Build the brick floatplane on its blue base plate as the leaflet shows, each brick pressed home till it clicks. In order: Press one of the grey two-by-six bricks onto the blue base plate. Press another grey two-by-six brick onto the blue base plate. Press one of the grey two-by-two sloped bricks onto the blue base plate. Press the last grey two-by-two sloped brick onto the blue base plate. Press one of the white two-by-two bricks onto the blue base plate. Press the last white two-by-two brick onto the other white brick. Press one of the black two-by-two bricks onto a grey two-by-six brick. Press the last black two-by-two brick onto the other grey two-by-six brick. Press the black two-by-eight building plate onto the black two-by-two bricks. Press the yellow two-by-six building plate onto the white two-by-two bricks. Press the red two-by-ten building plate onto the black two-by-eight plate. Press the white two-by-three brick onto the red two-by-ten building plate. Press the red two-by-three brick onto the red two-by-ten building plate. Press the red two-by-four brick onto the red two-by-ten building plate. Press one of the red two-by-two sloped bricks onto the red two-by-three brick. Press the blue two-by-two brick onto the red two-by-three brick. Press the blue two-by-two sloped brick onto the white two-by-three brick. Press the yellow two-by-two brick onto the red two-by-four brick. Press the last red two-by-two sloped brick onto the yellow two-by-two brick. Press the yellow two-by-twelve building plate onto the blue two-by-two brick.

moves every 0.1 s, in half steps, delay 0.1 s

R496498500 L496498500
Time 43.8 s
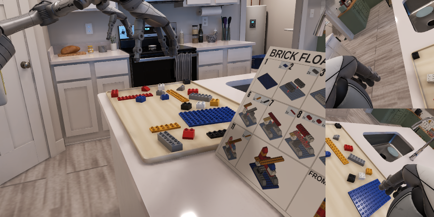C519 R493522446500600500577500564104t509490633i525612635m507613635r489613631e408455372 L449516586500600500424500436104t509510633i525388635m506387635r489387631e353485612

B503497496
B510491487
B520482474
B530472461
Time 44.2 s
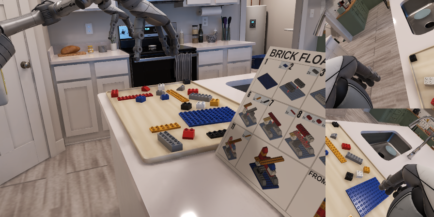C519 R496521439500600500579500561104t509490633i525612635m507613635r489613631e410455369 L457515581501600500421500439104t509510633i525388635m506387635r489387631e364485611

B537464451
R508504494 B542460445
B545457441
B545457440
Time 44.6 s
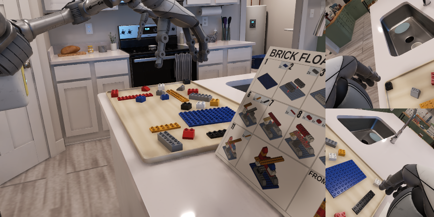C519 R512522414499600500587501550104t509490633i525612635m507613635r489613631e415455358 L493516559499600500413499450104t509510633i525388635m506387635r489387631e396485604

B542459443
B537464450
B531470459
B523479470
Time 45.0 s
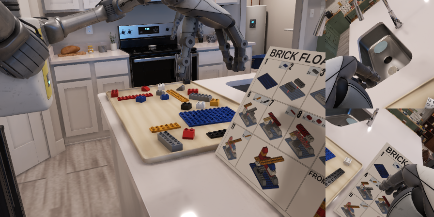C519 R525522379499600500594500535104t509490633i525612635m507613635r489613631e418455339 L531516525499600500406500465104t509510633i525388635m506387635r489387631e448485584

B513488483
hold
hold
hold
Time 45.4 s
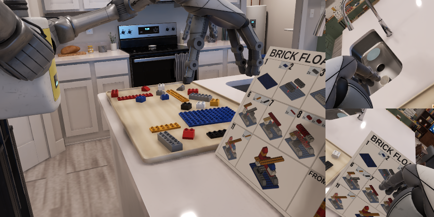C519 R525521373500600500595500532104t509490633i525612635m507613635r489613631e418455337 L536515520500600500405500468104t509510633i525388635m506387635r489387631e456485581

hold
hold
hold
hold
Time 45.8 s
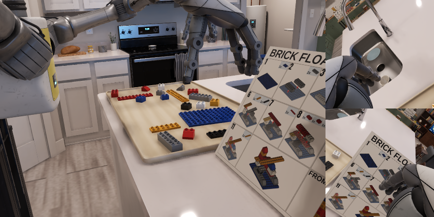C519 R526522373499600500595500532104t509490633i525612635m507613635r489613631e419455336 L537516519499600500405500468104t509510633i525388635m506387635r489387631e456485580

L493496505
hold
hold
hold
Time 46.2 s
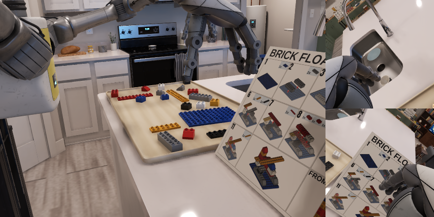C519 R525522373500600500595500532104t509490633i525612635m507613635r489613631e419455336 L536515520500600500405500468104t509510633i525388635m506387635r489387631e456485580

Li499500500m500507500r500502500
Li496500500m499528494r499521500
Li493500500m499554474r499555485
Li493500500m500554451r500562458
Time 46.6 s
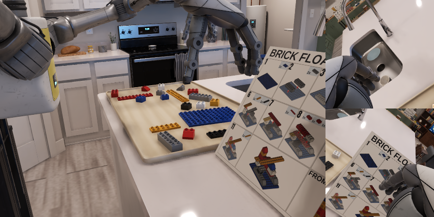C519 R526522373500600500595500532104t509490633i525612635m507613635r489613631e419455336 L536516520500600500405500468090t509510633i521388635m506421627r488415630e456485580

Lm501532458r501542444
Lr502514459
Lm501502492
Lm500500495r501500495
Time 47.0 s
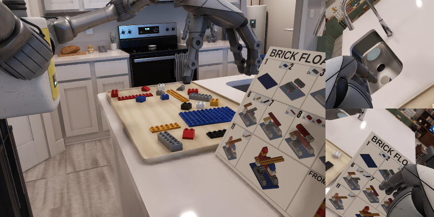C519 R526522373500600500595500532104t509490633i525612635m507613635r489613631e419455336 L536516520500600500405500468073t509510633i517388634m507453584r489457573e456485580

Lm500500496r500500498
Rm500499500
Ri497500500m499484499r500491501
Ri494500500m498457486r499460495
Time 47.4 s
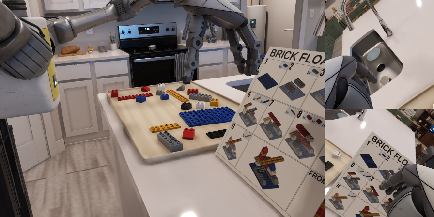C519 R526522373500600500595500532104t509490633i524612635m506608635r489611632e419455336 L536516520500600500405500468074t509510633i517388634m507453580r489457572e456485580

Ri493500499m500442461r500434467
Ri495500499m501456450r500446446
Rm502480463r502475453
Rr501497474
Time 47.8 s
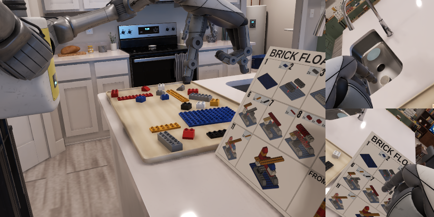C519 R526522373500600500595500532074t509490633i517612634m506548585r489543582e419455336 L536516520500600500405500468074t509510633i517388634m507453580r489457572e456485580

Rm500499495r501500491
Rm500500498r500500495
Rr500500498
R493492509500492500500t501505501i500491502 L497502508500496500500t501495501i500508502
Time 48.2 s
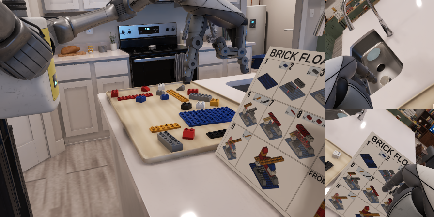C519 R526522373500600500595500532074t509490633i517612634m506547580r489543572e419455336 L536516520500600500405500468074t509510633i517388634m507453580r489457572e456485580

R486482523500476500500t501509501i499488502 L499508518500490500500t502491501i500512502
R477480538500456500500t502511500i500486501 L499526522500482500500t502489501i500513501
R473486550500442500500t502510500i500489498 L498552516500476500500t502490500i500511499
R469492556500434500500t502509499i500490495 L497578508500472500500t502491499i500509496
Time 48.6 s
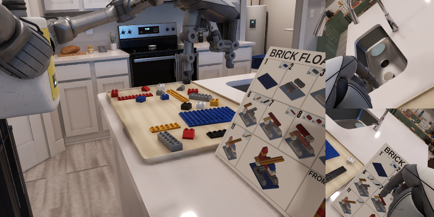C519 R522519380500600500582500557053t511502634i517595635m506547580r489543572e421461332 L536522523500600500410500457053t511498634i517403636m507453580r489457572e457488581

R470496558500430500500t502509496i500491492 L500596504500472500500t502491495i500509492
R469498561501430502500t503510492i500491490 L500608504500472500500t502491492i499509490e519556488
R467498561501430502500t502510490i500491493 L497614503500472500500t503490490i500509492e518558486
R467498561501430502500t502510492i500496496 L495612504502472499500t502490493i500509496e517562484
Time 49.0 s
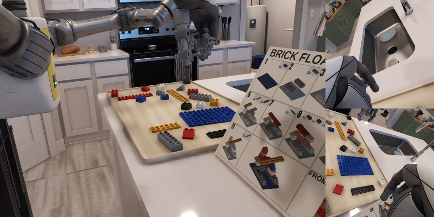C519 R516519393501600500544500590033t514516626i517582624m506547580r489543572e429469329 L537544524499600500421499439034t513485626i516417625m507453580r489457572e460500579

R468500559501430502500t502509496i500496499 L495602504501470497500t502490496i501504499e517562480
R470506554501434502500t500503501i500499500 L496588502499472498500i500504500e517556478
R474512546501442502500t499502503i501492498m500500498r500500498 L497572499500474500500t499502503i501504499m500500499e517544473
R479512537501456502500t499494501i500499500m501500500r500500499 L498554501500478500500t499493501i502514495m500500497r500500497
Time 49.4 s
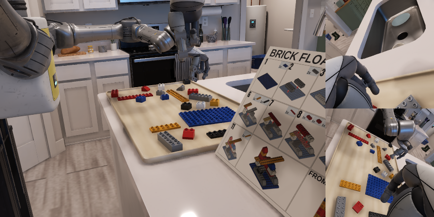C519 R510520404501600500498500600025t515522624i517578623m506547580r489543571e443475329 L537564524500600500435500424023t515477623i517423624m507453580r489457572e463511575

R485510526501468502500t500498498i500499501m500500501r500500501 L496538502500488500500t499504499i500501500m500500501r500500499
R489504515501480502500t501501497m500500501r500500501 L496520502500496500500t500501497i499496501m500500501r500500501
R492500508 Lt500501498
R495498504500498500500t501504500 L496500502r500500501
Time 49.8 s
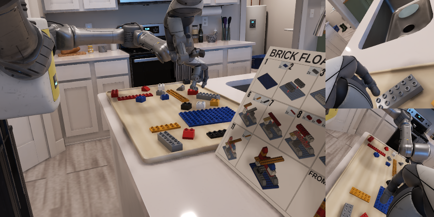C519 R508522407500600500482500598025t515521622i517577624m507547580r489543571e449478329 L537570524500600500440500420023t515478622i517424623m507453580r489457571e464515573

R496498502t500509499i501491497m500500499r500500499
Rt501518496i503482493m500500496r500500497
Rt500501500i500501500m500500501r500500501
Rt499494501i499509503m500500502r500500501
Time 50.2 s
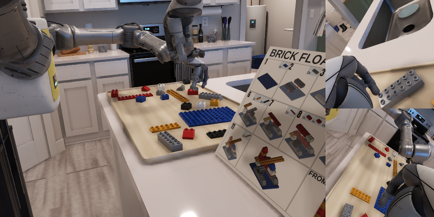C519 R508522407500600500482500598006t517534620i519566620m507547578r489543570e449478329 L537570524500600500439500420022t515476622i517423623m507453580r489457572e464515573

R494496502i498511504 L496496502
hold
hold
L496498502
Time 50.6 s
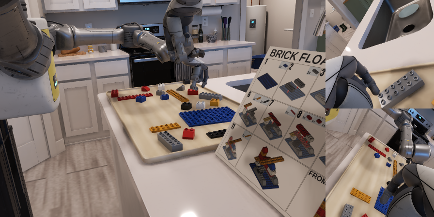C519 R508522407500600500482500598021t515525622i517576624m507547581r489543571e449478329 L536569524500600500439500420022t515476622i517423623m507453580r489457572e464515573

hold
R495498504500498500500 L498496501
R488494518500484500500 L507488501
R482492534500470500500 L519480503
R478506546500454500500 L538486503499498498500
R478524546500442500500 L549496503501496497500
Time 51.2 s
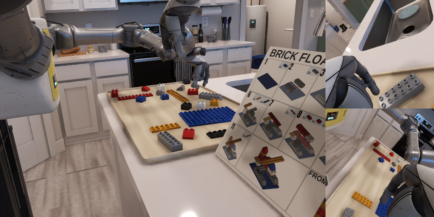C519 R506521412500600500467500594021t515524622i517576624m507547581r489543571e457482332 L540567524500600500440499420022t515476622i517423623m507453580r489457572e465513571

R482542536498436501500 L540508503
R488554523498436501500 L520514502
R489562515500436500500e570544533 L505510502
R489564511500436500500e564544534 L498502501
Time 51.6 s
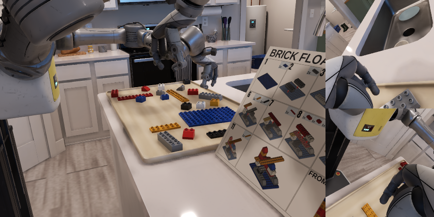C519 R503531418500600500428500569021t515524622i517576624m507547581r489543571e472491338 L547569525500600500441500419022t515476622i517423623m507453580r489457572e467515567

R492562508500436500500e561544537
R494564507498436501500e560552540
R496564506500438500500
R495566504500438500500
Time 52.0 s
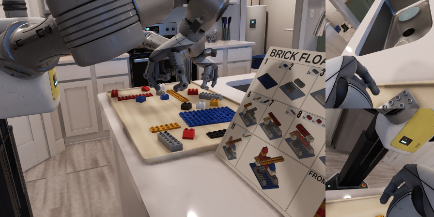C519 R502546420500600500404500528021t515524622i517576624m507547581r489543571e483500345 L547569524501600500441501419022t515476622i517423623m507453580r489457572e467515567

R497564503499438498500
R497562503497436499500e541540541
R495562504497438499500e536512539 Le504498494
R495560504499444498500e531494537
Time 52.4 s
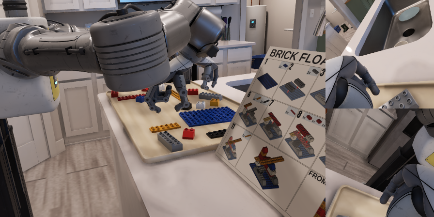C519 R502560420499600500402499481021t515524622i517576624m507547581r489543571e491508353 L547569524501600500441501419022t515476622i517423623m507453580r489457572e467514567

R496546502499462498500e519488525
R498530501499482498500e510486513
R497514499499494498500
hold
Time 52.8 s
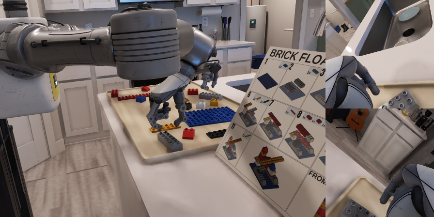C519 R502569420499600500409499459021t515524622i517576624m507547581r489543571e494506356 L547570524501600500441500419022t515476622i517423623m507453580r489457572e467515567

hold
R496498502
R496502502t500502500i500498500
R498518501t501505500i501495500
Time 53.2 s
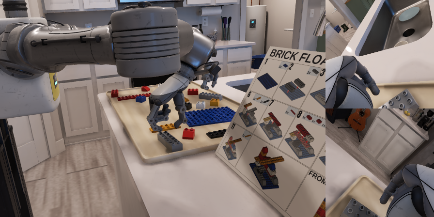C519 R502570420500600500409500458021t515525622i517576624m507547581r489543571e494506356 L547569524501600500441501419022t515476622i517423623m507453580r489457572e467514567

R498532501i501495500
R498528501t501505500i501495500
R498516501t501504500i501495500
R498506501t500504500i500495500
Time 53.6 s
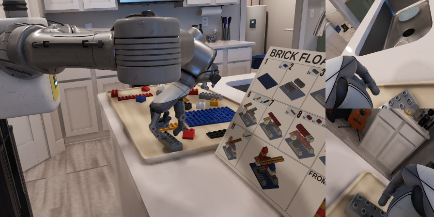C519 R502576420500600500409499458011t516531622i518570624m507547581r489543571e494509356 L547570524501600500441501419022t515476622i517423623m507453580r489457572e467514567

R496502502t501504500i500495500
Rt501504500i500495500
Rt500502499i500497498m500500499
Rt501505498i501495497m500500497r500500498
Rt500505498m500500496r500500497
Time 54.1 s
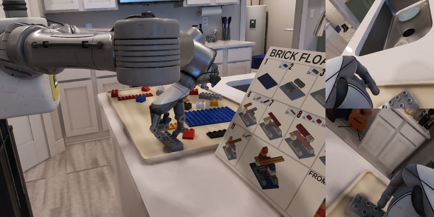C519 R502576420500600500409500458009t517532622i518567624m507547580r489543571e494509356 L547569524501600500441501419022t515476622i517423623m507453580r489457572e467514567

R498496501t501506499r500500497
Ri501495499m500500497r500500497
R496494502t500505499i500495499m500500497r500500497
R496494502t500503499i500496499m500500497r500500497
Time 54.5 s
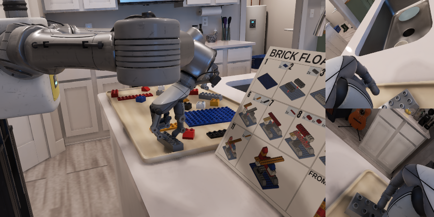C519 R502576420500600500409500458006t517534622i519565623m507547575r489544567e494509356 L547570524501600500441501419022t515476622i517423623m507453580r489457572e467514567

R498494501t500502499i500497499m500500497r500501497
R498492501m500501498
R499478503500502500500r500501499
R500462506500508500500
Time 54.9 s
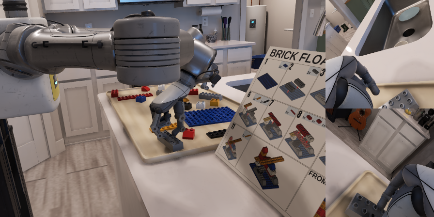C519 R502574420500600500409500458006t517534622i519565623m507547572r489544564e494508356 L547569524501600500441501419022t515476622i517423623m507453580r489457572e467514567

R511454517500526500500
R527458528500544500500
R539468540500554500500t500503499
R544480547500560500500t500504499i501496498e511492517
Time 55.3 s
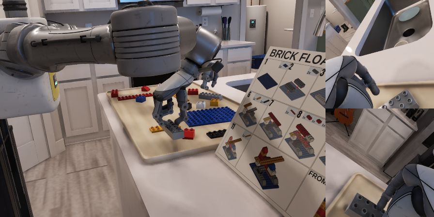C519 R505567423500600500403500475006t517534622i519565623m507548572r489545564e494505356 L547569524501600500441501419022t515476622i517423623m507453580r489457572e467514567

R546490548500562500500t500505499i501495498m500500499r500501499
R546494548501562497500t500506499i501494498m500500498r500501498
R544496549501562497500t500506498i501494497m500501497 L496496502
R544496549502564499500t500507498i501493497r500501498
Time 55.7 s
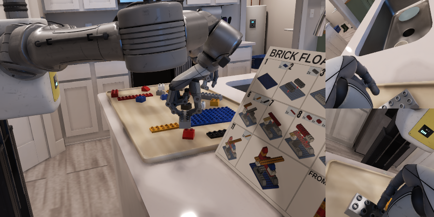C519 R517564434500600499403500525006t517534622i519565624m507548570r489546562e497504360 L547569524501600500441501419022t515476622i517423623m507453580r489457572e467515567

R546498548502564499500t500507498
R546498548501562497500t500507498m500500499e506498508
R547500550501562497500t500507498
R545500550501562497500
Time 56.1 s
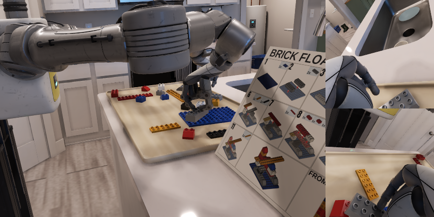C519 R527564444499600499425500566007t517534622i519565623m507549568r489547561e498504362 L547569524501600500441501419022t515476622i517423623m507453580r489457572e467514567

R544504549501564497500
R544506547503562497500
R539516542503558497500e506500508
R533526536501550497500
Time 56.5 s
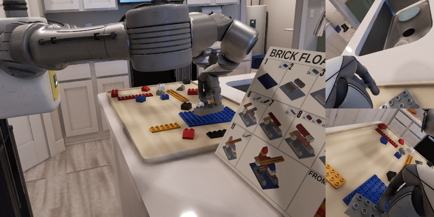C519 R537565455499600499462500593007t517534622i519565623m507549568r489547561e499504364 L547569524501600500441501419022t515476622i517423623m507453580r489457572e467514567

R518528523501532497500
R504526509500514496500t500507498
R496516502t500507498
R496506500501502497500t500506498i501494497
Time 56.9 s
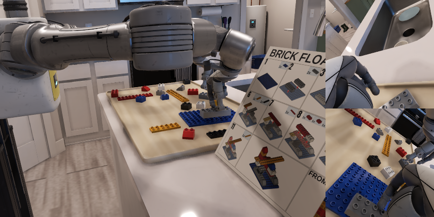C519 R541571458499600499481501598007t517534622i519565623m507549568r489547561e499505364 L547569524501600500441501419022t515476622i517423623m507453580r489457572e467514567

Rt500503499i501496498
Rt500503499i501497499m500500502r500499501
Rt500502499m500499503r500499502
R499502503504502498500t500502499i500498499m500499503r500499503
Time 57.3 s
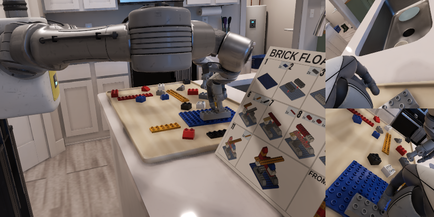C519 R541571458500600500482500598007t517534623i519565623m507549568r489546561e499506363 L547569524501600500441501419022t515476622i517423623m507453580r489457572e467514567

R499506503507504497500t500502499m500499503r500499503
R498506501t500502499
R497506499t500502499
R496514502502500499500
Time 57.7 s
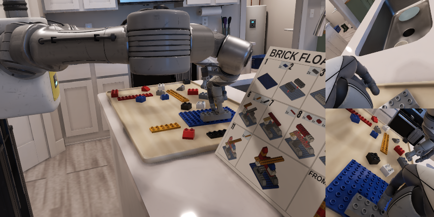C519 R541573459501600503484497599006t517534622i519565623m507547572r489545564e498507362 L547569524501600500441501419022t515476622i517423623m507453580r489457572e467514567

R496522502
R496530502
R496538502
R496540500
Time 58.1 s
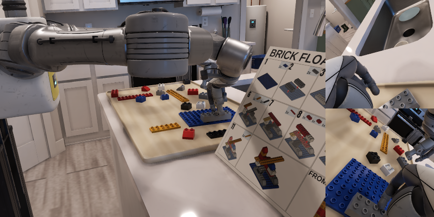C519 R541574459502600504484496599008t517532620i519564621m507547573r489545564e498508362 L547569524501600500441501419022t515476622i517423623m507453580r489457572e467514567

R497538499t500505502
R496524500
R496508500t500505502
R496506500m500500499r500500499
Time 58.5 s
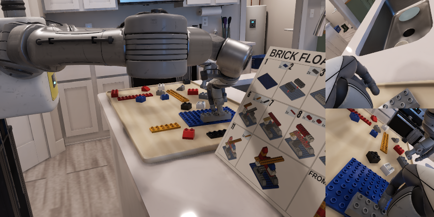C519 R541574459502600504484496599007t517532620i519565621m507547573r489545564e498508362 L547569524501600500441501419022t515476622i517423623m507453580r489457572e467515567

hold
hold
hold
R496500502
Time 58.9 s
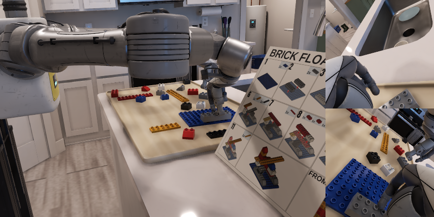C519 R541574459502600504484496599007t517533621i519565622m507547572r489545564e498508362 L547569524501600500441501419022t515476622i517423623m507453580r489457572e467514567

R494492502
R495492504501500497500
R496494502
R496500500t500502499m500500501r500500501
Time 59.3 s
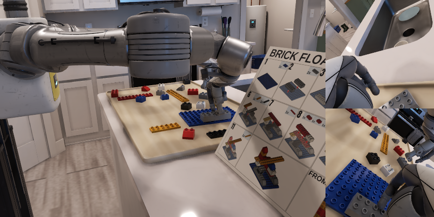C519 R541573459502600504484496599006t517534622i519565623m507547572r489545564e498508361 L547570524500600500441500419022t515476622i517423623m507453580r489457572e467514567

R496506502 L496498502
R496514502
R498524501m500500501r500500501e508512510
R498532501e508516510
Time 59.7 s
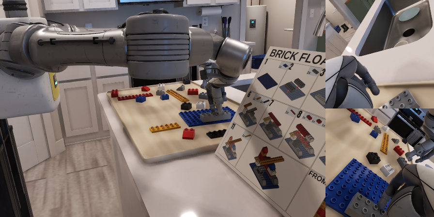C519 R541574459503600505484496599007t517533621i519565623m507547573r489545564e498508362 L547569525501600500441501419022t515476622i517423623m507453580r489457572e467514567

R497540499e508518508
R497542499
R497534499499498503500
R497518499t500505502
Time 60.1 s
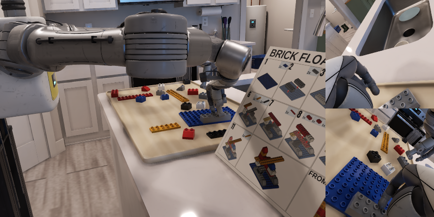C519 R541575459503600505484495599008t517532619i519565621m507547573r489545565e498508362 L547569524501600500441501419022t515476622i517423623m507453580r489457572e467514567

R497504499i500497501m500500499r500500499
R497502499
hold
hold
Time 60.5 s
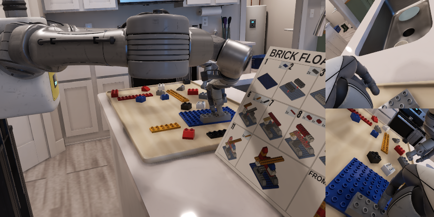C519 R541575459502600505484496599006t517534621i519565623m507547572r489545564e498508362 L547570525500600500441500419022t515476622i517423623m507453580r489457572e467515567

R496506502
Rt500502500 L498502501t500499500i500501500
R496504502t500501500i500499500 L498518501t501496500i501504500
Rt500499500i500501500 L499534503
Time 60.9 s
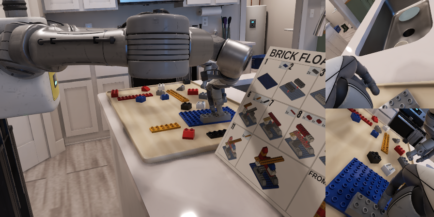C519 R541574459502600505484496599006t517534621i519565623m507547572r489545564e498508362 L547570524501600500441501419021t515475622i517424623m507453580r489457572e467515567

R496502502 L499530503t501496500i501504500
R496498502t500499500i500502500 L496518502t501496501i500504501
R496482502t500498500 L496508502t501496501i500504501
R496464502t499496500i499504500 Lt501496500i500505500
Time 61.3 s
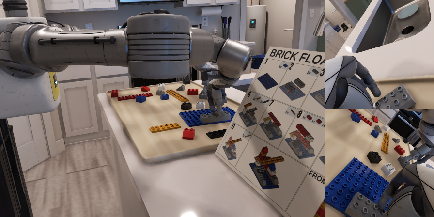C519 R541574459502600505484496599008t517533621i519567623m507547572r489545564e498508362 L547576525500600500441500419013t516470622i518429624m507453580r489457572e467518566

R497442499t499493501i499508501m500500503r500499503 Lt501495500i501506500
R498426496498500501500t498490501i498511501m500500505r500499505 Lt500497499i500503498r500500499
R499410487496500502500t499491501i499510501m500500506r500499505e496458500 Lt501494498i501506497m500500497r500500497
R500402474i499506500m500500504r500500504e491454495 Lr500500497
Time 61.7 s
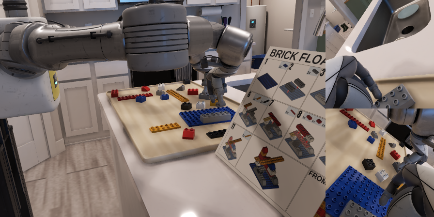C519 R541561458502600504483496599021t515524622i517576624m507547576r489544568e497501361 L547576525501600500441501419008t517467622i518433623m507453580r489457571e467518567

R501412445496500502500m500500503e477460477 L496496502t500495499i500505499m500500496r500500497
R503430419e468468466 Lt500496499i500503499m500500497r500500497
R504460407497500503500 L497494499t500498500i500502500m500500497r500500497
R506486406497500503500 L497494499m500500497r500499497
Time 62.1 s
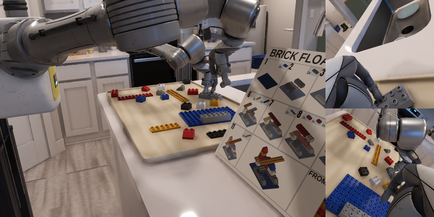C519 R542545445502600502484498599027t515521622i517580623m507547580r489544571e490493353 L547576525501600500441500419006t517465622i518434623m507453575r489457567e467518567

R505504420496500502500 L498494501t500497499i500503499
R504510438496500502500 L497492503t500496499r500499499
R500516465 L497478503t500496499i500504499m500499499r500499499
R496520486 L496462502t500496499
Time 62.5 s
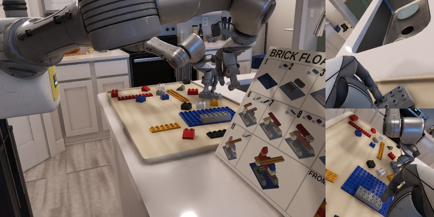C519 R544546429500600501484499599027t515521622i517580623m507547580r489544571e485493347 L547574525501600500441501419005t517465622i518434623m507453573r489455564e467517567

R497514497 L495456493498508501500t500496499i501505498m500500499e501470502
L493458483499518503500t500495499m500500499r500500499
L489466474500538500500t500495499
L487480464500556500500i501505498m500500499
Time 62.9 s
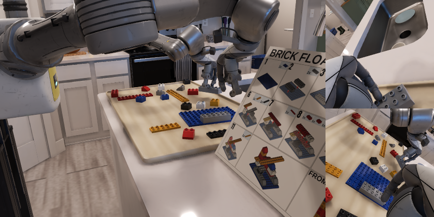C519 R544548428500600500484500599027t515521622i517580623m507547580r489544571e484494347 L547566522500600500433500425006t517465622i518434624m507452571r489455563e466511569

L486490462500564500500t500494498m500500499r500499499
L486496461498566501500t500493498i501506497m500499498r500499498e487494527
L485498459498566501500t500493498i501507497m500499498
L484498457497568499500t500492497i501508496
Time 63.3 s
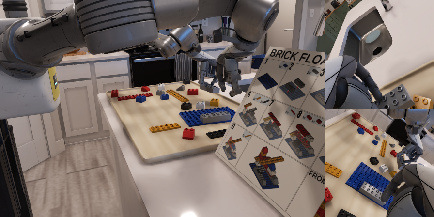C519 R543548428500600500484500599027t515521622i517580623m507547580r489544571e484494347 L544564513499600501407500464006t517465623i518434624m507452569r489454561e463509575

L485498459497568499500t501492497m500500499
L485498459497566499500t501492497
L487498458497566499500t501492497r500499499e496496510
L487500458498568501500e498490505
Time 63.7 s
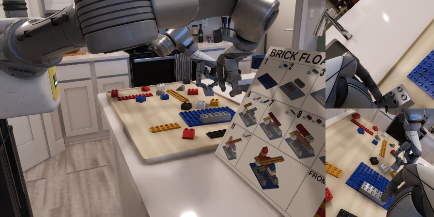C519 R543548428500600500484500599027t515521622i517580623m507547580r489544571e484494347 L542564504500600501401500512006t517465622i518434624m507451568r489454561e461509578

L485498459498568501500e502490499
Re504496505 L485500459497566499500e504492494
L487500458497566499500e509490485
Re504500505 L487504458498568501500e516496476
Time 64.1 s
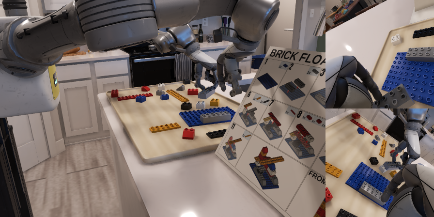C519 R543548428500600500484500599027t515521622i517580623m507547580r489544571e484493347 L539564495500600501418500557006t517465622i518434624m507451568r489453560e462507577

L487500458498568501500
L486508461498566501500
L486514462498562501500
L489522468498554501500
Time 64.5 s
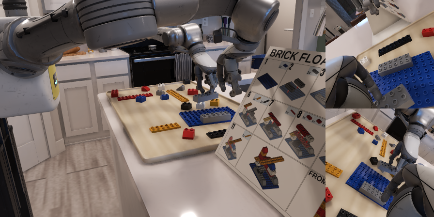C519 R544548428500600500484500599027t515521622i517580623m507547580r489544571e484493347 L537566486500600501455500589006t517465622i518434624m507451568r489453560e466508570

L491526480498534501500
L494524492500516500500
L496514500
L496504502
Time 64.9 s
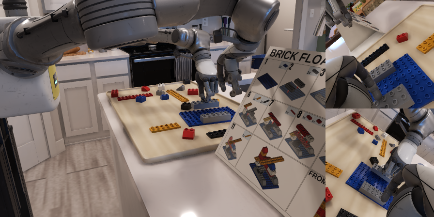C519 R544548428500600500484500599027t515521622i517580623m507547580r489544571e484493347 L536571482500600500476500597006t517465622i518434624m507451568r489453560e468513566

hold
hold
L499504503495500498500t500493498
L500512504492500497500t500494498i501507497
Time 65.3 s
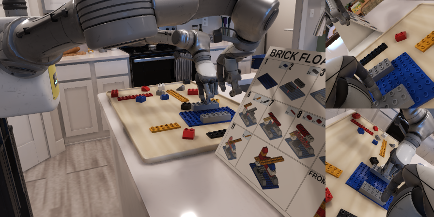C519 R543548428500600500484500599027t515521622i517580623m507547580r489544571e484493347 L536571482500600500476500597006t517465622i518434624m507451568r489453560e467514567

L498520505t500494498i501506497
L497524503t500495498
L496530502t500495499i501505498r500501501
L496538502t500495500m500500501
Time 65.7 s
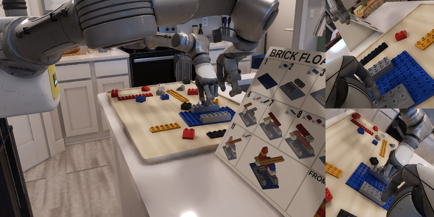C519 R543548428500600500484500599027t515521622i517580623m507547580r489544571e485493347 L536574482502600496475504597007t517466621i519434622m507451568r489453560e467517567

L497538503501500502500t500495500i500504500r500501502
L497532503m500501502
L497518503t500495501
L497502503t500495501r500500501e500496500
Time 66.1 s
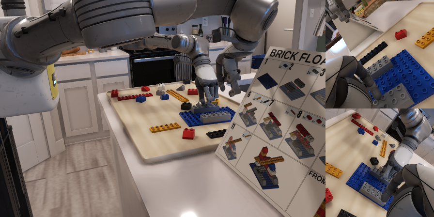C519 R543548428500600500484500599027t515521622i517580623m507547580r489544571e485493348 L536575482501600496475504597007t517466620i519434622m507452570r489454562e467518567

L497500503e502494499
Lm500500501
hold
Lt500496499
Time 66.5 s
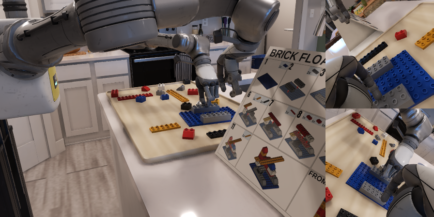C519 R544548428500600500484500599027t515521622i517580623m507547580r489544571e485494347 L536574482501600496475504597006t517465622i518434623m507452571r489454563e467516567

Rt500499500i500502500 Lt500497499i500503499
Rt500498500 L496502502t500499500i500501500
Lt500501500i500499500
L494500502
L494496502t500501500i500498500
L496478502t500502500
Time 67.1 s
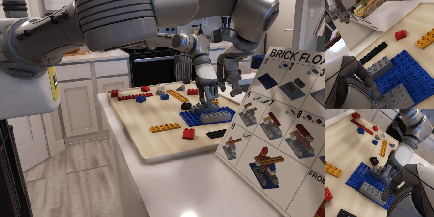C519 R544548428500600500484500599030t514519622i517582623m507547580r489544571e484493347 L536574482501600496475504597006t517466622i518434623m507452571r489454563e467516568

R495496504 L497454503t499504500i499496500
R494488516500502500500 L493430509500494500500t499507500i499493500m500501503r500501503
R492480534500506500500e511502511 L486418519500486500500t499510500i499490500m500501506r500501505e490448522
R487482557500510500500e519498520 L474410546500482500500t499510500i499490500m500500506r500501506e474440548
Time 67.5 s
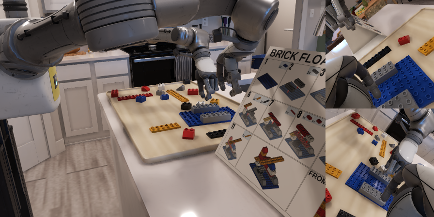C519 R543547430500600500485500599030t514519622i517582623m507547580r489544571e485493348 L536564484501600497472504596015t516471622i518427623m507453573r489455565e465508571

R483490579500512500500 L461414573500478500500i499494500m500500505r500501505e455442569
R481494599499514498500 L450434597501476502500m500500503e436452585
R478496613499514498500 L441454612501476502500m500500502r500501502
R476498623500512500500 L437474618501476502500
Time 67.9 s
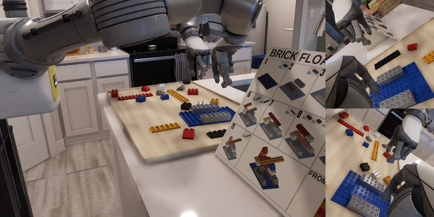C519 R541545445500600500493500600030t514519622i517582623m507547580r489544571e490493353 L529549497502600497459503591026t515479622i517420623m507453579r489456570e456499584

R475498626502512499500 L436488620501476502500
R475500626502514499500e550500577 L436496622501476502500e401488579
R477498625501514497500e546496585 L436500620502474504500e399484569
R476498627501514497500e546498594 L436500620502474504500
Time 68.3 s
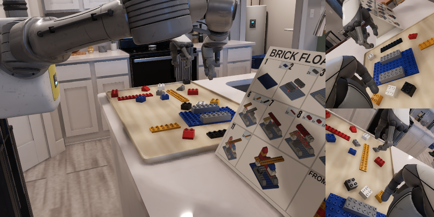C519 R536545474499600499504501600030t514519622i517582623m507547580r489544571e502492372 L514545525502600498441503581027t515479622i517420623m507453580r489457571e430494607

R476498627501514497500e542506595 L434502621502476504500
R476498627502512499500e538506601 L436500622501476502500
R477500625502512499500e532502608 L436500622501476502500
R477500625501514497500e526504613 L436500620501476502500
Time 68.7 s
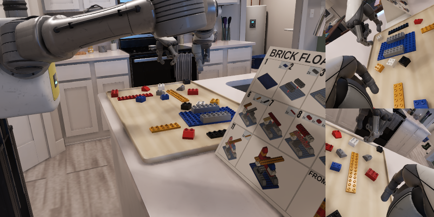C519 R531545498499600499512501599030t514519622i517582623m507547580r489544571e508492387 L503546548502600499429502570027t515479622i517420623m507453580r489457571e411492615

R477498625503514497500e518504616 L436500616502476504500
R478500622503514497500e512506621 L441500612502476504500
R478500622502514499500e504506622 L446500603502476504500
R478508622502514499500e496512625 L454506587501478502500
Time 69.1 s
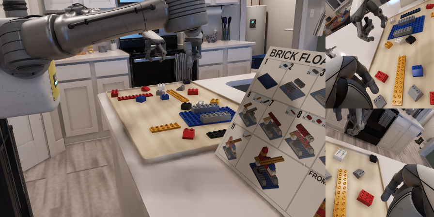C519 R526545528499600499523501597030t514519622i517582623m507547580r489544571e512492418 L488546576501600499416501554027t515479622i517420623m507453580r489457571e382487619

R479516621503512497500e488516622 L463512568503480501500
R480530617503514497500 L477520538503488501500
R480546608501514497500 L490524513
R485566589502514499500 L498516501
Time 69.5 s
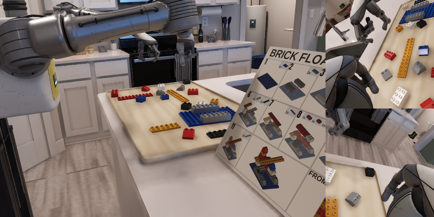C519 R522549551499600499531501595030t514519622i517582623m507547580r489544571e510495438 L482549588501600499410501544027t515479622i517420623m507453580r489457571e374486618

R489578566504514498500
R492576538503512497500
R497566519503512497500e489546531
R500552504e494532518
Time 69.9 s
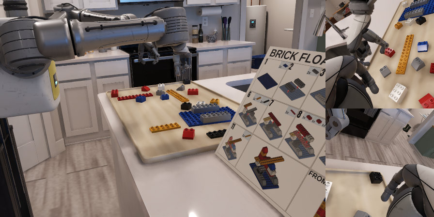C519 R519564567499600499540501592030t514519622i517582623m507547580r489544571e505505454 L481551589500600500410500545027t515479622i517420623m507453580r489457571e374487619

R499536498502504499500
R498518496
R499504498
hold
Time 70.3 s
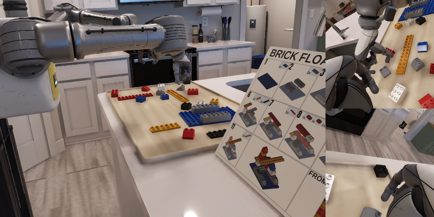C519 R519572568500600500543500590030t514519622i517582623m507547580r489544571e505510456 L481551589500600500410500545027t515479622i517420623m507453580r489457571e374487619

hold
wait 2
R500498494 L498498494
R501496493 L500498494
R500496494 L500498494
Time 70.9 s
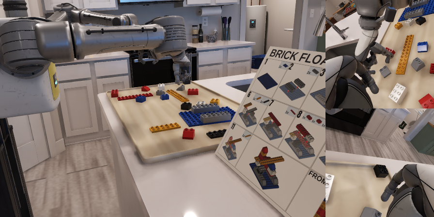C519 R520573568500600500543500590030t514519622i517582623m507547580r489544571e505510455 L481551589500600500411500545027t515479622i517420623m507453580r489457571e374487619

hold
hold
R498518496t500501500i500499500 L499498498500498500500i500499500
R498534496t500504500i500496500 Lt500502500i500498500
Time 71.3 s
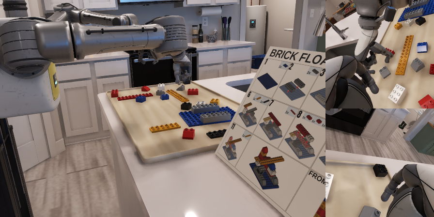C519 R520573567500600500543500590030t514519622i517582623m507547580r489544571e505511455 L482551588500600500410500545027t515479622i517420623m507453580r489457571e374487619

R498530496t501505500i501495500 L498498496
R499514498i501495500
R499504498t501503500i501495500
R498502496t500504500i500495500
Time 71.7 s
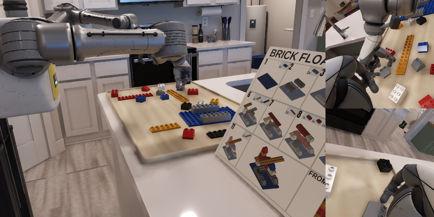C519 R520578567500600500543500590022t515524622i517577623m507547580r489544571e505514455 L482551588500600500410500544029t515481622i517418623m507453580r489457571e374487619

R498498496t501504500i500495500
Rt501504500i501495500
Rt500501500i500498500
R498492496t501511497i502490496m500500499r500500499
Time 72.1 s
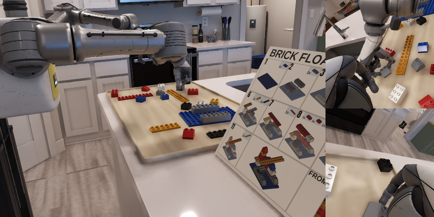C519 R520578567500600500543500590017t516527622i518572624m507547580r489544571e505514455 L482551588500600500410500544029t515481622i517418623m507453580r489457571e374487619

R498476494500504500500t502522493i504480490m500500496r500500497
R500460489500510500500t503530488i506472484
R508452468500526500500t503529489m500500496r500500497
R516452445500546500500t503530489i505472485m500500497r500500497e515472470
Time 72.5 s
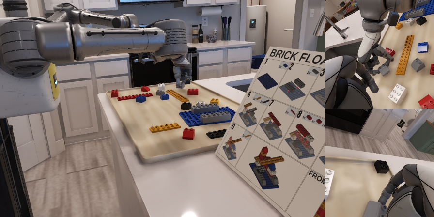C519 R520573566500600500548500588014t516529622i518570623m507547576r489544568e506510453 L482551588500600500410500544029t515481622i517418623m507453580r489457571e374487619

R524466423500558500500t503530488m500500497r500500497e517478458
R528482408500562500500t503530488m500500497r500500497e517486452 L500496494
R532492402498564501500t503530488m500500497r500501497e514494455 L504490483e513504501
R534496401498564501500t503530488m500500497r500501497e513496458 L509482470
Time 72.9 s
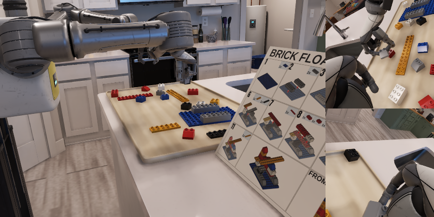C519 R526567549500600501580499560014t516529622i518570623m507547572r489544564e510507442 L482551588500600500410500544030t515481622i517418623m507453580r489457571e375488619

R534496401497566499500t503530488m500500497r500501497e510496463 L514484451
R532504400497566499500t503530488m500501497r500501498e509500466 L519494431
R532500402498564501500t503530488e507500469 L526496413
R534498401496564502500t503530488m500501499r500501499e505500472 L532500400
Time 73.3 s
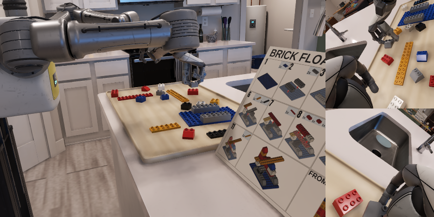C519 R532567531501600501598499522014t516529622i518570623m507547569r489545561e512506435 L485548578500600500410500544030t515481622i517418623m507453580r489457571e380487619

R532500400496566502500t503530488e504504474 L534520395
R532498400498566501500t503530488e503504477 L532540400
R532500400498566501500t503530488e504502472 L522562423
R532500402496564502500t503530488e501476478 L513574449
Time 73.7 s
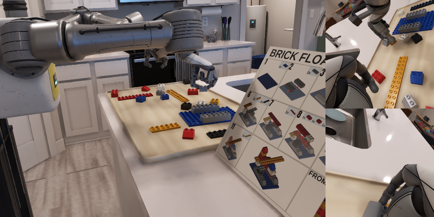C519 R541567508500600501595500469014t516529622i518570623m507548568r489546560e513506425 L493554555500600500410500544030t515481622i517418623m507453580r489457571e400496619

R531500403496564502500t503530488e498446486 L505574472
R532496402497566499500t503530488e496434484 L501564487
R532496400498566501500t503530488e496454480 L498548494
R533498399498566501500t503530488e496466480 L498532496
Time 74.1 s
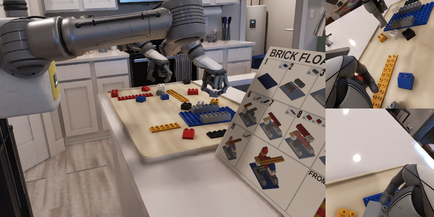C519 R548567488501600501570500429014t516529622i518570623m507548568r489546560e513495419 L494569550500600500410500544030t515481622i517418623m507453580r489457571e405505618

R533500399498566501500t503530488e495464487 L498516496
R531504404498562501500t503530488e495472489
R526514422498550501500t503530488e499498487
R518526440498536501500t503530488e503516492
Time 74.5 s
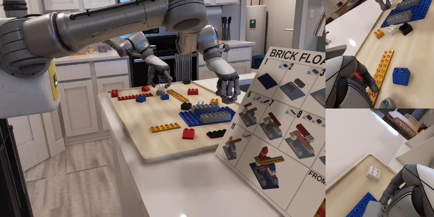C519 R555568468501600501532500405014t516529622i518570623m507548568r489546560e512490414 L494572550500600500410500544030t515481622i517418623m507453580r489457571e405507618

R508532466498518501500t503530488
R502528488t503530488
R499516498t503530488
Rt503530488
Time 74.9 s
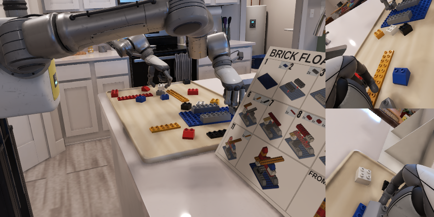C519 R557574462500600500521500402014t516529622i518570623m507548568r489546560e513493414 L494572550500600500410500544030t515481622i517418623m507453580r489457571e405507618

Rt503530488
Rt503530488
Rt503530488
Rt503530488
R497498499t503530488
R496500500t503530488
Rt503530488
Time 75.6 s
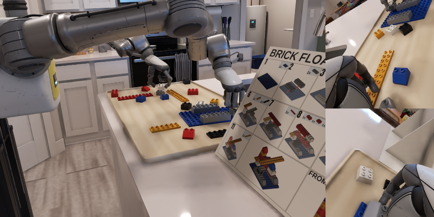C519 R557574462500600500521500402014t516529622i518570623m507548568r489546560e513493414 L494572550500600500410500544030t515481622i517418623m507453580r489457571e405507618

Rt503530488
R499498498t503530488
Rt503530488
R496500495502502499500t503530488 L499508498t500497500i500503500
R489502494504502498500t503530488 L500526500500502500500t501495500i501505500
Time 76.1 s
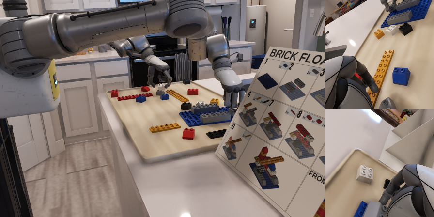C519 R557575462500600500520500402014t516529622i518570623m507548568r489546560e513494414 L494573550500600500410500544029t515481622i517418623m507453580r489457571e405507618

R488504492t503530488 L500532500
R493506494t503530488 L500520500t500496500i500505500
R497510497501500502500t503530488 L497510499t500497500i500504500
R499514498t503530488 L499504498t500497500i500504500
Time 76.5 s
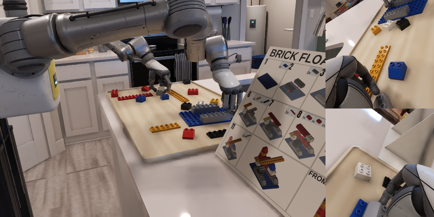C519 R555576462501600501520501402014t516529622i518570623m507548568r489546560e513494412 L495578551500600500411500545021t515476622i517424623m507453580r489457571e405510618

R499514498t503530488 L499500498t501496500i501504500
R499518498t503530488 Li501504500
R499520498t503530488 L499496498t500499500i500502500
Rt503530488 Lt500490498i501510496m500500499r500500499
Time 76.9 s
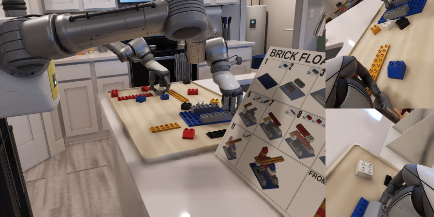C519 R555577462501600501520501402014t516529621i518570623m507548568r489546560e513495412 L494578551500600500411500545016t516473622i518428624m507453580r489457571e405511618

R499514498t503530489 L501496497t502479493i504520490m500500497r500500497
R499506498t503530489 Lt503471489i506527485m500500496
R497502499t503530489 Lt503472489r500500497
Rt503530489 Lt503471489i505527486m500500497r500500497
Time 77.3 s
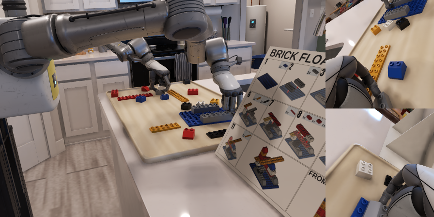C519 R555577462500600501520501402014t516529622i518570623m507548568r489546560e513495412 L495578550500600500411500545013t516471621i518430622m507453576r489457568e405511618

R497502497t503530488 Lt503471489m500500497r500500497
Rt503530488 Lt503471489m500500497r500500497
Rt503530488 Lt503471488m500500497r500499497
Rt503530488 Lt503470488m500500497r500499497
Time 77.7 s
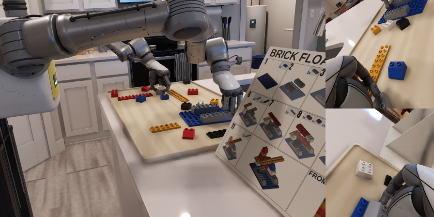C519 R555577462500600501520501402014t516529622i518570623m507548568r489546560e513495412 L495578551500600500411500545013t516471622i518430623m507453572r489456564e405511618

Rt502523492i504478489 L499496498t503470488m500500497r500499497
R497500499t500508498i501492497 L499480498t503471488m500499497r500499498
Rt500499500i500500501 L503462492500504500500t503471488
Ri500501500 L516452476500516500500t503471488m500499498r500498499
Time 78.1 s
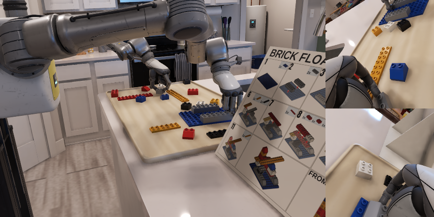C519 R555577462500600501520501402016t516528622i518571623m507548568r489546560e513495412 L495574550500600500411500546014t516471622i518430623m507452568r489455561e405508618

R499496498t500499500 L534450457500526500500t503470488m500499499
R498482496i500500499 L555462435500532500500t503470488
R498464496t500498500i500502500 L572478418500534500500t503470488
R500446496500494500500t499494500i499508500m500499504r500499503 L579488408502536499500t503471488
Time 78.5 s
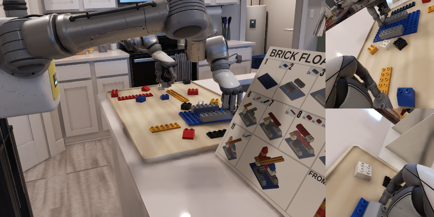C519 R555574462500600501520501402018t516526622i518572623m507548568r489546560e513493412 L506567538500600500423500564014t516471622i518430623m507451567r489453560e421504612

R507434491500486500500m500499507r500498506 L581494403502536499500t503471488e618498431
R524426479500476500500m500498508r500497507e490460476 L581496403500536500500t503471488
R539430464500468500500t500499500m500500507r500499506e489460468 L581496403499534498500t503471488
R554454453497466499500m500500505r500500505 L581496403499534498500t503471488
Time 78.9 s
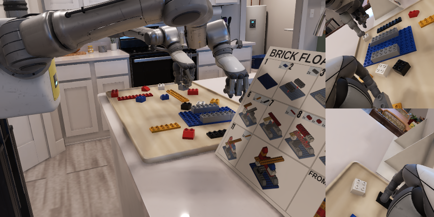C519 R560559458500600501536501407027t515521622i517580623m507546577r489543568e510484405 L524566518499600500443499582014t516471622i518430623m507451567r489453560e445504596

R561482448497466499500 L582498405499536498500t503471488
R558498452499468498500r500500502 L584500406499536498500t503471488
R544506460499472498500m500500501 L582498407501534497500t503471488
R523514477499484498500 L576496412501530497500t503471488
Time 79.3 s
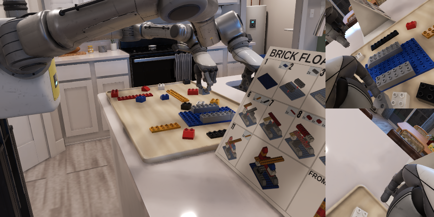C519 R573558448499600500557500418027t515521622i517580623m507547580r489544571e509484397 L542566498499600500467500594014t516471622i518430623m507451567r489453560e465510572

R507518491 L563500423501526497500t503471488
R500512500 L540518451501516497500t503471488
L520534476t503471488
R495498504 L507538497t503471488e504520474
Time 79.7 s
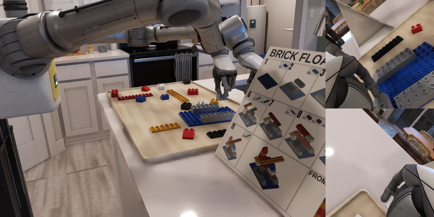C519 R574561446500600500558500419027t515521622i517580623m507547580r489544571e509486396 L553570485499600500479499598014t516471622i518430623m507451567r489453560e473514551

L499530503t503470488
L496516502499500498500t503470488
L496504500499500498500t503471488
L496498502t503471488
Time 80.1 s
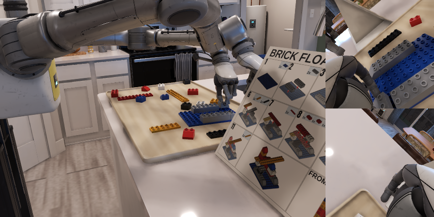C519 R574561447500600500558500419027t515521622i517580623m507547580r489544571e509486396 L553574485500600500479500598014t516471622i518430623m507451567r489453560e473516551

Lt503471488
Lt503471488
Lt503471488
L495498504t503471488
R495496504 L493498505t503471488
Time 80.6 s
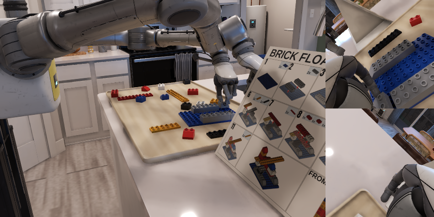C519 R574561447500600500558500419027t515521622i517580623m507547580r489544571e509486396 L553574485500600500479500598014t516471622i518430623m507451567r489453560e473516551

Lt503471488
L495496504t503471488
L496496502t503470488
Lt503470488
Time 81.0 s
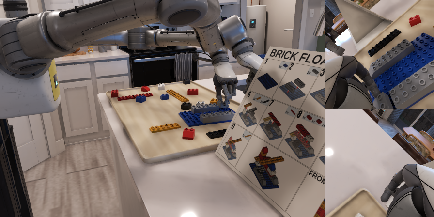C519 R574561447500600500558500419027t515521622i517580623m507547580r489544571e509486396 L553574486500600500479500598014t516471622i518430623m507451567r489453560e473516552

R496500502t500498500i500502500 L496498500t503471488
R496512502 L489500500503500501500t503471488
R496528502 L485502500503498503500t503471488
R498540501 L489502500t503470488
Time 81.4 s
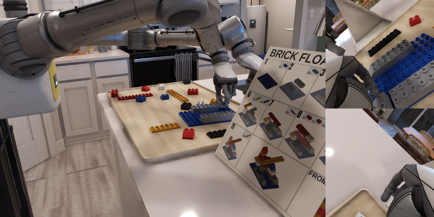C519 R574563447500600500558500419029t515519622i517582623m507547580r489544571e510488396 L552575486499600501479499598014t516471622i518430623m507451567r489453560e473516552

R498542501e507524512 L494504502t503470488
R498534501 L496510502t503471488
R496524502 L496516502t503471488
R496512500 L496518502t503470488
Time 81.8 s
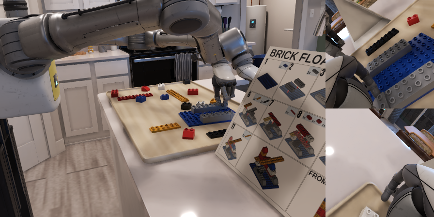C519 R574571447500600500558500419029t515519622i517582623m507547580r489544571e511492398 L551576486499600501478498598014t516471622i518430623m507451567r489453560e473517552

L496522500t503471489
L496524502t503471489
R501500502 L496522502t503471489
L496514502t503470490
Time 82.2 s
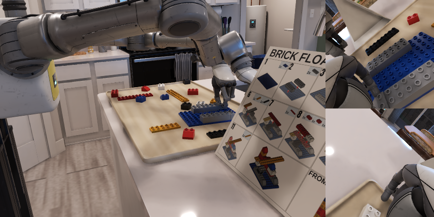C519 R573572447500600500558500419029t515519622i517582623m507547580r489544571e511492398 L551576486499600501478499598015t516472621i518430622m507451567r489453560e473517552

L496508502t503470490
L494506502t503470490
Lt503470489
Lt503470489
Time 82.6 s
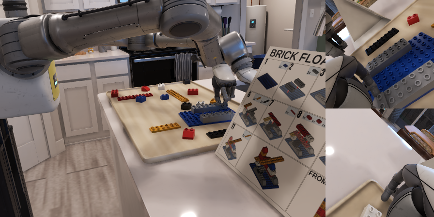C519 R574572447500600500558500419029t515519622i517582623m507547580r489544571e511492398 L551576486499600501478498598015t516471621i518430622m507451567r489453560e473517552

Lt503470489
L496506502t503470489
L496498500503500501500t503470489
L496492500503498503500t503470489
L496492500t503471489i506527485
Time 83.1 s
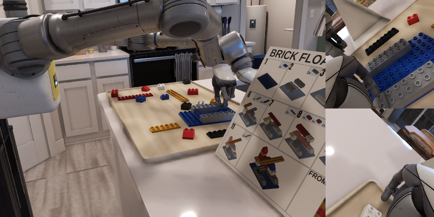C519 R574572447500600500558500419029t515519622i517582623m507547580r489544571e511492397 L551576486498600502478497598014t516471622i518430623m507451567r489453560e473517552

L496494500t503471489
L496500500t503471489
L496504502t503471489
L496510502t503471489
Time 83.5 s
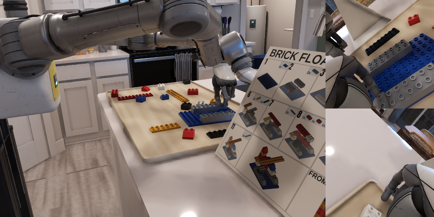C519 R574572447500600500558500419029t515519622i517582623m507547580r489544571e511492397 L551576485497600503477497597014t516471622i518430623m507451567r489453560e473516551

L496514502t503471489
L496520502t503471489
L496522502t503471489
L496520502t503470489
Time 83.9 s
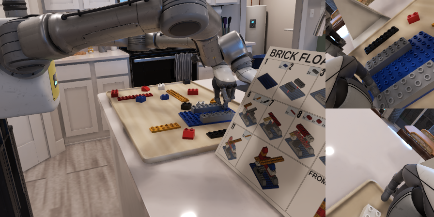C519 R573572447500600500558500419029t515519622i517582623m507547580r489544571e511492398 L551577485498600503477497597015t516471621i518430622m507451567r489453560e473518551

L496518502t503470489
L496512502t503470489
L496504502t503470489e501500493
Lt503470489e503496492
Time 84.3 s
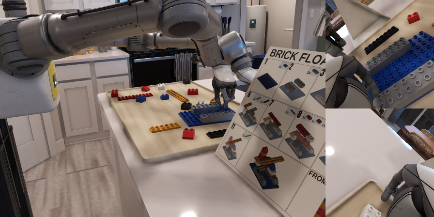C519 R574572447500600500558500419029t515519622i517582623m507547580r489544571e511492398 L551577485498600503477497597015t516471621i518430622m507451567r489453560e473517551

L494504502t503470489
Lt503470489
Lt503470489
Lt502477493i504521490
L496504502t500492498i501508497
L496502502t500501500i500500501
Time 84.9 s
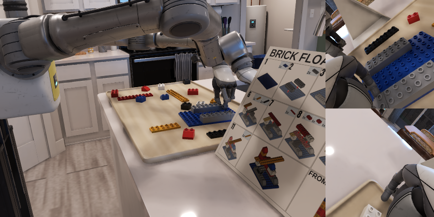C519 R574572447500600500558500419029t515519622i517582623m507547580r489544571e511492397 L551577485498600503477497597015t516472621i518430622m507451567r489453560e473516551

Li500499500
L496496502t500501500
L496478502i500499500
L494454502t500502500i500498500
L492430506499492498500t499506500i499492500m500501504r500501503
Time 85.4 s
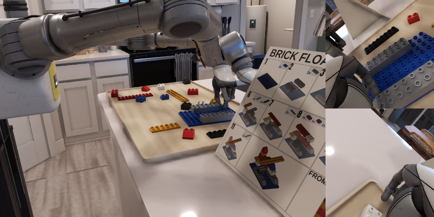C519 R574572447500600500558500419029t515519622i517582623m507547580r489544571e511492397 L551576486497600503477497597018t516474622i518428623m507451567r489453560e473516551

L487412514499486498500m500502507r500501506
L474402535500480500500m500502508r500501506e477442558
L459402556498474501500t500501501i500498501m500500507r500501506e466434579
L443416581497472499500m500500505r500502505e448442602
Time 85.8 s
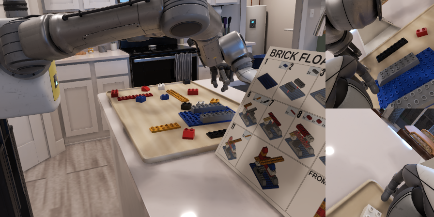C519 R574572447500600500558500419029t515519622i517582623m507547580r489544571e511492397 L549559489498600503468497595026t515479622i517420623m507453574r489455566e470505560

L430436597497472499500e434456610
L423456606498474501500m500500502r500501502e422466609
L420476610499474503500e412478604
L419488612498472501500e408482595
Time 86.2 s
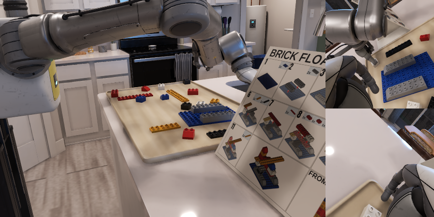C519 R574572447500600500558500419029t515519622i517582623m507547580r489544571e511492397 L533544510499600501448499585027t515480623i517419624m507453580r489457571e450493590

L421494611500472500500
L419500612501474502500
L418502610499474503500
L423502606498472501500
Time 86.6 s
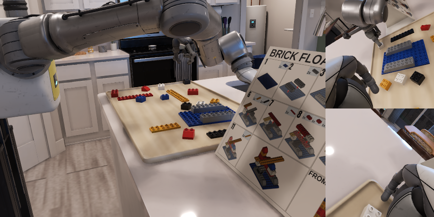C519 R574572447500600500558500419029t515519622i517582623m507547580r489544571e511492397 L517543534500600500432500573027t515479623i517419624m507453580r489457571e426490608

L429502599500472500500e396492546
L440508584501476502500e412492533
L453512563501480502500e433496522
L472520538501486502500
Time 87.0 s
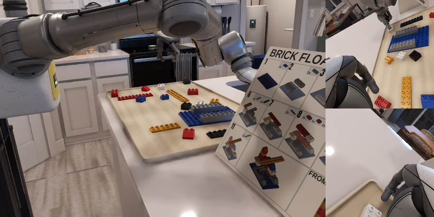C519 R573572447500600500558500419029t515519622i517582623m507547580r489544571e511492397 L504544552501600500420501560027t515479623i517419624m507453580r489457571e409489615

L489526515
L496518502
hold
hold
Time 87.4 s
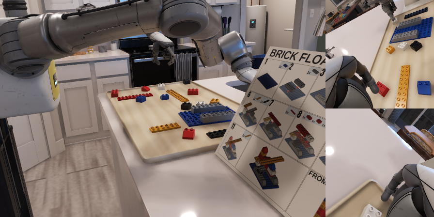C519 R574572447500600500558500419029t515519622i517582623m507547580r489544571e511492398 L500548557500600500416500555027t515479623i517419624m507453580r489457571e404490617

hold
hold
L499500498
L500500496
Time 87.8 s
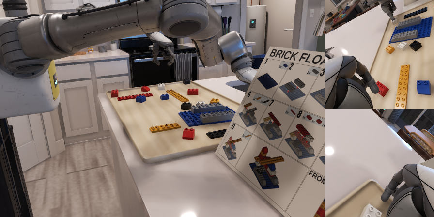C519 R574572447500600500558500419029t515519622i517582623m507547580r489544571e511492398 L500548557500600500416500555027t515479623i517419624m507453580r489457571e404490617

L500500496
hold
hold
R497518499t500501500i500499500 Lt500499500i500502500
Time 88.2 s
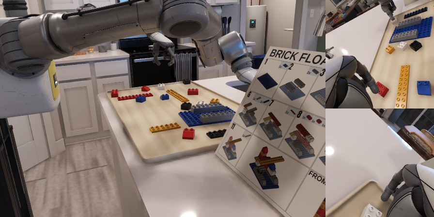C519 R574572447500600500558500419029t515519622i517582623m507547580r489544571e511492398 L500548557500600500416500555027t515479623i517419624m507453580r489457571e404490617

R497534499500502500500t501505500i500496500 Li500501500
R499530498 L499498498t501492499i501508498m500500499r500500499
R499514498i501496500 Lt500499500i500502500m500500501r499500500
R497504499t501504500i501496500 Lt500498500i500502500m500500501
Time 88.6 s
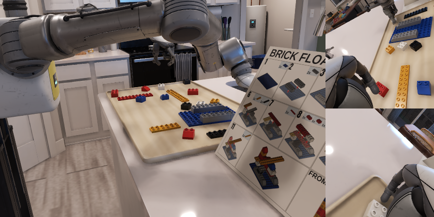C519 R574577448500600499557500418024t515523622i517579623m507547580r489544571e512495399 L501548557500600500416500555023t515477622i517422623m507453580r489457571e404490616

R497502499i500496500 Li499498501r500500501
Rt501504500i500496500
R499498498t501504500i500496500
R499496498t501504500i501496500
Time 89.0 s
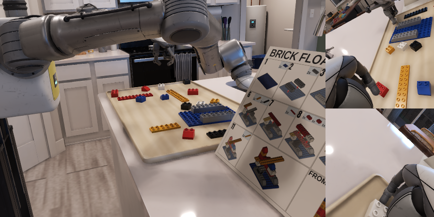C519 R574578448500600500557500418018t516527622i517574623m507547580r489544571e512496399 L500548557500600500416500555021t515475622i517423624m507453581r489457571e404490616

R497490499t500504499i501496499 L500496496500502500500
R495474498500498500500t501516495i503485493m500500497r500500497 L506488482500512500500
R489458500500492500500t502526490i504475487 L514480466500524500500
R467450509500472500500t503529489i505473486m500500496r500500497e488466472 L529484445500536500500
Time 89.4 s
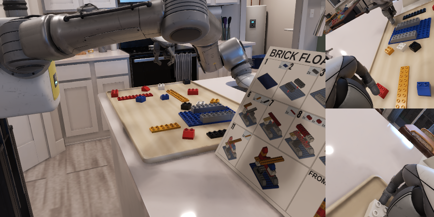C519 R573576448500600499558500418014t516529622i518572623m507547579r489544570e511495398 L501547555500600500419500558021t515475622i517423624m507453581r489457572e406490616

R442452518500454500500t503529489i505473486m500500497r500500497e482458458 L540490425500546500500
R418466526501442502500t503530488m500500497r500500497e478464448 L550494403502550499500
R402482530501436502500t503530488m500500497r500500497e479476450 L559496388502550499500
R396492535501434502500t503529488m500500497r500501497 L563500382500550500500
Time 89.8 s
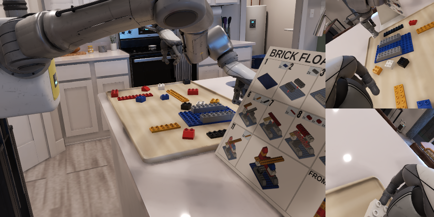C519 R560566452501600499583499444013t516530622i518571622m507547574r489544566e506485386 L511545537500600501444499583021t515475622i517423624m507453581r489457572e430492606

R394498536501436502500t503529488m500500497r500501497 L563504382499550498500e625524410
R394500536501436502500t503529488m500500497r500501497 L562516385499548498500
R392500537501434502500t503529488m500500497 L561528387499548498500
R391500535502438504500t503529488m500501498r500501498 L551550400499550498500
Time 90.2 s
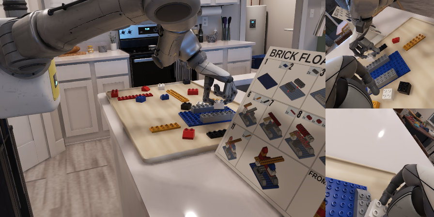C519 R538566460501600499599499488013t516530622i518571622m507547570r489545562e503485378 L525548513499600500478500598021t515475622i517423624m507453581r489457572e455499586

R397504535502448504500t503529488m500501498e495502489 L540570420499550498500
R425518527501466502500t503529488m500501499r500501499 L525576451499548498500
R454534519501484502500t503529488m500501499 L511572476499544498500e537546428
R478538509t503529488 L505556491501530497500
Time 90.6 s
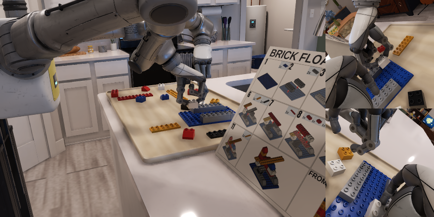C519 R520568466501600500598499520014t516530622i518571622m507548568r489546560e504487378 L534562497499600499515501599021t515475622i517423624m507453581r489457572e468511566

R491532504t503529488 L501538497502514499500
R496518500t503529488 L496518502502506499500
Rt503529488
R496498502t503529488
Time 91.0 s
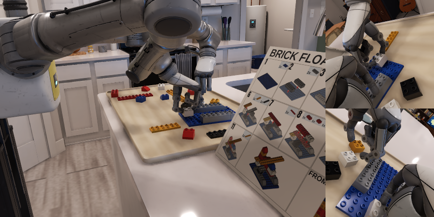C519 R519574466500600500598500521014t516530622i518571622m507549568r489546560e505491378 L534570497500600500526500597021t515475622i517423624m507453581r489457572e469514563

Rt503529488
Rt503529488 L498498501
Rt503529488
Rt503529488 L496498502
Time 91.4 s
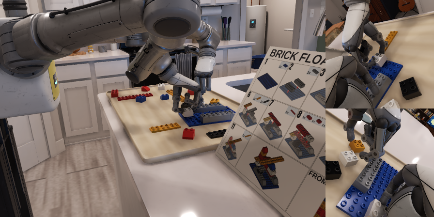C519 R519574466500600500598500521014t516530622i518571622m507549568r489546560e505491378 L534570497500600500526500597021t515475622i517423624m507453581r489457572e469514563

R498498501t503529488
Rt503529488
Rt503529488
Rt503529488
Rt503529488
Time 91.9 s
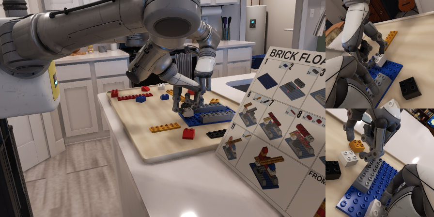C519 R519574466500600500598500521014t516530622i518571622m507549568r489546560e505491378 L534570497500600500526500597021t515475622i517423624m507453581r489457572e469514563

R497502499t503529488
R497508499499500503500t503529488
R498512501t503529488
R496516502499500503500t503529488
R496516502t503529488
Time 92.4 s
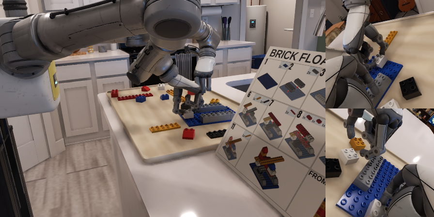C519 R519576466499600500598501521014t516530622i518571622m507549568r489546560e505492378 L534569497500600500526500597021t515475622i517423624m507453581r489457572e469514563

R496520502t503529488
R498518501t503529488
R498518501t503529489
R498514501t503529489
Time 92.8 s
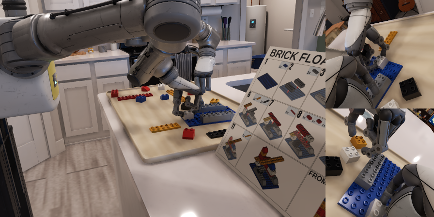C519 R519577466499600500598501521014t516530621i518571622m507549568r489546560e505493379 L534569497500600500526500597021t515475622i517423624m507453581r489457572e469514563

R496506502t503530489
R496502502t503530489
Rt503530489
Rt503530488
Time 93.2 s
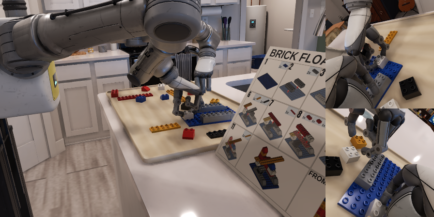C519 R519577466498600500598502521014t516530621i518571622m507549568r489546560e505493379 L534570497500600500526500597021t515475622i517423624m507453581r489457572e469514563

Rt503530488
Rt503529488
Rt501515496i502485495 L497508503t501496500i501504500
R496502502t500500501i500499500 L498526505t501495500i501505500
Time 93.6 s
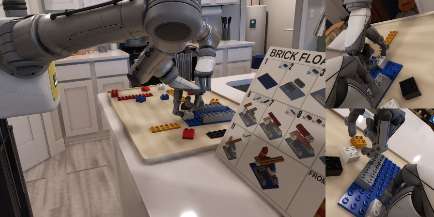C519 R519577466498600500598502521014t516530622i518571622m507549568r489546560e505493379 L534570497500600500526500597020t516474622i517424624m507453581r489457572e469514563

R496500502t500499500i500501500 L497534503500498500500t501495500i501505500
R496500502 L496524502t501495500i500505500
R498488501t500499500 L496512502t501495500i500505500
R496468500t500499500i500501500e494474500 L496504502499500498500t501495500i500505500
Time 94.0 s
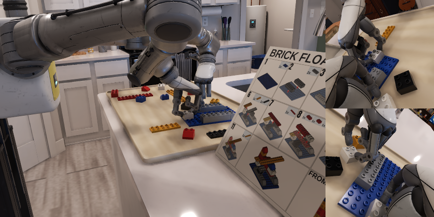C519 R519577466498600499598502521017t516528622i518573622m507549568r489546560e505492378 L534576497500600500525500597010t517468622i518430624m507453581r489457572e469517563

R496444500500494500500t499495500i499504500m500500501r500500501e485456491 L496500502t501495500i501505500
R498424501500482500500t499493500i499507501m500499506r500498505e475448476 Lt500499500i500505500
R504408494499468498500m500498508r500499506e460442452 Lt500499499i500501500
R510392483499456498500m500498508r500499506e442436433 Lt500496499i500502499m500500499r500500499
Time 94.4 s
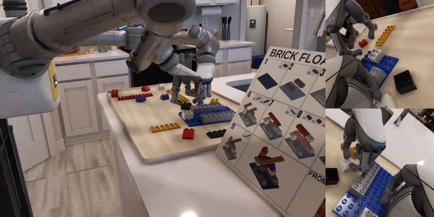C519 R519564466498600499596502529025t515522622i517579623m507548572r489545563e502485375 L534576497500600500525500597005t517465623i518434624m507453581r489457572e469518564

R523392467500450500500m500500506r500499506e427440420 Lt501493498i501504498m500500497r500500497
R539404444500448500500 L496496502t501491498i501506498m500500496
R554432427502448499500m500501502r500499503 Lt501491497i501507497r500500497
R560466416503448501500 L498494501t501491497i501508497m500500497r500500497
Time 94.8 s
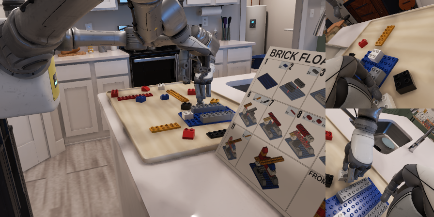C519 R527543455499600499576501566027t515520622i517580623m507547579r489543570e483472354 L534575497500600500525500597005t517464623i518434624m507453577r489457568e468517564

R559492419502450499500 Lt501492497m500500497r500500497
R551504431501456497500m500500501 L498494501t500494498i501506497m500500497r500500497
R534512453499468498500 L496486502t500496499i501504498m500500497r500499497
R515520479500484500500 L497470503t500496499m500500497
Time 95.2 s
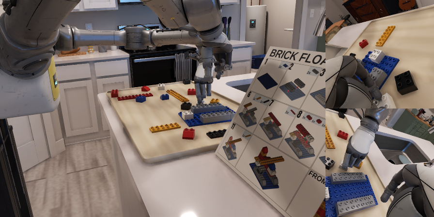C519 R539543440500600500552500586027t515520622i517580623m507547580r489543571e476474347 L534574497500600500525500597005t517464623i518434624m507453573r489456564e468517564

R503518492500494500500 L491456493500496500500m500499498r500498499e502476499
R497508499 L483448475500488500500r500499500e499464507
R496500500497500499500e506498508 L471452451500476500500
L460466426498468501500
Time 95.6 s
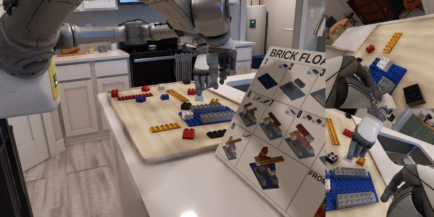C519 R539546439500600500549500587027t515520622i517580623m507547580r489543571e476474347 L531565492500600501516499599005t517464623i519434624m507452571r489455564e468510566

L452482412498462501500t500495498i500505498m500500501
L451496410498460501500t501494498i501506498m499500500r500500499
L457500418497462499500m500500498
L463506433499466498500t500493497i501507497r500499498
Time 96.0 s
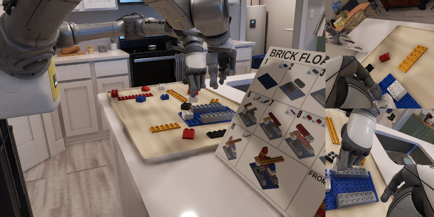C519 R539546439500600500549500587027t515520622i517580623m507547580r489543571e477474347 L523563473499600501488499599005t517464623i518434624m507452571r489455563e468503566

L472512453499474498500t500492497i501508496m500499498r500499498
L483518475497486499500t501492497m500499498
L492516490497494499500t501492497
Lt500494498i501506497r500500499
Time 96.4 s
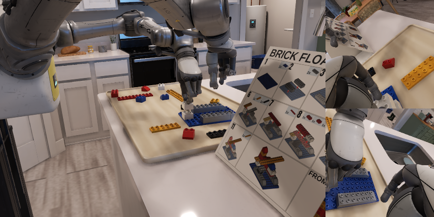C519 R539546439500600500549500587027t515520622i517580623m507547580r489543571e477474348 L519566467500600500475499597006t517464622i518434624m507451568r489454561e468502565

Lt500496499i501504499m500501501r500500501
R496498502 Lt500496499m500501502r500501502
Lt500496499i501504498m500501503
Lt500496499r500501502
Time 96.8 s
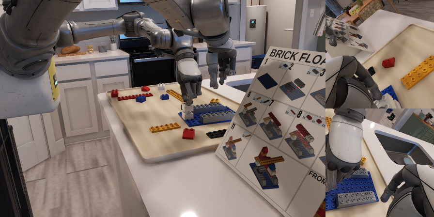C519 R539546439500600500549500587027t515520622i517580623m507547580r489543571e477474348 L519566466500600500475500597005t517464623i519434624m507452570r489455562e468502565

L496500502
L497506503495500498500
L495512504492498497500
L495516504493498499500
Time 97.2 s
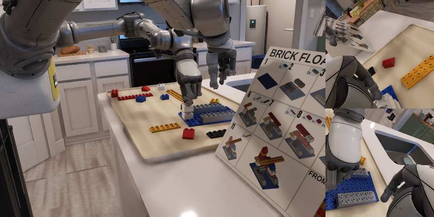C519 R539546439500600500549500587027t515520622i517580623m507547580r489543571e477474348 L519568467501600497475503597005t517464623i519434624m507452571r489455564e467504567

L496518502
L496518502m500500501
L498520501t500495499i500505499
L498518501t500494499i501506498m500500499r500499499
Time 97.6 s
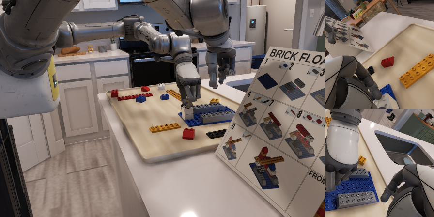C519 R539545439500600500549500587027t515520622i517580623m507547580r489543571e477474348 L519569467501600496474505597005t517464622i519433623m507452572r489455564e467506567

Lt500493499i501507498m500499498r500499498
L496510502t501492499m500499497r500499498
L496502502t501491498i502508497r500499498
Lt501491498
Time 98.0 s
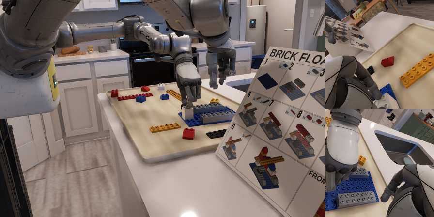C519 R539546439500600500549500587027t515520622i517580623m507547580r489543571e477474348 L519570467501600496474504597006t517464622i519433623m507451569r489454561e467506567

L496502502t500491498i501509497m500500499
Lt501492498
hold
hold
Rt500499500i500502500 Lt500493498i501507497
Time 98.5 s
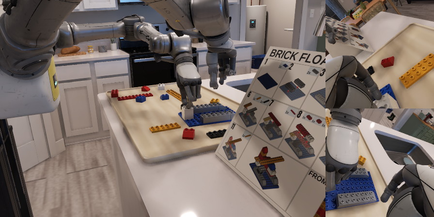C519 R539546439500600500549500587028t515520622i517581623m507547580r489543571e477474348 L519569467501600496475504597006t517464622i518434624m507451568r489453561e467506567

L496500502t500497499i500503499
Rt500499500 Lt500501500i500499500
Rt500499500 L496496502
L496480502t500501500e502482495
L499462507500498500500t500502500i500498500e498472501
L501458532502490499500t499504500i499497500m500501502r500501502
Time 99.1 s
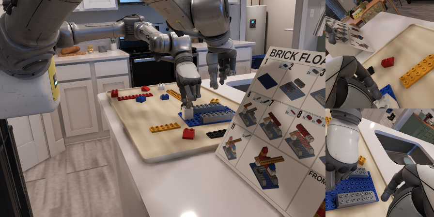C519 R539546439500600500549500587030t515519622i517582623m507547580r489543571e477474348 L519567467501600496474504597007t517465622i518433624m507451568r489453561e467503567

R495496504 L500468563502480499500t499507500i499494500m500501506r500502505
R493488518 L503482594500470500500t499509500i499492500m500500506r500501506
R487482536 L507492614500464500500t498510500i499490500m500500507r500501506
R477484559 L507498625500462500500t499508500i499492500m500500506r500501505
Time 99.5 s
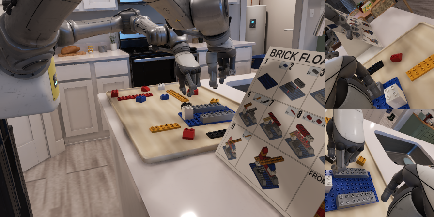C519 R539544441500600500549500587030t514519622i517582623m507547580r489543571e478473349 L520561482502600497458504591019t516473622i517425624m507452574r489455566e458499581

R470490578 L507498625501460502500t499505500m500501505r500502504e440492573
R465494597 L508498627501460502500e440490564
R460498612 L508500627503460501500
R458504622e560488585 L506500628503460501500
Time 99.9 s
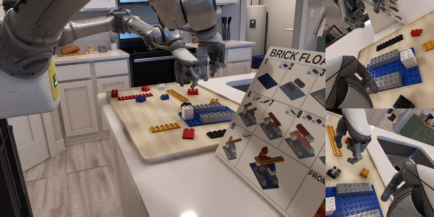C519 R533543459500600499549501587030t514519622i517582623m507547580r489543571e487471360 L522561509502600497434503575028t515480622i516418624m507453580r489457571e445498596

R457512624 L508498627503460501500
R456530618 L508498627500460500500
R461552608 L508498627500460500500
R470576582 L508500627503460501500e449498532
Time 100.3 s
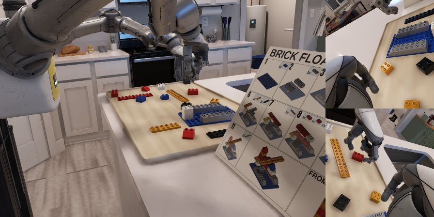C519 R524547484500600499549501587030t514519622i517582623m507547580r489543571e500473380 L524561536502600498414503552028t515480622i516418624m507453580r489457571e431498606

R478590557 L508498622503460501500e456494525
R487588531 L507498605503466501500e465496519
R493576514 L506498586503472501500e477500512
R496556502 L504498566502478499500e484504509
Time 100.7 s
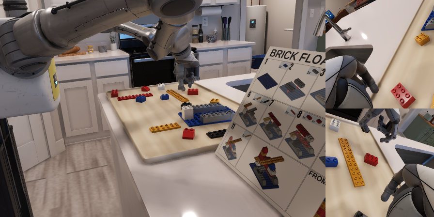C519 R520565496500600499549501587030t514519622i517582623m507547580r489543571e508487390 L526561561501600499404501527028t515480622i516418624m507453580r489457571e423497611

R498538496 L502498545502484499500e494500502
R497520499 L499498524
L498498505
R499498498 L499496498500500500500
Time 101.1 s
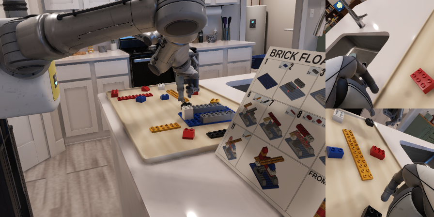C519 R520572496500600499549500587030t514519622i517582623m507547580r489543571e509492390 L526562570501600500402501518028t515480622i516418624m507453580r489457571e421497612

hold
L498498496
hold
hold
R498498496 L498498496
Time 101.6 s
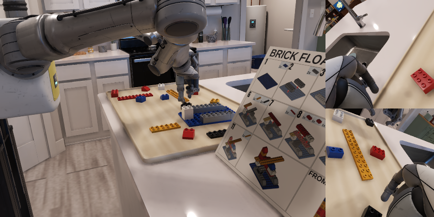C519 R520572496500600500549500587030t514519622i517582623m507547580r489543571e509492390 L527561570501600500402501518028t515480622i516418624m507453580r489457571e421497612

L498498494
R498500496
hold
hold
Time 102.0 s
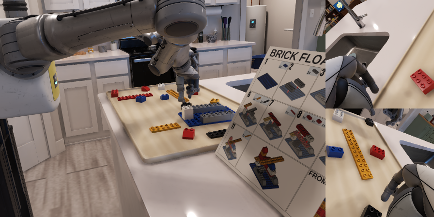C519 R520572496500600500549500587030t514519622i517582623m507547580r489543571e509492389 L527561569501600500402501518028t515480622i516418624m507453580r489457571e421497612

hold
R497516497t500503500i500497500 L500490515500492500500
R497532497t501505500i500495500 L501484539500484500500
R498528496 L504486561500474500500
R499516498t501504500i501495500 L506496580500468500500
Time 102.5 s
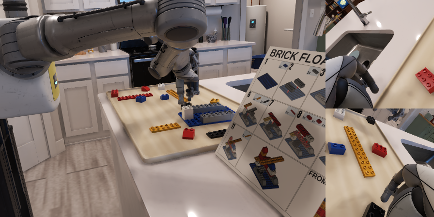C519 R520577496500600499549501587025t515522622i517578623m507547580r489543571e510496389 L527560575501600500400501510028t515480622i516418624m507453580r489457571e419496612

Rt501503500i501495500 L506508597501466502500
R497502499t501503500i501495500 L505520600501468502500
Rt500504500i500495500 L504538576502468499500
R499498498t501504500i500495500 L502552547502470499500
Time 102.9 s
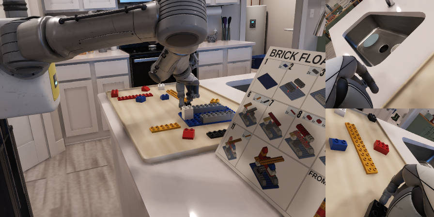C519 R520578496500600500549500587018t516526622i518573623m507547580r489543571e510497389 L529563595500600499401500485028t515480622i516418624m507453580r489457571e417499614

R499496498t500504499i500496498 L500550522503478501500
R499492498t501515496i503485493m500500497r500501498 L498536505502488499500e512520497
R498480496500502500500t502526491i505476487r500500497 L497518499
R500464494500506500500t503529489i506473485m500500496r500500497
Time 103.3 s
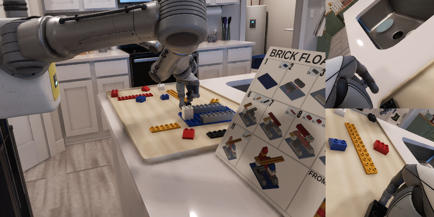C519 R520577496500600500549500587015t516528622i518570623m507547579r489544570e510496389 L529572600500600500404500472028t515480622i516418624m507453580r489457571e418503614

R507452480500518500500t503530488i506473485m500500497r500500497e490466487
R519448462500532500500t503530489m500500497r500500497e485464476
R529460440500542500500t503530489i506472485m500500497r500500497e482474462 L498496496
R539472423500546500500t503530488m500500497r500501497e479486450
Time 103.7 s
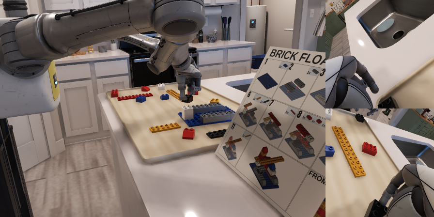C519 R523568490500600500563500577014t516529622i518570623m507547574r489544566e506489383 L529572600500600500404500472028t515480622i516418624m507453580r489457571e418504614

R546486413500546500500t503529488m500500497r500501497e478494448
R546494413500546500500t503529488m500500497r500501497e479498455
R545498416497546499500t503529488m500500497e482500462
R542502419497546499500t503529488m500500497r500501498e485502469
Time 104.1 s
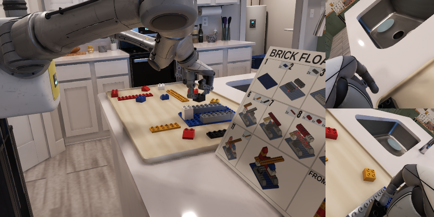C519 R533565473500600501586500551014t516529622i518570623m507548571r489545562e501488372 L529572599500600500404500472028t515480622i516418624m507453580r489457571e418504614

R536506431500544500500t503529488m500501498
R529512445500538500500t503529488r500502499
R517518467497524499500t503529488
R506520484497512499500t503529488
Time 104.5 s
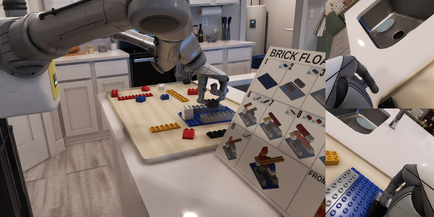C519 R540567459500600501597500524014t516529622i518570623m507548568r489547560e499490368 L529572599500600500404500472028t515480622i516418624m507453580r489457571e418504614

R500514496t503529488
Rt503529488
Rt503529488
Rt503529488
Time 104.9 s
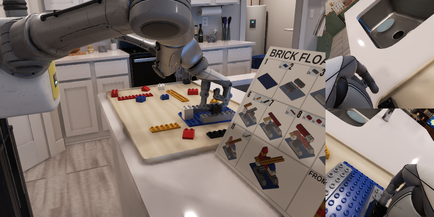C519 R541569458500600500598500521014t516529622i518570623m507548568r489547560e500491368 L529572599500600500404500472028t515480622i516418624m507453580r489457571e418504614

Rt503529488
Rt503529488
Rt503529488
Rt503529488 L498498501
Rt503529488
Rt503529488
Rt503529488
Rt502529488
R497502499t502529488 L497508499t501496500i501504500
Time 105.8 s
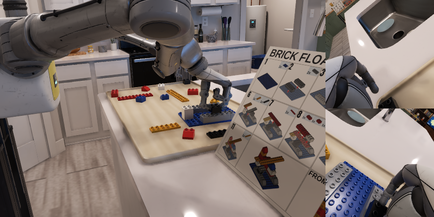C519 R541569458500600500598500521014t516529622i518570623m507548568r489547560e500491368 L529572600500600500404500472028t515480622i516418624m507453580r489457571e418504614

R500508500500500504500t502529488 L497526499t501494500i501505500
R500512500t502530488 L500532500500498500500i501505500
R500514500t502530488 L500522500t501496500i501505500
R499518498t502529488 L497510499t500496500i500505500
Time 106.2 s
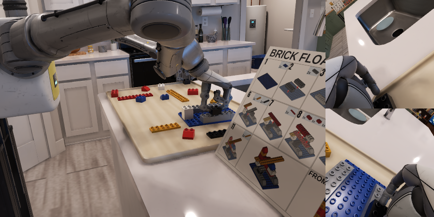C519 R541571459498600500598502521014t516529622i518570623m507548568r489547560e500491369 L529577600500600500404500471020t516475622i517424624m507453580r489457571e419506614

R497520499t502530488 L497502499t501496500i500505500
R499520498t502529489 Lt501495500i500505500
R499518498t502529489 Lt501490497i502511495m500500499r500499499
R498514496t502530489 L502498499t502479493i504521490m500500497r500500497
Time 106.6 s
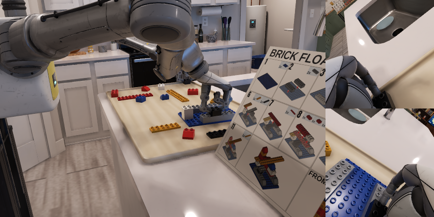C519 R541572459499600500598501521015t516528621i518570622m507548568r489547560e501493369 L529578600500600500404500471014t516471622i518428624m507453579r489457571e419508613

R498506496t503530489 Lt503470487i506528483m500500496r500500497
R498502496t503530489 L499496498t503471488i506527485r500500497
Rt503530489 Lt503470488i506528485m500500497r500500497
R497502497t503530489 Lt503470488m500500497r500500497
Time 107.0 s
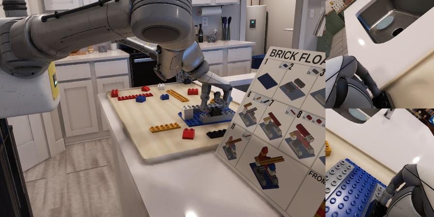C519 R541572459498600500598502521015t516528621i518570622m507548568r489547560e501493369 L529578600500600500404500471013t516471622i518429623m507453575r489457567e419507614

Rt503530489 Lt503470488m500500497r500500497
Rt503530489 Lt503470488m500500497r500499497
Rt501516496i503485494 L499488498500502500500t503470488m500500497r500499497
Rt500500499i500499500 L499470498500504500500t503470488m500500497
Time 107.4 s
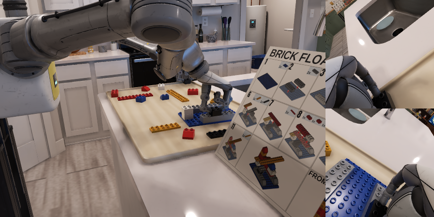C519 R541572459498600500598502521015t516529622i518570623m507548568r489547560e501493369 L529577600500600500404500472013t516471622i518429623m507453571r489456563e419507614

R497500499t500499500i500501500 L500454485500512500500t503470488m500499497r500499498
R497500499t500499500 L500446463500524500500t503470488e507468495
R497488497e500488504 L502450432500536500500t503470488r500499499e513466490
R498468496t500499500i500501500 L502464406500542500500t503470488m500499499r500498499
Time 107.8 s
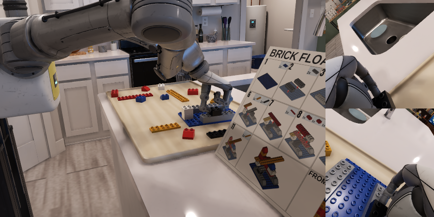C519 R541572459498600500598502521018t516526622i518572623m507548568r489547560e500492369 L530568592501600500401501488014t516470622i518429623m507452568r489455561e419500613

R500460489500510500500t499496500i499505500m500500501 L503480388501544502500t503470488
R503470477500528500500t499495500i499508500m500499506r500498505 L505490378501544502500t503470488
R505486465500546500500 L506496374498544501500t503470488e546500476
R505494461500560500500m500500507r500499506 L505500372498546501500t503470488e549500473
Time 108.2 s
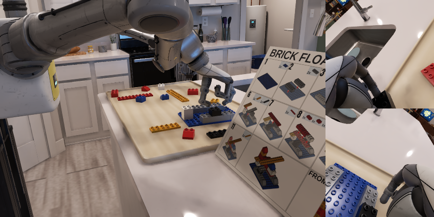C519 R542566454498600501600502503025t515522622i517579623m507547573r489545564e499488369 L531565567500600501402500520014t516470622i518429623m507451568r489453560e426499609

R505496461499568498500m500500506r500499506 L504498375498546501500t503470488e557496465
R505498461497570499500i500500501m499500505 L504498375498544501500t503470488
R505498461497572499500r500499504e518496538 L504498377500544500500t503470488
R505500461497572499500m500500502r500499502e517496536 L506498376499544498500t503470488
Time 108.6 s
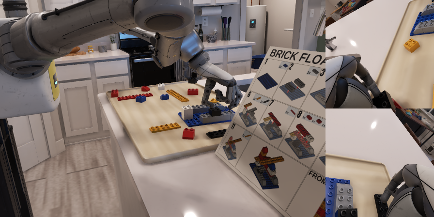C519 R543566447499600502591502460026t515522622i517580623m507547579r489544570e501488372 L532565544500600500412499548014t516470622i518429623m507451568r489453560e435498604

R505502461496572500500e518500538 L504498375497544499500t503470488
R505506461496572500500e517506536 L504498375498544501500t503470488
R505510465497572499500e517508534 L504498375500544500500t503470488
R506518467498568501500 L504498377500544500500t503470488
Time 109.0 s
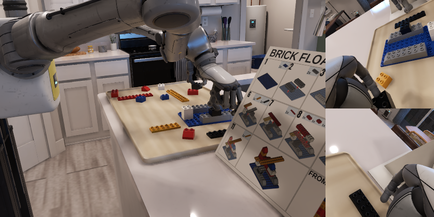C519 R545567438500600501553501415026t515521622i517580624m507547580r489543571e504488379 L534565514500600501436499577014t516470622i518429623m507451568r489453560e452500589

R503522475496554502500 L504496381500544500500t503470488
R500526485496534502500 L503498388498544501500t503470488
R498522496497516499500 L502502406497542499500t503470488
L501508424499540498500t503470488e539530432
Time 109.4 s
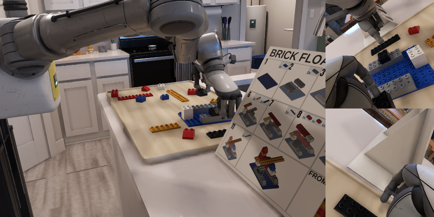C519 R546573434500600500527500404026t515521622i517580624m507547580r489543571e506491382 L536565490500600500464500593014t516470622i518429623m507451568r489453560e464504573

L497514447499530498500t503470487e530526446
L497518473t503470487e517522469
R496498502 L497518493500504500500t503470487e509518485
Lt503470487e505510491
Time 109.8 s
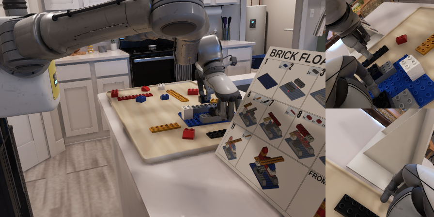C519 R546573434500600500527500404026t515521622i517580624m507547580r489543571e507491383 L536570482500600500477500597014t516470622i518429623m507451568r489453560e468508566

L498498501t503470488
Lt503470487
Lt503470487
Lt503470487
Lt502470487
R497498503 L498498505t502470487
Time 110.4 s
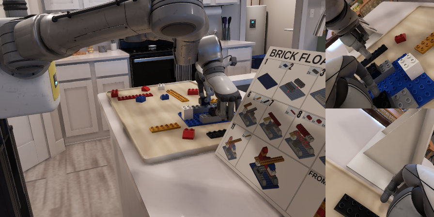C519 R546573434500600500527500404026t515521622i517580624m507547580r489543571e507491383 L536570482500600500477500597014t516470622i518429623m507451568r489453560e468508566

R495496504 Lt502470487
Lt502470487
Lt502470487
R498498501 Lt502470487
Lt502470487
L496502500503500501500t502470487
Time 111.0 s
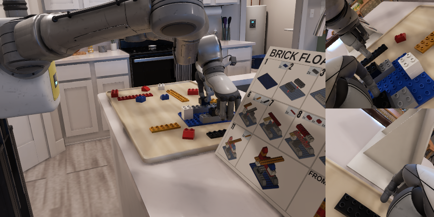C519 R546573434500600500527500404026t515521622i517580624m507547580r489543571e507491383 L536570483500600500477500597014t516470622i518429623m507451568r489453560e468508566

L497506499t502470487
L497512499503500501500t502470487
L498516501t502470487
L496518502t502470487
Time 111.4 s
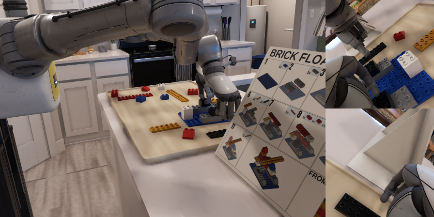C519 R546573434500600500527500404026t515521622i517580624m507547580r489543571e507491383 L536571483499600502477498597014t516470622i518429623m507451568r489453560e468509565

L496520502t502470488
L496518502t502470488
Lt502470488
L496510502t502470488
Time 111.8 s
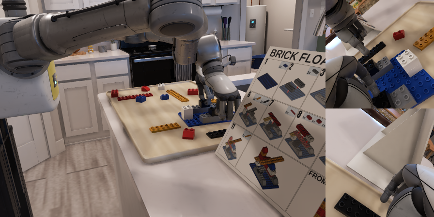C519 R546572434500600500527500404026t515521622i517580624m507547580r489543571e507491383 L536572482500600502477498597014t516470621i518429623m507451568r489453560e468509565

L496502502t502470488
Lt502470488
L496502502t502470488
Lt502470488
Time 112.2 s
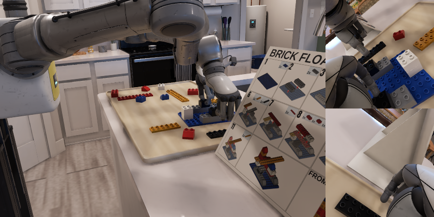C519 R546573434500600500527500404026t515521622i517580624m507547580r489543571e507491383 L536572482499600502477498597014t516470622i518429623m507451568r489453560e468509565

Lt502470487
Lt501477492i504522490
L496500502t500492498i501508498
Lt500501500i500500501
L496500502i500499500
L496496502t500501500
L496478502i500500499
L496458502t500503500i500498500
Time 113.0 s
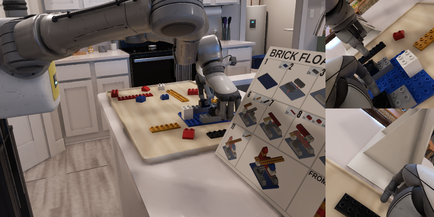C519 R546573434500600500527500404026t515521622i517580624m507547580r489543571e507491383 L536572482499600502477498597017t516473622i518427624m507451568r489453560e468509565

L496434506t499506500i499493500m500501504r500502503e498466501
L497418512t499506500i499493500m500502507r500503507e498456501
L498406531i499495500m500502508r500503507e490456513
L500404556498500501500m500500507r500501506e481462527
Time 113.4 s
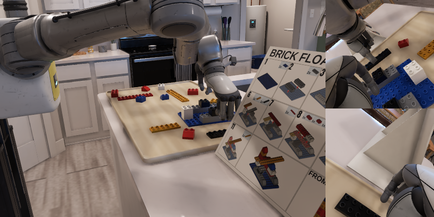C519 R546573434500600500527500404026t515521622i517580624m507547580r489543571e507491383 L536557484499600502477498597025t515478622i517421623m507453573r489456565e467499567

L503426590497500499500m500500505r500500504e478472540
L504454613r500500503
L505478620m500500502
L504496613498500501500r500500501
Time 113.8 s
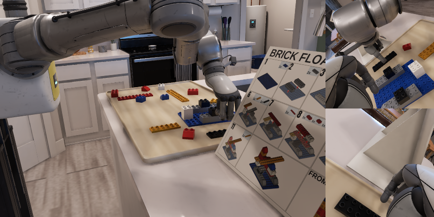C519 R546573434500600500527500404026t515521622i517580624m507547580r489543571e507491383 L537543504500600501477499597026t515479622i517420623m507453579r489456570e460496578

L503506594
L503512575e485514521
L501520543e493512509
L497524519e504512498
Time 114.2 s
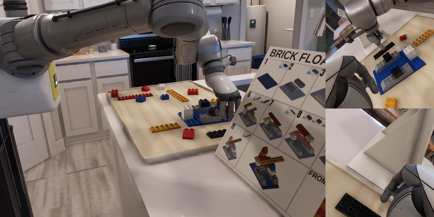C519 R546573434500600500527500404026t515521622i517580624m507547580r489543571e507491383 L538545521500600500477500597027t515479622i517420623m507453580r489456571e456498584

L497516503
hold
hold
hold
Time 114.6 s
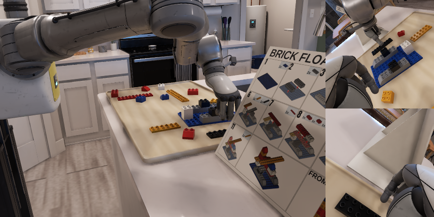C519 R546573434500600500527500404026t515521622i517580624m507547580r489543571e507491383 L538548523500600500477500597027t515479622i517420623m507453580r489456571e456499584

hold
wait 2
L496500500
hold
hold
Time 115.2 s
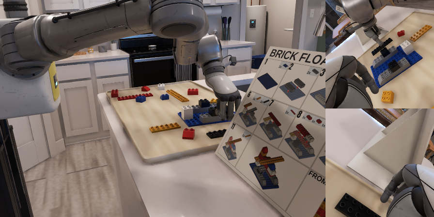C519 R546573434500600500527500404026t515521622i517580624m507547580r489543571e507491383 L538548523500600500477500597027t515479622i517420623m507453580r489456571e456499584

L498498501
hold
R498508501t500503501i500496500
R497526499t501504501i501495500
R497534499t501504501i501495500
R498524501t501505500i501495500
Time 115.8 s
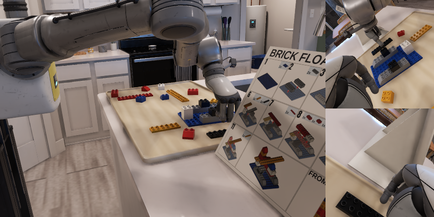C519 R546576434500600499527499404021t515524622i517576624m507547580r489543571e507494383 L538548523500600500477500597027t515479622i517420623m507453580r489456571e456499584

R498510501t501505500i500495500
R497504499t501505500i500495500
Rt501505500i500495500
Rt501505500i501495500
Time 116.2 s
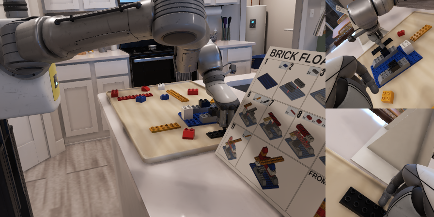C519 R546579434500600500527500404013t516530623i518570624m507547580r489543571e508495383 L538548523500600500477500597027t515479622i517420623m507453580r489456571e456499584

Rt500503499i500497499m500500499
Rt500505498i501495497m500500497r500500498
R498498501m500500496r500500497
R498496501t501506498i501494498r500500497
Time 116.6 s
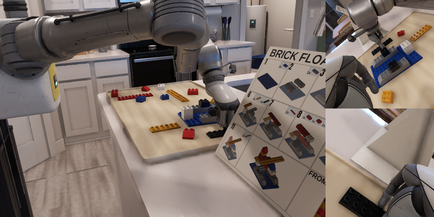C519 R546579434500600500527500404007t517534622i519566622m507547577r489543570e508495383 L538548523500600500477500597027t515479622i517420623m507453580r489456571e456499584

R498494501t500505499m500500497r500500497
Rt500505499i501495499m500500497r500500497
R496494502t500506499i501494498m500500497r500500497
R496494502t500506498i501493497m500500497r500500497
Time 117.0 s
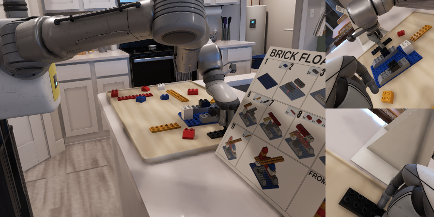C519 R546578434500600500527500404006t517535622i519566623m507547574r489543566e507495383 L538548523500600500477500597027t515479622i517420623m507453580r489456571e456499584

R498484501500498500500t500507498m500500497r500501497
R498466501500494500500t500504499i501495498m500500497r500501497
R496450506500482500500t500504499m500501497e493470494
R494442516500462500500r500501499e489464489
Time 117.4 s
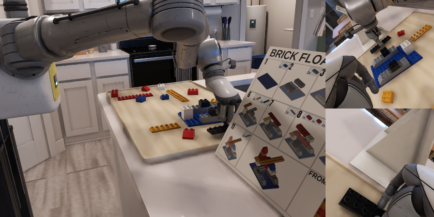C519 R546572435500600500533500406006t517534622i519565623m507548570r489544562e506491382 L538548523500600500477500597027t515479622i517420623m507453580r489456571e456499584

R491444530500446500500t500505498r500502499e488468488
R487452542500436500500t501506498i501494498
R485464552500434500500t501507498m500500499r499501499
R484478559500432500500t500508498i501493497
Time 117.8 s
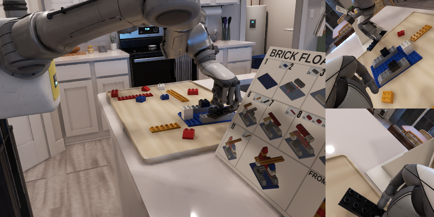C519 R544562443500600499570500429006t517534622i519565624m507548569r489546561e504485379 L538548523500600500477500597027t515479622i517420623m507453580r489456571e456499584

R484486565502432499500t500507498r500500499
R484492565503432501500t500508498i501492497e500500500
R483498563503434501500t500508498e500502500
R483500563502434499500e502506499
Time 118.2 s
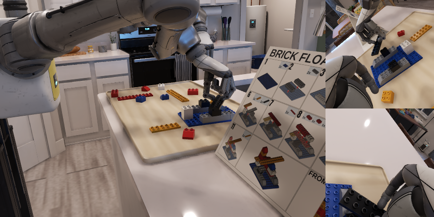C519 R541561455500600499594500466006t517535622i518565624m507548568r489546560e504485379 L538548523500600500477500597027t515479622i517420623m507453580r489456571e456499584

R483502563502434499500e503512501
R483506563503438501500e504514500
R485514552503454501500e508518508
R491520530503474501500e508518508
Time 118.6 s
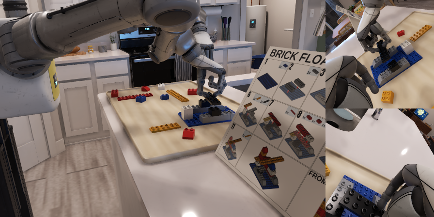C519 R538562469500600499599500514006t517535623i518565624m507548568r489546560e504487379 L538548523500600500477500597027t515479622i517420623m507453580r489456571e456499584

R495518513502490499500
R497510503
R498502501503500501500
hold
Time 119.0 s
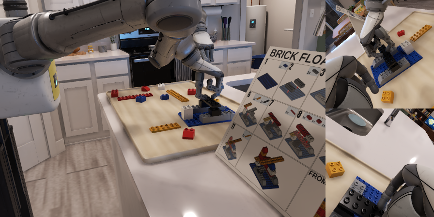C519 R538565471500600500598500519006t517535623i518565624m507548568r489546560e505489380 L538548523500600500477500597027t515479622i517420623m507453580r489456571e456499584

hold
R496504500500502494500t500506498
R496510500498502490500t500506498i501494497
R496518500t500505498
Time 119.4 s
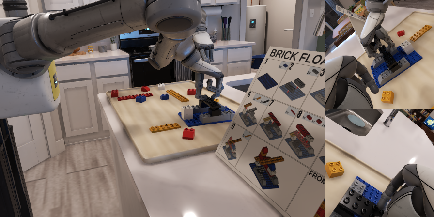C519 R538566471503600499598497518006t517535623i518565624m507548568r489546560e505490380 L538548523500600500477500597027t515479622i517420623m507453580r489456571e456499584

R496522502t500505498i501495497
R496526502t500504499m500500501r500500501
R496530502
R498530501i500496500m500500502r500499502
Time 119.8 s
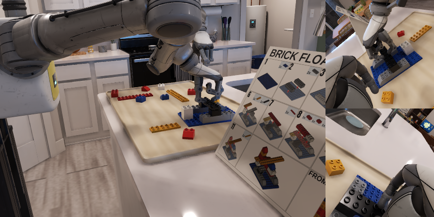C519 R538568471505600500598495518007t517534621i519566622m507548569r489546561e506492380 L538548523500600500477500597027t515479622i517420623m507453580r489456571e456499584

R498524501
R498512501
R498500501r500500501
R496500502m500499501
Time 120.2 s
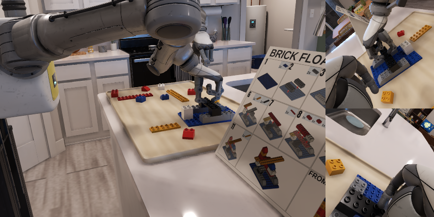C519 R538568471504600500598496518007t517534621i519565623m507548570r489545562e506492380 L538548523500600500477500597027t515479622i517420623m507453580r489456571e456499584

R496500502
hold
hold
Rt500503499i500497499 Lt500499500i500502500
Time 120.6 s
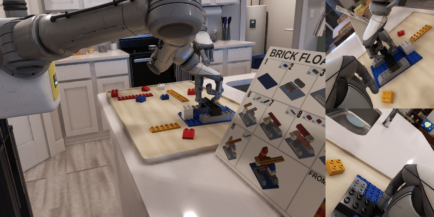C519 R538568471504600499598496518006t517535622i518565624m507547571r489546563e506492380 L538548523500600500477500597026t515479622i517421623m507453580r489456571e456499584

R496500502t500501500i500499500 Li500501500
R496498502t500499500i500501500 Lt500492499i501508498m500500499r500500499
R496494502 L495496498t500499500i500501500m499500500r500500501
R497478499t500498500i500501500e498484505 L490488487t500499500i500501500r500500501
R497460499t500498500i500502500e494472500 L482482473i500498501m500500501
R495440493500494500500t499496500i499505500m500500503r500499503e486464487 L472482453500498500500t500499500
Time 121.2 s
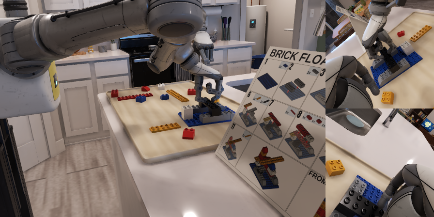C519 R538566471504600499598496518007t517534622i518566624m507547571r489546563e505490380 L538547522500600500477500597021t515476622i517423623m506453580r489456571e456499584

R492426482500484500500t499493500i499508500m500500506r500499505e473458468 L462490436500496500500
R488420455500476500500t499491500i499510500m500500506r500499506 L452494418
R482424425500470500500t499491500i499509500m500500505r500499505 L446496403499498498500
R478442401501466502500m500500503 L442498394
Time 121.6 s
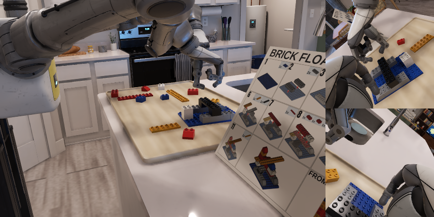C519 R537552466504600499596496528018t516527622i517575624m507547576r489544568e499481372 L531545509500600501475499597021t515475622i517423623m507453580r489456572e456495584

R473462385499466503500m500500502 L438500389498498501500
R473482379499466503500r500500501 L438500389498496501500e523482462
R473492379499466503500 L440504393e523478458
R472498377499466503500 L441508395
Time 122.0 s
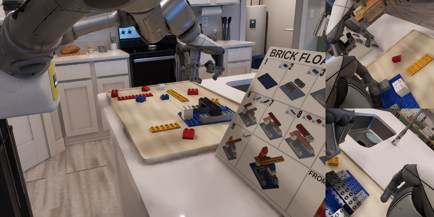C519 R531543440503600500584497554027t515521622i517580624m507547579r489544571e472479341 L517545482500600501473499596021t515475622i517423623m507453580r489456572e460490576

R470498378499466503500 L441518397497498499500
R470500378500466504500 L442534399497496499500
R473498379499468503500 L446550408
R475498378499468503500 L456566425500498500500
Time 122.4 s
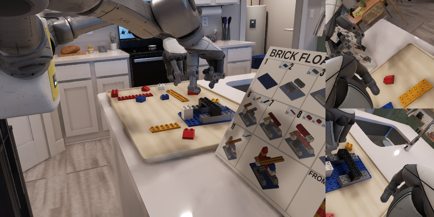C519 R525543414502600501568498573027t515521622i517580624m507547580r489544571e447481328 L505551460500600500471500596021t515475622i517423623m507453580r489456572e467490564

R473500379497466503500 L467576447500498500500
R472500388497466503500e445520482 L480574467497498499500
R475500400497466503500 L489566485497498499500
R478504418497470503500 L494550496e506538493
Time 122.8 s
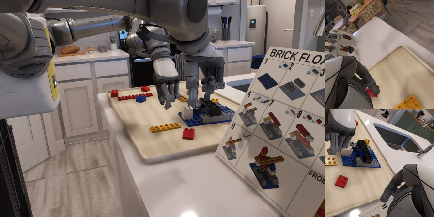C519 R520543389502600501549498587027t515521622i517580624m507547580r489544571e432485323 L499566449500600500470500595021t515475622i517423623m507453580r489456572e471501558

R482512436497474503500 L496534502
R488520462499484503500 L498516501
R495524483499494503500 L498506501
R497516497
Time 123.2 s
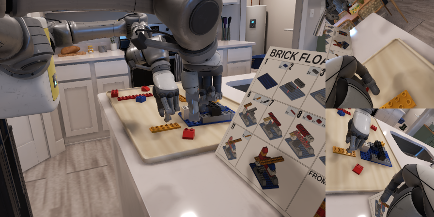C519 R518547377501600501535499594027t515521622i517580624m507547580r489544571e430486323 L499573449500600500469500595021t515475622i517423623m507453580r489456572e471505557

hold
R496498502
hold
L496500502500498500500t500499500i500501500
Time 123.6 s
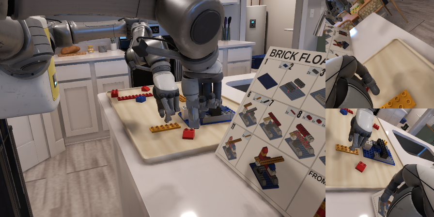C519 R518548377500600500535500594027t515521622i517580624m507547580r489544571e431485323 L499573449500600500469500595021t515475622i517423623m507453580r489456572e471505557

L499516503t501496500i500505500
L500532504
L497530503t501496500i501505500
L497518503t501496500i501505500
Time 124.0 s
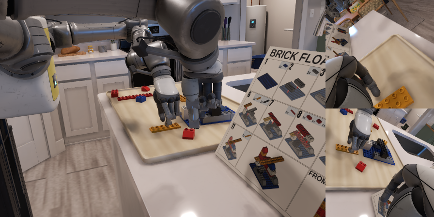C519 R518548377500600500535500594027t515521622i517580624m507547580r489544571e431485323 L499578449500600500469500595015t516471622i518428623m507453580r489456572e471509557

L496506502t501496500
L496502502t501496500i500505500
Lt501496500i500504500
Lt500496500i500504500
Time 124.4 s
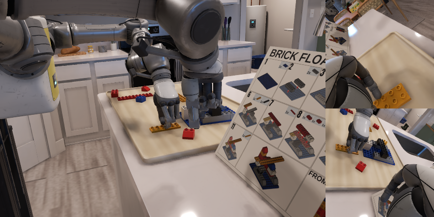C519 R518548377500600500535500594027t515521622i517580624m507547580r489544571e431485323 L499579449500600500469500595007t517466622i518433623m507453580r489456572e471510558

Lt500499500i500504500
L498498501t500499500i500502500r500500499
Lt500496499i501504498m500500497r500500497
L498496501t500492498i501506497
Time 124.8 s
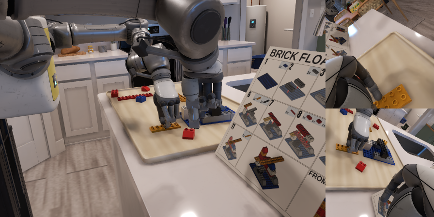C519 R518548377500600500535500594027t515521622i517580624m507547580r489544571e431485323 L499579449500600500469500595006t517466622i518435624m507453580r489456570e471510558

Lt501495498i501504498m500500496r500500497
L496494502t500497499i500502499m500500497r500500497
L496494502m500500497r500500497
L498492501500498500500t500498499m500500497r500500497
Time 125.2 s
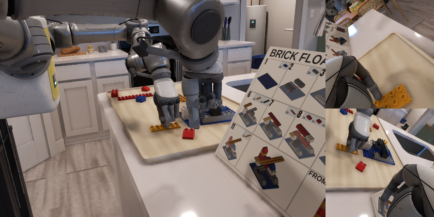C519 R518548377500600500535500594027t515521622i517580624m507547580r489544571e431485323 L499578449500600500469500595005t517465622i518434623m507453575r489456566e471509558

L499478503499486498500r500499498
L499464503499470498500t500497499i500503499m500499498
L500456506500454500500t500496499r500499499
L506454508500444500500i501504499
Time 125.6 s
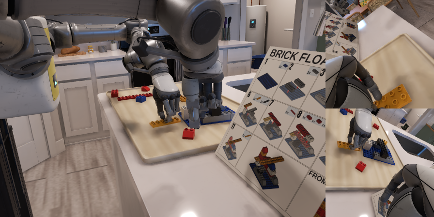C519 R518548377500600500535500594027t515521622i517580624m507547580r489544571e431485323 L500572450500600500450500587006t517465622i518434624m507452572r489455564e471510559

L512456512500438500500t500495499i501505498m500500498r500499498e505490491
L515460515500436500500t500494498i501506497m500500497r500499498e506486484
L520466522502438499500t501493498i501507497r500499498
L527474528502438499500m500499498r500499498
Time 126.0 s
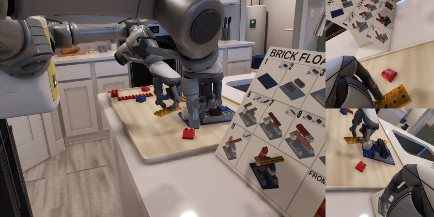C519 R518548377500600500535500594027t515521622i517580624m507547580r489544571e431485323 L504564453500600499417500555006t517465622i518435624m507452569r489454562e471508557

L530484531502436499500
L533492532502436499500
L534496534502438499500m500500499
L532500534502438499500e508494468
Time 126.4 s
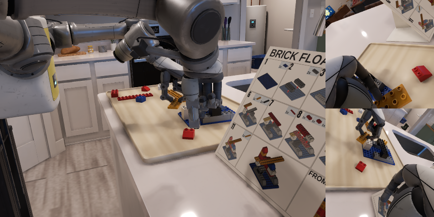C519 R518548377500600500535500594027t515521622i517580624m507547580r489544571e431485323 L510562459499600499402500517006t517465622i518435624m507451568r489453561e473508554

L532502534502442499500
L530506531502450499500
L523512523502466499500
L510518513502484499500
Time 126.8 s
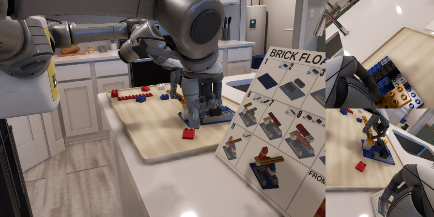C519 R518548377500600500535500594027t515521622i517580624m507547580r489544571e431485323 L517563465500600499402500478006t517465622i518435624m507451568r489453561e474508549

L500512506t500494498i501506497
L499504503502500499500t500496499i500504498
Lt500497499i500503499m500501502r500501501
L496498502m500501503r500501502
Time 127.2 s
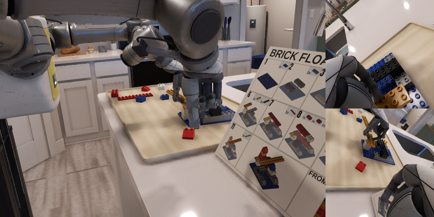C519 R518548377500600500535500594027t515521622i517580624m507547580r489544571e431485323 L518565466500600500403500474006t517465622i518435624m507452568r489453561e474509548

L496498502m500501503r500501503
L496504502500500496500m500500502
L496510502501500493500
L496516502502500495500
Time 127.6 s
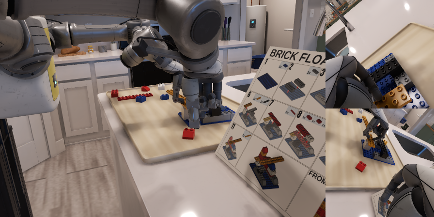C519 R518548377500600500535500594027t515521622i517580624m507547580r489544571e431485323 L518566467503600501403503475006t517465622i518435624m507452571r489454564e474510548

L498518501
L498518501
L496518502t500496499
L496518502500500500500t501495499i501504499r500500499
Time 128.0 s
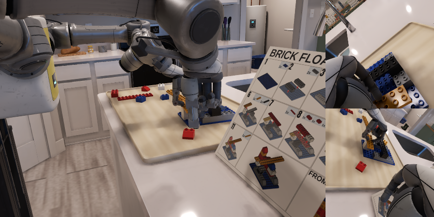C519 R517548377500600500535500594027t515521622i517580624m507547580r489544571e431485323 L518568467504600501403504474006t517466621i519434623m507452571r489454564e474512548

Lt501494499i501505498m500500498r500500498
L498508501t500493499i501506498
L498502501t500492499i501507498m500499497r500499498
L498500501t500492499i501508498
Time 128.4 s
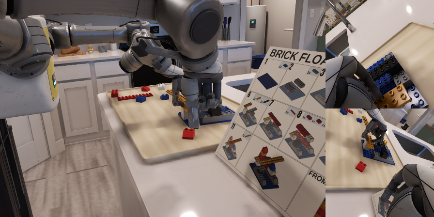C519 R518548377500600500535500594027t515521622i517580624m507547580r489544571e431485323 L518568467504600501403504474006t517466621i519434623m507452569r489454562e474512548

Lt500492499
Lt500492498
hold
R497494503500498500500t500502500i500498500 Lt500494498i501506497
R496480510500490500500t500501500i500499500 Lt500498499i500502499
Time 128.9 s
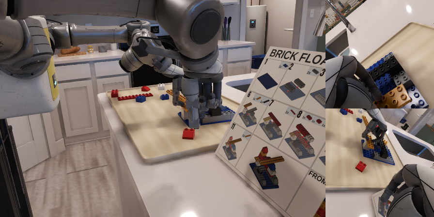C519 R517548377500600500534500594026t515521622i517580624m507547580r489544571e431485323 L518568467504600501403504474006t517466622i518435623m507451568r489453561e474512548

R490466524500480500500t500504500i500496499m500500499r500500498 L498500501t500501500i500499500
R482464551500468500500t500501500i500498500m500500501r500499500 L498498501
R473472576498460501500r500500501 L496494502t500501500i500498500
R468482594498456501500t500504499i500496499m500500499r500500499 L496478502t500502500e503480497
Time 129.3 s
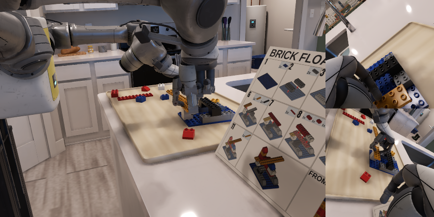C519 R515542387500600500513500599023t515523622i517577624m507547580r489543571e436484324 L518568466504600501403504474008t517466622i518434623m507451568r489453561e474512548

R464490600500456500500t500501500i500499500m499500500r500501500 L497458503t499504500i499496500m500501502r500501502
R466498590503458501500t500501500i500501500 L494438516t499507500i499493500m500501506r500502505
R472502577503458501500m500500501r500500501 L490430537500502500500t499509500i499490500m500502508r500501506
R478508557501464502500i500501500 L482440571500506500500t499509500i499490500m500501508r500501506
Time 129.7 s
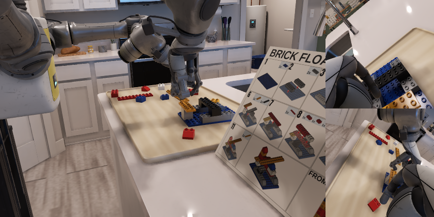C519 R508541406500600500482500598021t515525622i517577623m506547580r489544571e448480329 L517556470504600501403504475018t516473622i517426623m507453574r489455565e473504552

R484510539500474500500 L475458601499506503500m500500506r500501505e462474601
R486498534500486500500 L471476621499506503500r500501504e449486615
R483484537 L468488626501506502500e437496620
R479484554 L469496628501508502500e425500621
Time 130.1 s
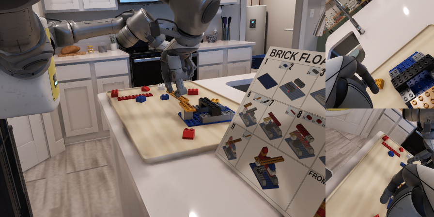C519 R505541414500600499469501595021t515525622i517577623m507547580r489544571e455477332 L512550493504600500402504480027t515479622i517420623m507453580r489456571e462501575

R473490574 L470500630501508502500m500500501e414502614
R468494594 L470500630501506502500e404498608
R461498610e558470545 L470500630501506502500
R458498617 L471498627499506503500
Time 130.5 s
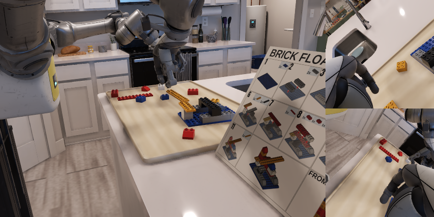C519 R499540433500600499469501595021t515525622i517577623m507547580r489544571e464473338 L506550521503600500401503485027t515479622i517420623m507453580r489456571e442500599

R458498622 L469500628499506503500
R456498623 L469500628501506502500
R456498623e573460591 L469500628501506502500
R456498623e568454606 L471498627501506502500
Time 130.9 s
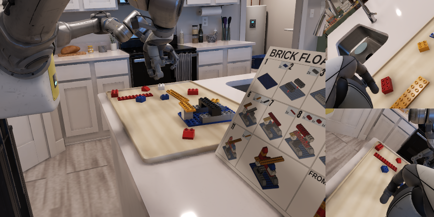C519 R491540458500600498469502595021t515525622i517577623m507547580r489544571e479465355 L500551548502600500401502490027t515479622i517420623m507453580r489456571e415499614

R456500623e563456613 L469498628501506502500
R456500623e554456623 L469498628500506500500
R458500622e544456629 L472498625498506501500
R458498622e531456637 L473498617500506500500
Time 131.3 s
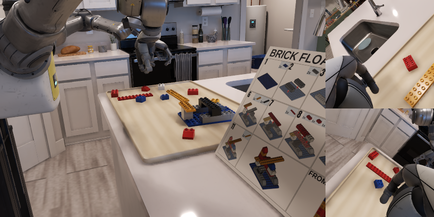C519 R482540485500600498469502595021t515525622i517577623m507547580r489544571e491455382 L494551575501600500400501495027t515479622i517420623m507453580r489456571e391494620

R458498622504502500500e518458640 L474498609501506502500
R459502619e505464641 L477504590501506502500
R459508619e497472642 L483512568500504500500
R461516618 L490520539
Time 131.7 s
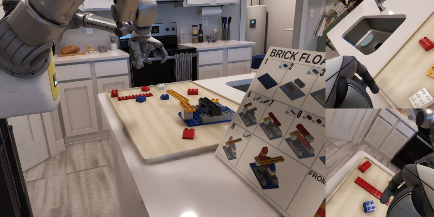C519 R473541511500600498470501595021t515525622i517577623m507547580r489544571e492447412 L489552595500600499400500499027t515479622i517420623m507453580r489456571e379490620

R462526616 L495522513
R465544608 L498514501
R468562598
R474576578 L500498496
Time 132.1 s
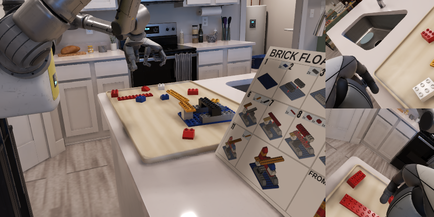C519 R465551534500600498470502595021t515525622i517577623m507547580r489544571e493452439 L489556598500600500400500499027t515479622i517420623m507453580r489456571e378491620

R482584555
R490580532 L500498494500502500500
R496570517 L498496494
R498552505
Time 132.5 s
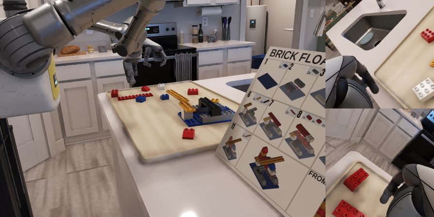C519 R462568543500600499470501595021t515525622i517577623m507547580r489544571e501474448 L489556598500600500400500500027t515479622i517420623m507453580r489456571e378491620

R498536501
R499518498
hold
hold
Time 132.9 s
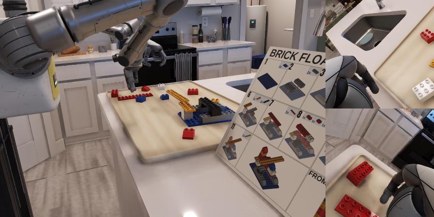C519 R462573544500600500470500595021t515525622i517577623m507547580r489544571e504481449 L489556598500600499400500500027t515479622i517420623m507453580r489456571e378491620

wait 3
R500500496
R500500494 L500496496
hold
hold
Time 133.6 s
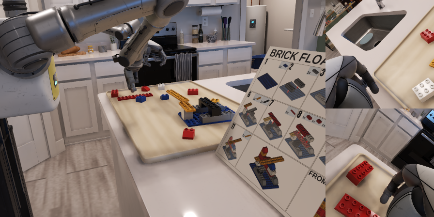C519 R462573543500600500470500595021t515525622i517577623m507547580r489544571e504482448 L489556597500600499400500500027t515479622i517420623m507453580r489456571e378491620

R498498496 L498498496
hold
R498506496t500503500i500497500 Lt500502500i500498500
R498524496t501505500i501495500
R498534496
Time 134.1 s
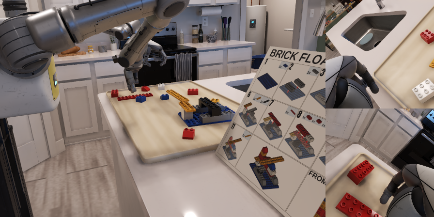C519 R462575543500600500470500595018t516527622i517574623m507547580r489544571e505484448 L489555597500600499400500500029t515480622i517418623m507453580r489456571e378491620

R498526496t501505500i501495500
R498514496t501504500i500495500
Rt501504500i500495500
Rt501505500i500495500
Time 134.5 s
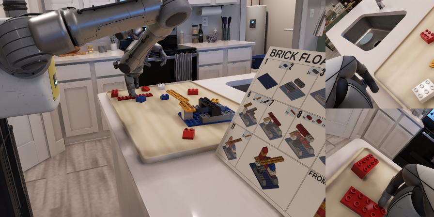C519 R462579543500600500470500595009t517533622i518568623m507547580r489544571e506489448 L489556597500600499400500500029t515481622i517418623m507453580r489456571e378491620

R499500498i501496500
Rt501504500i501495500
Rt500502499i500498499
Rt500505498i500496498m500500498r500500498
R498498496t501508497i501493496m500500496r500500497
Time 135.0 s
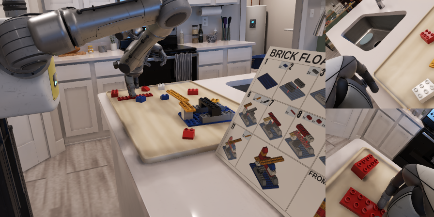C519 R462579543500600500470500595006t517534622i518566623m507547580r489544571e506489448 L489556597500600499400500500029t515481622i517418623m507453580r489456571e378491620

Rt500508497i501493497r500500497
R498496496t501505498i501495498m500500497r500500497
R499494498t500503499i500497499m500500497r500500497
R497494499m500500497r500500497
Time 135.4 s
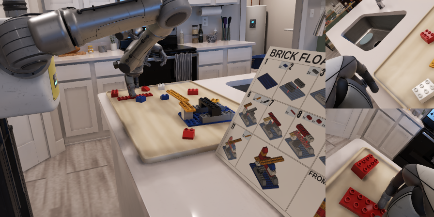C519 R462578543500600500470500595006t517535622i518566623m507547575r489544567e506488448 L489556597500600499400500500029t515481622i517418623m507453580r489456571e378491620

R497488497m500500497r500501497 L501496491
R498472496 L505492476
R503454492e486444497 L513490458
R512438482500502500500e481424486 L517494438
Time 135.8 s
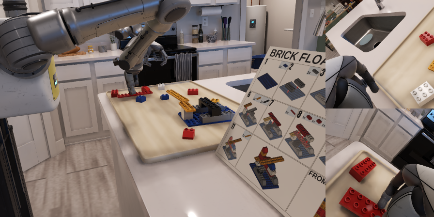C519 R462575543500600500470500595006t517535622i518566623m507547572r489545564e505486448 L490555594500600499400500500029t515481622i517418623m507453580r489456571e379491620

R527434467500504500500e482416467 L520508429
R548438445t500504499 L519538431
R564452425500504500500i501496498 L516560445
R574468413t500505499i501495498m500501499r500501499 L509566466500500500500
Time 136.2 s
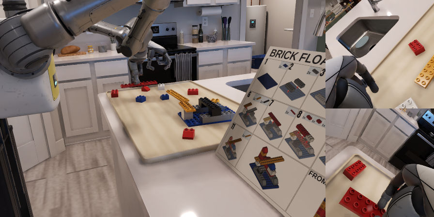C519 R472561532500600501473499596006t517535622i518566623m507547572r489545564e502466435 L495562580500600500400500500029t515481622i517418623m507453580r489456571e391498620

R579484408498504501500t500506499i501494498m500501498r500501498 L502558484e522532500
R576494412t501507498m500501497r500501498e464428456 L498542494
R574498417499504498500t500508497i501493497r500501498e483462449 L497526497
R575500414t500508497m500500498e515516411 L497514499
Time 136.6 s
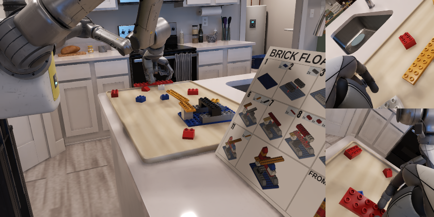C519 R487558516499600501475499597006t517535623i518566624m507548569r489546562e498456423 L495571578500600500400500500029t515481622i517418623m507453580r489456571e393503621

R577504405497504499500t501509497i502491496e530558381
R582502400t501509497e526572376
R584500402497502499500e513568386
R582500405497504499500e503560399
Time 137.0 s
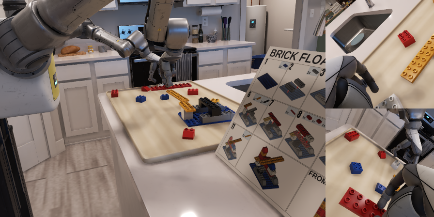C519 R507559495500600501477499597006t517535622i519566624m507548568r489546561e502466394 L496572578500600500400500500029t515481622i517418623m507453580r489456571e393504621

R580500408e497552415
R578500411498504501500e492542430
R570504419
R558508432498502501500
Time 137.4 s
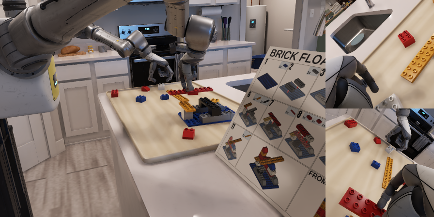C519 R523559477500600501480499598006t517535622i519566624m507548568r489546561e500475377 L495572578500600500400500500029t515481622i517418623m507453580r489456571e393504621

R547512446498502501500
R527518467497502499500t501508498i501492497r500500499
R512522486t501505498i501495498 L497498499
R501514497t500504499i500496499m500500501r500499501
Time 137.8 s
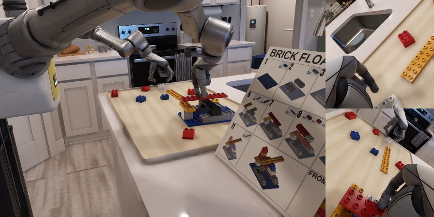C519 R530563469500600500481500598006t517535623i519566624m507548568r489546560e499480373 L495572578500600500400500500029t515481622i517418623m507453580r489456571e393504621

Ri500496498m500500502r500499503
Rm500499503
hold
hold
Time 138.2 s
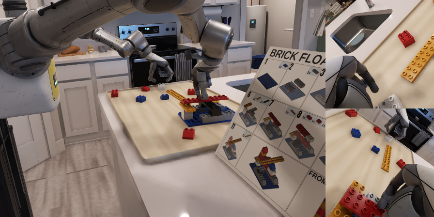C519 R530563469500600500481500598005t517535623i518566624m507547571r489546563e499480373 L495572578500600500400500500029t515481622i517418623m507453580r489456571e393504621

hold
hold
R498498501 L498498501
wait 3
R496504495504500498500m500500501r500499501
R496512495507500497500m500500502r500499502
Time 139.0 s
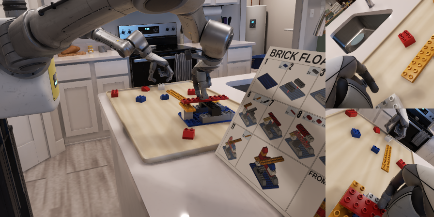C519 R530563469500600500481500598005t517535623i518566624m507547571r489545563e499480373 L495572578500600500400500500029t515481622i517418623m507453580r489456571e393503621

R496518495e504512498
R498522496i501497499e507510506
R499524498e508512510
R499532498e508514510
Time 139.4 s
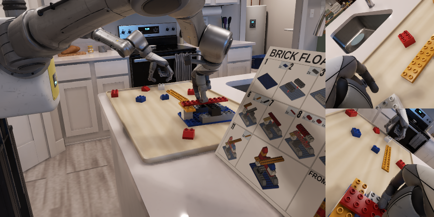C519 R530566469502600503481497598006t517535622i518566623m507547573r489545565e499481372 L495572578500600500400500500029t515481622i517418623m507453580r489456571e393503621

R499532498501500502500
R498526496i500496500
R498514496
R498502496m500500499r500500499
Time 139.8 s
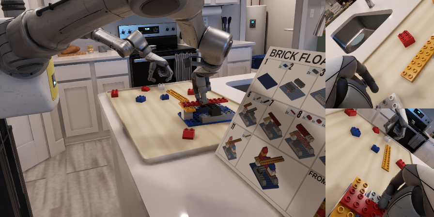C519 R530567469502600504482496598006t517534621i519566622m507547573r489545565e500482372 L495572578500600500400500500029t515481622i517418623m507453580r489456571e393504621

R498500496
Ri501495499r500501499
hold
R497502499
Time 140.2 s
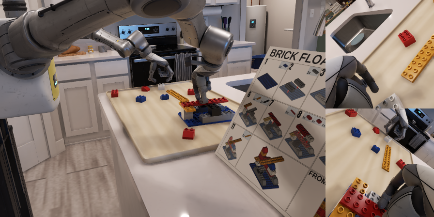C519 R530566469501600504481497598005t517535622i518566624m507547572r489545564e499482372 L495572578500600500400500500029t515481622i517418623m507453580r489456571e393504621

Rt500503499i500496499 L499502498t500499500i500501500
Rt500501500i500499500 L499518498t501495500i500505500
R497500499t500499500i500501500 L497532499
L497528499i500505500
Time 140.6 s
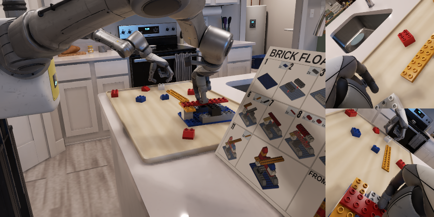C519 R530566469501600504481497598006t517535622i518566624m507547572r489545564e499482372 L496575578500600500400500500025t515478622i517421623m507453580r489456571e393506621

R497494499t500499500i500502500 L497516499t501497500i501505500
R497478497t500498500i500502500 L499506498t501497500i501505500
R498458496t499496500i499504500m500500501r500499501 Lt501496500i501504500
R499438492498500501500t499493500i499506500m500500504r500499504e490474496 L497498499t500496500i500504500
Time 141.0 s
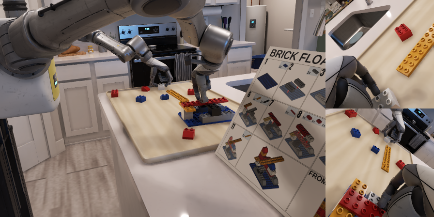C519 R530563469501600504481497598008t517533622i518568624m507547572r489545564e498480371 L496578578500600500400500500018t516474622i518427623m507453580r489456571e394507621

R499422483t499491500i499509500m500500506r500499505e482470488 L497496499t500501500i499500500
R500420454498500501500t499490500i499510500m500500506r500499505e471476467 L497496499t500490498i501511496m500500498r500500499
R504430422498500501500e461486449 L497492499t502479494i504521490m500500496r500500497
R506456402496500502500r500499502e459496444 L498476496t503470489i506527485
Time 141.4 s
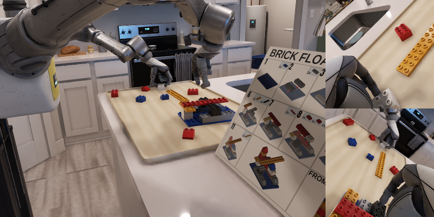C519 R530548462501600503481498598024t515523622i517579624m507547579r489544569e491474363 L495578579500600500400500500015t516472622i518429623m507453579r489456571e393507621

R508482395e460506447 L500458494500504500500t502472489m500500497r500500497
R506500406496500502500m500500501r500500501 L506440484500516500500t503470489i506528485m500500497r500500497
R503510425 L514428470500526500500t503470489m500500497r500500497
R502518454 L528430443500534500500t503470488m500500497r500500497
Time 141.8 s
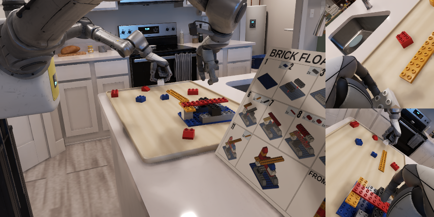C519 R532544442501600501482499598027t515521622i517581624m507547580r489543571e483476352 L496568576500600500400500507014t516471622i518430623m507453575r489456566e394501620

R500522480 L540440416500536500500t503470488m500500497r500499497
R500516494 L550460397500536500500t503470488m500500497r500499497
R499506498498500501500 L553476389500536500500t503470488m500500497r500499497e602500470
L554488386500538500500t503470488m500500497r500499498e609502461
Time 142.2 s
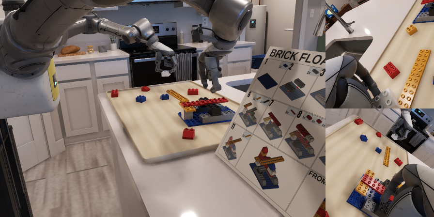C519 R533548438500600500482500598027t515521622i517581624m507547580r489543571e483477351 L506558558500600500406500533013t516471622i518430623m507453571r489455562e411499616

L553494384500538500500t503470488m500499498r500499498e609506454
L553498384499536498500t503470488m500499498r500499499e608512446
L553498384499536498500t503470488m500499499e604512439
L554498386499536498500t503470488e599508432
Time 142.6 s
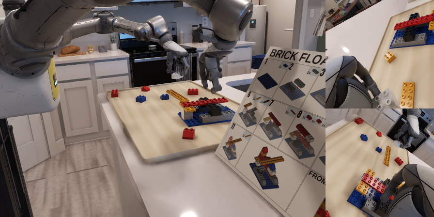C519 R533548438500600500482500598027t515521622i517581624m507547580r489543571e483477351 L518557533499600500418499558014t516471622i518430623m507452568r489454560e434500605

L556498385499536498500t503470488
L556498385499536498500t503470488
L554498386499536498500t503470488
L554496386499536498500t503470488
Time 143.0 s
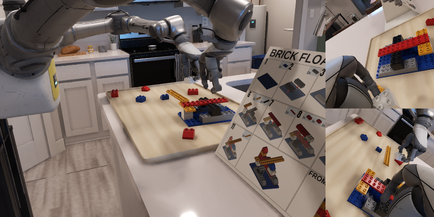C519 R533548438500600500482500598027t515521622i517581624m507547580r489543571e483477351 L530557508499600501437499578014t516471622i518430623m507452568r489454560e454501587

L553498389499536498500t503470488
L549498395499536498500t503470488
L546500403499536498500t503470488e557520383
L538504419499534498500t503470488e548518387
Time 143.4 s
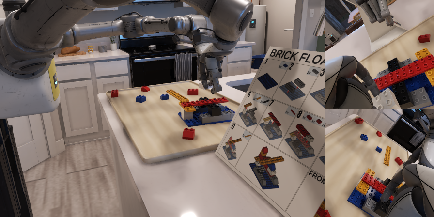C519 R533548438500600500482500598027t515521622i517581624m507547580r489543571e483477351 L541557487499600501458499591014t516471622i518430623m507452568r489454560e466505569

L528510438499528498500t503470488e537522402
L515518463499518498500t503470488e520522435
L505518485499508498500t503470488
L499514498t503470488
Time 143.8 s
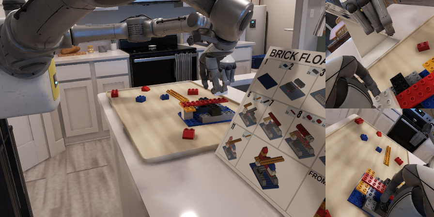C519 R533548438500600500482500598027t515521622i517581624m507547580r489543571e483477351 L548560473499600500478499598014t516471622i518430623m507452568r489454560e474509549

Lt503470488
L496498502499500498500t503470488
Lt502470488
L496498502t502470488
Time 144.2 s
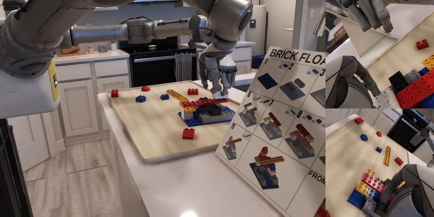C519 R533548438500600500482500598027t515521622i517581624m507547580r489543571e483477351 L548562473500600500478500598014t516471622i518430623m507452568r489454560e474509549

L498504501503498501500t502470488
L498510501t502470488
L498514501503498501500t502470488
L496516502t502470488
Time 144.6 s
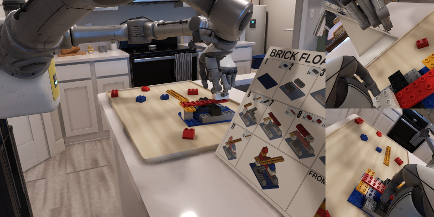C519 R533548438500600500482500598027t515521622i517581624m507547580r489543571e483477351 L548563473499600501478499597014t516471622i518430623m507452568r489454560e474510548

L496522502t502470488
L496526502t502470488
L496528502t503470489
L497526503t503470489
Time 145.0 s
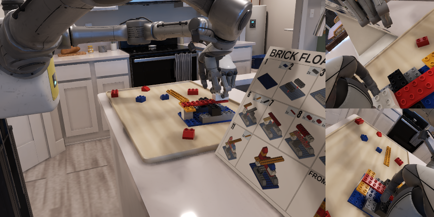C519 R532548438500600500482500598027t515521622i517581624m507547580r489543571e483477352 L548564473500600501477499597015t516472621i518430622m507452568r489454560e474511547

L497516503t503470490
L497508503t503470490
Lt503470489
L497508503t503470489
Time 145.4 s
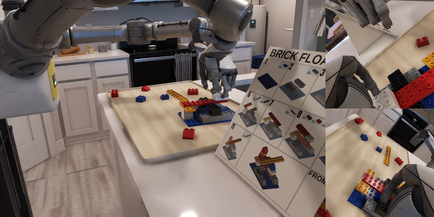C519 R533548438500600500482500598027t515521622i517581624m507547580r489543571e483477352 L548564473499600502477498597015t516472621i518430622m507452568r489454560e474510547

Lt503470489
Lt503470489
L497506503t503470489
L497498503t503470489
L495490504500498500500t503470489
Lt503470489
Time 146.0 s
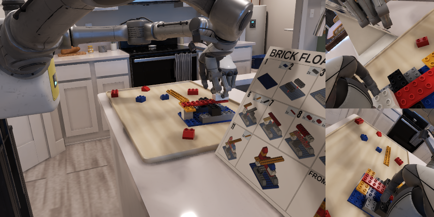C519 R533548438500600500482500598027t515521622i517581624m507547580r489543571e483477352 L548563473499600502477498597014t516471622i518430623m507452568r489454560e474510548

Lt503470488
L496500502t503470488
L496504502t503470488
L496512502t503470488
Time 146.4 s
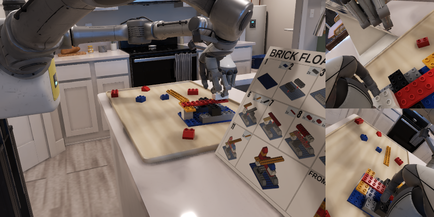C519 R533548438500600500482500598027t515521622i517581624m507547580r489543571e483477351 L548563473499600502476498597014t516471622i518430623m507452568r489454560e474510548

L496518502t503470488
L496522502t503470489
L496526502t503470489e502512490
L496526502t503470489e501508493
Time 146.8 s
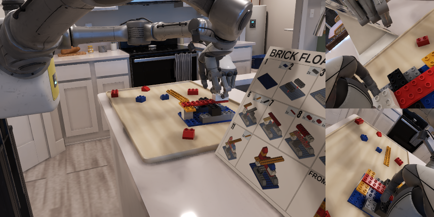C519 R532548438500600500482500598027t515521622i517581624m507547580r489543571e483477351 L548564473500600501476498597014t516471621i518430623m507452568r489454560e474511548

L496522502t503470489
L496514502t503470489
L496504502t503470489
L496502502t503470489
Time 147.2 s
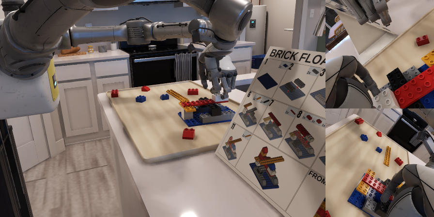C519 R532548438500600500482500598027t515521622i517581624m507547580r489543571e483478352 L548565473500600501476499597015t516472621i518430622m507452568r489454560e474510548

Lt503470489
Lt503470489
Lt503470488
Rt500498500i500502500 Lt502477493i504521490
Lt500492498i501508497
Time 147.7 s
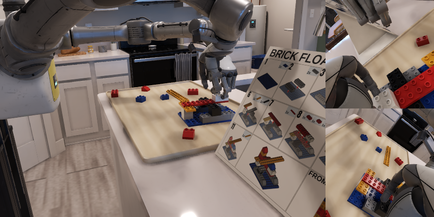C519 R533548438500600500482500598030t515519622i517582624m507547580r489543571e483477351 L548564473499600501476498597015t516472622i518430622m507452568r489454560e474510548

L496502502t500501500i500500501
L496502502i500499500
L496496502t500501500
L496478502i500499500
L493458505t500502500i500498500
L478452516500504500500t499506500i499492500m500501504r500501503
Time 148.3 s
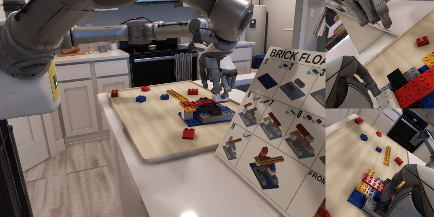C519 R533548438500600500482500598030t515519622i517583624m507547580r489543571e483477351 L548562473499600502476498597018t516474622i518428623m507452568r489454560e474508549

L459458530500510500500t499504500i499493500m500501506r500502506
L431476553500522500500m500500506r500503507
R496496506 L407492574500534500500m500500507r500501506e464504591
R497488519500502500500 L395498585498542501500m500500506r500500505e462508594
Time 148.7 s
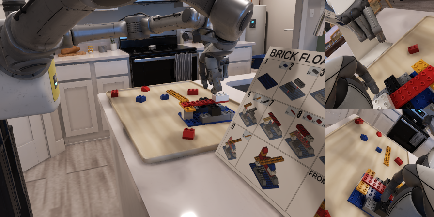C519 R533548438500600500482500598030t515519622i517583624m507547580r489543571e483477352 L538555481500600502487498599026t515478622i517421623m507452574r489457567e469506564

R498482536500504500500 L391498587499544503500m500501505r500500503e454512587
R498484562500506500500e526494537 L390500585500546504500r500500502e453516578
R496490584500508500500e538488554 L390500585500546504500e450514573
R497492607500510500500 L392498584500546504500e446508568
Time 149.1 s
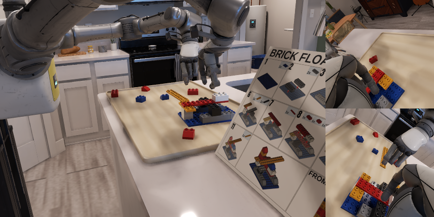C519 R533545447500600500485500599030t515519622i517583624m507547580r489543571e487474358 L515555499502600501519498598025t515478622i517421623m507453580r489456571e457508583

R496498623499510498500 L390502585500546504500e447510564
R496500634501510497500 L390500585502546504500e445508560
R496498634501510497500 L393500586502546504500e443506556
R496498634502510499500 L392500584500546504500e440500553
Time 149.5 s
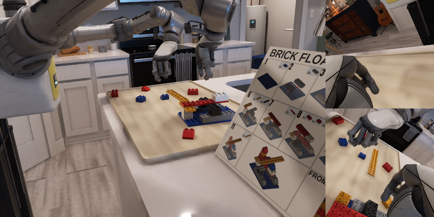C519 R533545474499600499492501600030t515519622i517583624m507547580r489543571e498469378 L493555517502600501550498586025t515478622i517421623m507453580r489456571e444509598

R496498634502510499500 L392500584500544504500
R496498636501508497500 L392498584502544504500
R496500636501508497500e523492627 L392498584502546504500
R498504633504510498500e514494631 L392502583502546504500
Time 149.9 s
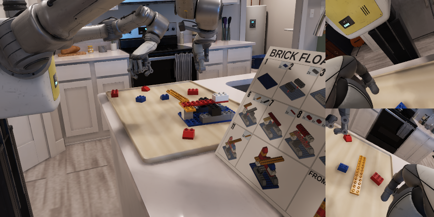C519 R532545502499600499499501600030t515519622i517583624m507547580r489543571e504467404 L470555534502600500575498566025t515478622i517421623m507453580r489456571e427508609

R497512632504510498500 L393504582502546504500
R498526629503510497500 L397516576502546504500
R497540623501510497500e500530628 L409528568502546504500e430498525
R498562603501510497500e495538617 L434544549502544504500
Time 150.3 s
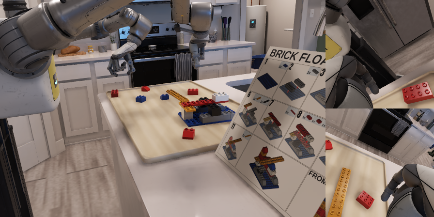C519 R532549530499600499506501600030t515519622i517583624m507547580r489543571e505470430 L448558551502600500593498537025t515478622i517421623m507453580r489456571e409506617

R499578581503510497500e494546600 L457552531502540504500
R501582549504510498500e495544571 L479548511502528504500
R501574523504508498500e495534550 L492536501501514502500
R500556506503506497500 L497518497
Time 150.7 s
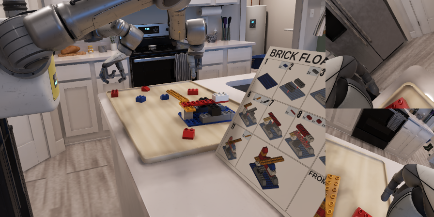C519 R532565546499600499513501599030t515519622i517583624m507547580r489543571e503478446 L441568558500600499599500514025t515478622i517421623m507453580r489456571e407511618

R498536501501504497500 L497504497502502499500
R497516497
R498506496
hold
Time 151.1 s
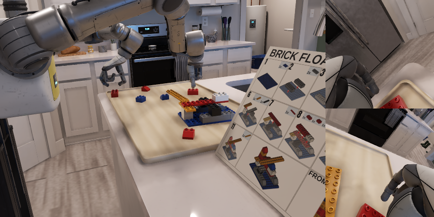C519 R532572547500600499514501599030t515519622i517583624m507547580r489543571e503479449 L440570558500600500599500512025t515478622i517421623m507453580r489456571e407512618

hold
hold
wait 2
R496498495 L498498496
hold
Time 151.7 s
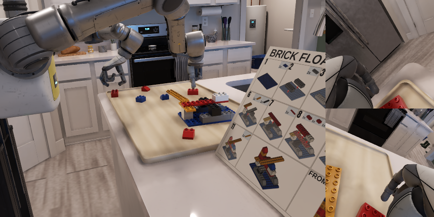C519 R532572547500600500515500599030t515519622i517583624m507547580r489543571e503479449 L440570558500600500599500512025t515478622i517421623m507453580r489456571e407512618

hold
hold
R498516496t501503500i500497500
R498532496t501505500i500495500
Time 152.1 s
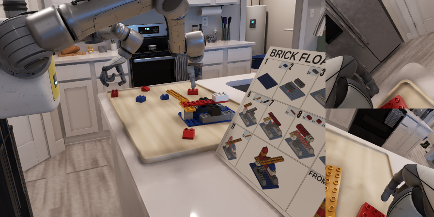C519 R532573547500600500515500599030t515519622i517583624m507547580r489543571e503479449 L440569558500600500599500512025t515478622i517421623m507453580r489456571e407512618

R497528497i500495500
R497514497t501504500i501495500
R498506496t501503500i501495500
R498502496t501504500i501495500
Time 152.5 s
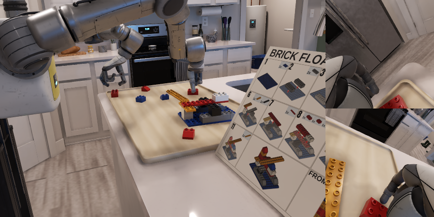C519 R532578546500600499515501599020t516525622i518575624m507547580r489543571e503482451 L440570558500600500599500512025t515478622i517421623m507453580r489456571e407512618

Rt500504500i500495500
R497496497t500504500i500495500
Rt500505499i500495498
R498492496t501516495i503484492m500500497r500500497
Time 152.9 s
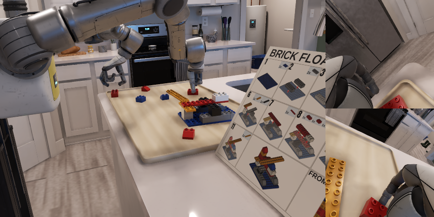C519 R532578546500600500515500599016t516527622i518572624m507547580r489543571e503482451 L440570558500600500599500512025t515478622i517421623m507453580r489456571e407512618

R498474494502496499500t502527490i505475486
R498454490502492499500t503529489i506473485m500500496r500500497
R497436477500488500500t503530488i505473485m500500497r500500497e514496457
R498424460498486501500t503530489i505472485m500500497r500500497e516490439
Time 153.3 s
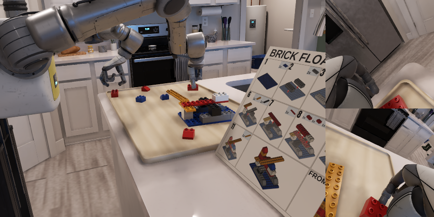C519 R532570545501600500510500600014t516529622i518570622m507547576r489543567e505480445 L440570558500600500599500512025t515478622i517421623m507453580r489456571e407512618

R500420428500486500500t503530488m500500497r500500497e518482414
R501428400501484502500t503530488m500500497r500501497e516480393
R503446377499484503500t503530488m500500497r500501497
R502466367499484503500t503530488m500500497r500501497
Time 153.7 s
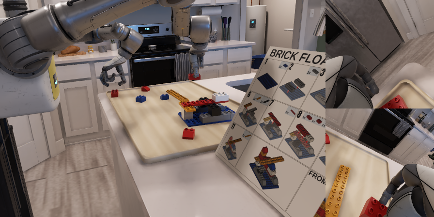C519 R533555526501600501498499600014t516529622i518570623m507547572r489544563e507474422 L440569558500600500599500512025t515478622i517421623m507453580r489456571e407512618

R503482362499484503500t503530488m500500497r500501498e504514375
R503492362499484503500t503530488m500501497r500501498e495516380
R503498362498484501500t503530488r500501499e491524385
R503500362498484501500t503530488r500501499e483526388
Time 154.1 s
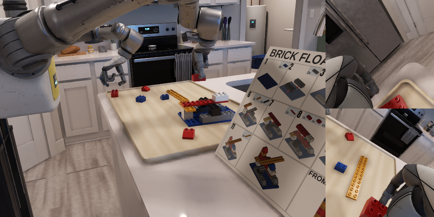C519 R534553497501600501487499599014t516529622i518570623m507548568r489546561e506476395 L440569558500600500599500512025t515478622i517421623m507453580r489456571e407512618

R502500367497486503500t503530488e477524399
R503502377497488503500t503530488e476526412
R502518412t503530488e485524443
R500534448499496503500t503530488e495522474
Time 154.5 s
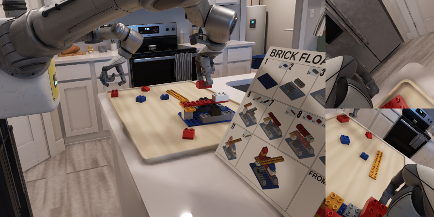C519 R535554473501600501479499598014t516529622i518570623m507548568r489546560e501480376 L440569557500600500599500512025t515478622i517421623m507453580r489456571e407512618

R498540479t503530488e505522496
R498532494t503530488
R497518499t503530488
Rt503530488
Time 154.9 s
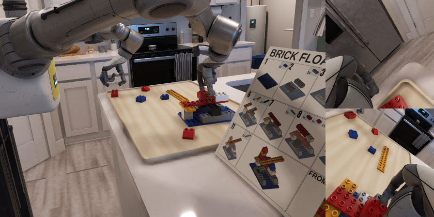C519 R535561470499600500478500598014t516529622i518570623m507548568r489546560e501483374 L441570558500600500599500512025t515478622i517421623m507453580r489456571e407512618

Rt503530488
R497498499t503530488
Rt503530488
Rt503530488
R498500501t503530488
R498500501t503530488
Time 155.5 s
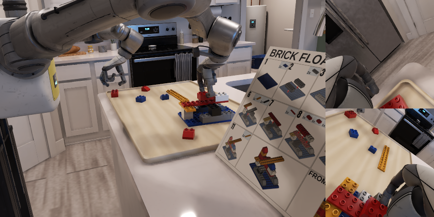C519 R535562470500600500478500598014t516529622i518570623m507548568r489546560e501483375 L441569558500600500599500512025t515478622i517421623m507453580r489456571e407512618

Rt503530488
Rt503530488
Rt503530488
Rt503530488
R501500502497500499500t503530488
R507502501495502498500t502530488
R507502501495502498500t502530488
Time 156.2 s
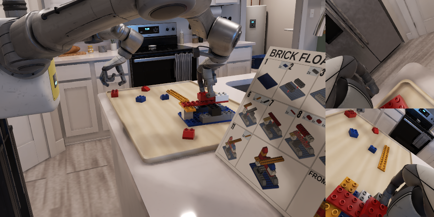C519 R535562471500600499478501598014t516529622i518570623m507548568r489546560e502483376 L440569558500600500599500512025t515478622i517421623m507453580r489456571e407512618

R503504501t502530488
R500508500t502530488
R497516499t502530488
R497518499t502530488
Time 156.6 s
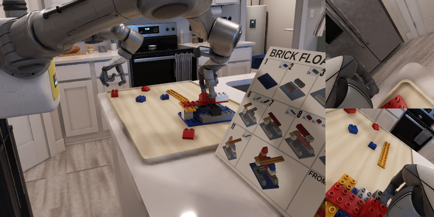C519 R536563471501600497479503598014t516529622i518570623m507548568r489546560e502484377 L440569558500600500599500512025t515478622i517421623m507453580r489456571e407512618

R497524499t502530488
R499526498t502530489
R499522498t503530489
R499516498t503530489
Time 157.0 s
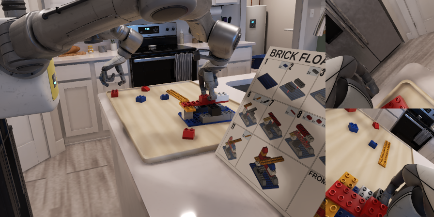C519 R536565471501600498479502598015t516529621i518570622m507548568r489546560e503484377 L440569557500600500599500512025t515478622i517421623m507453580r489456571e407512618

R499506498t503530489
R498502496t503530489
Rt503530489
R497502499t503530489
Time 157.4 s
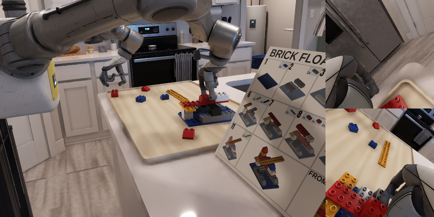C519 R536564471501600497479503598014t516529621i518570622m507548568r489546560e503484377 L441570558500600500599500512025t515478622i517421623m507453580r489456571e407512618

Rt503530489
Rt503530489
R497502499t501516496i503485494 L499508498t500497501i500503501
R497500499t500499500i500499500 L499526498500498500500t501496501i501504501
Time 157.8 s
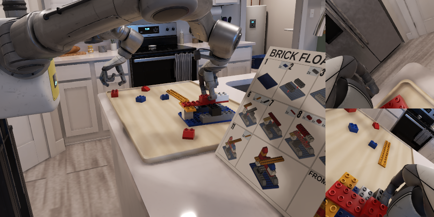C519 R536564471501600497479503598015t516529622i518570623m507548568r489546560e503484377 L441570558500600500599500512024t515478622i517421623m507453580r489456571e407512618

Ri500501500 L497534499t501495500i501505500
R497500499t500499500 L497524499t501495500i501505500
R498488496i500501500 L499512498t501495500i500505500
R498470496t500499500e497484503 Lt501495500i500505500
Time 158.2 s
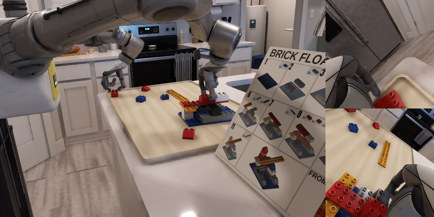C519 R537564471501600497479503598018t516526622i518572623m507548568r489546560e502484377 L441576557500600500599500513015t516472622i518428624m507453580r489456571e407516618

R498448494t499496500i499505500m500500501r500500501 L497500499t501495500i500505500
R498430490t499494500i499508500m500499506r500498505 Lt501495500i501505500
R499424468r500499506 Lt501495500i501505500
R503430434503500501500m500500507r500499506 Lt500499500i500501500
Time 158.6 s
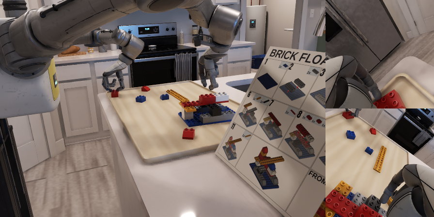C519 R537551468501600497479503598026t515521622i517579623m507547573r489545565e499479373 L441576558500600500599500513008t517467623i518432624m507453580r489456571e407516618

R504450407m500500506r500499506e462492440 Lt500496498i500504498m500500499r500500499
R506476396503500501500m500500505e459498439 L499498498t501494498i501505497m500500497r500500497
R506496402r500499503e465506448 L499496498i501506498m500500496
R506506417501500502500 L498494501t500495499m500500496r500500497
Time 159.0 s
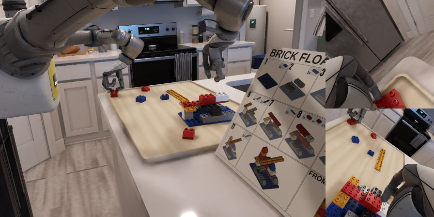C519 R538544448501600500479500598027t515521622i517580623m507547579r489544570e490478359 L441575557500600500599500513005t517465622i519434623m507453577r489456569e407516618

R504514442 Lt500495499m500500497r500500497
R501520471 L498496501t500497499i500503498m500500497r500500497
R498518490 L497486499m500500497r500499497
R497508499m499500501 L499468498500498500500m500499498
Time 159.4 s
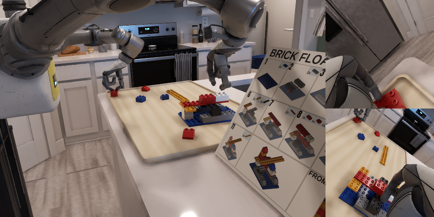C519 R539548440500600500479500598027t515521622i517580623m507547579r489543571e487480355 L441574557500600500599500513005t517465622i518434623m507453573r489456565e407515618

L504448494500488500500t500497499
L514432481500472500500
L531430461500462500500t500496499i501504499
R497500499 L552436439498456501500i501505499m500500499r500499499
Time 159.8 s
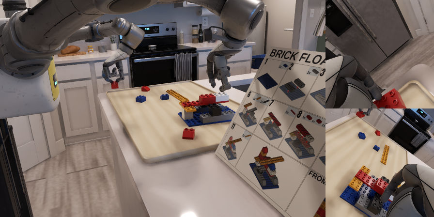C519 R539548440500600500479500598027t515521622i517580623m506547580r489543571e487480355 L444561553500600501595499530006t517465622i518434623m507452572r489455564e409508617

L572452418498454501500t500495498i501506498m500500498r500499498e576486470
L582472407498454501500t500494498m500499497r500499498
L584486402500454500500t500493498i501507497r500499498
L584494402499452498500t500493498m500499498
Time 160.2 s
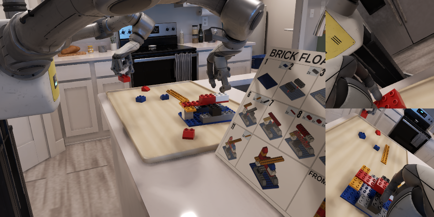C519 R539548440500600500479500598027t515521622i517580623m506547580r489543571e487481355 L461554535499600501580500560006t517465622i518434624m507451569r489454562e426507610

L584498400498452496500t501492498i502508497r500500499
L584500400497454497500t501492498e572506450
L584500402497454497500
L586500401498452496500
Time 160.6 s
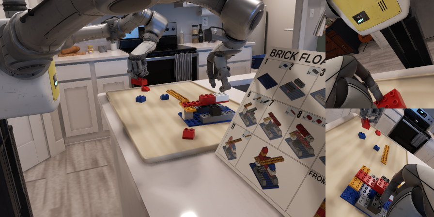C519 R539548440500600500479500598027t515521622i517580623m506547580r489543571e487480355 L477554516499600501559500581006t517465623i519434624m507451568r489454561e439508602

L584500402498452496500
L584498402498454496500e562498437
L584498402498454496500e558490432
Re505504507 L584500402498452496500e555490429
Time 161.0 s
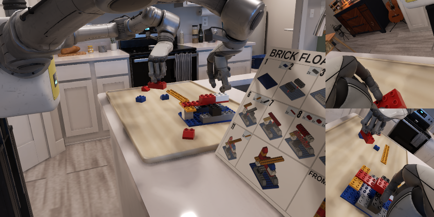C519 R539548440500600500479500598027t515521622i517580623m506547580r489543571e487480355 L498553493498600501524499597006t517465623i519434624m507451568r489454561e456506585

L581502403498452496500e549492430
L577498409498454494500
L566504420498456494500
L555508435498458496500
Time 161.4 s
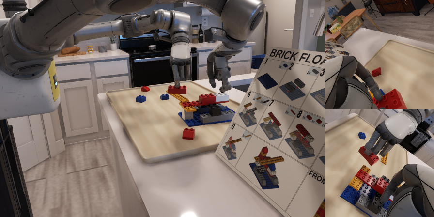C519 R539548440500600500479500598027t515521622i517580623m506547580r489543571e487480355 L515554473498600501491499600006t517465623i519434624m507451568r489454561e466504570

L538514456498466496500
L519522477498482496500
L505520491498492496500
L499512498t501493498i500507497r500499499
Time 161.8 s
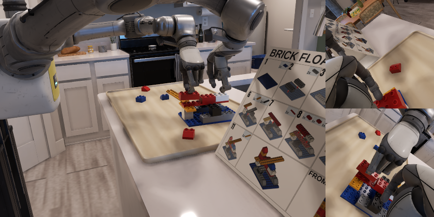C519 R539548440500600500479500598027t515521622i517580623m506547580r489543571e487480355 L521558467499600500475500597006t517465623i519434624m507451568r489454561e468505565

Lt501496499i500504498
Lm500501502r500501501
L496498502m500501503r500502503
hold
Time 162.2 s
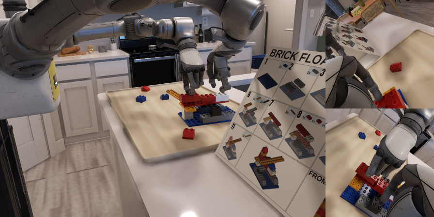C519 R539548440500600500479500598027t515521622i517580623m506547580r489543571e487480355 L521558467500600500474500597006t517465623i519434624m507452569r489454561e468505565

hold
R497496503 L496498506t501496498
R495496504
hold
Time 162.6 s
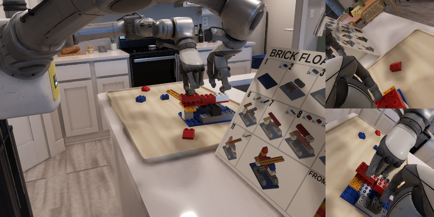C519 R539548440500600500479500598027t515521622i517580623m506547580r489543571e487480355 L521558468500600500474500597006t517465622i519434624m507452571r489455563e468505566

Li501505498
Lt501495499m500500499
Lr500499499
L502500504497500497500t501496499i500504498
L507504506493498494500t501497499i500503499m500500501r499500500
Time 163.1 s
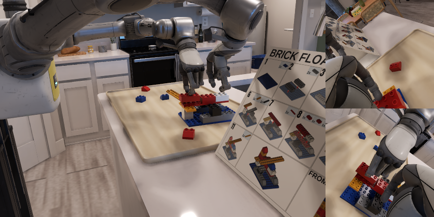C519 R539548440500600500479500598027t515521622i517580623m506547580r489543571e487480355 L521558467500600500474500597006t517465623i519434624m507452570r489454562e468505566

L506506504m500500502r500501502
L501506502
L498510501499500498500m500500502
L498518501r500500501
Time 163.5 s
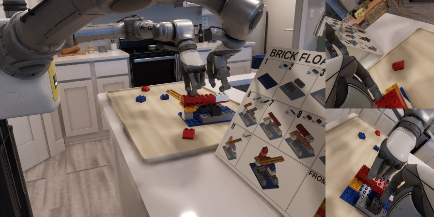C519 R539548440500600500479500598027t515521622i517580623m506547580r489543571e487480355 L523560468502600497474504596006t517465622i518434624m507452572r489455564e467508567

L496524502
L496532502
L496534502e501514497
L496534502
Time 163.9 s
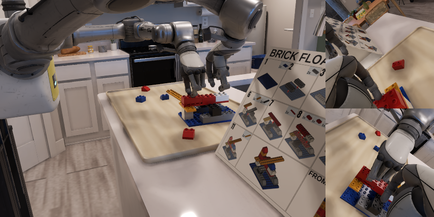C519 R538548440500600500479500598027t515521622i517580623m506547580r489543571e487480355 L523561468504600496473505596006t517466621i519434622m507452573r489455565e467509567

L496524502i500504500
L496510502t500495501m500500499r500500499
L496506502
hold
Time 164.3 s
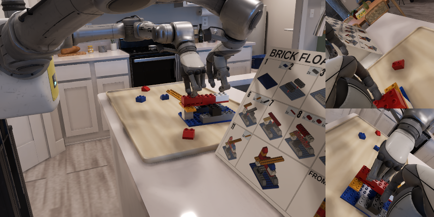C519 R539548440500600500479500598027t515521622i517580623m506547580r489543571e487480355 L523561468503600496473504596006t517466621i519435622m507452572r489455564e467508567

hold
hold
R498498501 L496498502
L496492502501502502500
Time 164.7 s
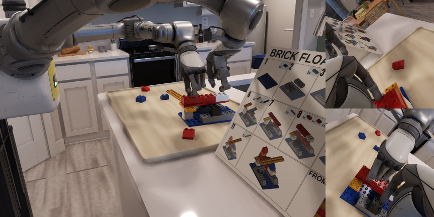C519 R539548440500600500479500598027t515521622i517580623m506547580r489543571e487480355 L523561468503600496473504596006t517466622i518434623m507452572r489455564e467507567

L496492500
L496494500
L496500502
L496506502
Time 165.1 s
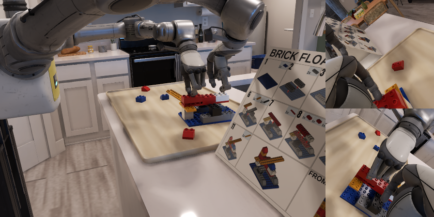C519 R539548440500600500479500598027t515521622i517580623m506547580r489543571e487480355 L523560467502600497474504597006t517465622i518434624m507452572r489455564e468507567

L496514502
L496520502
L496528502
L496534502
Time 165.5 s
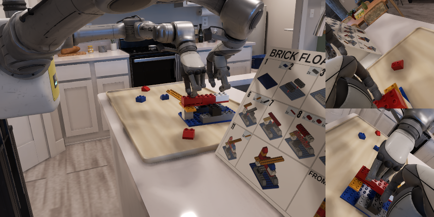C519 R538548440500600500479500598027t515521622i517580623m506547580r489543571e487480355 L522561467502600496474504597006t517465622i518434623m507452572r489455564e468508567

L499532503
L499530503501500502500
L496516502
L496504502
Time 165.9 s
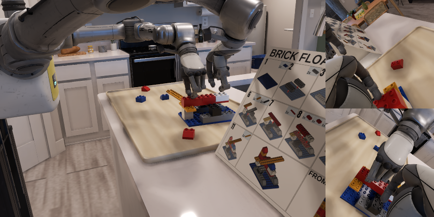C519 R538548440500600500479500598027t515521622i517580623m506547580r489543571e487480355 L523562467502600496474504596007t517466621i519434622m507452572r489455564e468509566

L496502502
hold
hold
hold
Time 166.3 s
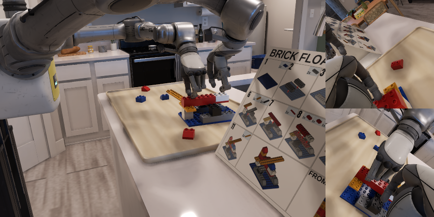C519 R539548440500600500479500598027t515521622i517580623m506547580r489543571e487480355 L523562467502600496474504597006t517466622i518435623m507452572r489455564e468509566

R483494496500488500500t500498500i500502500 L496504502t500497499i500503499
R466488491500474500500 L496502502t500499500i500501500
R450490484500462500500 Lt500501500i500499500
R439496480500452500500 L496496502
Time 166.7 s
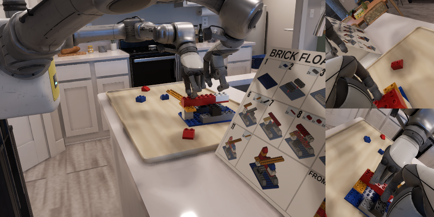C519 R534547438501600500467500594030t515519622i517582623m506547580r489543571e486480354 L523562467502600496474504597006t517466622i518435623m507452572r489455564e468509566

R435506480500448500500e502504499 L496480502t500501500i500498500
R438520481499448503500e509506505 L494462507t500502500
R449536487499448503500e519514514 L476460530500508500500t499505500i499494500m500501504r500501503
R461552490498446501500 L455470554500516500500t499508500i499491500m500501506r500501505
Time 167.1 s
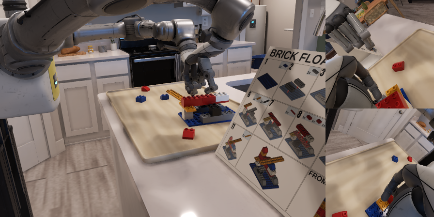C519 R522550434500600500435500576030t515519622i517582623m506547580r489543571e486481353 L522557468502600497475504597009t517467622i518432623m507452572r489455564e466505569

R472562495498446501500 L436484581500524500500t498511500i498489500m499500506r500501506e463496566
R481566497498448501500 L427492594501530502500t498511501i499490500e450500577
R488564498498452501500 L430498590502530504500t499507500m500500502r500500502
R493558499498456501500 L439498576502524504500r500500501
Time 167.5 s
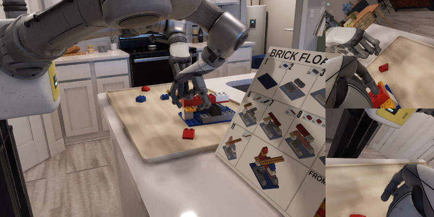C519 R517563432500600500411500546030t515519622i517582623m506547580r489543571e493488359 L509554485502600496493504600027t515480622i517419623m506453579r489456570e456505585

R496544500500470500500 L452500555503518501500m500500501
R496528500500484500500 L466500538503514501500
R496514500 L481500521
hold
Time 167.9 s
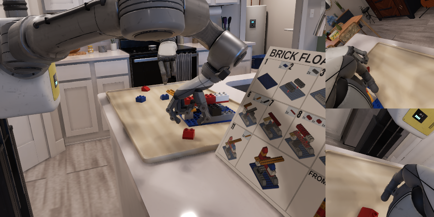C519 R516572432499600500404499527030t515519622i517582623m506547580r489543571e496492362 L500554496502600497505503600030t514481622i517418623m507453580r489456571e451506591

hold
hold
hold
R498518501t500502500i500499500 L488490514500506500500
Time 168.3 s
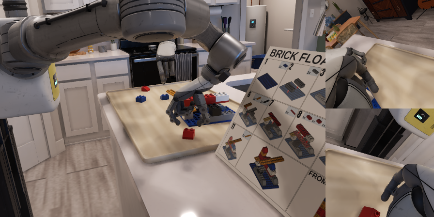C519 R517572432499600500404499528030t515519622i517582623m506547580r489543571e496492362 L500554496501600498505502600030t514481622i517418623m507453580r489456571e451506591

R498534501t501505501i500496501e508510510 L479482526500512500500
R496530502e508510510 L465484541500518500500
R496514502t500504500i500495500 L453490554501522502500
R496504502t501504500i501495500 L443496570503524501500
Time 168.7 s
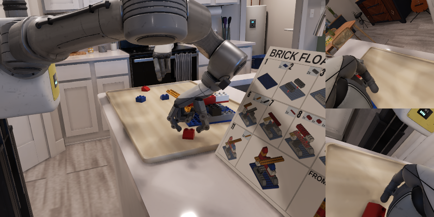C519 R517578432499600500404499528024t515523623i517579624m506547580r489543571e498494363 L495551502501600498515502599030t514481622i517418623m507453580r489456571e445505596

R496500502t501504500i501495500 L435500582503524501500e442500548
Rt501504500i501495500 L429514589501524502500e438504548
Rt501505500i500495500 L430530586501524502500e436510544
R498496501t500501500i500498500 L443552570503526501500
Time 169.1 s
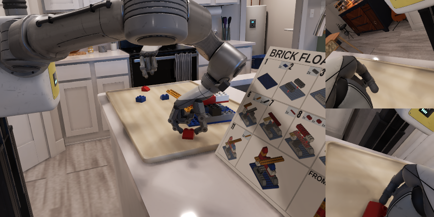C519 R516578432500600500404499528017t516527622i518573624m506547580r489543571e497495363 L481553519501600498532501595030t514481622i517418623m507453580r489456571e431506607

R500490500499502498500t501511497i502489496m501500498r500500499 L460564549503524501500
R500478500500514500500t502522492i504478489m501500496r500500497 L477568527503524503500
R499458503500526500500t503530487i505472483 L488562512503522501500
R500436506500538500500t503529488i505473484m500500497r500500497 L493546503503514501500
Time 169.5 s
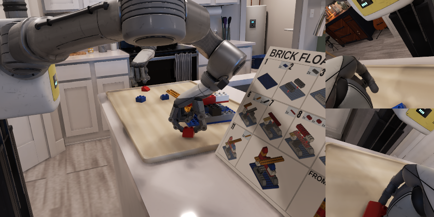C519 R517575433500600500406500534014t516529622i518571623m507547577r489543569e495492361 L474566528500600499549501587030t514481622i517418623m507453580r489456571e428514609

R504422516500546500500t503530488i505472485m500500497r500500497e476460480 L494530502502506499500
R511416537500550500500t503530488m500500497r500500497e484458494 L496514502
R520420557502552499500t503530488m500500497r500500497
R528442577502552499500t503530488m500500497r500501497
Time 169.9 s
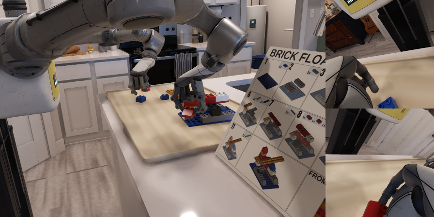C519 R519559438500600499423501564013t516530622i518571623m507547574r489543565e491484358 L474572529500600500552500585030t514481622i517418623m507453580r489456571e428516609

R535466589500552500500t503530488m500500497r500501497
R537484597500552500500t503530488m500500497e529488549
R536496596502552499500t503530488m500500497r500501498e528486551
R529504585504548498500t503530488m500501498e524488546
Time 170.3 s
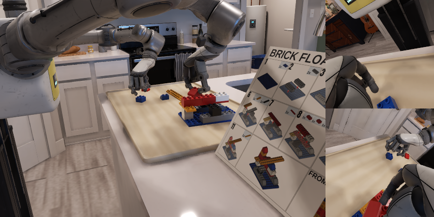C519 R527552457499600499453501588014t516530622i518571623m507547570r489544562e496481367 L474572529500600500552500585030t514481622i517418623m507453580r489456571e428516609

R524510568503542497500t503530488r500501499
R513516542503528497500t503530488m500501499r500502499
R506522519501514497500t503530488
R500516506t503530488
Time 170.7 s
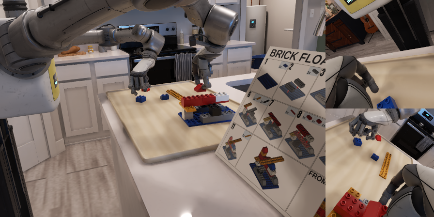C519 R531554469499600500476500597014t516530622i518571623m507548568r489546561e499479372 L474572529500600500552500585030t514481622i517418623m507453580r489456571e428516609

Rt503530488
R497500499t503530487
R497500499502500499500t503530487
Rt503530487
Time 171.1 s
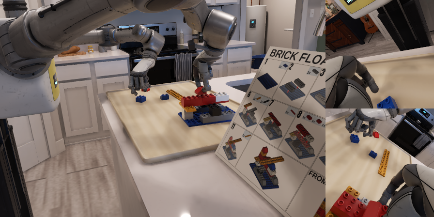C519 R532557470500600500478500598014t516530622i518571623m507549568r489547560e499480373 L474572529500600500552500585030t514481622i517418623m507453580r489456571e428516609

Rt503530488
Rt503530488
R499498498t503530487 L499500498
Rt503530487 L498500496
Rt503530487
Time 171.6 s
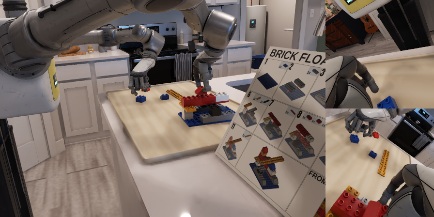C519 R532557470500600500478500598014t516530622i518571623m507549568r489547560e499480373 L474572529500600500552500585030t514481622i517418623m507453580r489456571e428516609

R497500499t503530487
Rt503530487
Rt503530487
R497502499499500498500t503530487 L498508501t500496500i500503500
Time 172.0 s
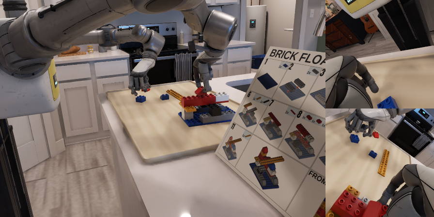C519 R532557470500600500478500598014t516530622i518571623m507549568r489547560e499480373 L474572529500600500552500585030t514481622i517418623m507453580r489456571e428516609

R497508499497502499500t503530487 L498526501t501495500i500505500
R496512500497502499500t503530487 L498532501
R496516500499502498500t503530487 L498522501500502500500t501497500i501505500
R497516499t503530487 L497510499t501497500i501505500
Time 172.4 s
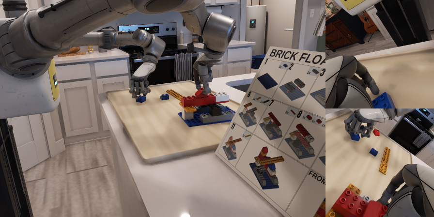C519 R532559469501600499479501598014t516530622i518571623m507549568r489547560e499480373 L474577529500600500552500585023t515477622i517423623m507453580r489456571e428519608

R497520499t503530488 L497504499500500500500t501497500
R497518499t503530488 L500500500t500496500i500504500
R497518499t503530488 Lt501496500i500504500
R497514499t503530488 L500496500t500499500i500502500
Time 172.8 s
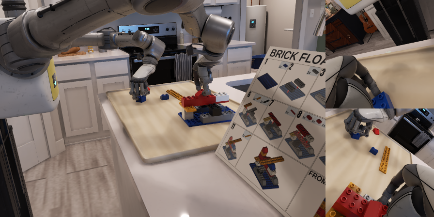C519 R532560470502600500480501598015t516529621i518571622m507549568r489547560e500481373 L474578529500600500553500585016t516473622i518427624m507453580r489456571e429520608

R497506499t503530489 L500496500t501490498i502510496m500500499r500500499
R497502499t503531489 L500496500t502479493i504521490m500500496r500500497
Rt503530488 Lt503471489i506528485
Rt503530488 Lt503472489m500500497r500500497
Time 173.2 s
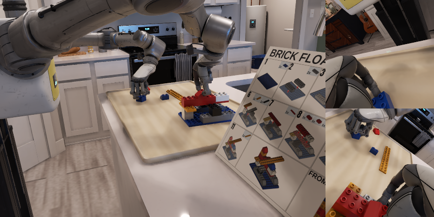C519 R532560470501600499479501598014t516529622i518570623m507549568r489547560e500481373 L474578529500600500553500585014t516471622i518430623m507453576r489456568e429520608

Rt503530488 Lt503470489i506528485m500500497r500500497
Rt503530488 Lt503470489m500500497r500500497
Rt501516496i502485494 L499488498500496500500t503470488m500500497r500499497
R497502499t500500499i500499500 L499468498500490500500t503470488m500500497r500499497
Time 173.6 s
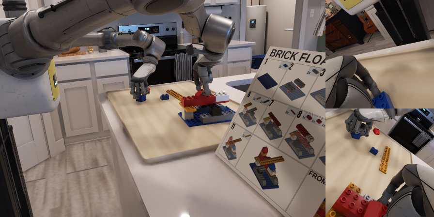C519 R532560470501600499479501598015t516529622i518571623m507549568r489547560e500481373 L474577529500600500552500585013t516471622i518430623m507453573r489456565e428519608

R497500499t500499500i500501500 L506444493500484500500t503470488m500500497r500499497e498462505
Re503498507 L513426486500476500500t503470488m500500497r500499497
R499488498t500500501i500501500 L531416470500472500500t503470488m500499497
R497472499t500499500 L552412452500472500500t503470488r500499499
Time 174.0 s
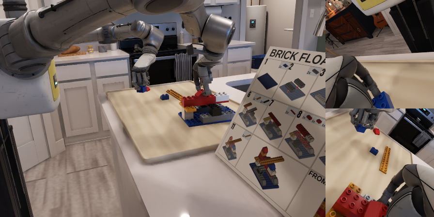C519 R532559470501600499479501598018t516527622i518573623m507549568r489547560e499480373 L478563525500600500537500593014t516471622i518430623m507452569r489455561e429510608

R499454492t499496500i499504500m500500501 L572424435500472500500t503470488r500499499
R499438483t499494500i499507500m500499506r500498505 L587442422500472500500t503470488
R502438458i499507500m500498508e478482473 L594462415499472498500t503470488e581484434
R503452425501500502500m500498508r500499506e467488453 L597478411499472498500t503470488e580488427
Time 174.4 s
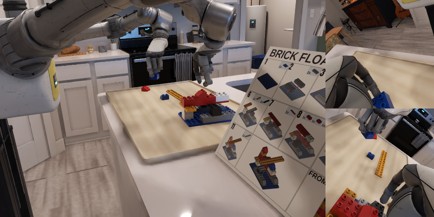C519 R532548465501600499479501598025t515522622i517579623m507547573r489545564e495476369 L496550510499600501518500598014t516471622i518430623m507452568r489454560e444504597

R504468405m500500506r500499506 L598488409499472498500t503470488e577492420
R504486401r500499505 L598494409498472496500t503470488e573494415
R504500412m500501503r500499504 L599498411498472496500t503470488
R504506427 L600500412498472496500t503470488
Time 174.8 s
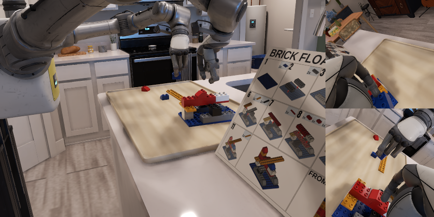C519 R533544445501600500479500598027t515521622i517581623m507547579r489544570e486477356 L517548491498600500497500600014t516471622i518430623m507452568r489454560e460502579

R501512450499500503500 L597502416500472496500t503470488
R499518477 L592502420500474496500t503470488e549498399
R498518494 L572510435500480496500t503470488e537502413
L546528459t503470488e526514437
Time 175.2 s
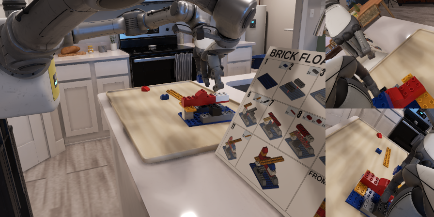C519 R534548438500600500479500598027t515521622i517581623m507547580r489544571e484479352 L537549474498600500480499598014t516471622i518430623m507452568r489454560e471501558

R496500502 L523538482t503470488
L507538497498498496500t503470488
L499528503t503470488
L496514502t503470488
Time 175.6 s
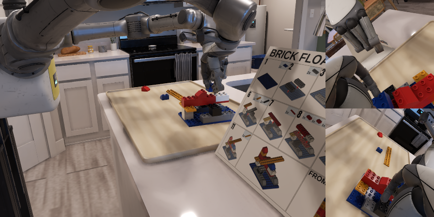C519 R534548438500600500479500598027t515521622i517581623m507547580r489544571e484478352 L540556471499600500478500597014t516471622i518430623m507452568r489454560e472506555

Lt503470488
Lt503470488
Lt503470488
Lt503470488
R497498503 Lt503470488
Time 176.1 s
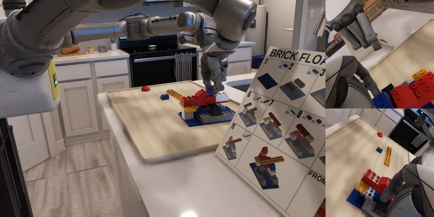C519 R534548438500600500479500598027t515521622i517581623m507547580r489544571e484478352 L540557471500600500478500598014t516471622i518430623m507452568r489454560e472506555

R495498504 L495496504t503470488
Lt503470488
R497496503 Lt503470488
Lt503470488
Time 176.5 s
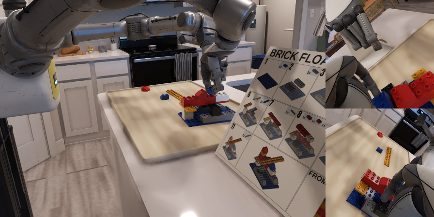C519 R534548439500600500479500598027t515521622i517581623m507547580r489544571e484478352 L540557471500600500478500598014t516471622i518430623m507452568r489454560e472506555

Lt503470488
L496498502t503470488
L489500500502500499500t503470488
L484502498503498501500t503470488
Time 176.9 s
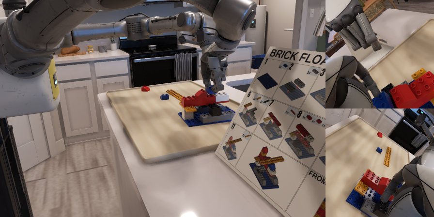C519 R534548439500600500479500598027t515521622i517581623m507547580r489544571e484478352 L539557471500600500478500597014t516471622i518430623m507452568r489454560e472506556

L488504498t502470488
L494506500t502470488
L496512502t502470488
L496516502t502470488
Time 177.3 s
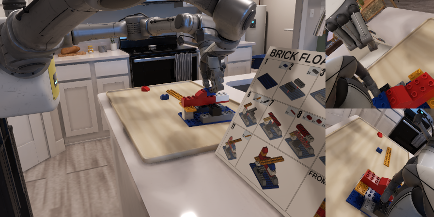C519 R534548439500600500479500598027t515521622i517581623m507547580r489544571e484478352 L538559471499600501477499597014t516471622i518430623m507452568r489454560e472506556

L496518502t502470488
L496520502t502470488
L496516502t502470488
Lt502470488
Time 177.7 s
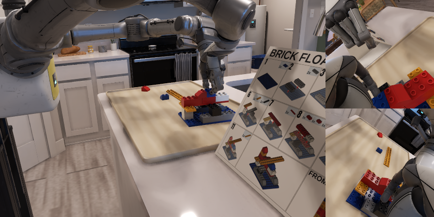C519 R534548439500600500479500598027t515521622i517581623m507547580r489544571e485478353 L538560471500600501477499597014t516471621i518430623m507452568r489454560e472507556

L496510502t502470488
L496502502t502470489
Lt502470488
L496502502t502470488
Lt502470488
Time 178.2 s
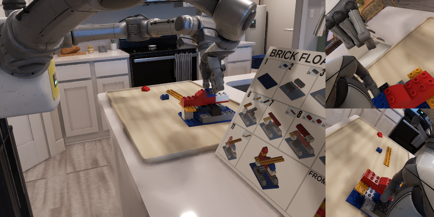C519 R534548439500600500479500598027t515521622i517581623m507547580r489544571e485478353 L538559471499600501477499597014t516471622i518430623m507452568r489454560e472507556

Lt502470488
Rt500498500i500502500 Lt501477492i504522490
Lt500492498i501508497
L496500502t500501500i500500501
Li500499500
L496496502
L496478502t500501500i500499500
L495456504500498500500t500503500i500498500e502472495
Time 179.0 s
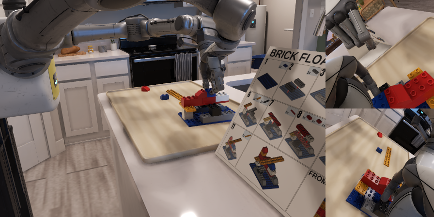C519 R534548439500600500479500598030t515519622i517582623m507547580r489544571e484478352 L538558471499600501477499597017t516473622i518428623m507452568r489454560e472506556

L489438520500494500500t499506500i499493500m500501504r500501503e493456514
R494496502500498500500 L480430541500488500500i499493500m500501507r500501506e480458541
R492488516500488500500 L466442575500482500500i499495500m500502508r500501507e466466573
R486482534500478500500 L455462606500478500500m500500507r500501506e449476600
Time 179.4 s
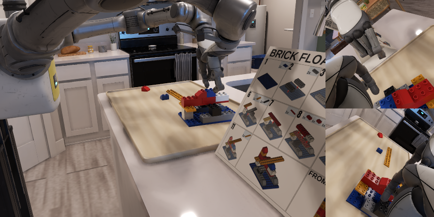C519 R534548439500600500478500598030t515519622i517582623m507547580r489544571e484479353 L536546476499600501471499596025t515478622i517421623m507453573r489455564e470499561

R478484557500466500500 L449482621500476500500i500499500m500500505r500501505e434486610
R471488575499458498500 L447494626498476501500r500501503e426492607
R464496591500454500500e558502580 L444502625499476503500r500501502e419496601
R460496606500452500500e562502595 L446500625501476502500e414496590
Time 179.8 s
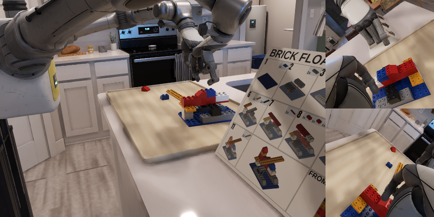C519 R528545454500600500449500586030t515519622i517582623m507547580r489544571e494478365 L524543505500600500452500588026t515479622i517420623m507453580r489456571e451494589

R455498614500454500500e560506607 L446500625501476502500e409496584
R452500618500454500500e555512616 L444500625500476500500e404496577
R453498620500454500500e550514624 L444498625500476500500m500500501e399494569
R453498620500454500500e542516632 L446498625501476502500e397494561
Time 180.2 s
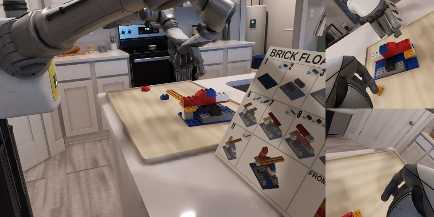C519 R520545476500600500425500567030t515519622i517582623m507547580r489544571e503479382 L514543528501600500439500579026t515479622i517420623m507453580r489457571e435493603

R455498619500454500500e534518638 L446500625499476503500e397494550
R455502619502454499500e523520642 L448500624501478502500e396494542
R454508617502454499500e512526647 L450500619501476502500e403492532
R455516614500454500500e501532652 L452500607500476500500e410492523
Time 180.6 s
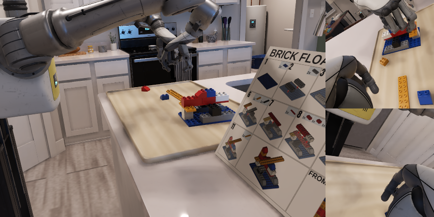C519 R509546505500600500406500533030t515519622i517582623m507547580r489544571e510483418 L502543558500600500425500566026t515479622i517419623m507453580r489457571e406490616

R458530611500456500500e488540653 L459504589500478500500
R461548603502454499500e477550646 L468512568501482502500
R468564583502454499500e471560632 L481520538503490501500
R475576560501454497500e467564612 L493524514503496501500
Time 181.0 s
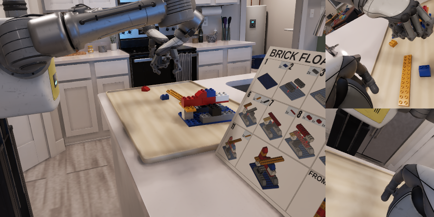C519 R501555528499600499400499499030t515519622i517583623m507547580r489544571e506493449 L495546573500600499417501555026t515479622i517419623m507453580r489457571e392490619

R484576535501456497500e467558587 L498516501
R492568516501460497500e471550564
R497550503501474497500e480534541
R497534499501486497500
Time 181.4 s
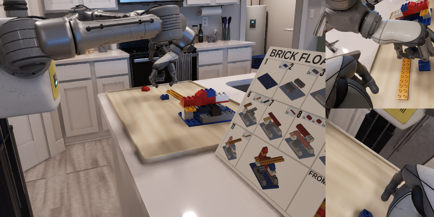C519 R499570534500600500404499472030t515519622i517583623m507547580r489544571e501503463 L495548574500600500417500555026t515479622i517419623m507453580r489457571e392490619

R500516496
R500504496
hold
hold
L498498496
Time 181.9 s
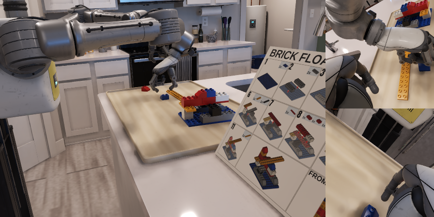C519 R499572533500600500405500470030t515519622i517583623m507547580r489544571e500504464 L495548574500600500417500555026t515479622i517419623m507453580r489457571e392490619

R498498496
R500498494 L500498494
R499498492 L501498491
R499498492
hold
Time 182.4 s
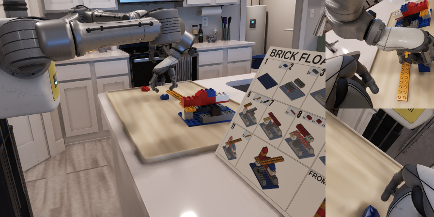C519 R499572533501600500405500470030t515519622i517583623m507547580r489544571e501504463 L495548573500600500417500555026t515479622i517419623m507453580r489457571e393491619

hold
hold
R497518497t500503500i500497500 Lt500502500i500498500
R496534495t501505500i500495500 L498498496
R498530494
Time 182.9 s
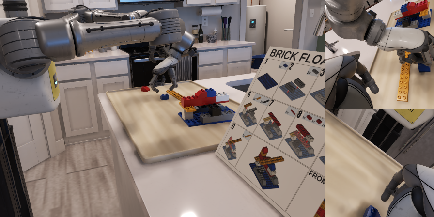C519 R499575533500600500405500470028t515520622i517581623m507547580r489544571e501507463 L495548573500600500417500555028t515480622i517418623m507453580r489457571e393491619

R498514496t501504500i501496500
R497504497t500503500i500496500
R497500497t500503500i500496500
Rt500504500i500496501
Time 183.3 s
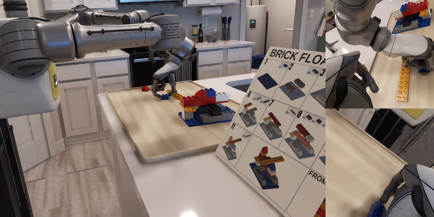C519 R499578532500600500405500470021t516525622i517576623m507547580r489544571e501508463 L495548573500600500417500555029t515481622i517418623m507453580r489457571e393491619

R499496498t501504500i501496500
Rt501504500i501495500
R498492496t501510497i502490496m500500498r500500499
R498476496500504500500t502521493i504480490m500500496r500500497
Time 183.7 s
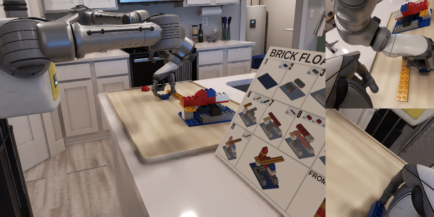C519 R499578533500600500405500470016t516528622i518573624m507547580r489544571e501508463 L495548573500600500417500555029t515481622i517418623m507453580r489457571e393491619

R500456496500510500500t503530488i505472484e502476495 L500496496
R504434490501528502500t503529489m500500497r500500497e513458473 L508488484500498500500
R512420477501546502500t503529489i504472485m500500497r500500497e523448442 L518482471500496500500
R528412458500558500500t503529489m500500497r500500497e532444415 L534482451500494500500
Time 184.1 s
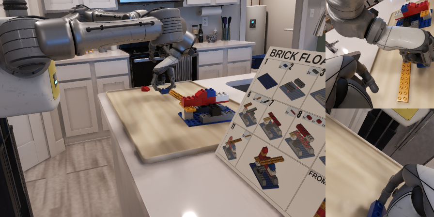C519 R500568532500600500401500484013t516530622i520571623m507548576r489544568e504499455 L496547571500600500416500554029t515481622i517418623m507453580r489457571e396490618

R544414440500564500500t503530488m500500497r500500497e531444394 L547486432499494498500
R557430424501566502500t503530488m500500497r500501497e528452380 L558494417502494499500
R566450414501566502500t503530488m500500497r500501497e520464372 L567498407502494499500
R572468407501566502500t503530488m500500497r500501497e512470373 L573500400499494498500
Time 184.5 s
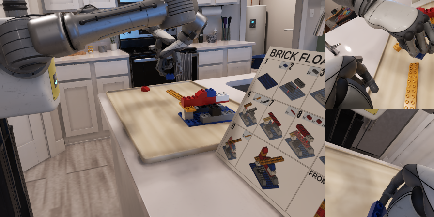C519 R510552519501600499405501530014t516530622i518571623m507548572r489545564e510487430 L507545557499600500414499550029t515481622i517418623m507453580r489457571e413492614

R571482405501566502500t503530488m500500497e503476377 L574500397499494498500
R571490405502564499500t503530488m500501498r500501498e495478385 L573498395501492497500
R571494405502564499500t503530488m500501498e488484390 L575498395501492497500
R572496403500564500500t503530488r500501499e483486397 L575506395499494498500
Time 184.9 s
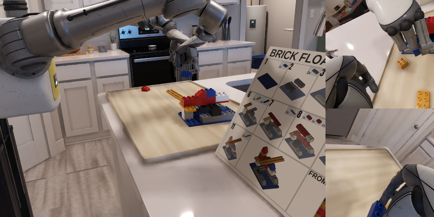C519 R524549502500600500425500567014t516530622i518571623m507548568r489545561e510483410 L522545538499600500412499547029t515481622i517418623m507453581r489457571e430494606

R572498403500564500500t503530488e478488407 L574514397499494498500
R572498407500560500500t503530488e476488421 L572530403501492497500
R565502416500552500500t503530488e477492436 L568546409501492497500
R544516440499532498500t503530488e491508463 L555564425500494496500
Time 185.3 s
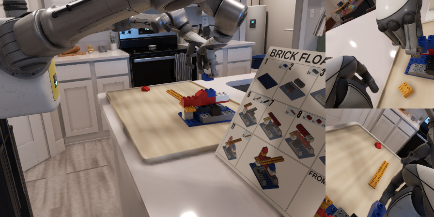C519 R542548479499600500468500595014t516530622i518571623m507549567r489546560e504478385 L540550514499600500409499541029t515481622i517418623m507453581r489457571e455499585

R523532467499512498500t503530488e501518487 L541578444498494496500
R508538488t503530488e507522501 L525578468498494496500
R500530500499500498500t503530488e509518507 L512570486499494498500
R494518502t503530488e508512508 L500552496499496498500
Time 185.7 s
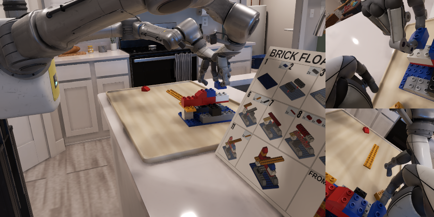C519 R547555472500600500478500598014t516530622i518571623m507549567r489546560e504481382 L549566503499600500407499537029t515481622i517418623m507453581r489457571e462510576

R494504502t503530488 L497536499
Rt503530488 L496518500
Rt503530488
Rt503530488
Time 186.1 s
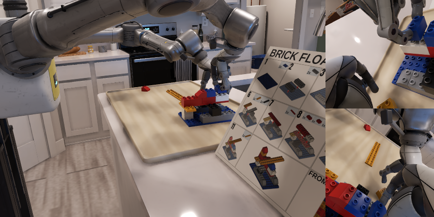C519 R547557472500600500478500598014t516530622i518571623m507549567r489546560e504482382 L549572502500600500407500536029t515481622i517418623m507453581r489457571e463513576

Rt503530488
Rt503530488
Rt503530488
R496498502t503530488 L497498503
R495498504t503530488 L496498506
Rt503530488 L496498506
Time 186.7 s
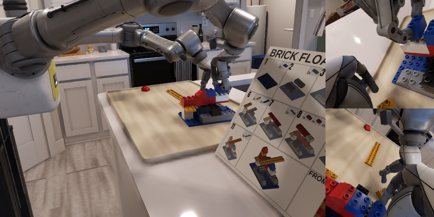C519 R547557473500600500478500598014t516530622i518571623m507549567r489546560e504482382 L549572503500600500407500536029t515481622i517418623m507453581r489457571e462513576

Rt503530488
Rt503530488
R496498502t503530488
Rt503530488 L496500502t500499500i500502500
R489500500497500499500t503530488 L496516502t501495500i500505500
R484500498497502497500t503530488 L496532502500498500500
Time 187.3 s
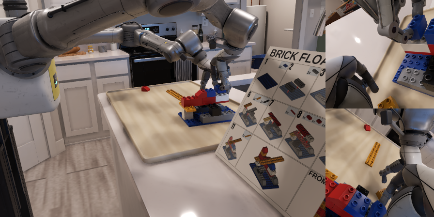C519 R547557473500600500478500598014t516530622i518571623m507549567r489546560e504481383 L549573504500600500407500536028t515480622i517419623m507453581r489457571e462514576

R487502499497502499500t503530488 L498528501i501505500
R493504499t503530488 L498514501t501497500i501505500
R497512499t503530488 L496506502t501497500i501505500
R498516501t503530488 L496502502t500496500i500505500
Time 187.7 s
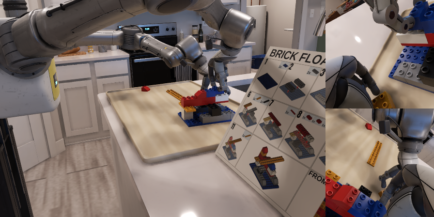C519 R545558472501600498479502598014t516530622i518571623m507549567r489546560e504481382 L549578504500600500406500535019t516475622i518425623m507453581r489457571e462517576

R496516502t503530488i505473486 Lt500496500i500505500
R496518502t503530488 L499496503t500501500i499500500
R498516501t503530488i505473486 Lt501490498i502511496m500500498r500500499
Rt503530488 L498496501t502478493i504521489m500500496r500500497
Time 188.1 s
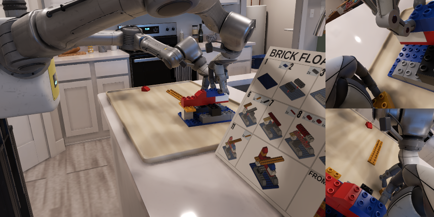C519 R545560472501600499479502598014t516530621i519571623m507549567r489546560e504482382 L548578504500600500406500535017t516474622i518428624m507453580r489457571e462517576

R496506500t503530489 Lt503470489i506528484
R496500500t503530489 Lt503471489m500500497r500500497
R496500502t503530488 Lt503470489i506528485m500500497r500500497
Rt503530488 L498496501t503470489m500500497r500500497
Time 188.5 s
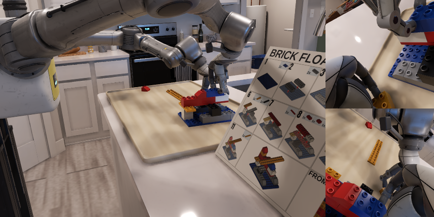C519 R545560472500600498479502598014t516530622i519571623m507549567r489546560e504482382 L549578504500600500406500535013t516471622i518430623m507453576r489457567e462517576

Rt503530488 Lt503470489m500500497r500500497
R496500502t504530488 Lt503470488m500500497r500499497
Rt503523492i503479490 Lt503470488m500500497r500499497
Rt501508498i501492498 Lt503470488m500500497
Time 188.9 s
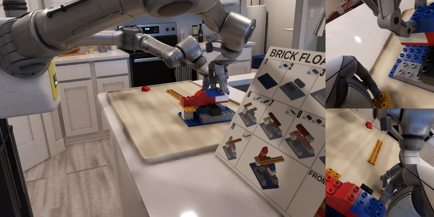C519 R545559472500600498479502598014t516530622i519571623m507549567r489546560e504482382 L549578504500600500406500535013t516471622i518430623m507453572r489456563e462517576

R496498502t500499500i500500501 Lt503470488m500499497r500499498
Ri500501500 Lt503470488
R496494500 L496496502500502500500t503470488m500499499r500499499
R497478499t500500499i500501500e499488509 L496480500500510500500t503470488m500499499r500498499
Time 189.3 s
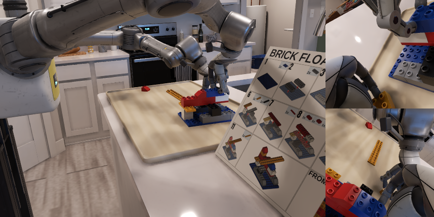C519 R545559473500600498479502598017t516527622i519572624m507549567r489546560e504482382 L549578504500600500406500535014t516471622i518430623m507452569r489455561e462517576

R497460499t500498500i500502500 L496460500499520498500t503470488
R493442488499504498500t499493500i499506500m500499504r500499503 L492440497499530498500t503470488
R486436471500508500500i499507500m500498507r500498506 L487426490500538500500t503470488
R479442439500512500500i498505500m500498508r500498508 L477414477501540502500t503470488e502438495
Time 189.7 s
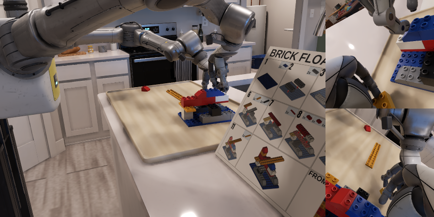C519 R545552471501600498480502598021t516525622i518576623m507548568r489546561e502478380 L548571503500600500412501548014t516471622i518430623m507451568r489453560e462512577

R471458410500516500500m500500507r500498507 L468410461500540500500t503470488e502436490
R465476391500518500500m500501505 L450422438500542500500t503470488e505450485
R464492383501518502500m499501504r500500503 L435442423501542502500t503470488e510474478
R464496383501518502500 L427466414501542502500t503470488e516490471
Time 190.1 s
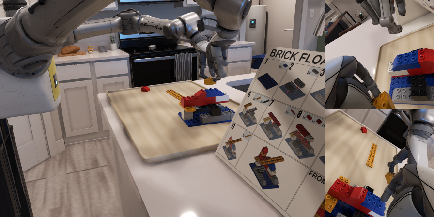C519 R539543451501600499493501600027t515521622i517580623m507547578r489543570e487473358 L540552493501600500433501574014t516471622i518430623m507451568r489453560e462498575

R464498383499518503500m500500501 L423486411499542503500t503470488e519502468
R464500383499518503500 L428500415499540503500t503470488e520508465
R463500386499518503500 L433508424499540503500t503470488e520516465
R465500397498516501500 L447520440498538501500t503470488e519522468
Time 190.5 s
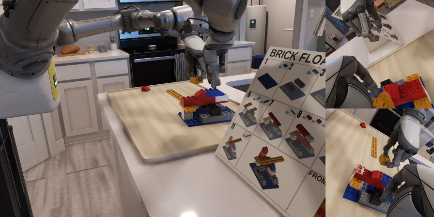C519 R532543426500600500506500600027t515521622i517580623m507547580r489544571e468475340 L525549475501600500458500591014t516471622i518430623m507451568r489453560e466498569

R471498417498512501500 L461528458498534501500t503470488
R481498439498510501500 L478530479500522500500t503470488
R487500458498508501500 L491526493t503470488
R491500480 L496516500498502501500t503470488
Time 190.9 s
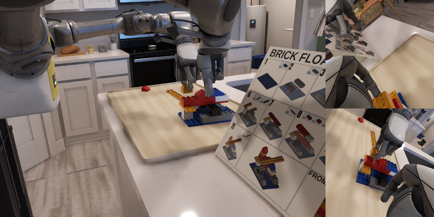C519 R527543409501600499515501599027t515521622i517580623m507547580r489544571e456478332 L519555467501600500478500597014t516471622i518430623m507451568r489453560e468503566

R495498493 Lt503470488
Lt502470488
Lt502470488
L498498501503500501500t502470488
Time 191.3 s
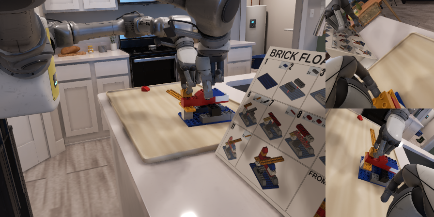C519 R526543407500600499516501599027t515521622i517580623m507547580r489544571e455478332 L519557467500600500478501598014t516471622i518430623m507451568r489453560e468504566

L497502499505498502500t502470488
L499508498506498504500t502470488
L500514500t502470488
L498516501503500501500t502470488
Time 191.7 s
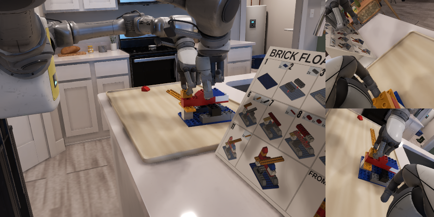C519 R526543407500600499516501599027t515521622i517580623m507547580r489544571e455478332 L519558466498600503477497597014t516471622i518430623m507451568r489453560e469503564

L496518502t502470488
L496520502t502470488
L496518502t502470488
Lt502470488
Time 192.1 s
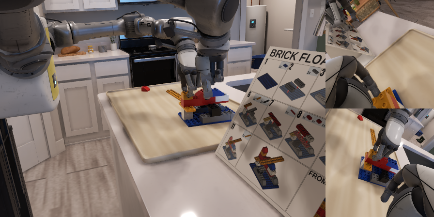C519 R526543407500600499516501599027t515521622i517580623m507547580r489544571e455478332 L519559466498600503477497597014t516471621i518430623m507451568r489453560e469504563

L497510503t503470489
L497502503t503470489
Lt503470489
L497502503t503470489
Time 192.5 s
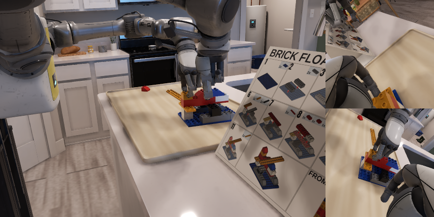C519 R526543407500600499516501599027t515521622i517580623m507547580r489544571e455478332 L519559466498600503477496597014t516471622i518430623m507451568r489453560e469504563

Lt503470489
Lt503470488
Lt502477492i504522489
L496500502t500492498i501508497
Lt500501500i500500501
L497500503i500499500
L497496503t500501500
L496478502i500500499
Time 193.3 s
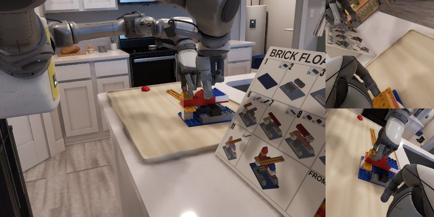C519 R526543407500600499516501599027t515521622i517580623m507547580r489544571e455478332 L519559466498600504477496597017t516473622i518428623m507451568r489453560e469504563

L495462504t500503500i500498500
L486460528500502500500t499506500i499493500m500501504r500502503
L475468554500506500500t499508501i499490500m500501506r500503507e477484544
L464480585499512498500t499505500m500500506r500503507e462494570
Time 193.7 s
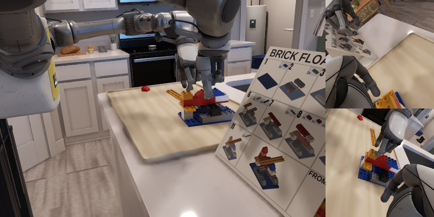C519 R526543407500600499516501599027t515521622i517580623m507547580r489544571e455478332 L517553470498600504478496598023t515477622i517423623m507452570r489454562e466500569

R497498503500500500500 L456492607498516501500m500500507r500501506e451504584
R497498503 L451498620498518501500m500500506r500500504
L450500623499520503500m500501505r500500503
L448500624501520502500
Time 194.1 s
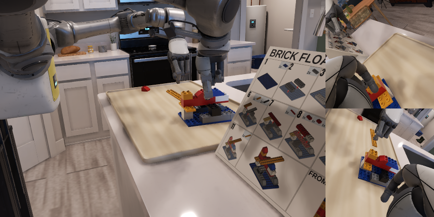C519 R526543407500600499516501599027t515521622i517580623m507547580r489544571e455479332 L509551492500600502490498599029t515481622i517418623m507453578r489456570e453501588

L448500624501520502500e431510573
L447498622501520502500r500500501e425504569
L448498624499520503500e425500560
L450500623499520503500
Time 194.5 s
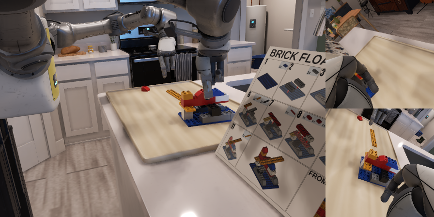C519 R526543407500600499516501599027t515521622i517580623m507547580r489544571e455479332 L498551518501600502504498600029t515481622i517418623m507453580r489456571e436502603

L450500623501520502500
L450500623501520502500
L448504624501518502500e430500536
L450512623501518502500e434496530
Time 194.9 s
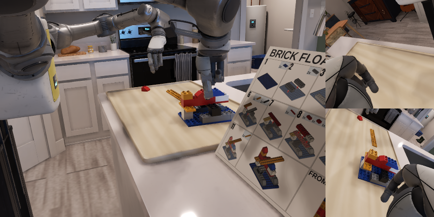C519 R526543407500600499516501599027t515521622i517580623m507547580r489544571e455479332 L489551540501600501517499599029t515481622i517418623m507453580r489456571e423503611

L450524619499520503500e437500525
L457544605499520503500
L465560586501520502500
L475568560501518502500
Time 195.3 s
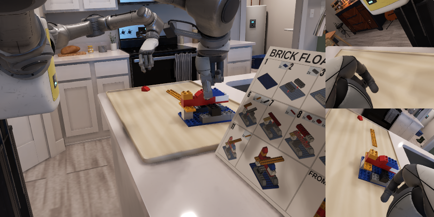C519 R526543407500600499516501599027t515521622i517580623m507547580r489544571e455479332 L479556565501600500530500595029t515481622i517418623m507453580r489456571e409504617

L484566535501518502500
L491552515503512501500
L495536504503506501500
L497518499
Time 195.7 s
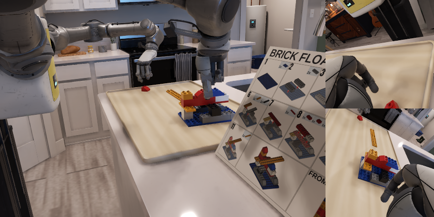C519 R526543407500600499516501599027t515521622i517580623m507547580r489544571e455479332 L476571573500600500541500591029t515481622i517418623m507453580r489456571e407511618

hold
hold
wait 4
L500500500
hold
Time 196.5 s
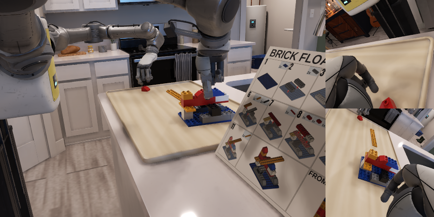C519 R526543407500600499516501599027t515521622i517580623m507547580r489544571e455479332 L476572573500600500542500591029t515481622i517418623m507453580r489456571e408511618

hold
hold
L496516500t500497500i500503500
L496534502t501495501i500505501
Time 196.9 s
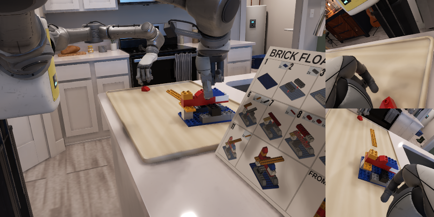C519 R526543407500600499516501599027t515521622i517580623m507547580r489544571e455479332 L476574573500600500542500591028t515480622i517418623m507453580r489456571e408512618

L498530501e504510500
Re505494502 L500514500t501496500i501505500
L497504499t501496500i501505500
L497502499t501496500i501505500
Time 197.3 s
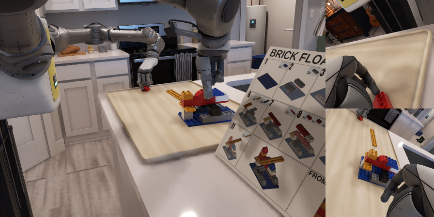C519 R526543407500600499516501599027t515521622i517580623m507547580r489544571e455479332 L476578573500600500542500591020t515475622i517424624m507453580r489456571e408513618

Lt501495500i501505500
L498496501t501495500i500505500
Lt500494499i500506498r500500499
L498492501t502483494i503517492m500500497r500500497
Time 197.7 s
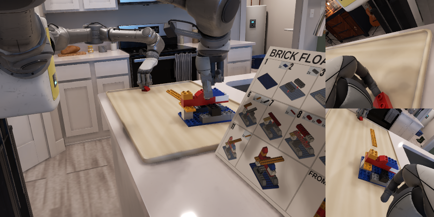C519 R526543407500600499516501599027t515521622i517580623m507547580r489544571e455478332 L476578573500600500542500591015t516472623i518428624m507453580r489456571e408513618

L497476499t503473489i506526485
L497458499500496500500t503471488i506528484m500500496r500500497
L501436491500492500500t503470488i506528485m500500497r500500497
L507420480500488500500t503470488m500500497r500500497
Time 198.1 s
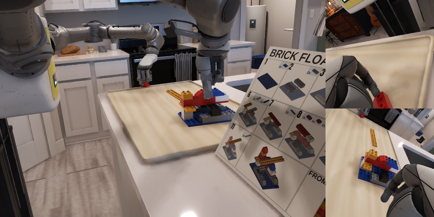C519 R526543407500600499516501599027t515521622i517580623m507547580r489544571e455478332 L476570573500600500539500592013t516471622i518429623m507453576r489456567e407509618

L516412456500484500500t503470488m500500497r500500497
L523414432500482500500t503470488m500500497r500499497
L533428408498482501500t503470488m500500497r500499497
L539446392498482501500t503470488m500500497r500499497e563486475
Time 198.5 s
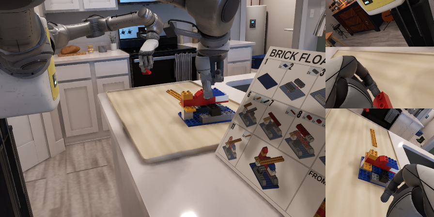C519 R526543407500600499516501599027t515521622i517580623m507547580r489544571e455478332 L480554562500600501529499596013t516471622i518429623m507453572r489456564e410504617

L544468382499482498500t503470488m500500497e572492470
L545480379499482498500t503470488m500499498r500499498e574496465
L545490379497482499500t503470488m500499498e578500458
L545496379497482499500t503470488m500499499r500499499e578504454
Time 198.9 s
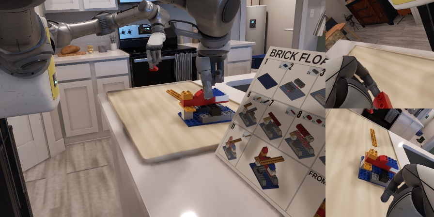C519 R526543407500600499516501599027t515521622i517580623m507547580r489544571e455479332 L492547534499600501515499599013t516471622i518429623m507452569r489454561e429501608

L544498377499482498500t503470488m500499499e580502447
L544500377498484496500t503470488e577498441
L545500379498482496500t503470488e575496436
L545500379498482496500t503470488e573494430
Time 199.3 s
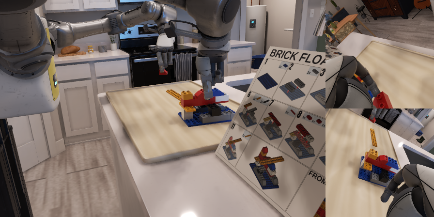C519 R526543407500600499516501599027t515521622i517580623m507547580r489544571e455479332 L502547508499600501502499600014t516471622i518429623m507451568r489454560e446500596

L545500379497482497500t503470488
L545500379497482497500t503470488
L543500386498482496500t503470488
L538502395498482496500t503470488e555490414
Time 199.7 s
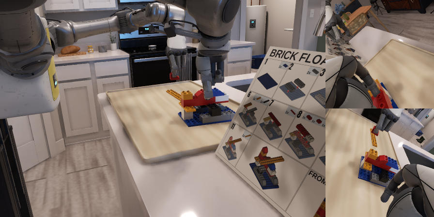C519 R526543407500600499516501599027t515521622i517580623m507547580r489544571e455478332 L512547482499600501489499599014t516471622i518429623m507451568r489454560e460499578

L533506413498484496500t503470488
L525512431498486496500t503470488
L515520459498490496500t503470488
L506524484499494498500t503470488
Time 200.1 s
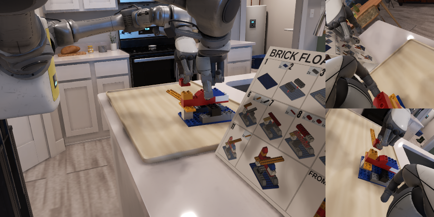C519 R526543407500600499516501599027t515521622i517580623m507547580r489544571e455479332 L518550466499600500479499598014t516470622i518429623m507451568r489454560e467498566

L500516500t503470487
L499506503t503470487
L498500501499500498500t503470487
Lt503470488
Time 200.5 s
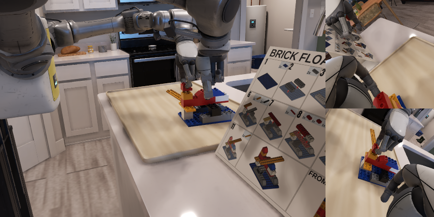C519 R526543407500600499516501599027t515521622i517580623m507547580r489544571e455479332 L518552466500600500478500598014t516470622i518429623m507451568r489454560e468499565

Lt503470488
L496504502t503470487
L497510503503498501500t503470487
L497514503t503470487
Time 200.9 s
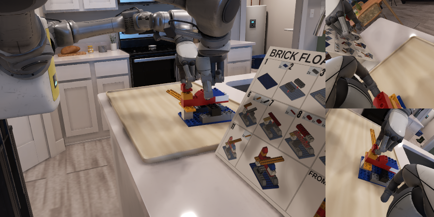C519 R526543407500600499516501599027t515521622i517580623m507547580r489544571e455479332 L518553466499600501478499597014t516470622i518429623m507451568r489454560e468500565

L498516501t503470487
L496518502t502470487
L496520502t502470488
L498518501t502470488
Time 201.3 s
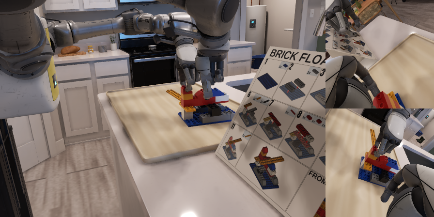C519 R526543407500600499516501599027t515521622i517580623m507547580r489544571e455479332 L518555466500600501477499597014t516471621i518429623m507451568r489454560e468501565

Lt502470488
L498510501t503470488
L496502502t503470489
Lt503470489
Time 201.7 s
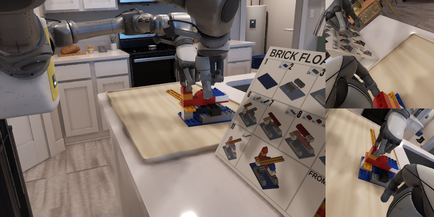C519 R526543407500600499516501599027t515521622i517580623m507547580r489544571e455479332 L518555466499600501477499597014t516471621i518430622m507451568r489454560e468501565

L496502502t503470488
Lt503470488
Lt503470488
Lt502477492i504522490
Lt500492498i501508497
L498500501t500501500i500500501
Li500499500
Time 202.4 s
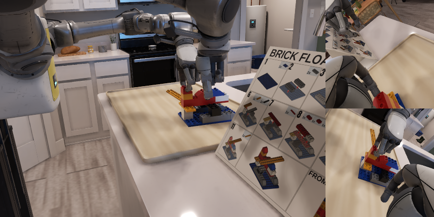C519 R526543407500600499516501599027t515521622i517580623m507547580r489544571e455479332 L518555466499600501477499597016t516472622i518429623m507451568r489454560e468501565

L496496502
L496478502t500501500i500499500
L496460506t500502500i500498500e496474502
L495458528500492500500t499506500i499493500m500501504r500501503
L494468557500482500500t499505500m500501506r500502506
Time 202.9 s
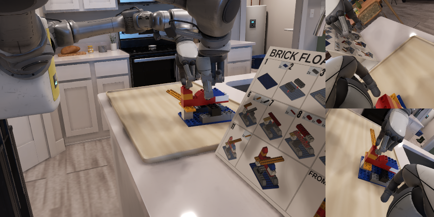C519 R526543407500600499516501599027t515521622i517580623m507547580r489544571e455479332 L518551467499600501477499597018t516474622i518427623m507451568r489454560e468498565

L492482588500464500500m500500506r500503507
L490494606500448500500t500501500m500500507r500501506
L489498613500440500500m500500506r500500505
L489498613500440500500m500501505r500500503
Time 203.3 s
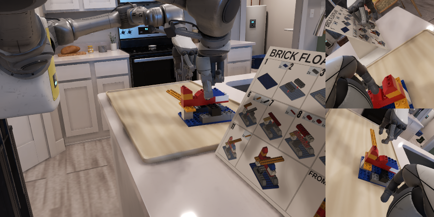C519 R526543407500600499516501599027t515521622i517580623m507547580r489544571e455478332 L517547483499600501454499589026t515479622i517420623m507452575r489457568e459493580

L490500610500440500500r500500502e437492568
L490502610500438500500e439498561
L490506610500438500500e441506555
L490514610500438500500e446512547
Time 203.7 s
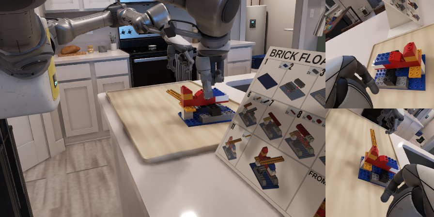C519 R526543407500600499516501599027t515521622i517580623m507547580r489544571e455478332 L515547510499600500416499554025t515479622i517420623m507453580r489456571e441492598

L491526608502438499500e454520539
L491540603502438499500e461526532
L493558587502438499500
L493574572502440499500
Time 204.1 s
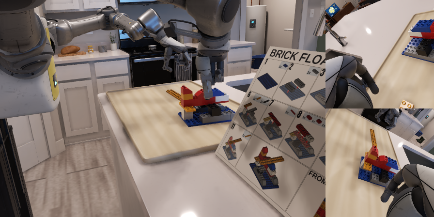C519 R526543407500600499516501599027t515521622i517580623m507547580r489544571e455479332 L514553532500600499401500511025t515479622i517420623m507453580r489456571e431498606

L494578548502442499500
L496572526503446501500
L498556510503462501500
L498538501502480499500
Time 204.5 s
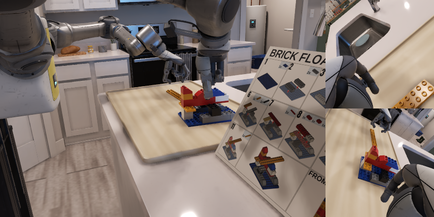C519 R526543407500600499516501599027t515521622i517580623m507547580r489544571e455479332 L513569541500600499404500471026t515479622i517420623m507453580r489456571e434508605

L497520499
hold
hold
hold
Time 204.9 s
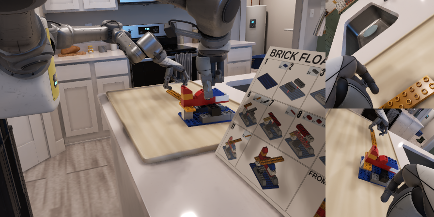C519 R526543407500600499516501599027t515521622i517580623m507547580r489544571e455479332 L513573541500600500406500466026t515479622i517420623m507453580r489456571e435511605

L499518503t500497500i500503500e507506497
L499534503t501495500i501504500
L499532503i501504500
L496518502t501496500i501504500
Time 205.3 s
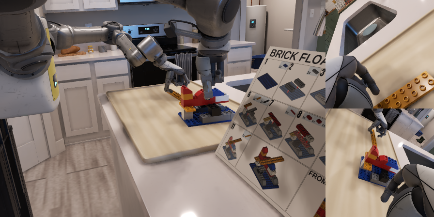C519 R526543407500600499516501599027t515521622i517580623m507547580r489544571e455479332 L513578541500600500406500466020t516475622i518424623m507453580r489456571e436513604

L496508502t501496500i500504500
L496502502500500500500t501496500i500504500
L498500501t501496501i500504501
Lt500496501i500504501
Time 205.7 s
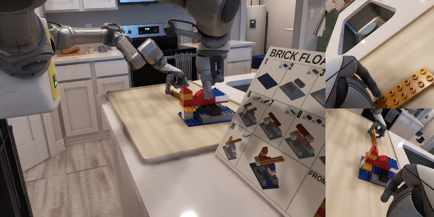C519 R526543407500600499516501599027t515521622i517580623m507547580r489544571e455479332 L513579541500600500406500466013t516470622i518428623m507453580r489456571e436514604

Lt501496500i501505500
L496498502t500498499i500502499
L496498502t501495498i501505497m500500499r500500499
L498496501t501494499i501506498m500500497r500500497
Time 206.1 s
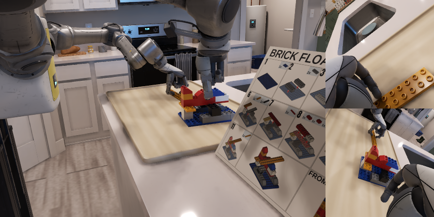C519 R526543407500600499516501599027t515521622i517580623m507547580r489544571e455479332 L513579541500600500406500466009t517467622i518432623m507453580r489456571e436514604

L498494501m500500496
Lt500495499i500505499m500500496r500500497
L496494502t500496499i500504499m500500497r500500497
L498492501t500497499i500503499m500500497r500500497
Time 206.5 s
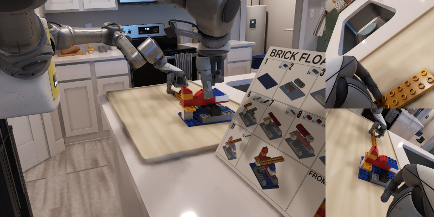C519 R526543407500600499516501599027t515521622i517580623m507547580r489544571e455479332 L513578541500600500406500466005t517465622i518434623m507453575r489456567e436514604

L498476501t500497499m500500497r500499497
L498456496500502500500t500497499m500499498
L500434489500504500500t500496499i501504499
L504418479t500496499e513448490
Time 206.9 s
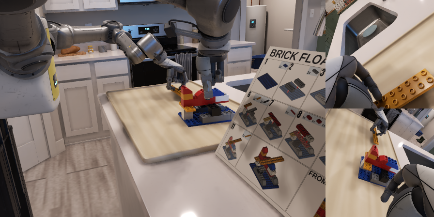C519 R526543407500600499516501599027t515521622i517580623m507547580r489544571e455479332 L513572541500600500406500467005t517465622i518434623m507453572r489455564e436511604

L514410457500502500500t500496499m500500499e532442473
L523410432500504500500t500496499i500505498r500499499e550442455
L530426407t500497499i500504498
L536444389500504500500t500497499
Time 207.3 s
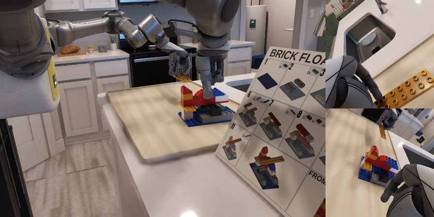C519 R526543407500600499516501599027t515521622i517580623m507547580r489544571e455479332 L518552527500600500405500469005t517465622i518434624m507452571r489454563e446497595

L538466380500504500500t500496499m500500501r500500501
L539482377500504500500t500495499i501505498r500501500e580492397
L539492377500504500500t500494498m500500499r500500499e572496394
L540496379499504498500t500494498i501506497m500499498r500499498e563498391
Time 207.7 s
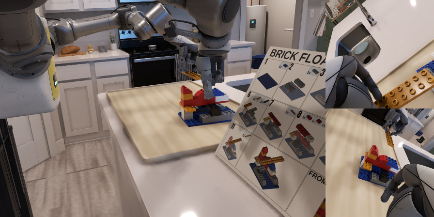C519 R526543407500600499516501599027t515521622i517580623m507547580r489544571e455478332 L528548500499600500404499472005t517465622i518434624m507453572r489455563e462494574

L538498384499504498500t500493498i501507497m500499497r500499498
L535500392t500492497i501508496r500499498
L529504410498504496500t500492497m500500498
L523510430t500492497
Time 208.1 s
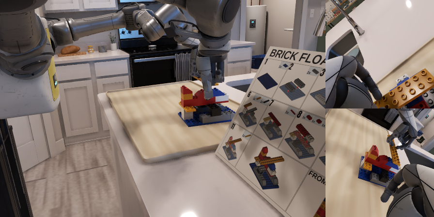C519 R526543407500600499516501599027t515521622i517580623m507547580r489544571e455479332 L536548477499600501403499474006t517465622i518434624m507452568r489453561e472495552

L513518460t500492497
L504522483
L499516498
hold
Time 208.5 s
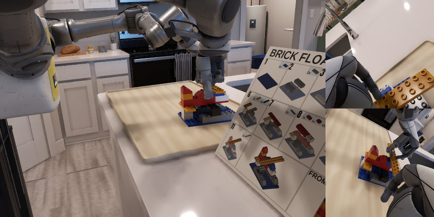C519 R526543407500600499516501599027t515521622i517580623m507547580r489544571e455478332 L538552471500600500403500475006t517465622i518434624m507452568r489453560e474498547

hold
hold
hold
hold
L497498503t500492497
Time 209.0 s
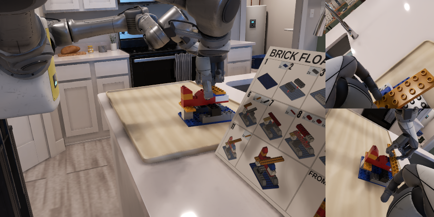C519 R526543407500600499516501599027t515521622i517580623m507547580r489544571e455479332 L538552471500600500403500475006t517465622i518434624m507452568r489453560e474499547

Lt500492497e500492496
Lt500492497
L496496502t500492498
Lt500492498
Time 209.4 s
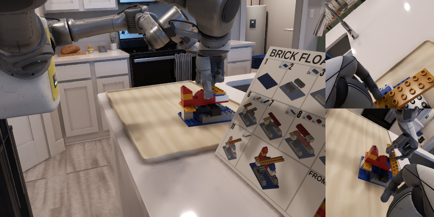C519 R526543407500600499516501599027t515521622i517580623m507547580r489544571e455478332 L538552471500600500403500475006t517465622i518434624m507452568r489453560e474497547

Lt500492497
L496502500503500497500t500492497
L495508498506500493500
L495514498t500492497
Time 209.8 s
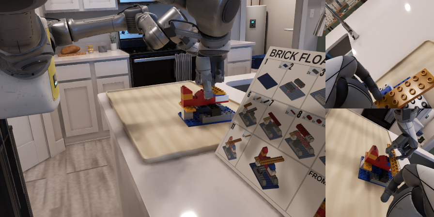C519 R526543407500600499516501599027t515521622i517580623m507547580r489544571e455478332 L538553471502600502403503475006t517465622i518434623m507452568r489453560e474497546

L496518500501500497500t500492497
L496518502t500492498
L496520502t500492498
L496516502t500492498
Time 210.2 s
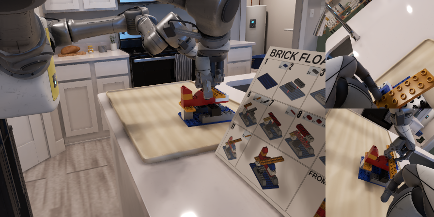C519 R526543407500600499516501599027t515521622i517580623m507547580r489544571e455478332 L538555471504600502403505475006t517465622i518434623m507452568r489453560e474499546

Lt500492498
L496508502t500493498
L496500502t500493498
L496498502t500493498
Lt500492498
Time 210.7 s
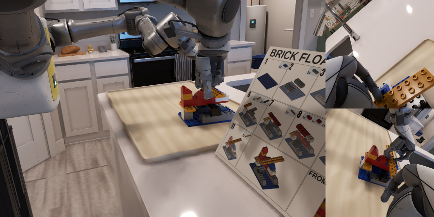C519 R526543407500600499516501599027t515521622i517580623m507547580r489544571e455479332 L538555471504600502403504475006t517465622i518434623m507452568r489453560e474499546

Lt500492498
Lt500492498
Lt500494499i501506498
Lt500498499i500502499
L498498501t500501500i500500499
L498496501i500499500
L496492502t500502500
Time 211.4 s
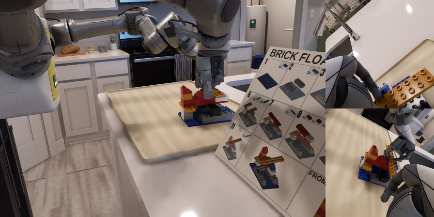C519 R526543407500600499516501599027t515521622i517580623m507547580r489544571e455479332 L538555471503600503403504475006t517465622i518434623m507452568r489453560e474499546

L496478502i500498500m500500501r500500501
L497460503t499505500i499495500m500501506r500502505
L494440507t499508500i499491500r500503507
L489424511t498511500i498489500m500500507r500502507
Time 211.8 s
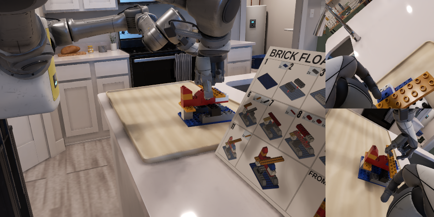C519 R526543407500600499516501599027t515521622i517580623m507547580r489544571e455478332 L537549471503600503403504475011t517469622i518430623m507453571r489455564e474495547

L477416529499500503500t499509500i499492500m500500506r500501505e485450526
L463414550m500500505r500500503e475446549
L447430576m500500503r500500502e466458575
L435454593499500503500i500499500m500500502e458474591
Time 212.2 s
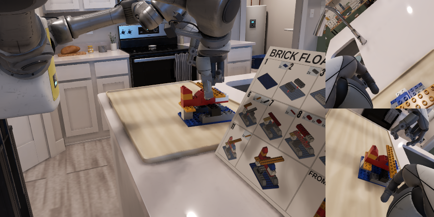C519 R526543407500600499516501599027t515521622i517580623m507547580r489544571e455478332 L532532478503600502403504475026t515479622i517420623m507453579r489456570e468485557

L430476601
L428492602500500504500
L432500596500500504500
L439502587
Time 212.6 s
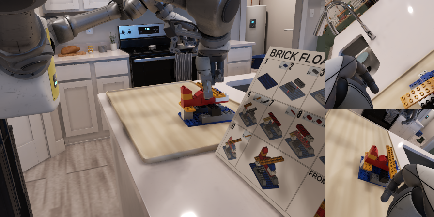C519 R526543407500600499516501599027t515521622i517580623m507547580r489544571e455479332 L518528499502600501403503475027t515479622i517419623m507453580r489456571e457484579

L450508571500500504500e450506567
L459516556e458506550
L475522532
L488524514
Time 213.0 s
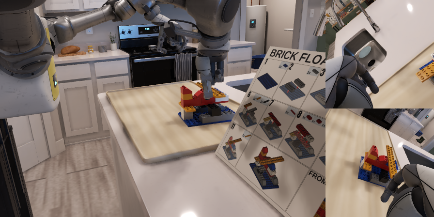C519 R526543407500600499516501599027t515521622i517580623m507547580r489544571e455479332 L508530513501600500403501476027t515479622i517419623m507453580r489456571e448485590

L497514503
hold
L496500502
hold
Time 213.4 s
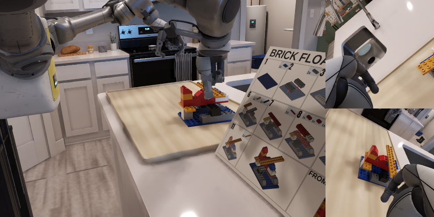C519 R526543407500600499516501599027t515521622i517580623m507547580r489544571e455479332 L508533513500600500403500475027t515479622i517419623m507453580r489456571e448486590

hold
hold
hold
hold
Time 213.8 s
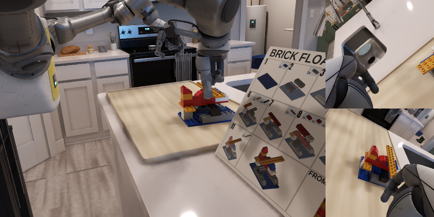C519 R526543407500600499516501599027t515521622i517580623m507547580r489544571e455479332 L507533514500600501403500475027t515479622i517419623m507453580r489456571e448487591

hold
hold
hold
hold
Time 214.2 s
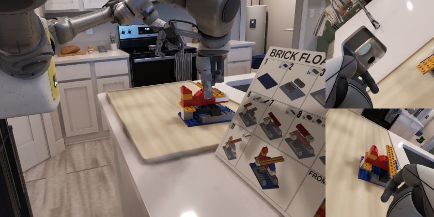C519 R526543407500600499516501599027t515521622i517580623m507547580r489544571e455479332 L507533513500600501403500475027t515479622i517419623m507453580r489456571e448487590

hold
hold
hold
hold
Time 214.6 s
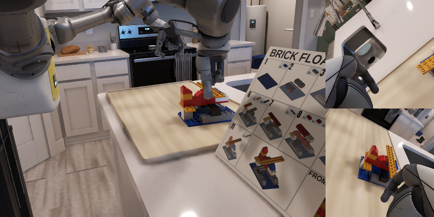C519 R526543407500600499516501599027t515521622i517580623m507547580r489544571e455479332 L507533513500600501403500475027t515479622i517419623m507453580r489456571e448487590

done
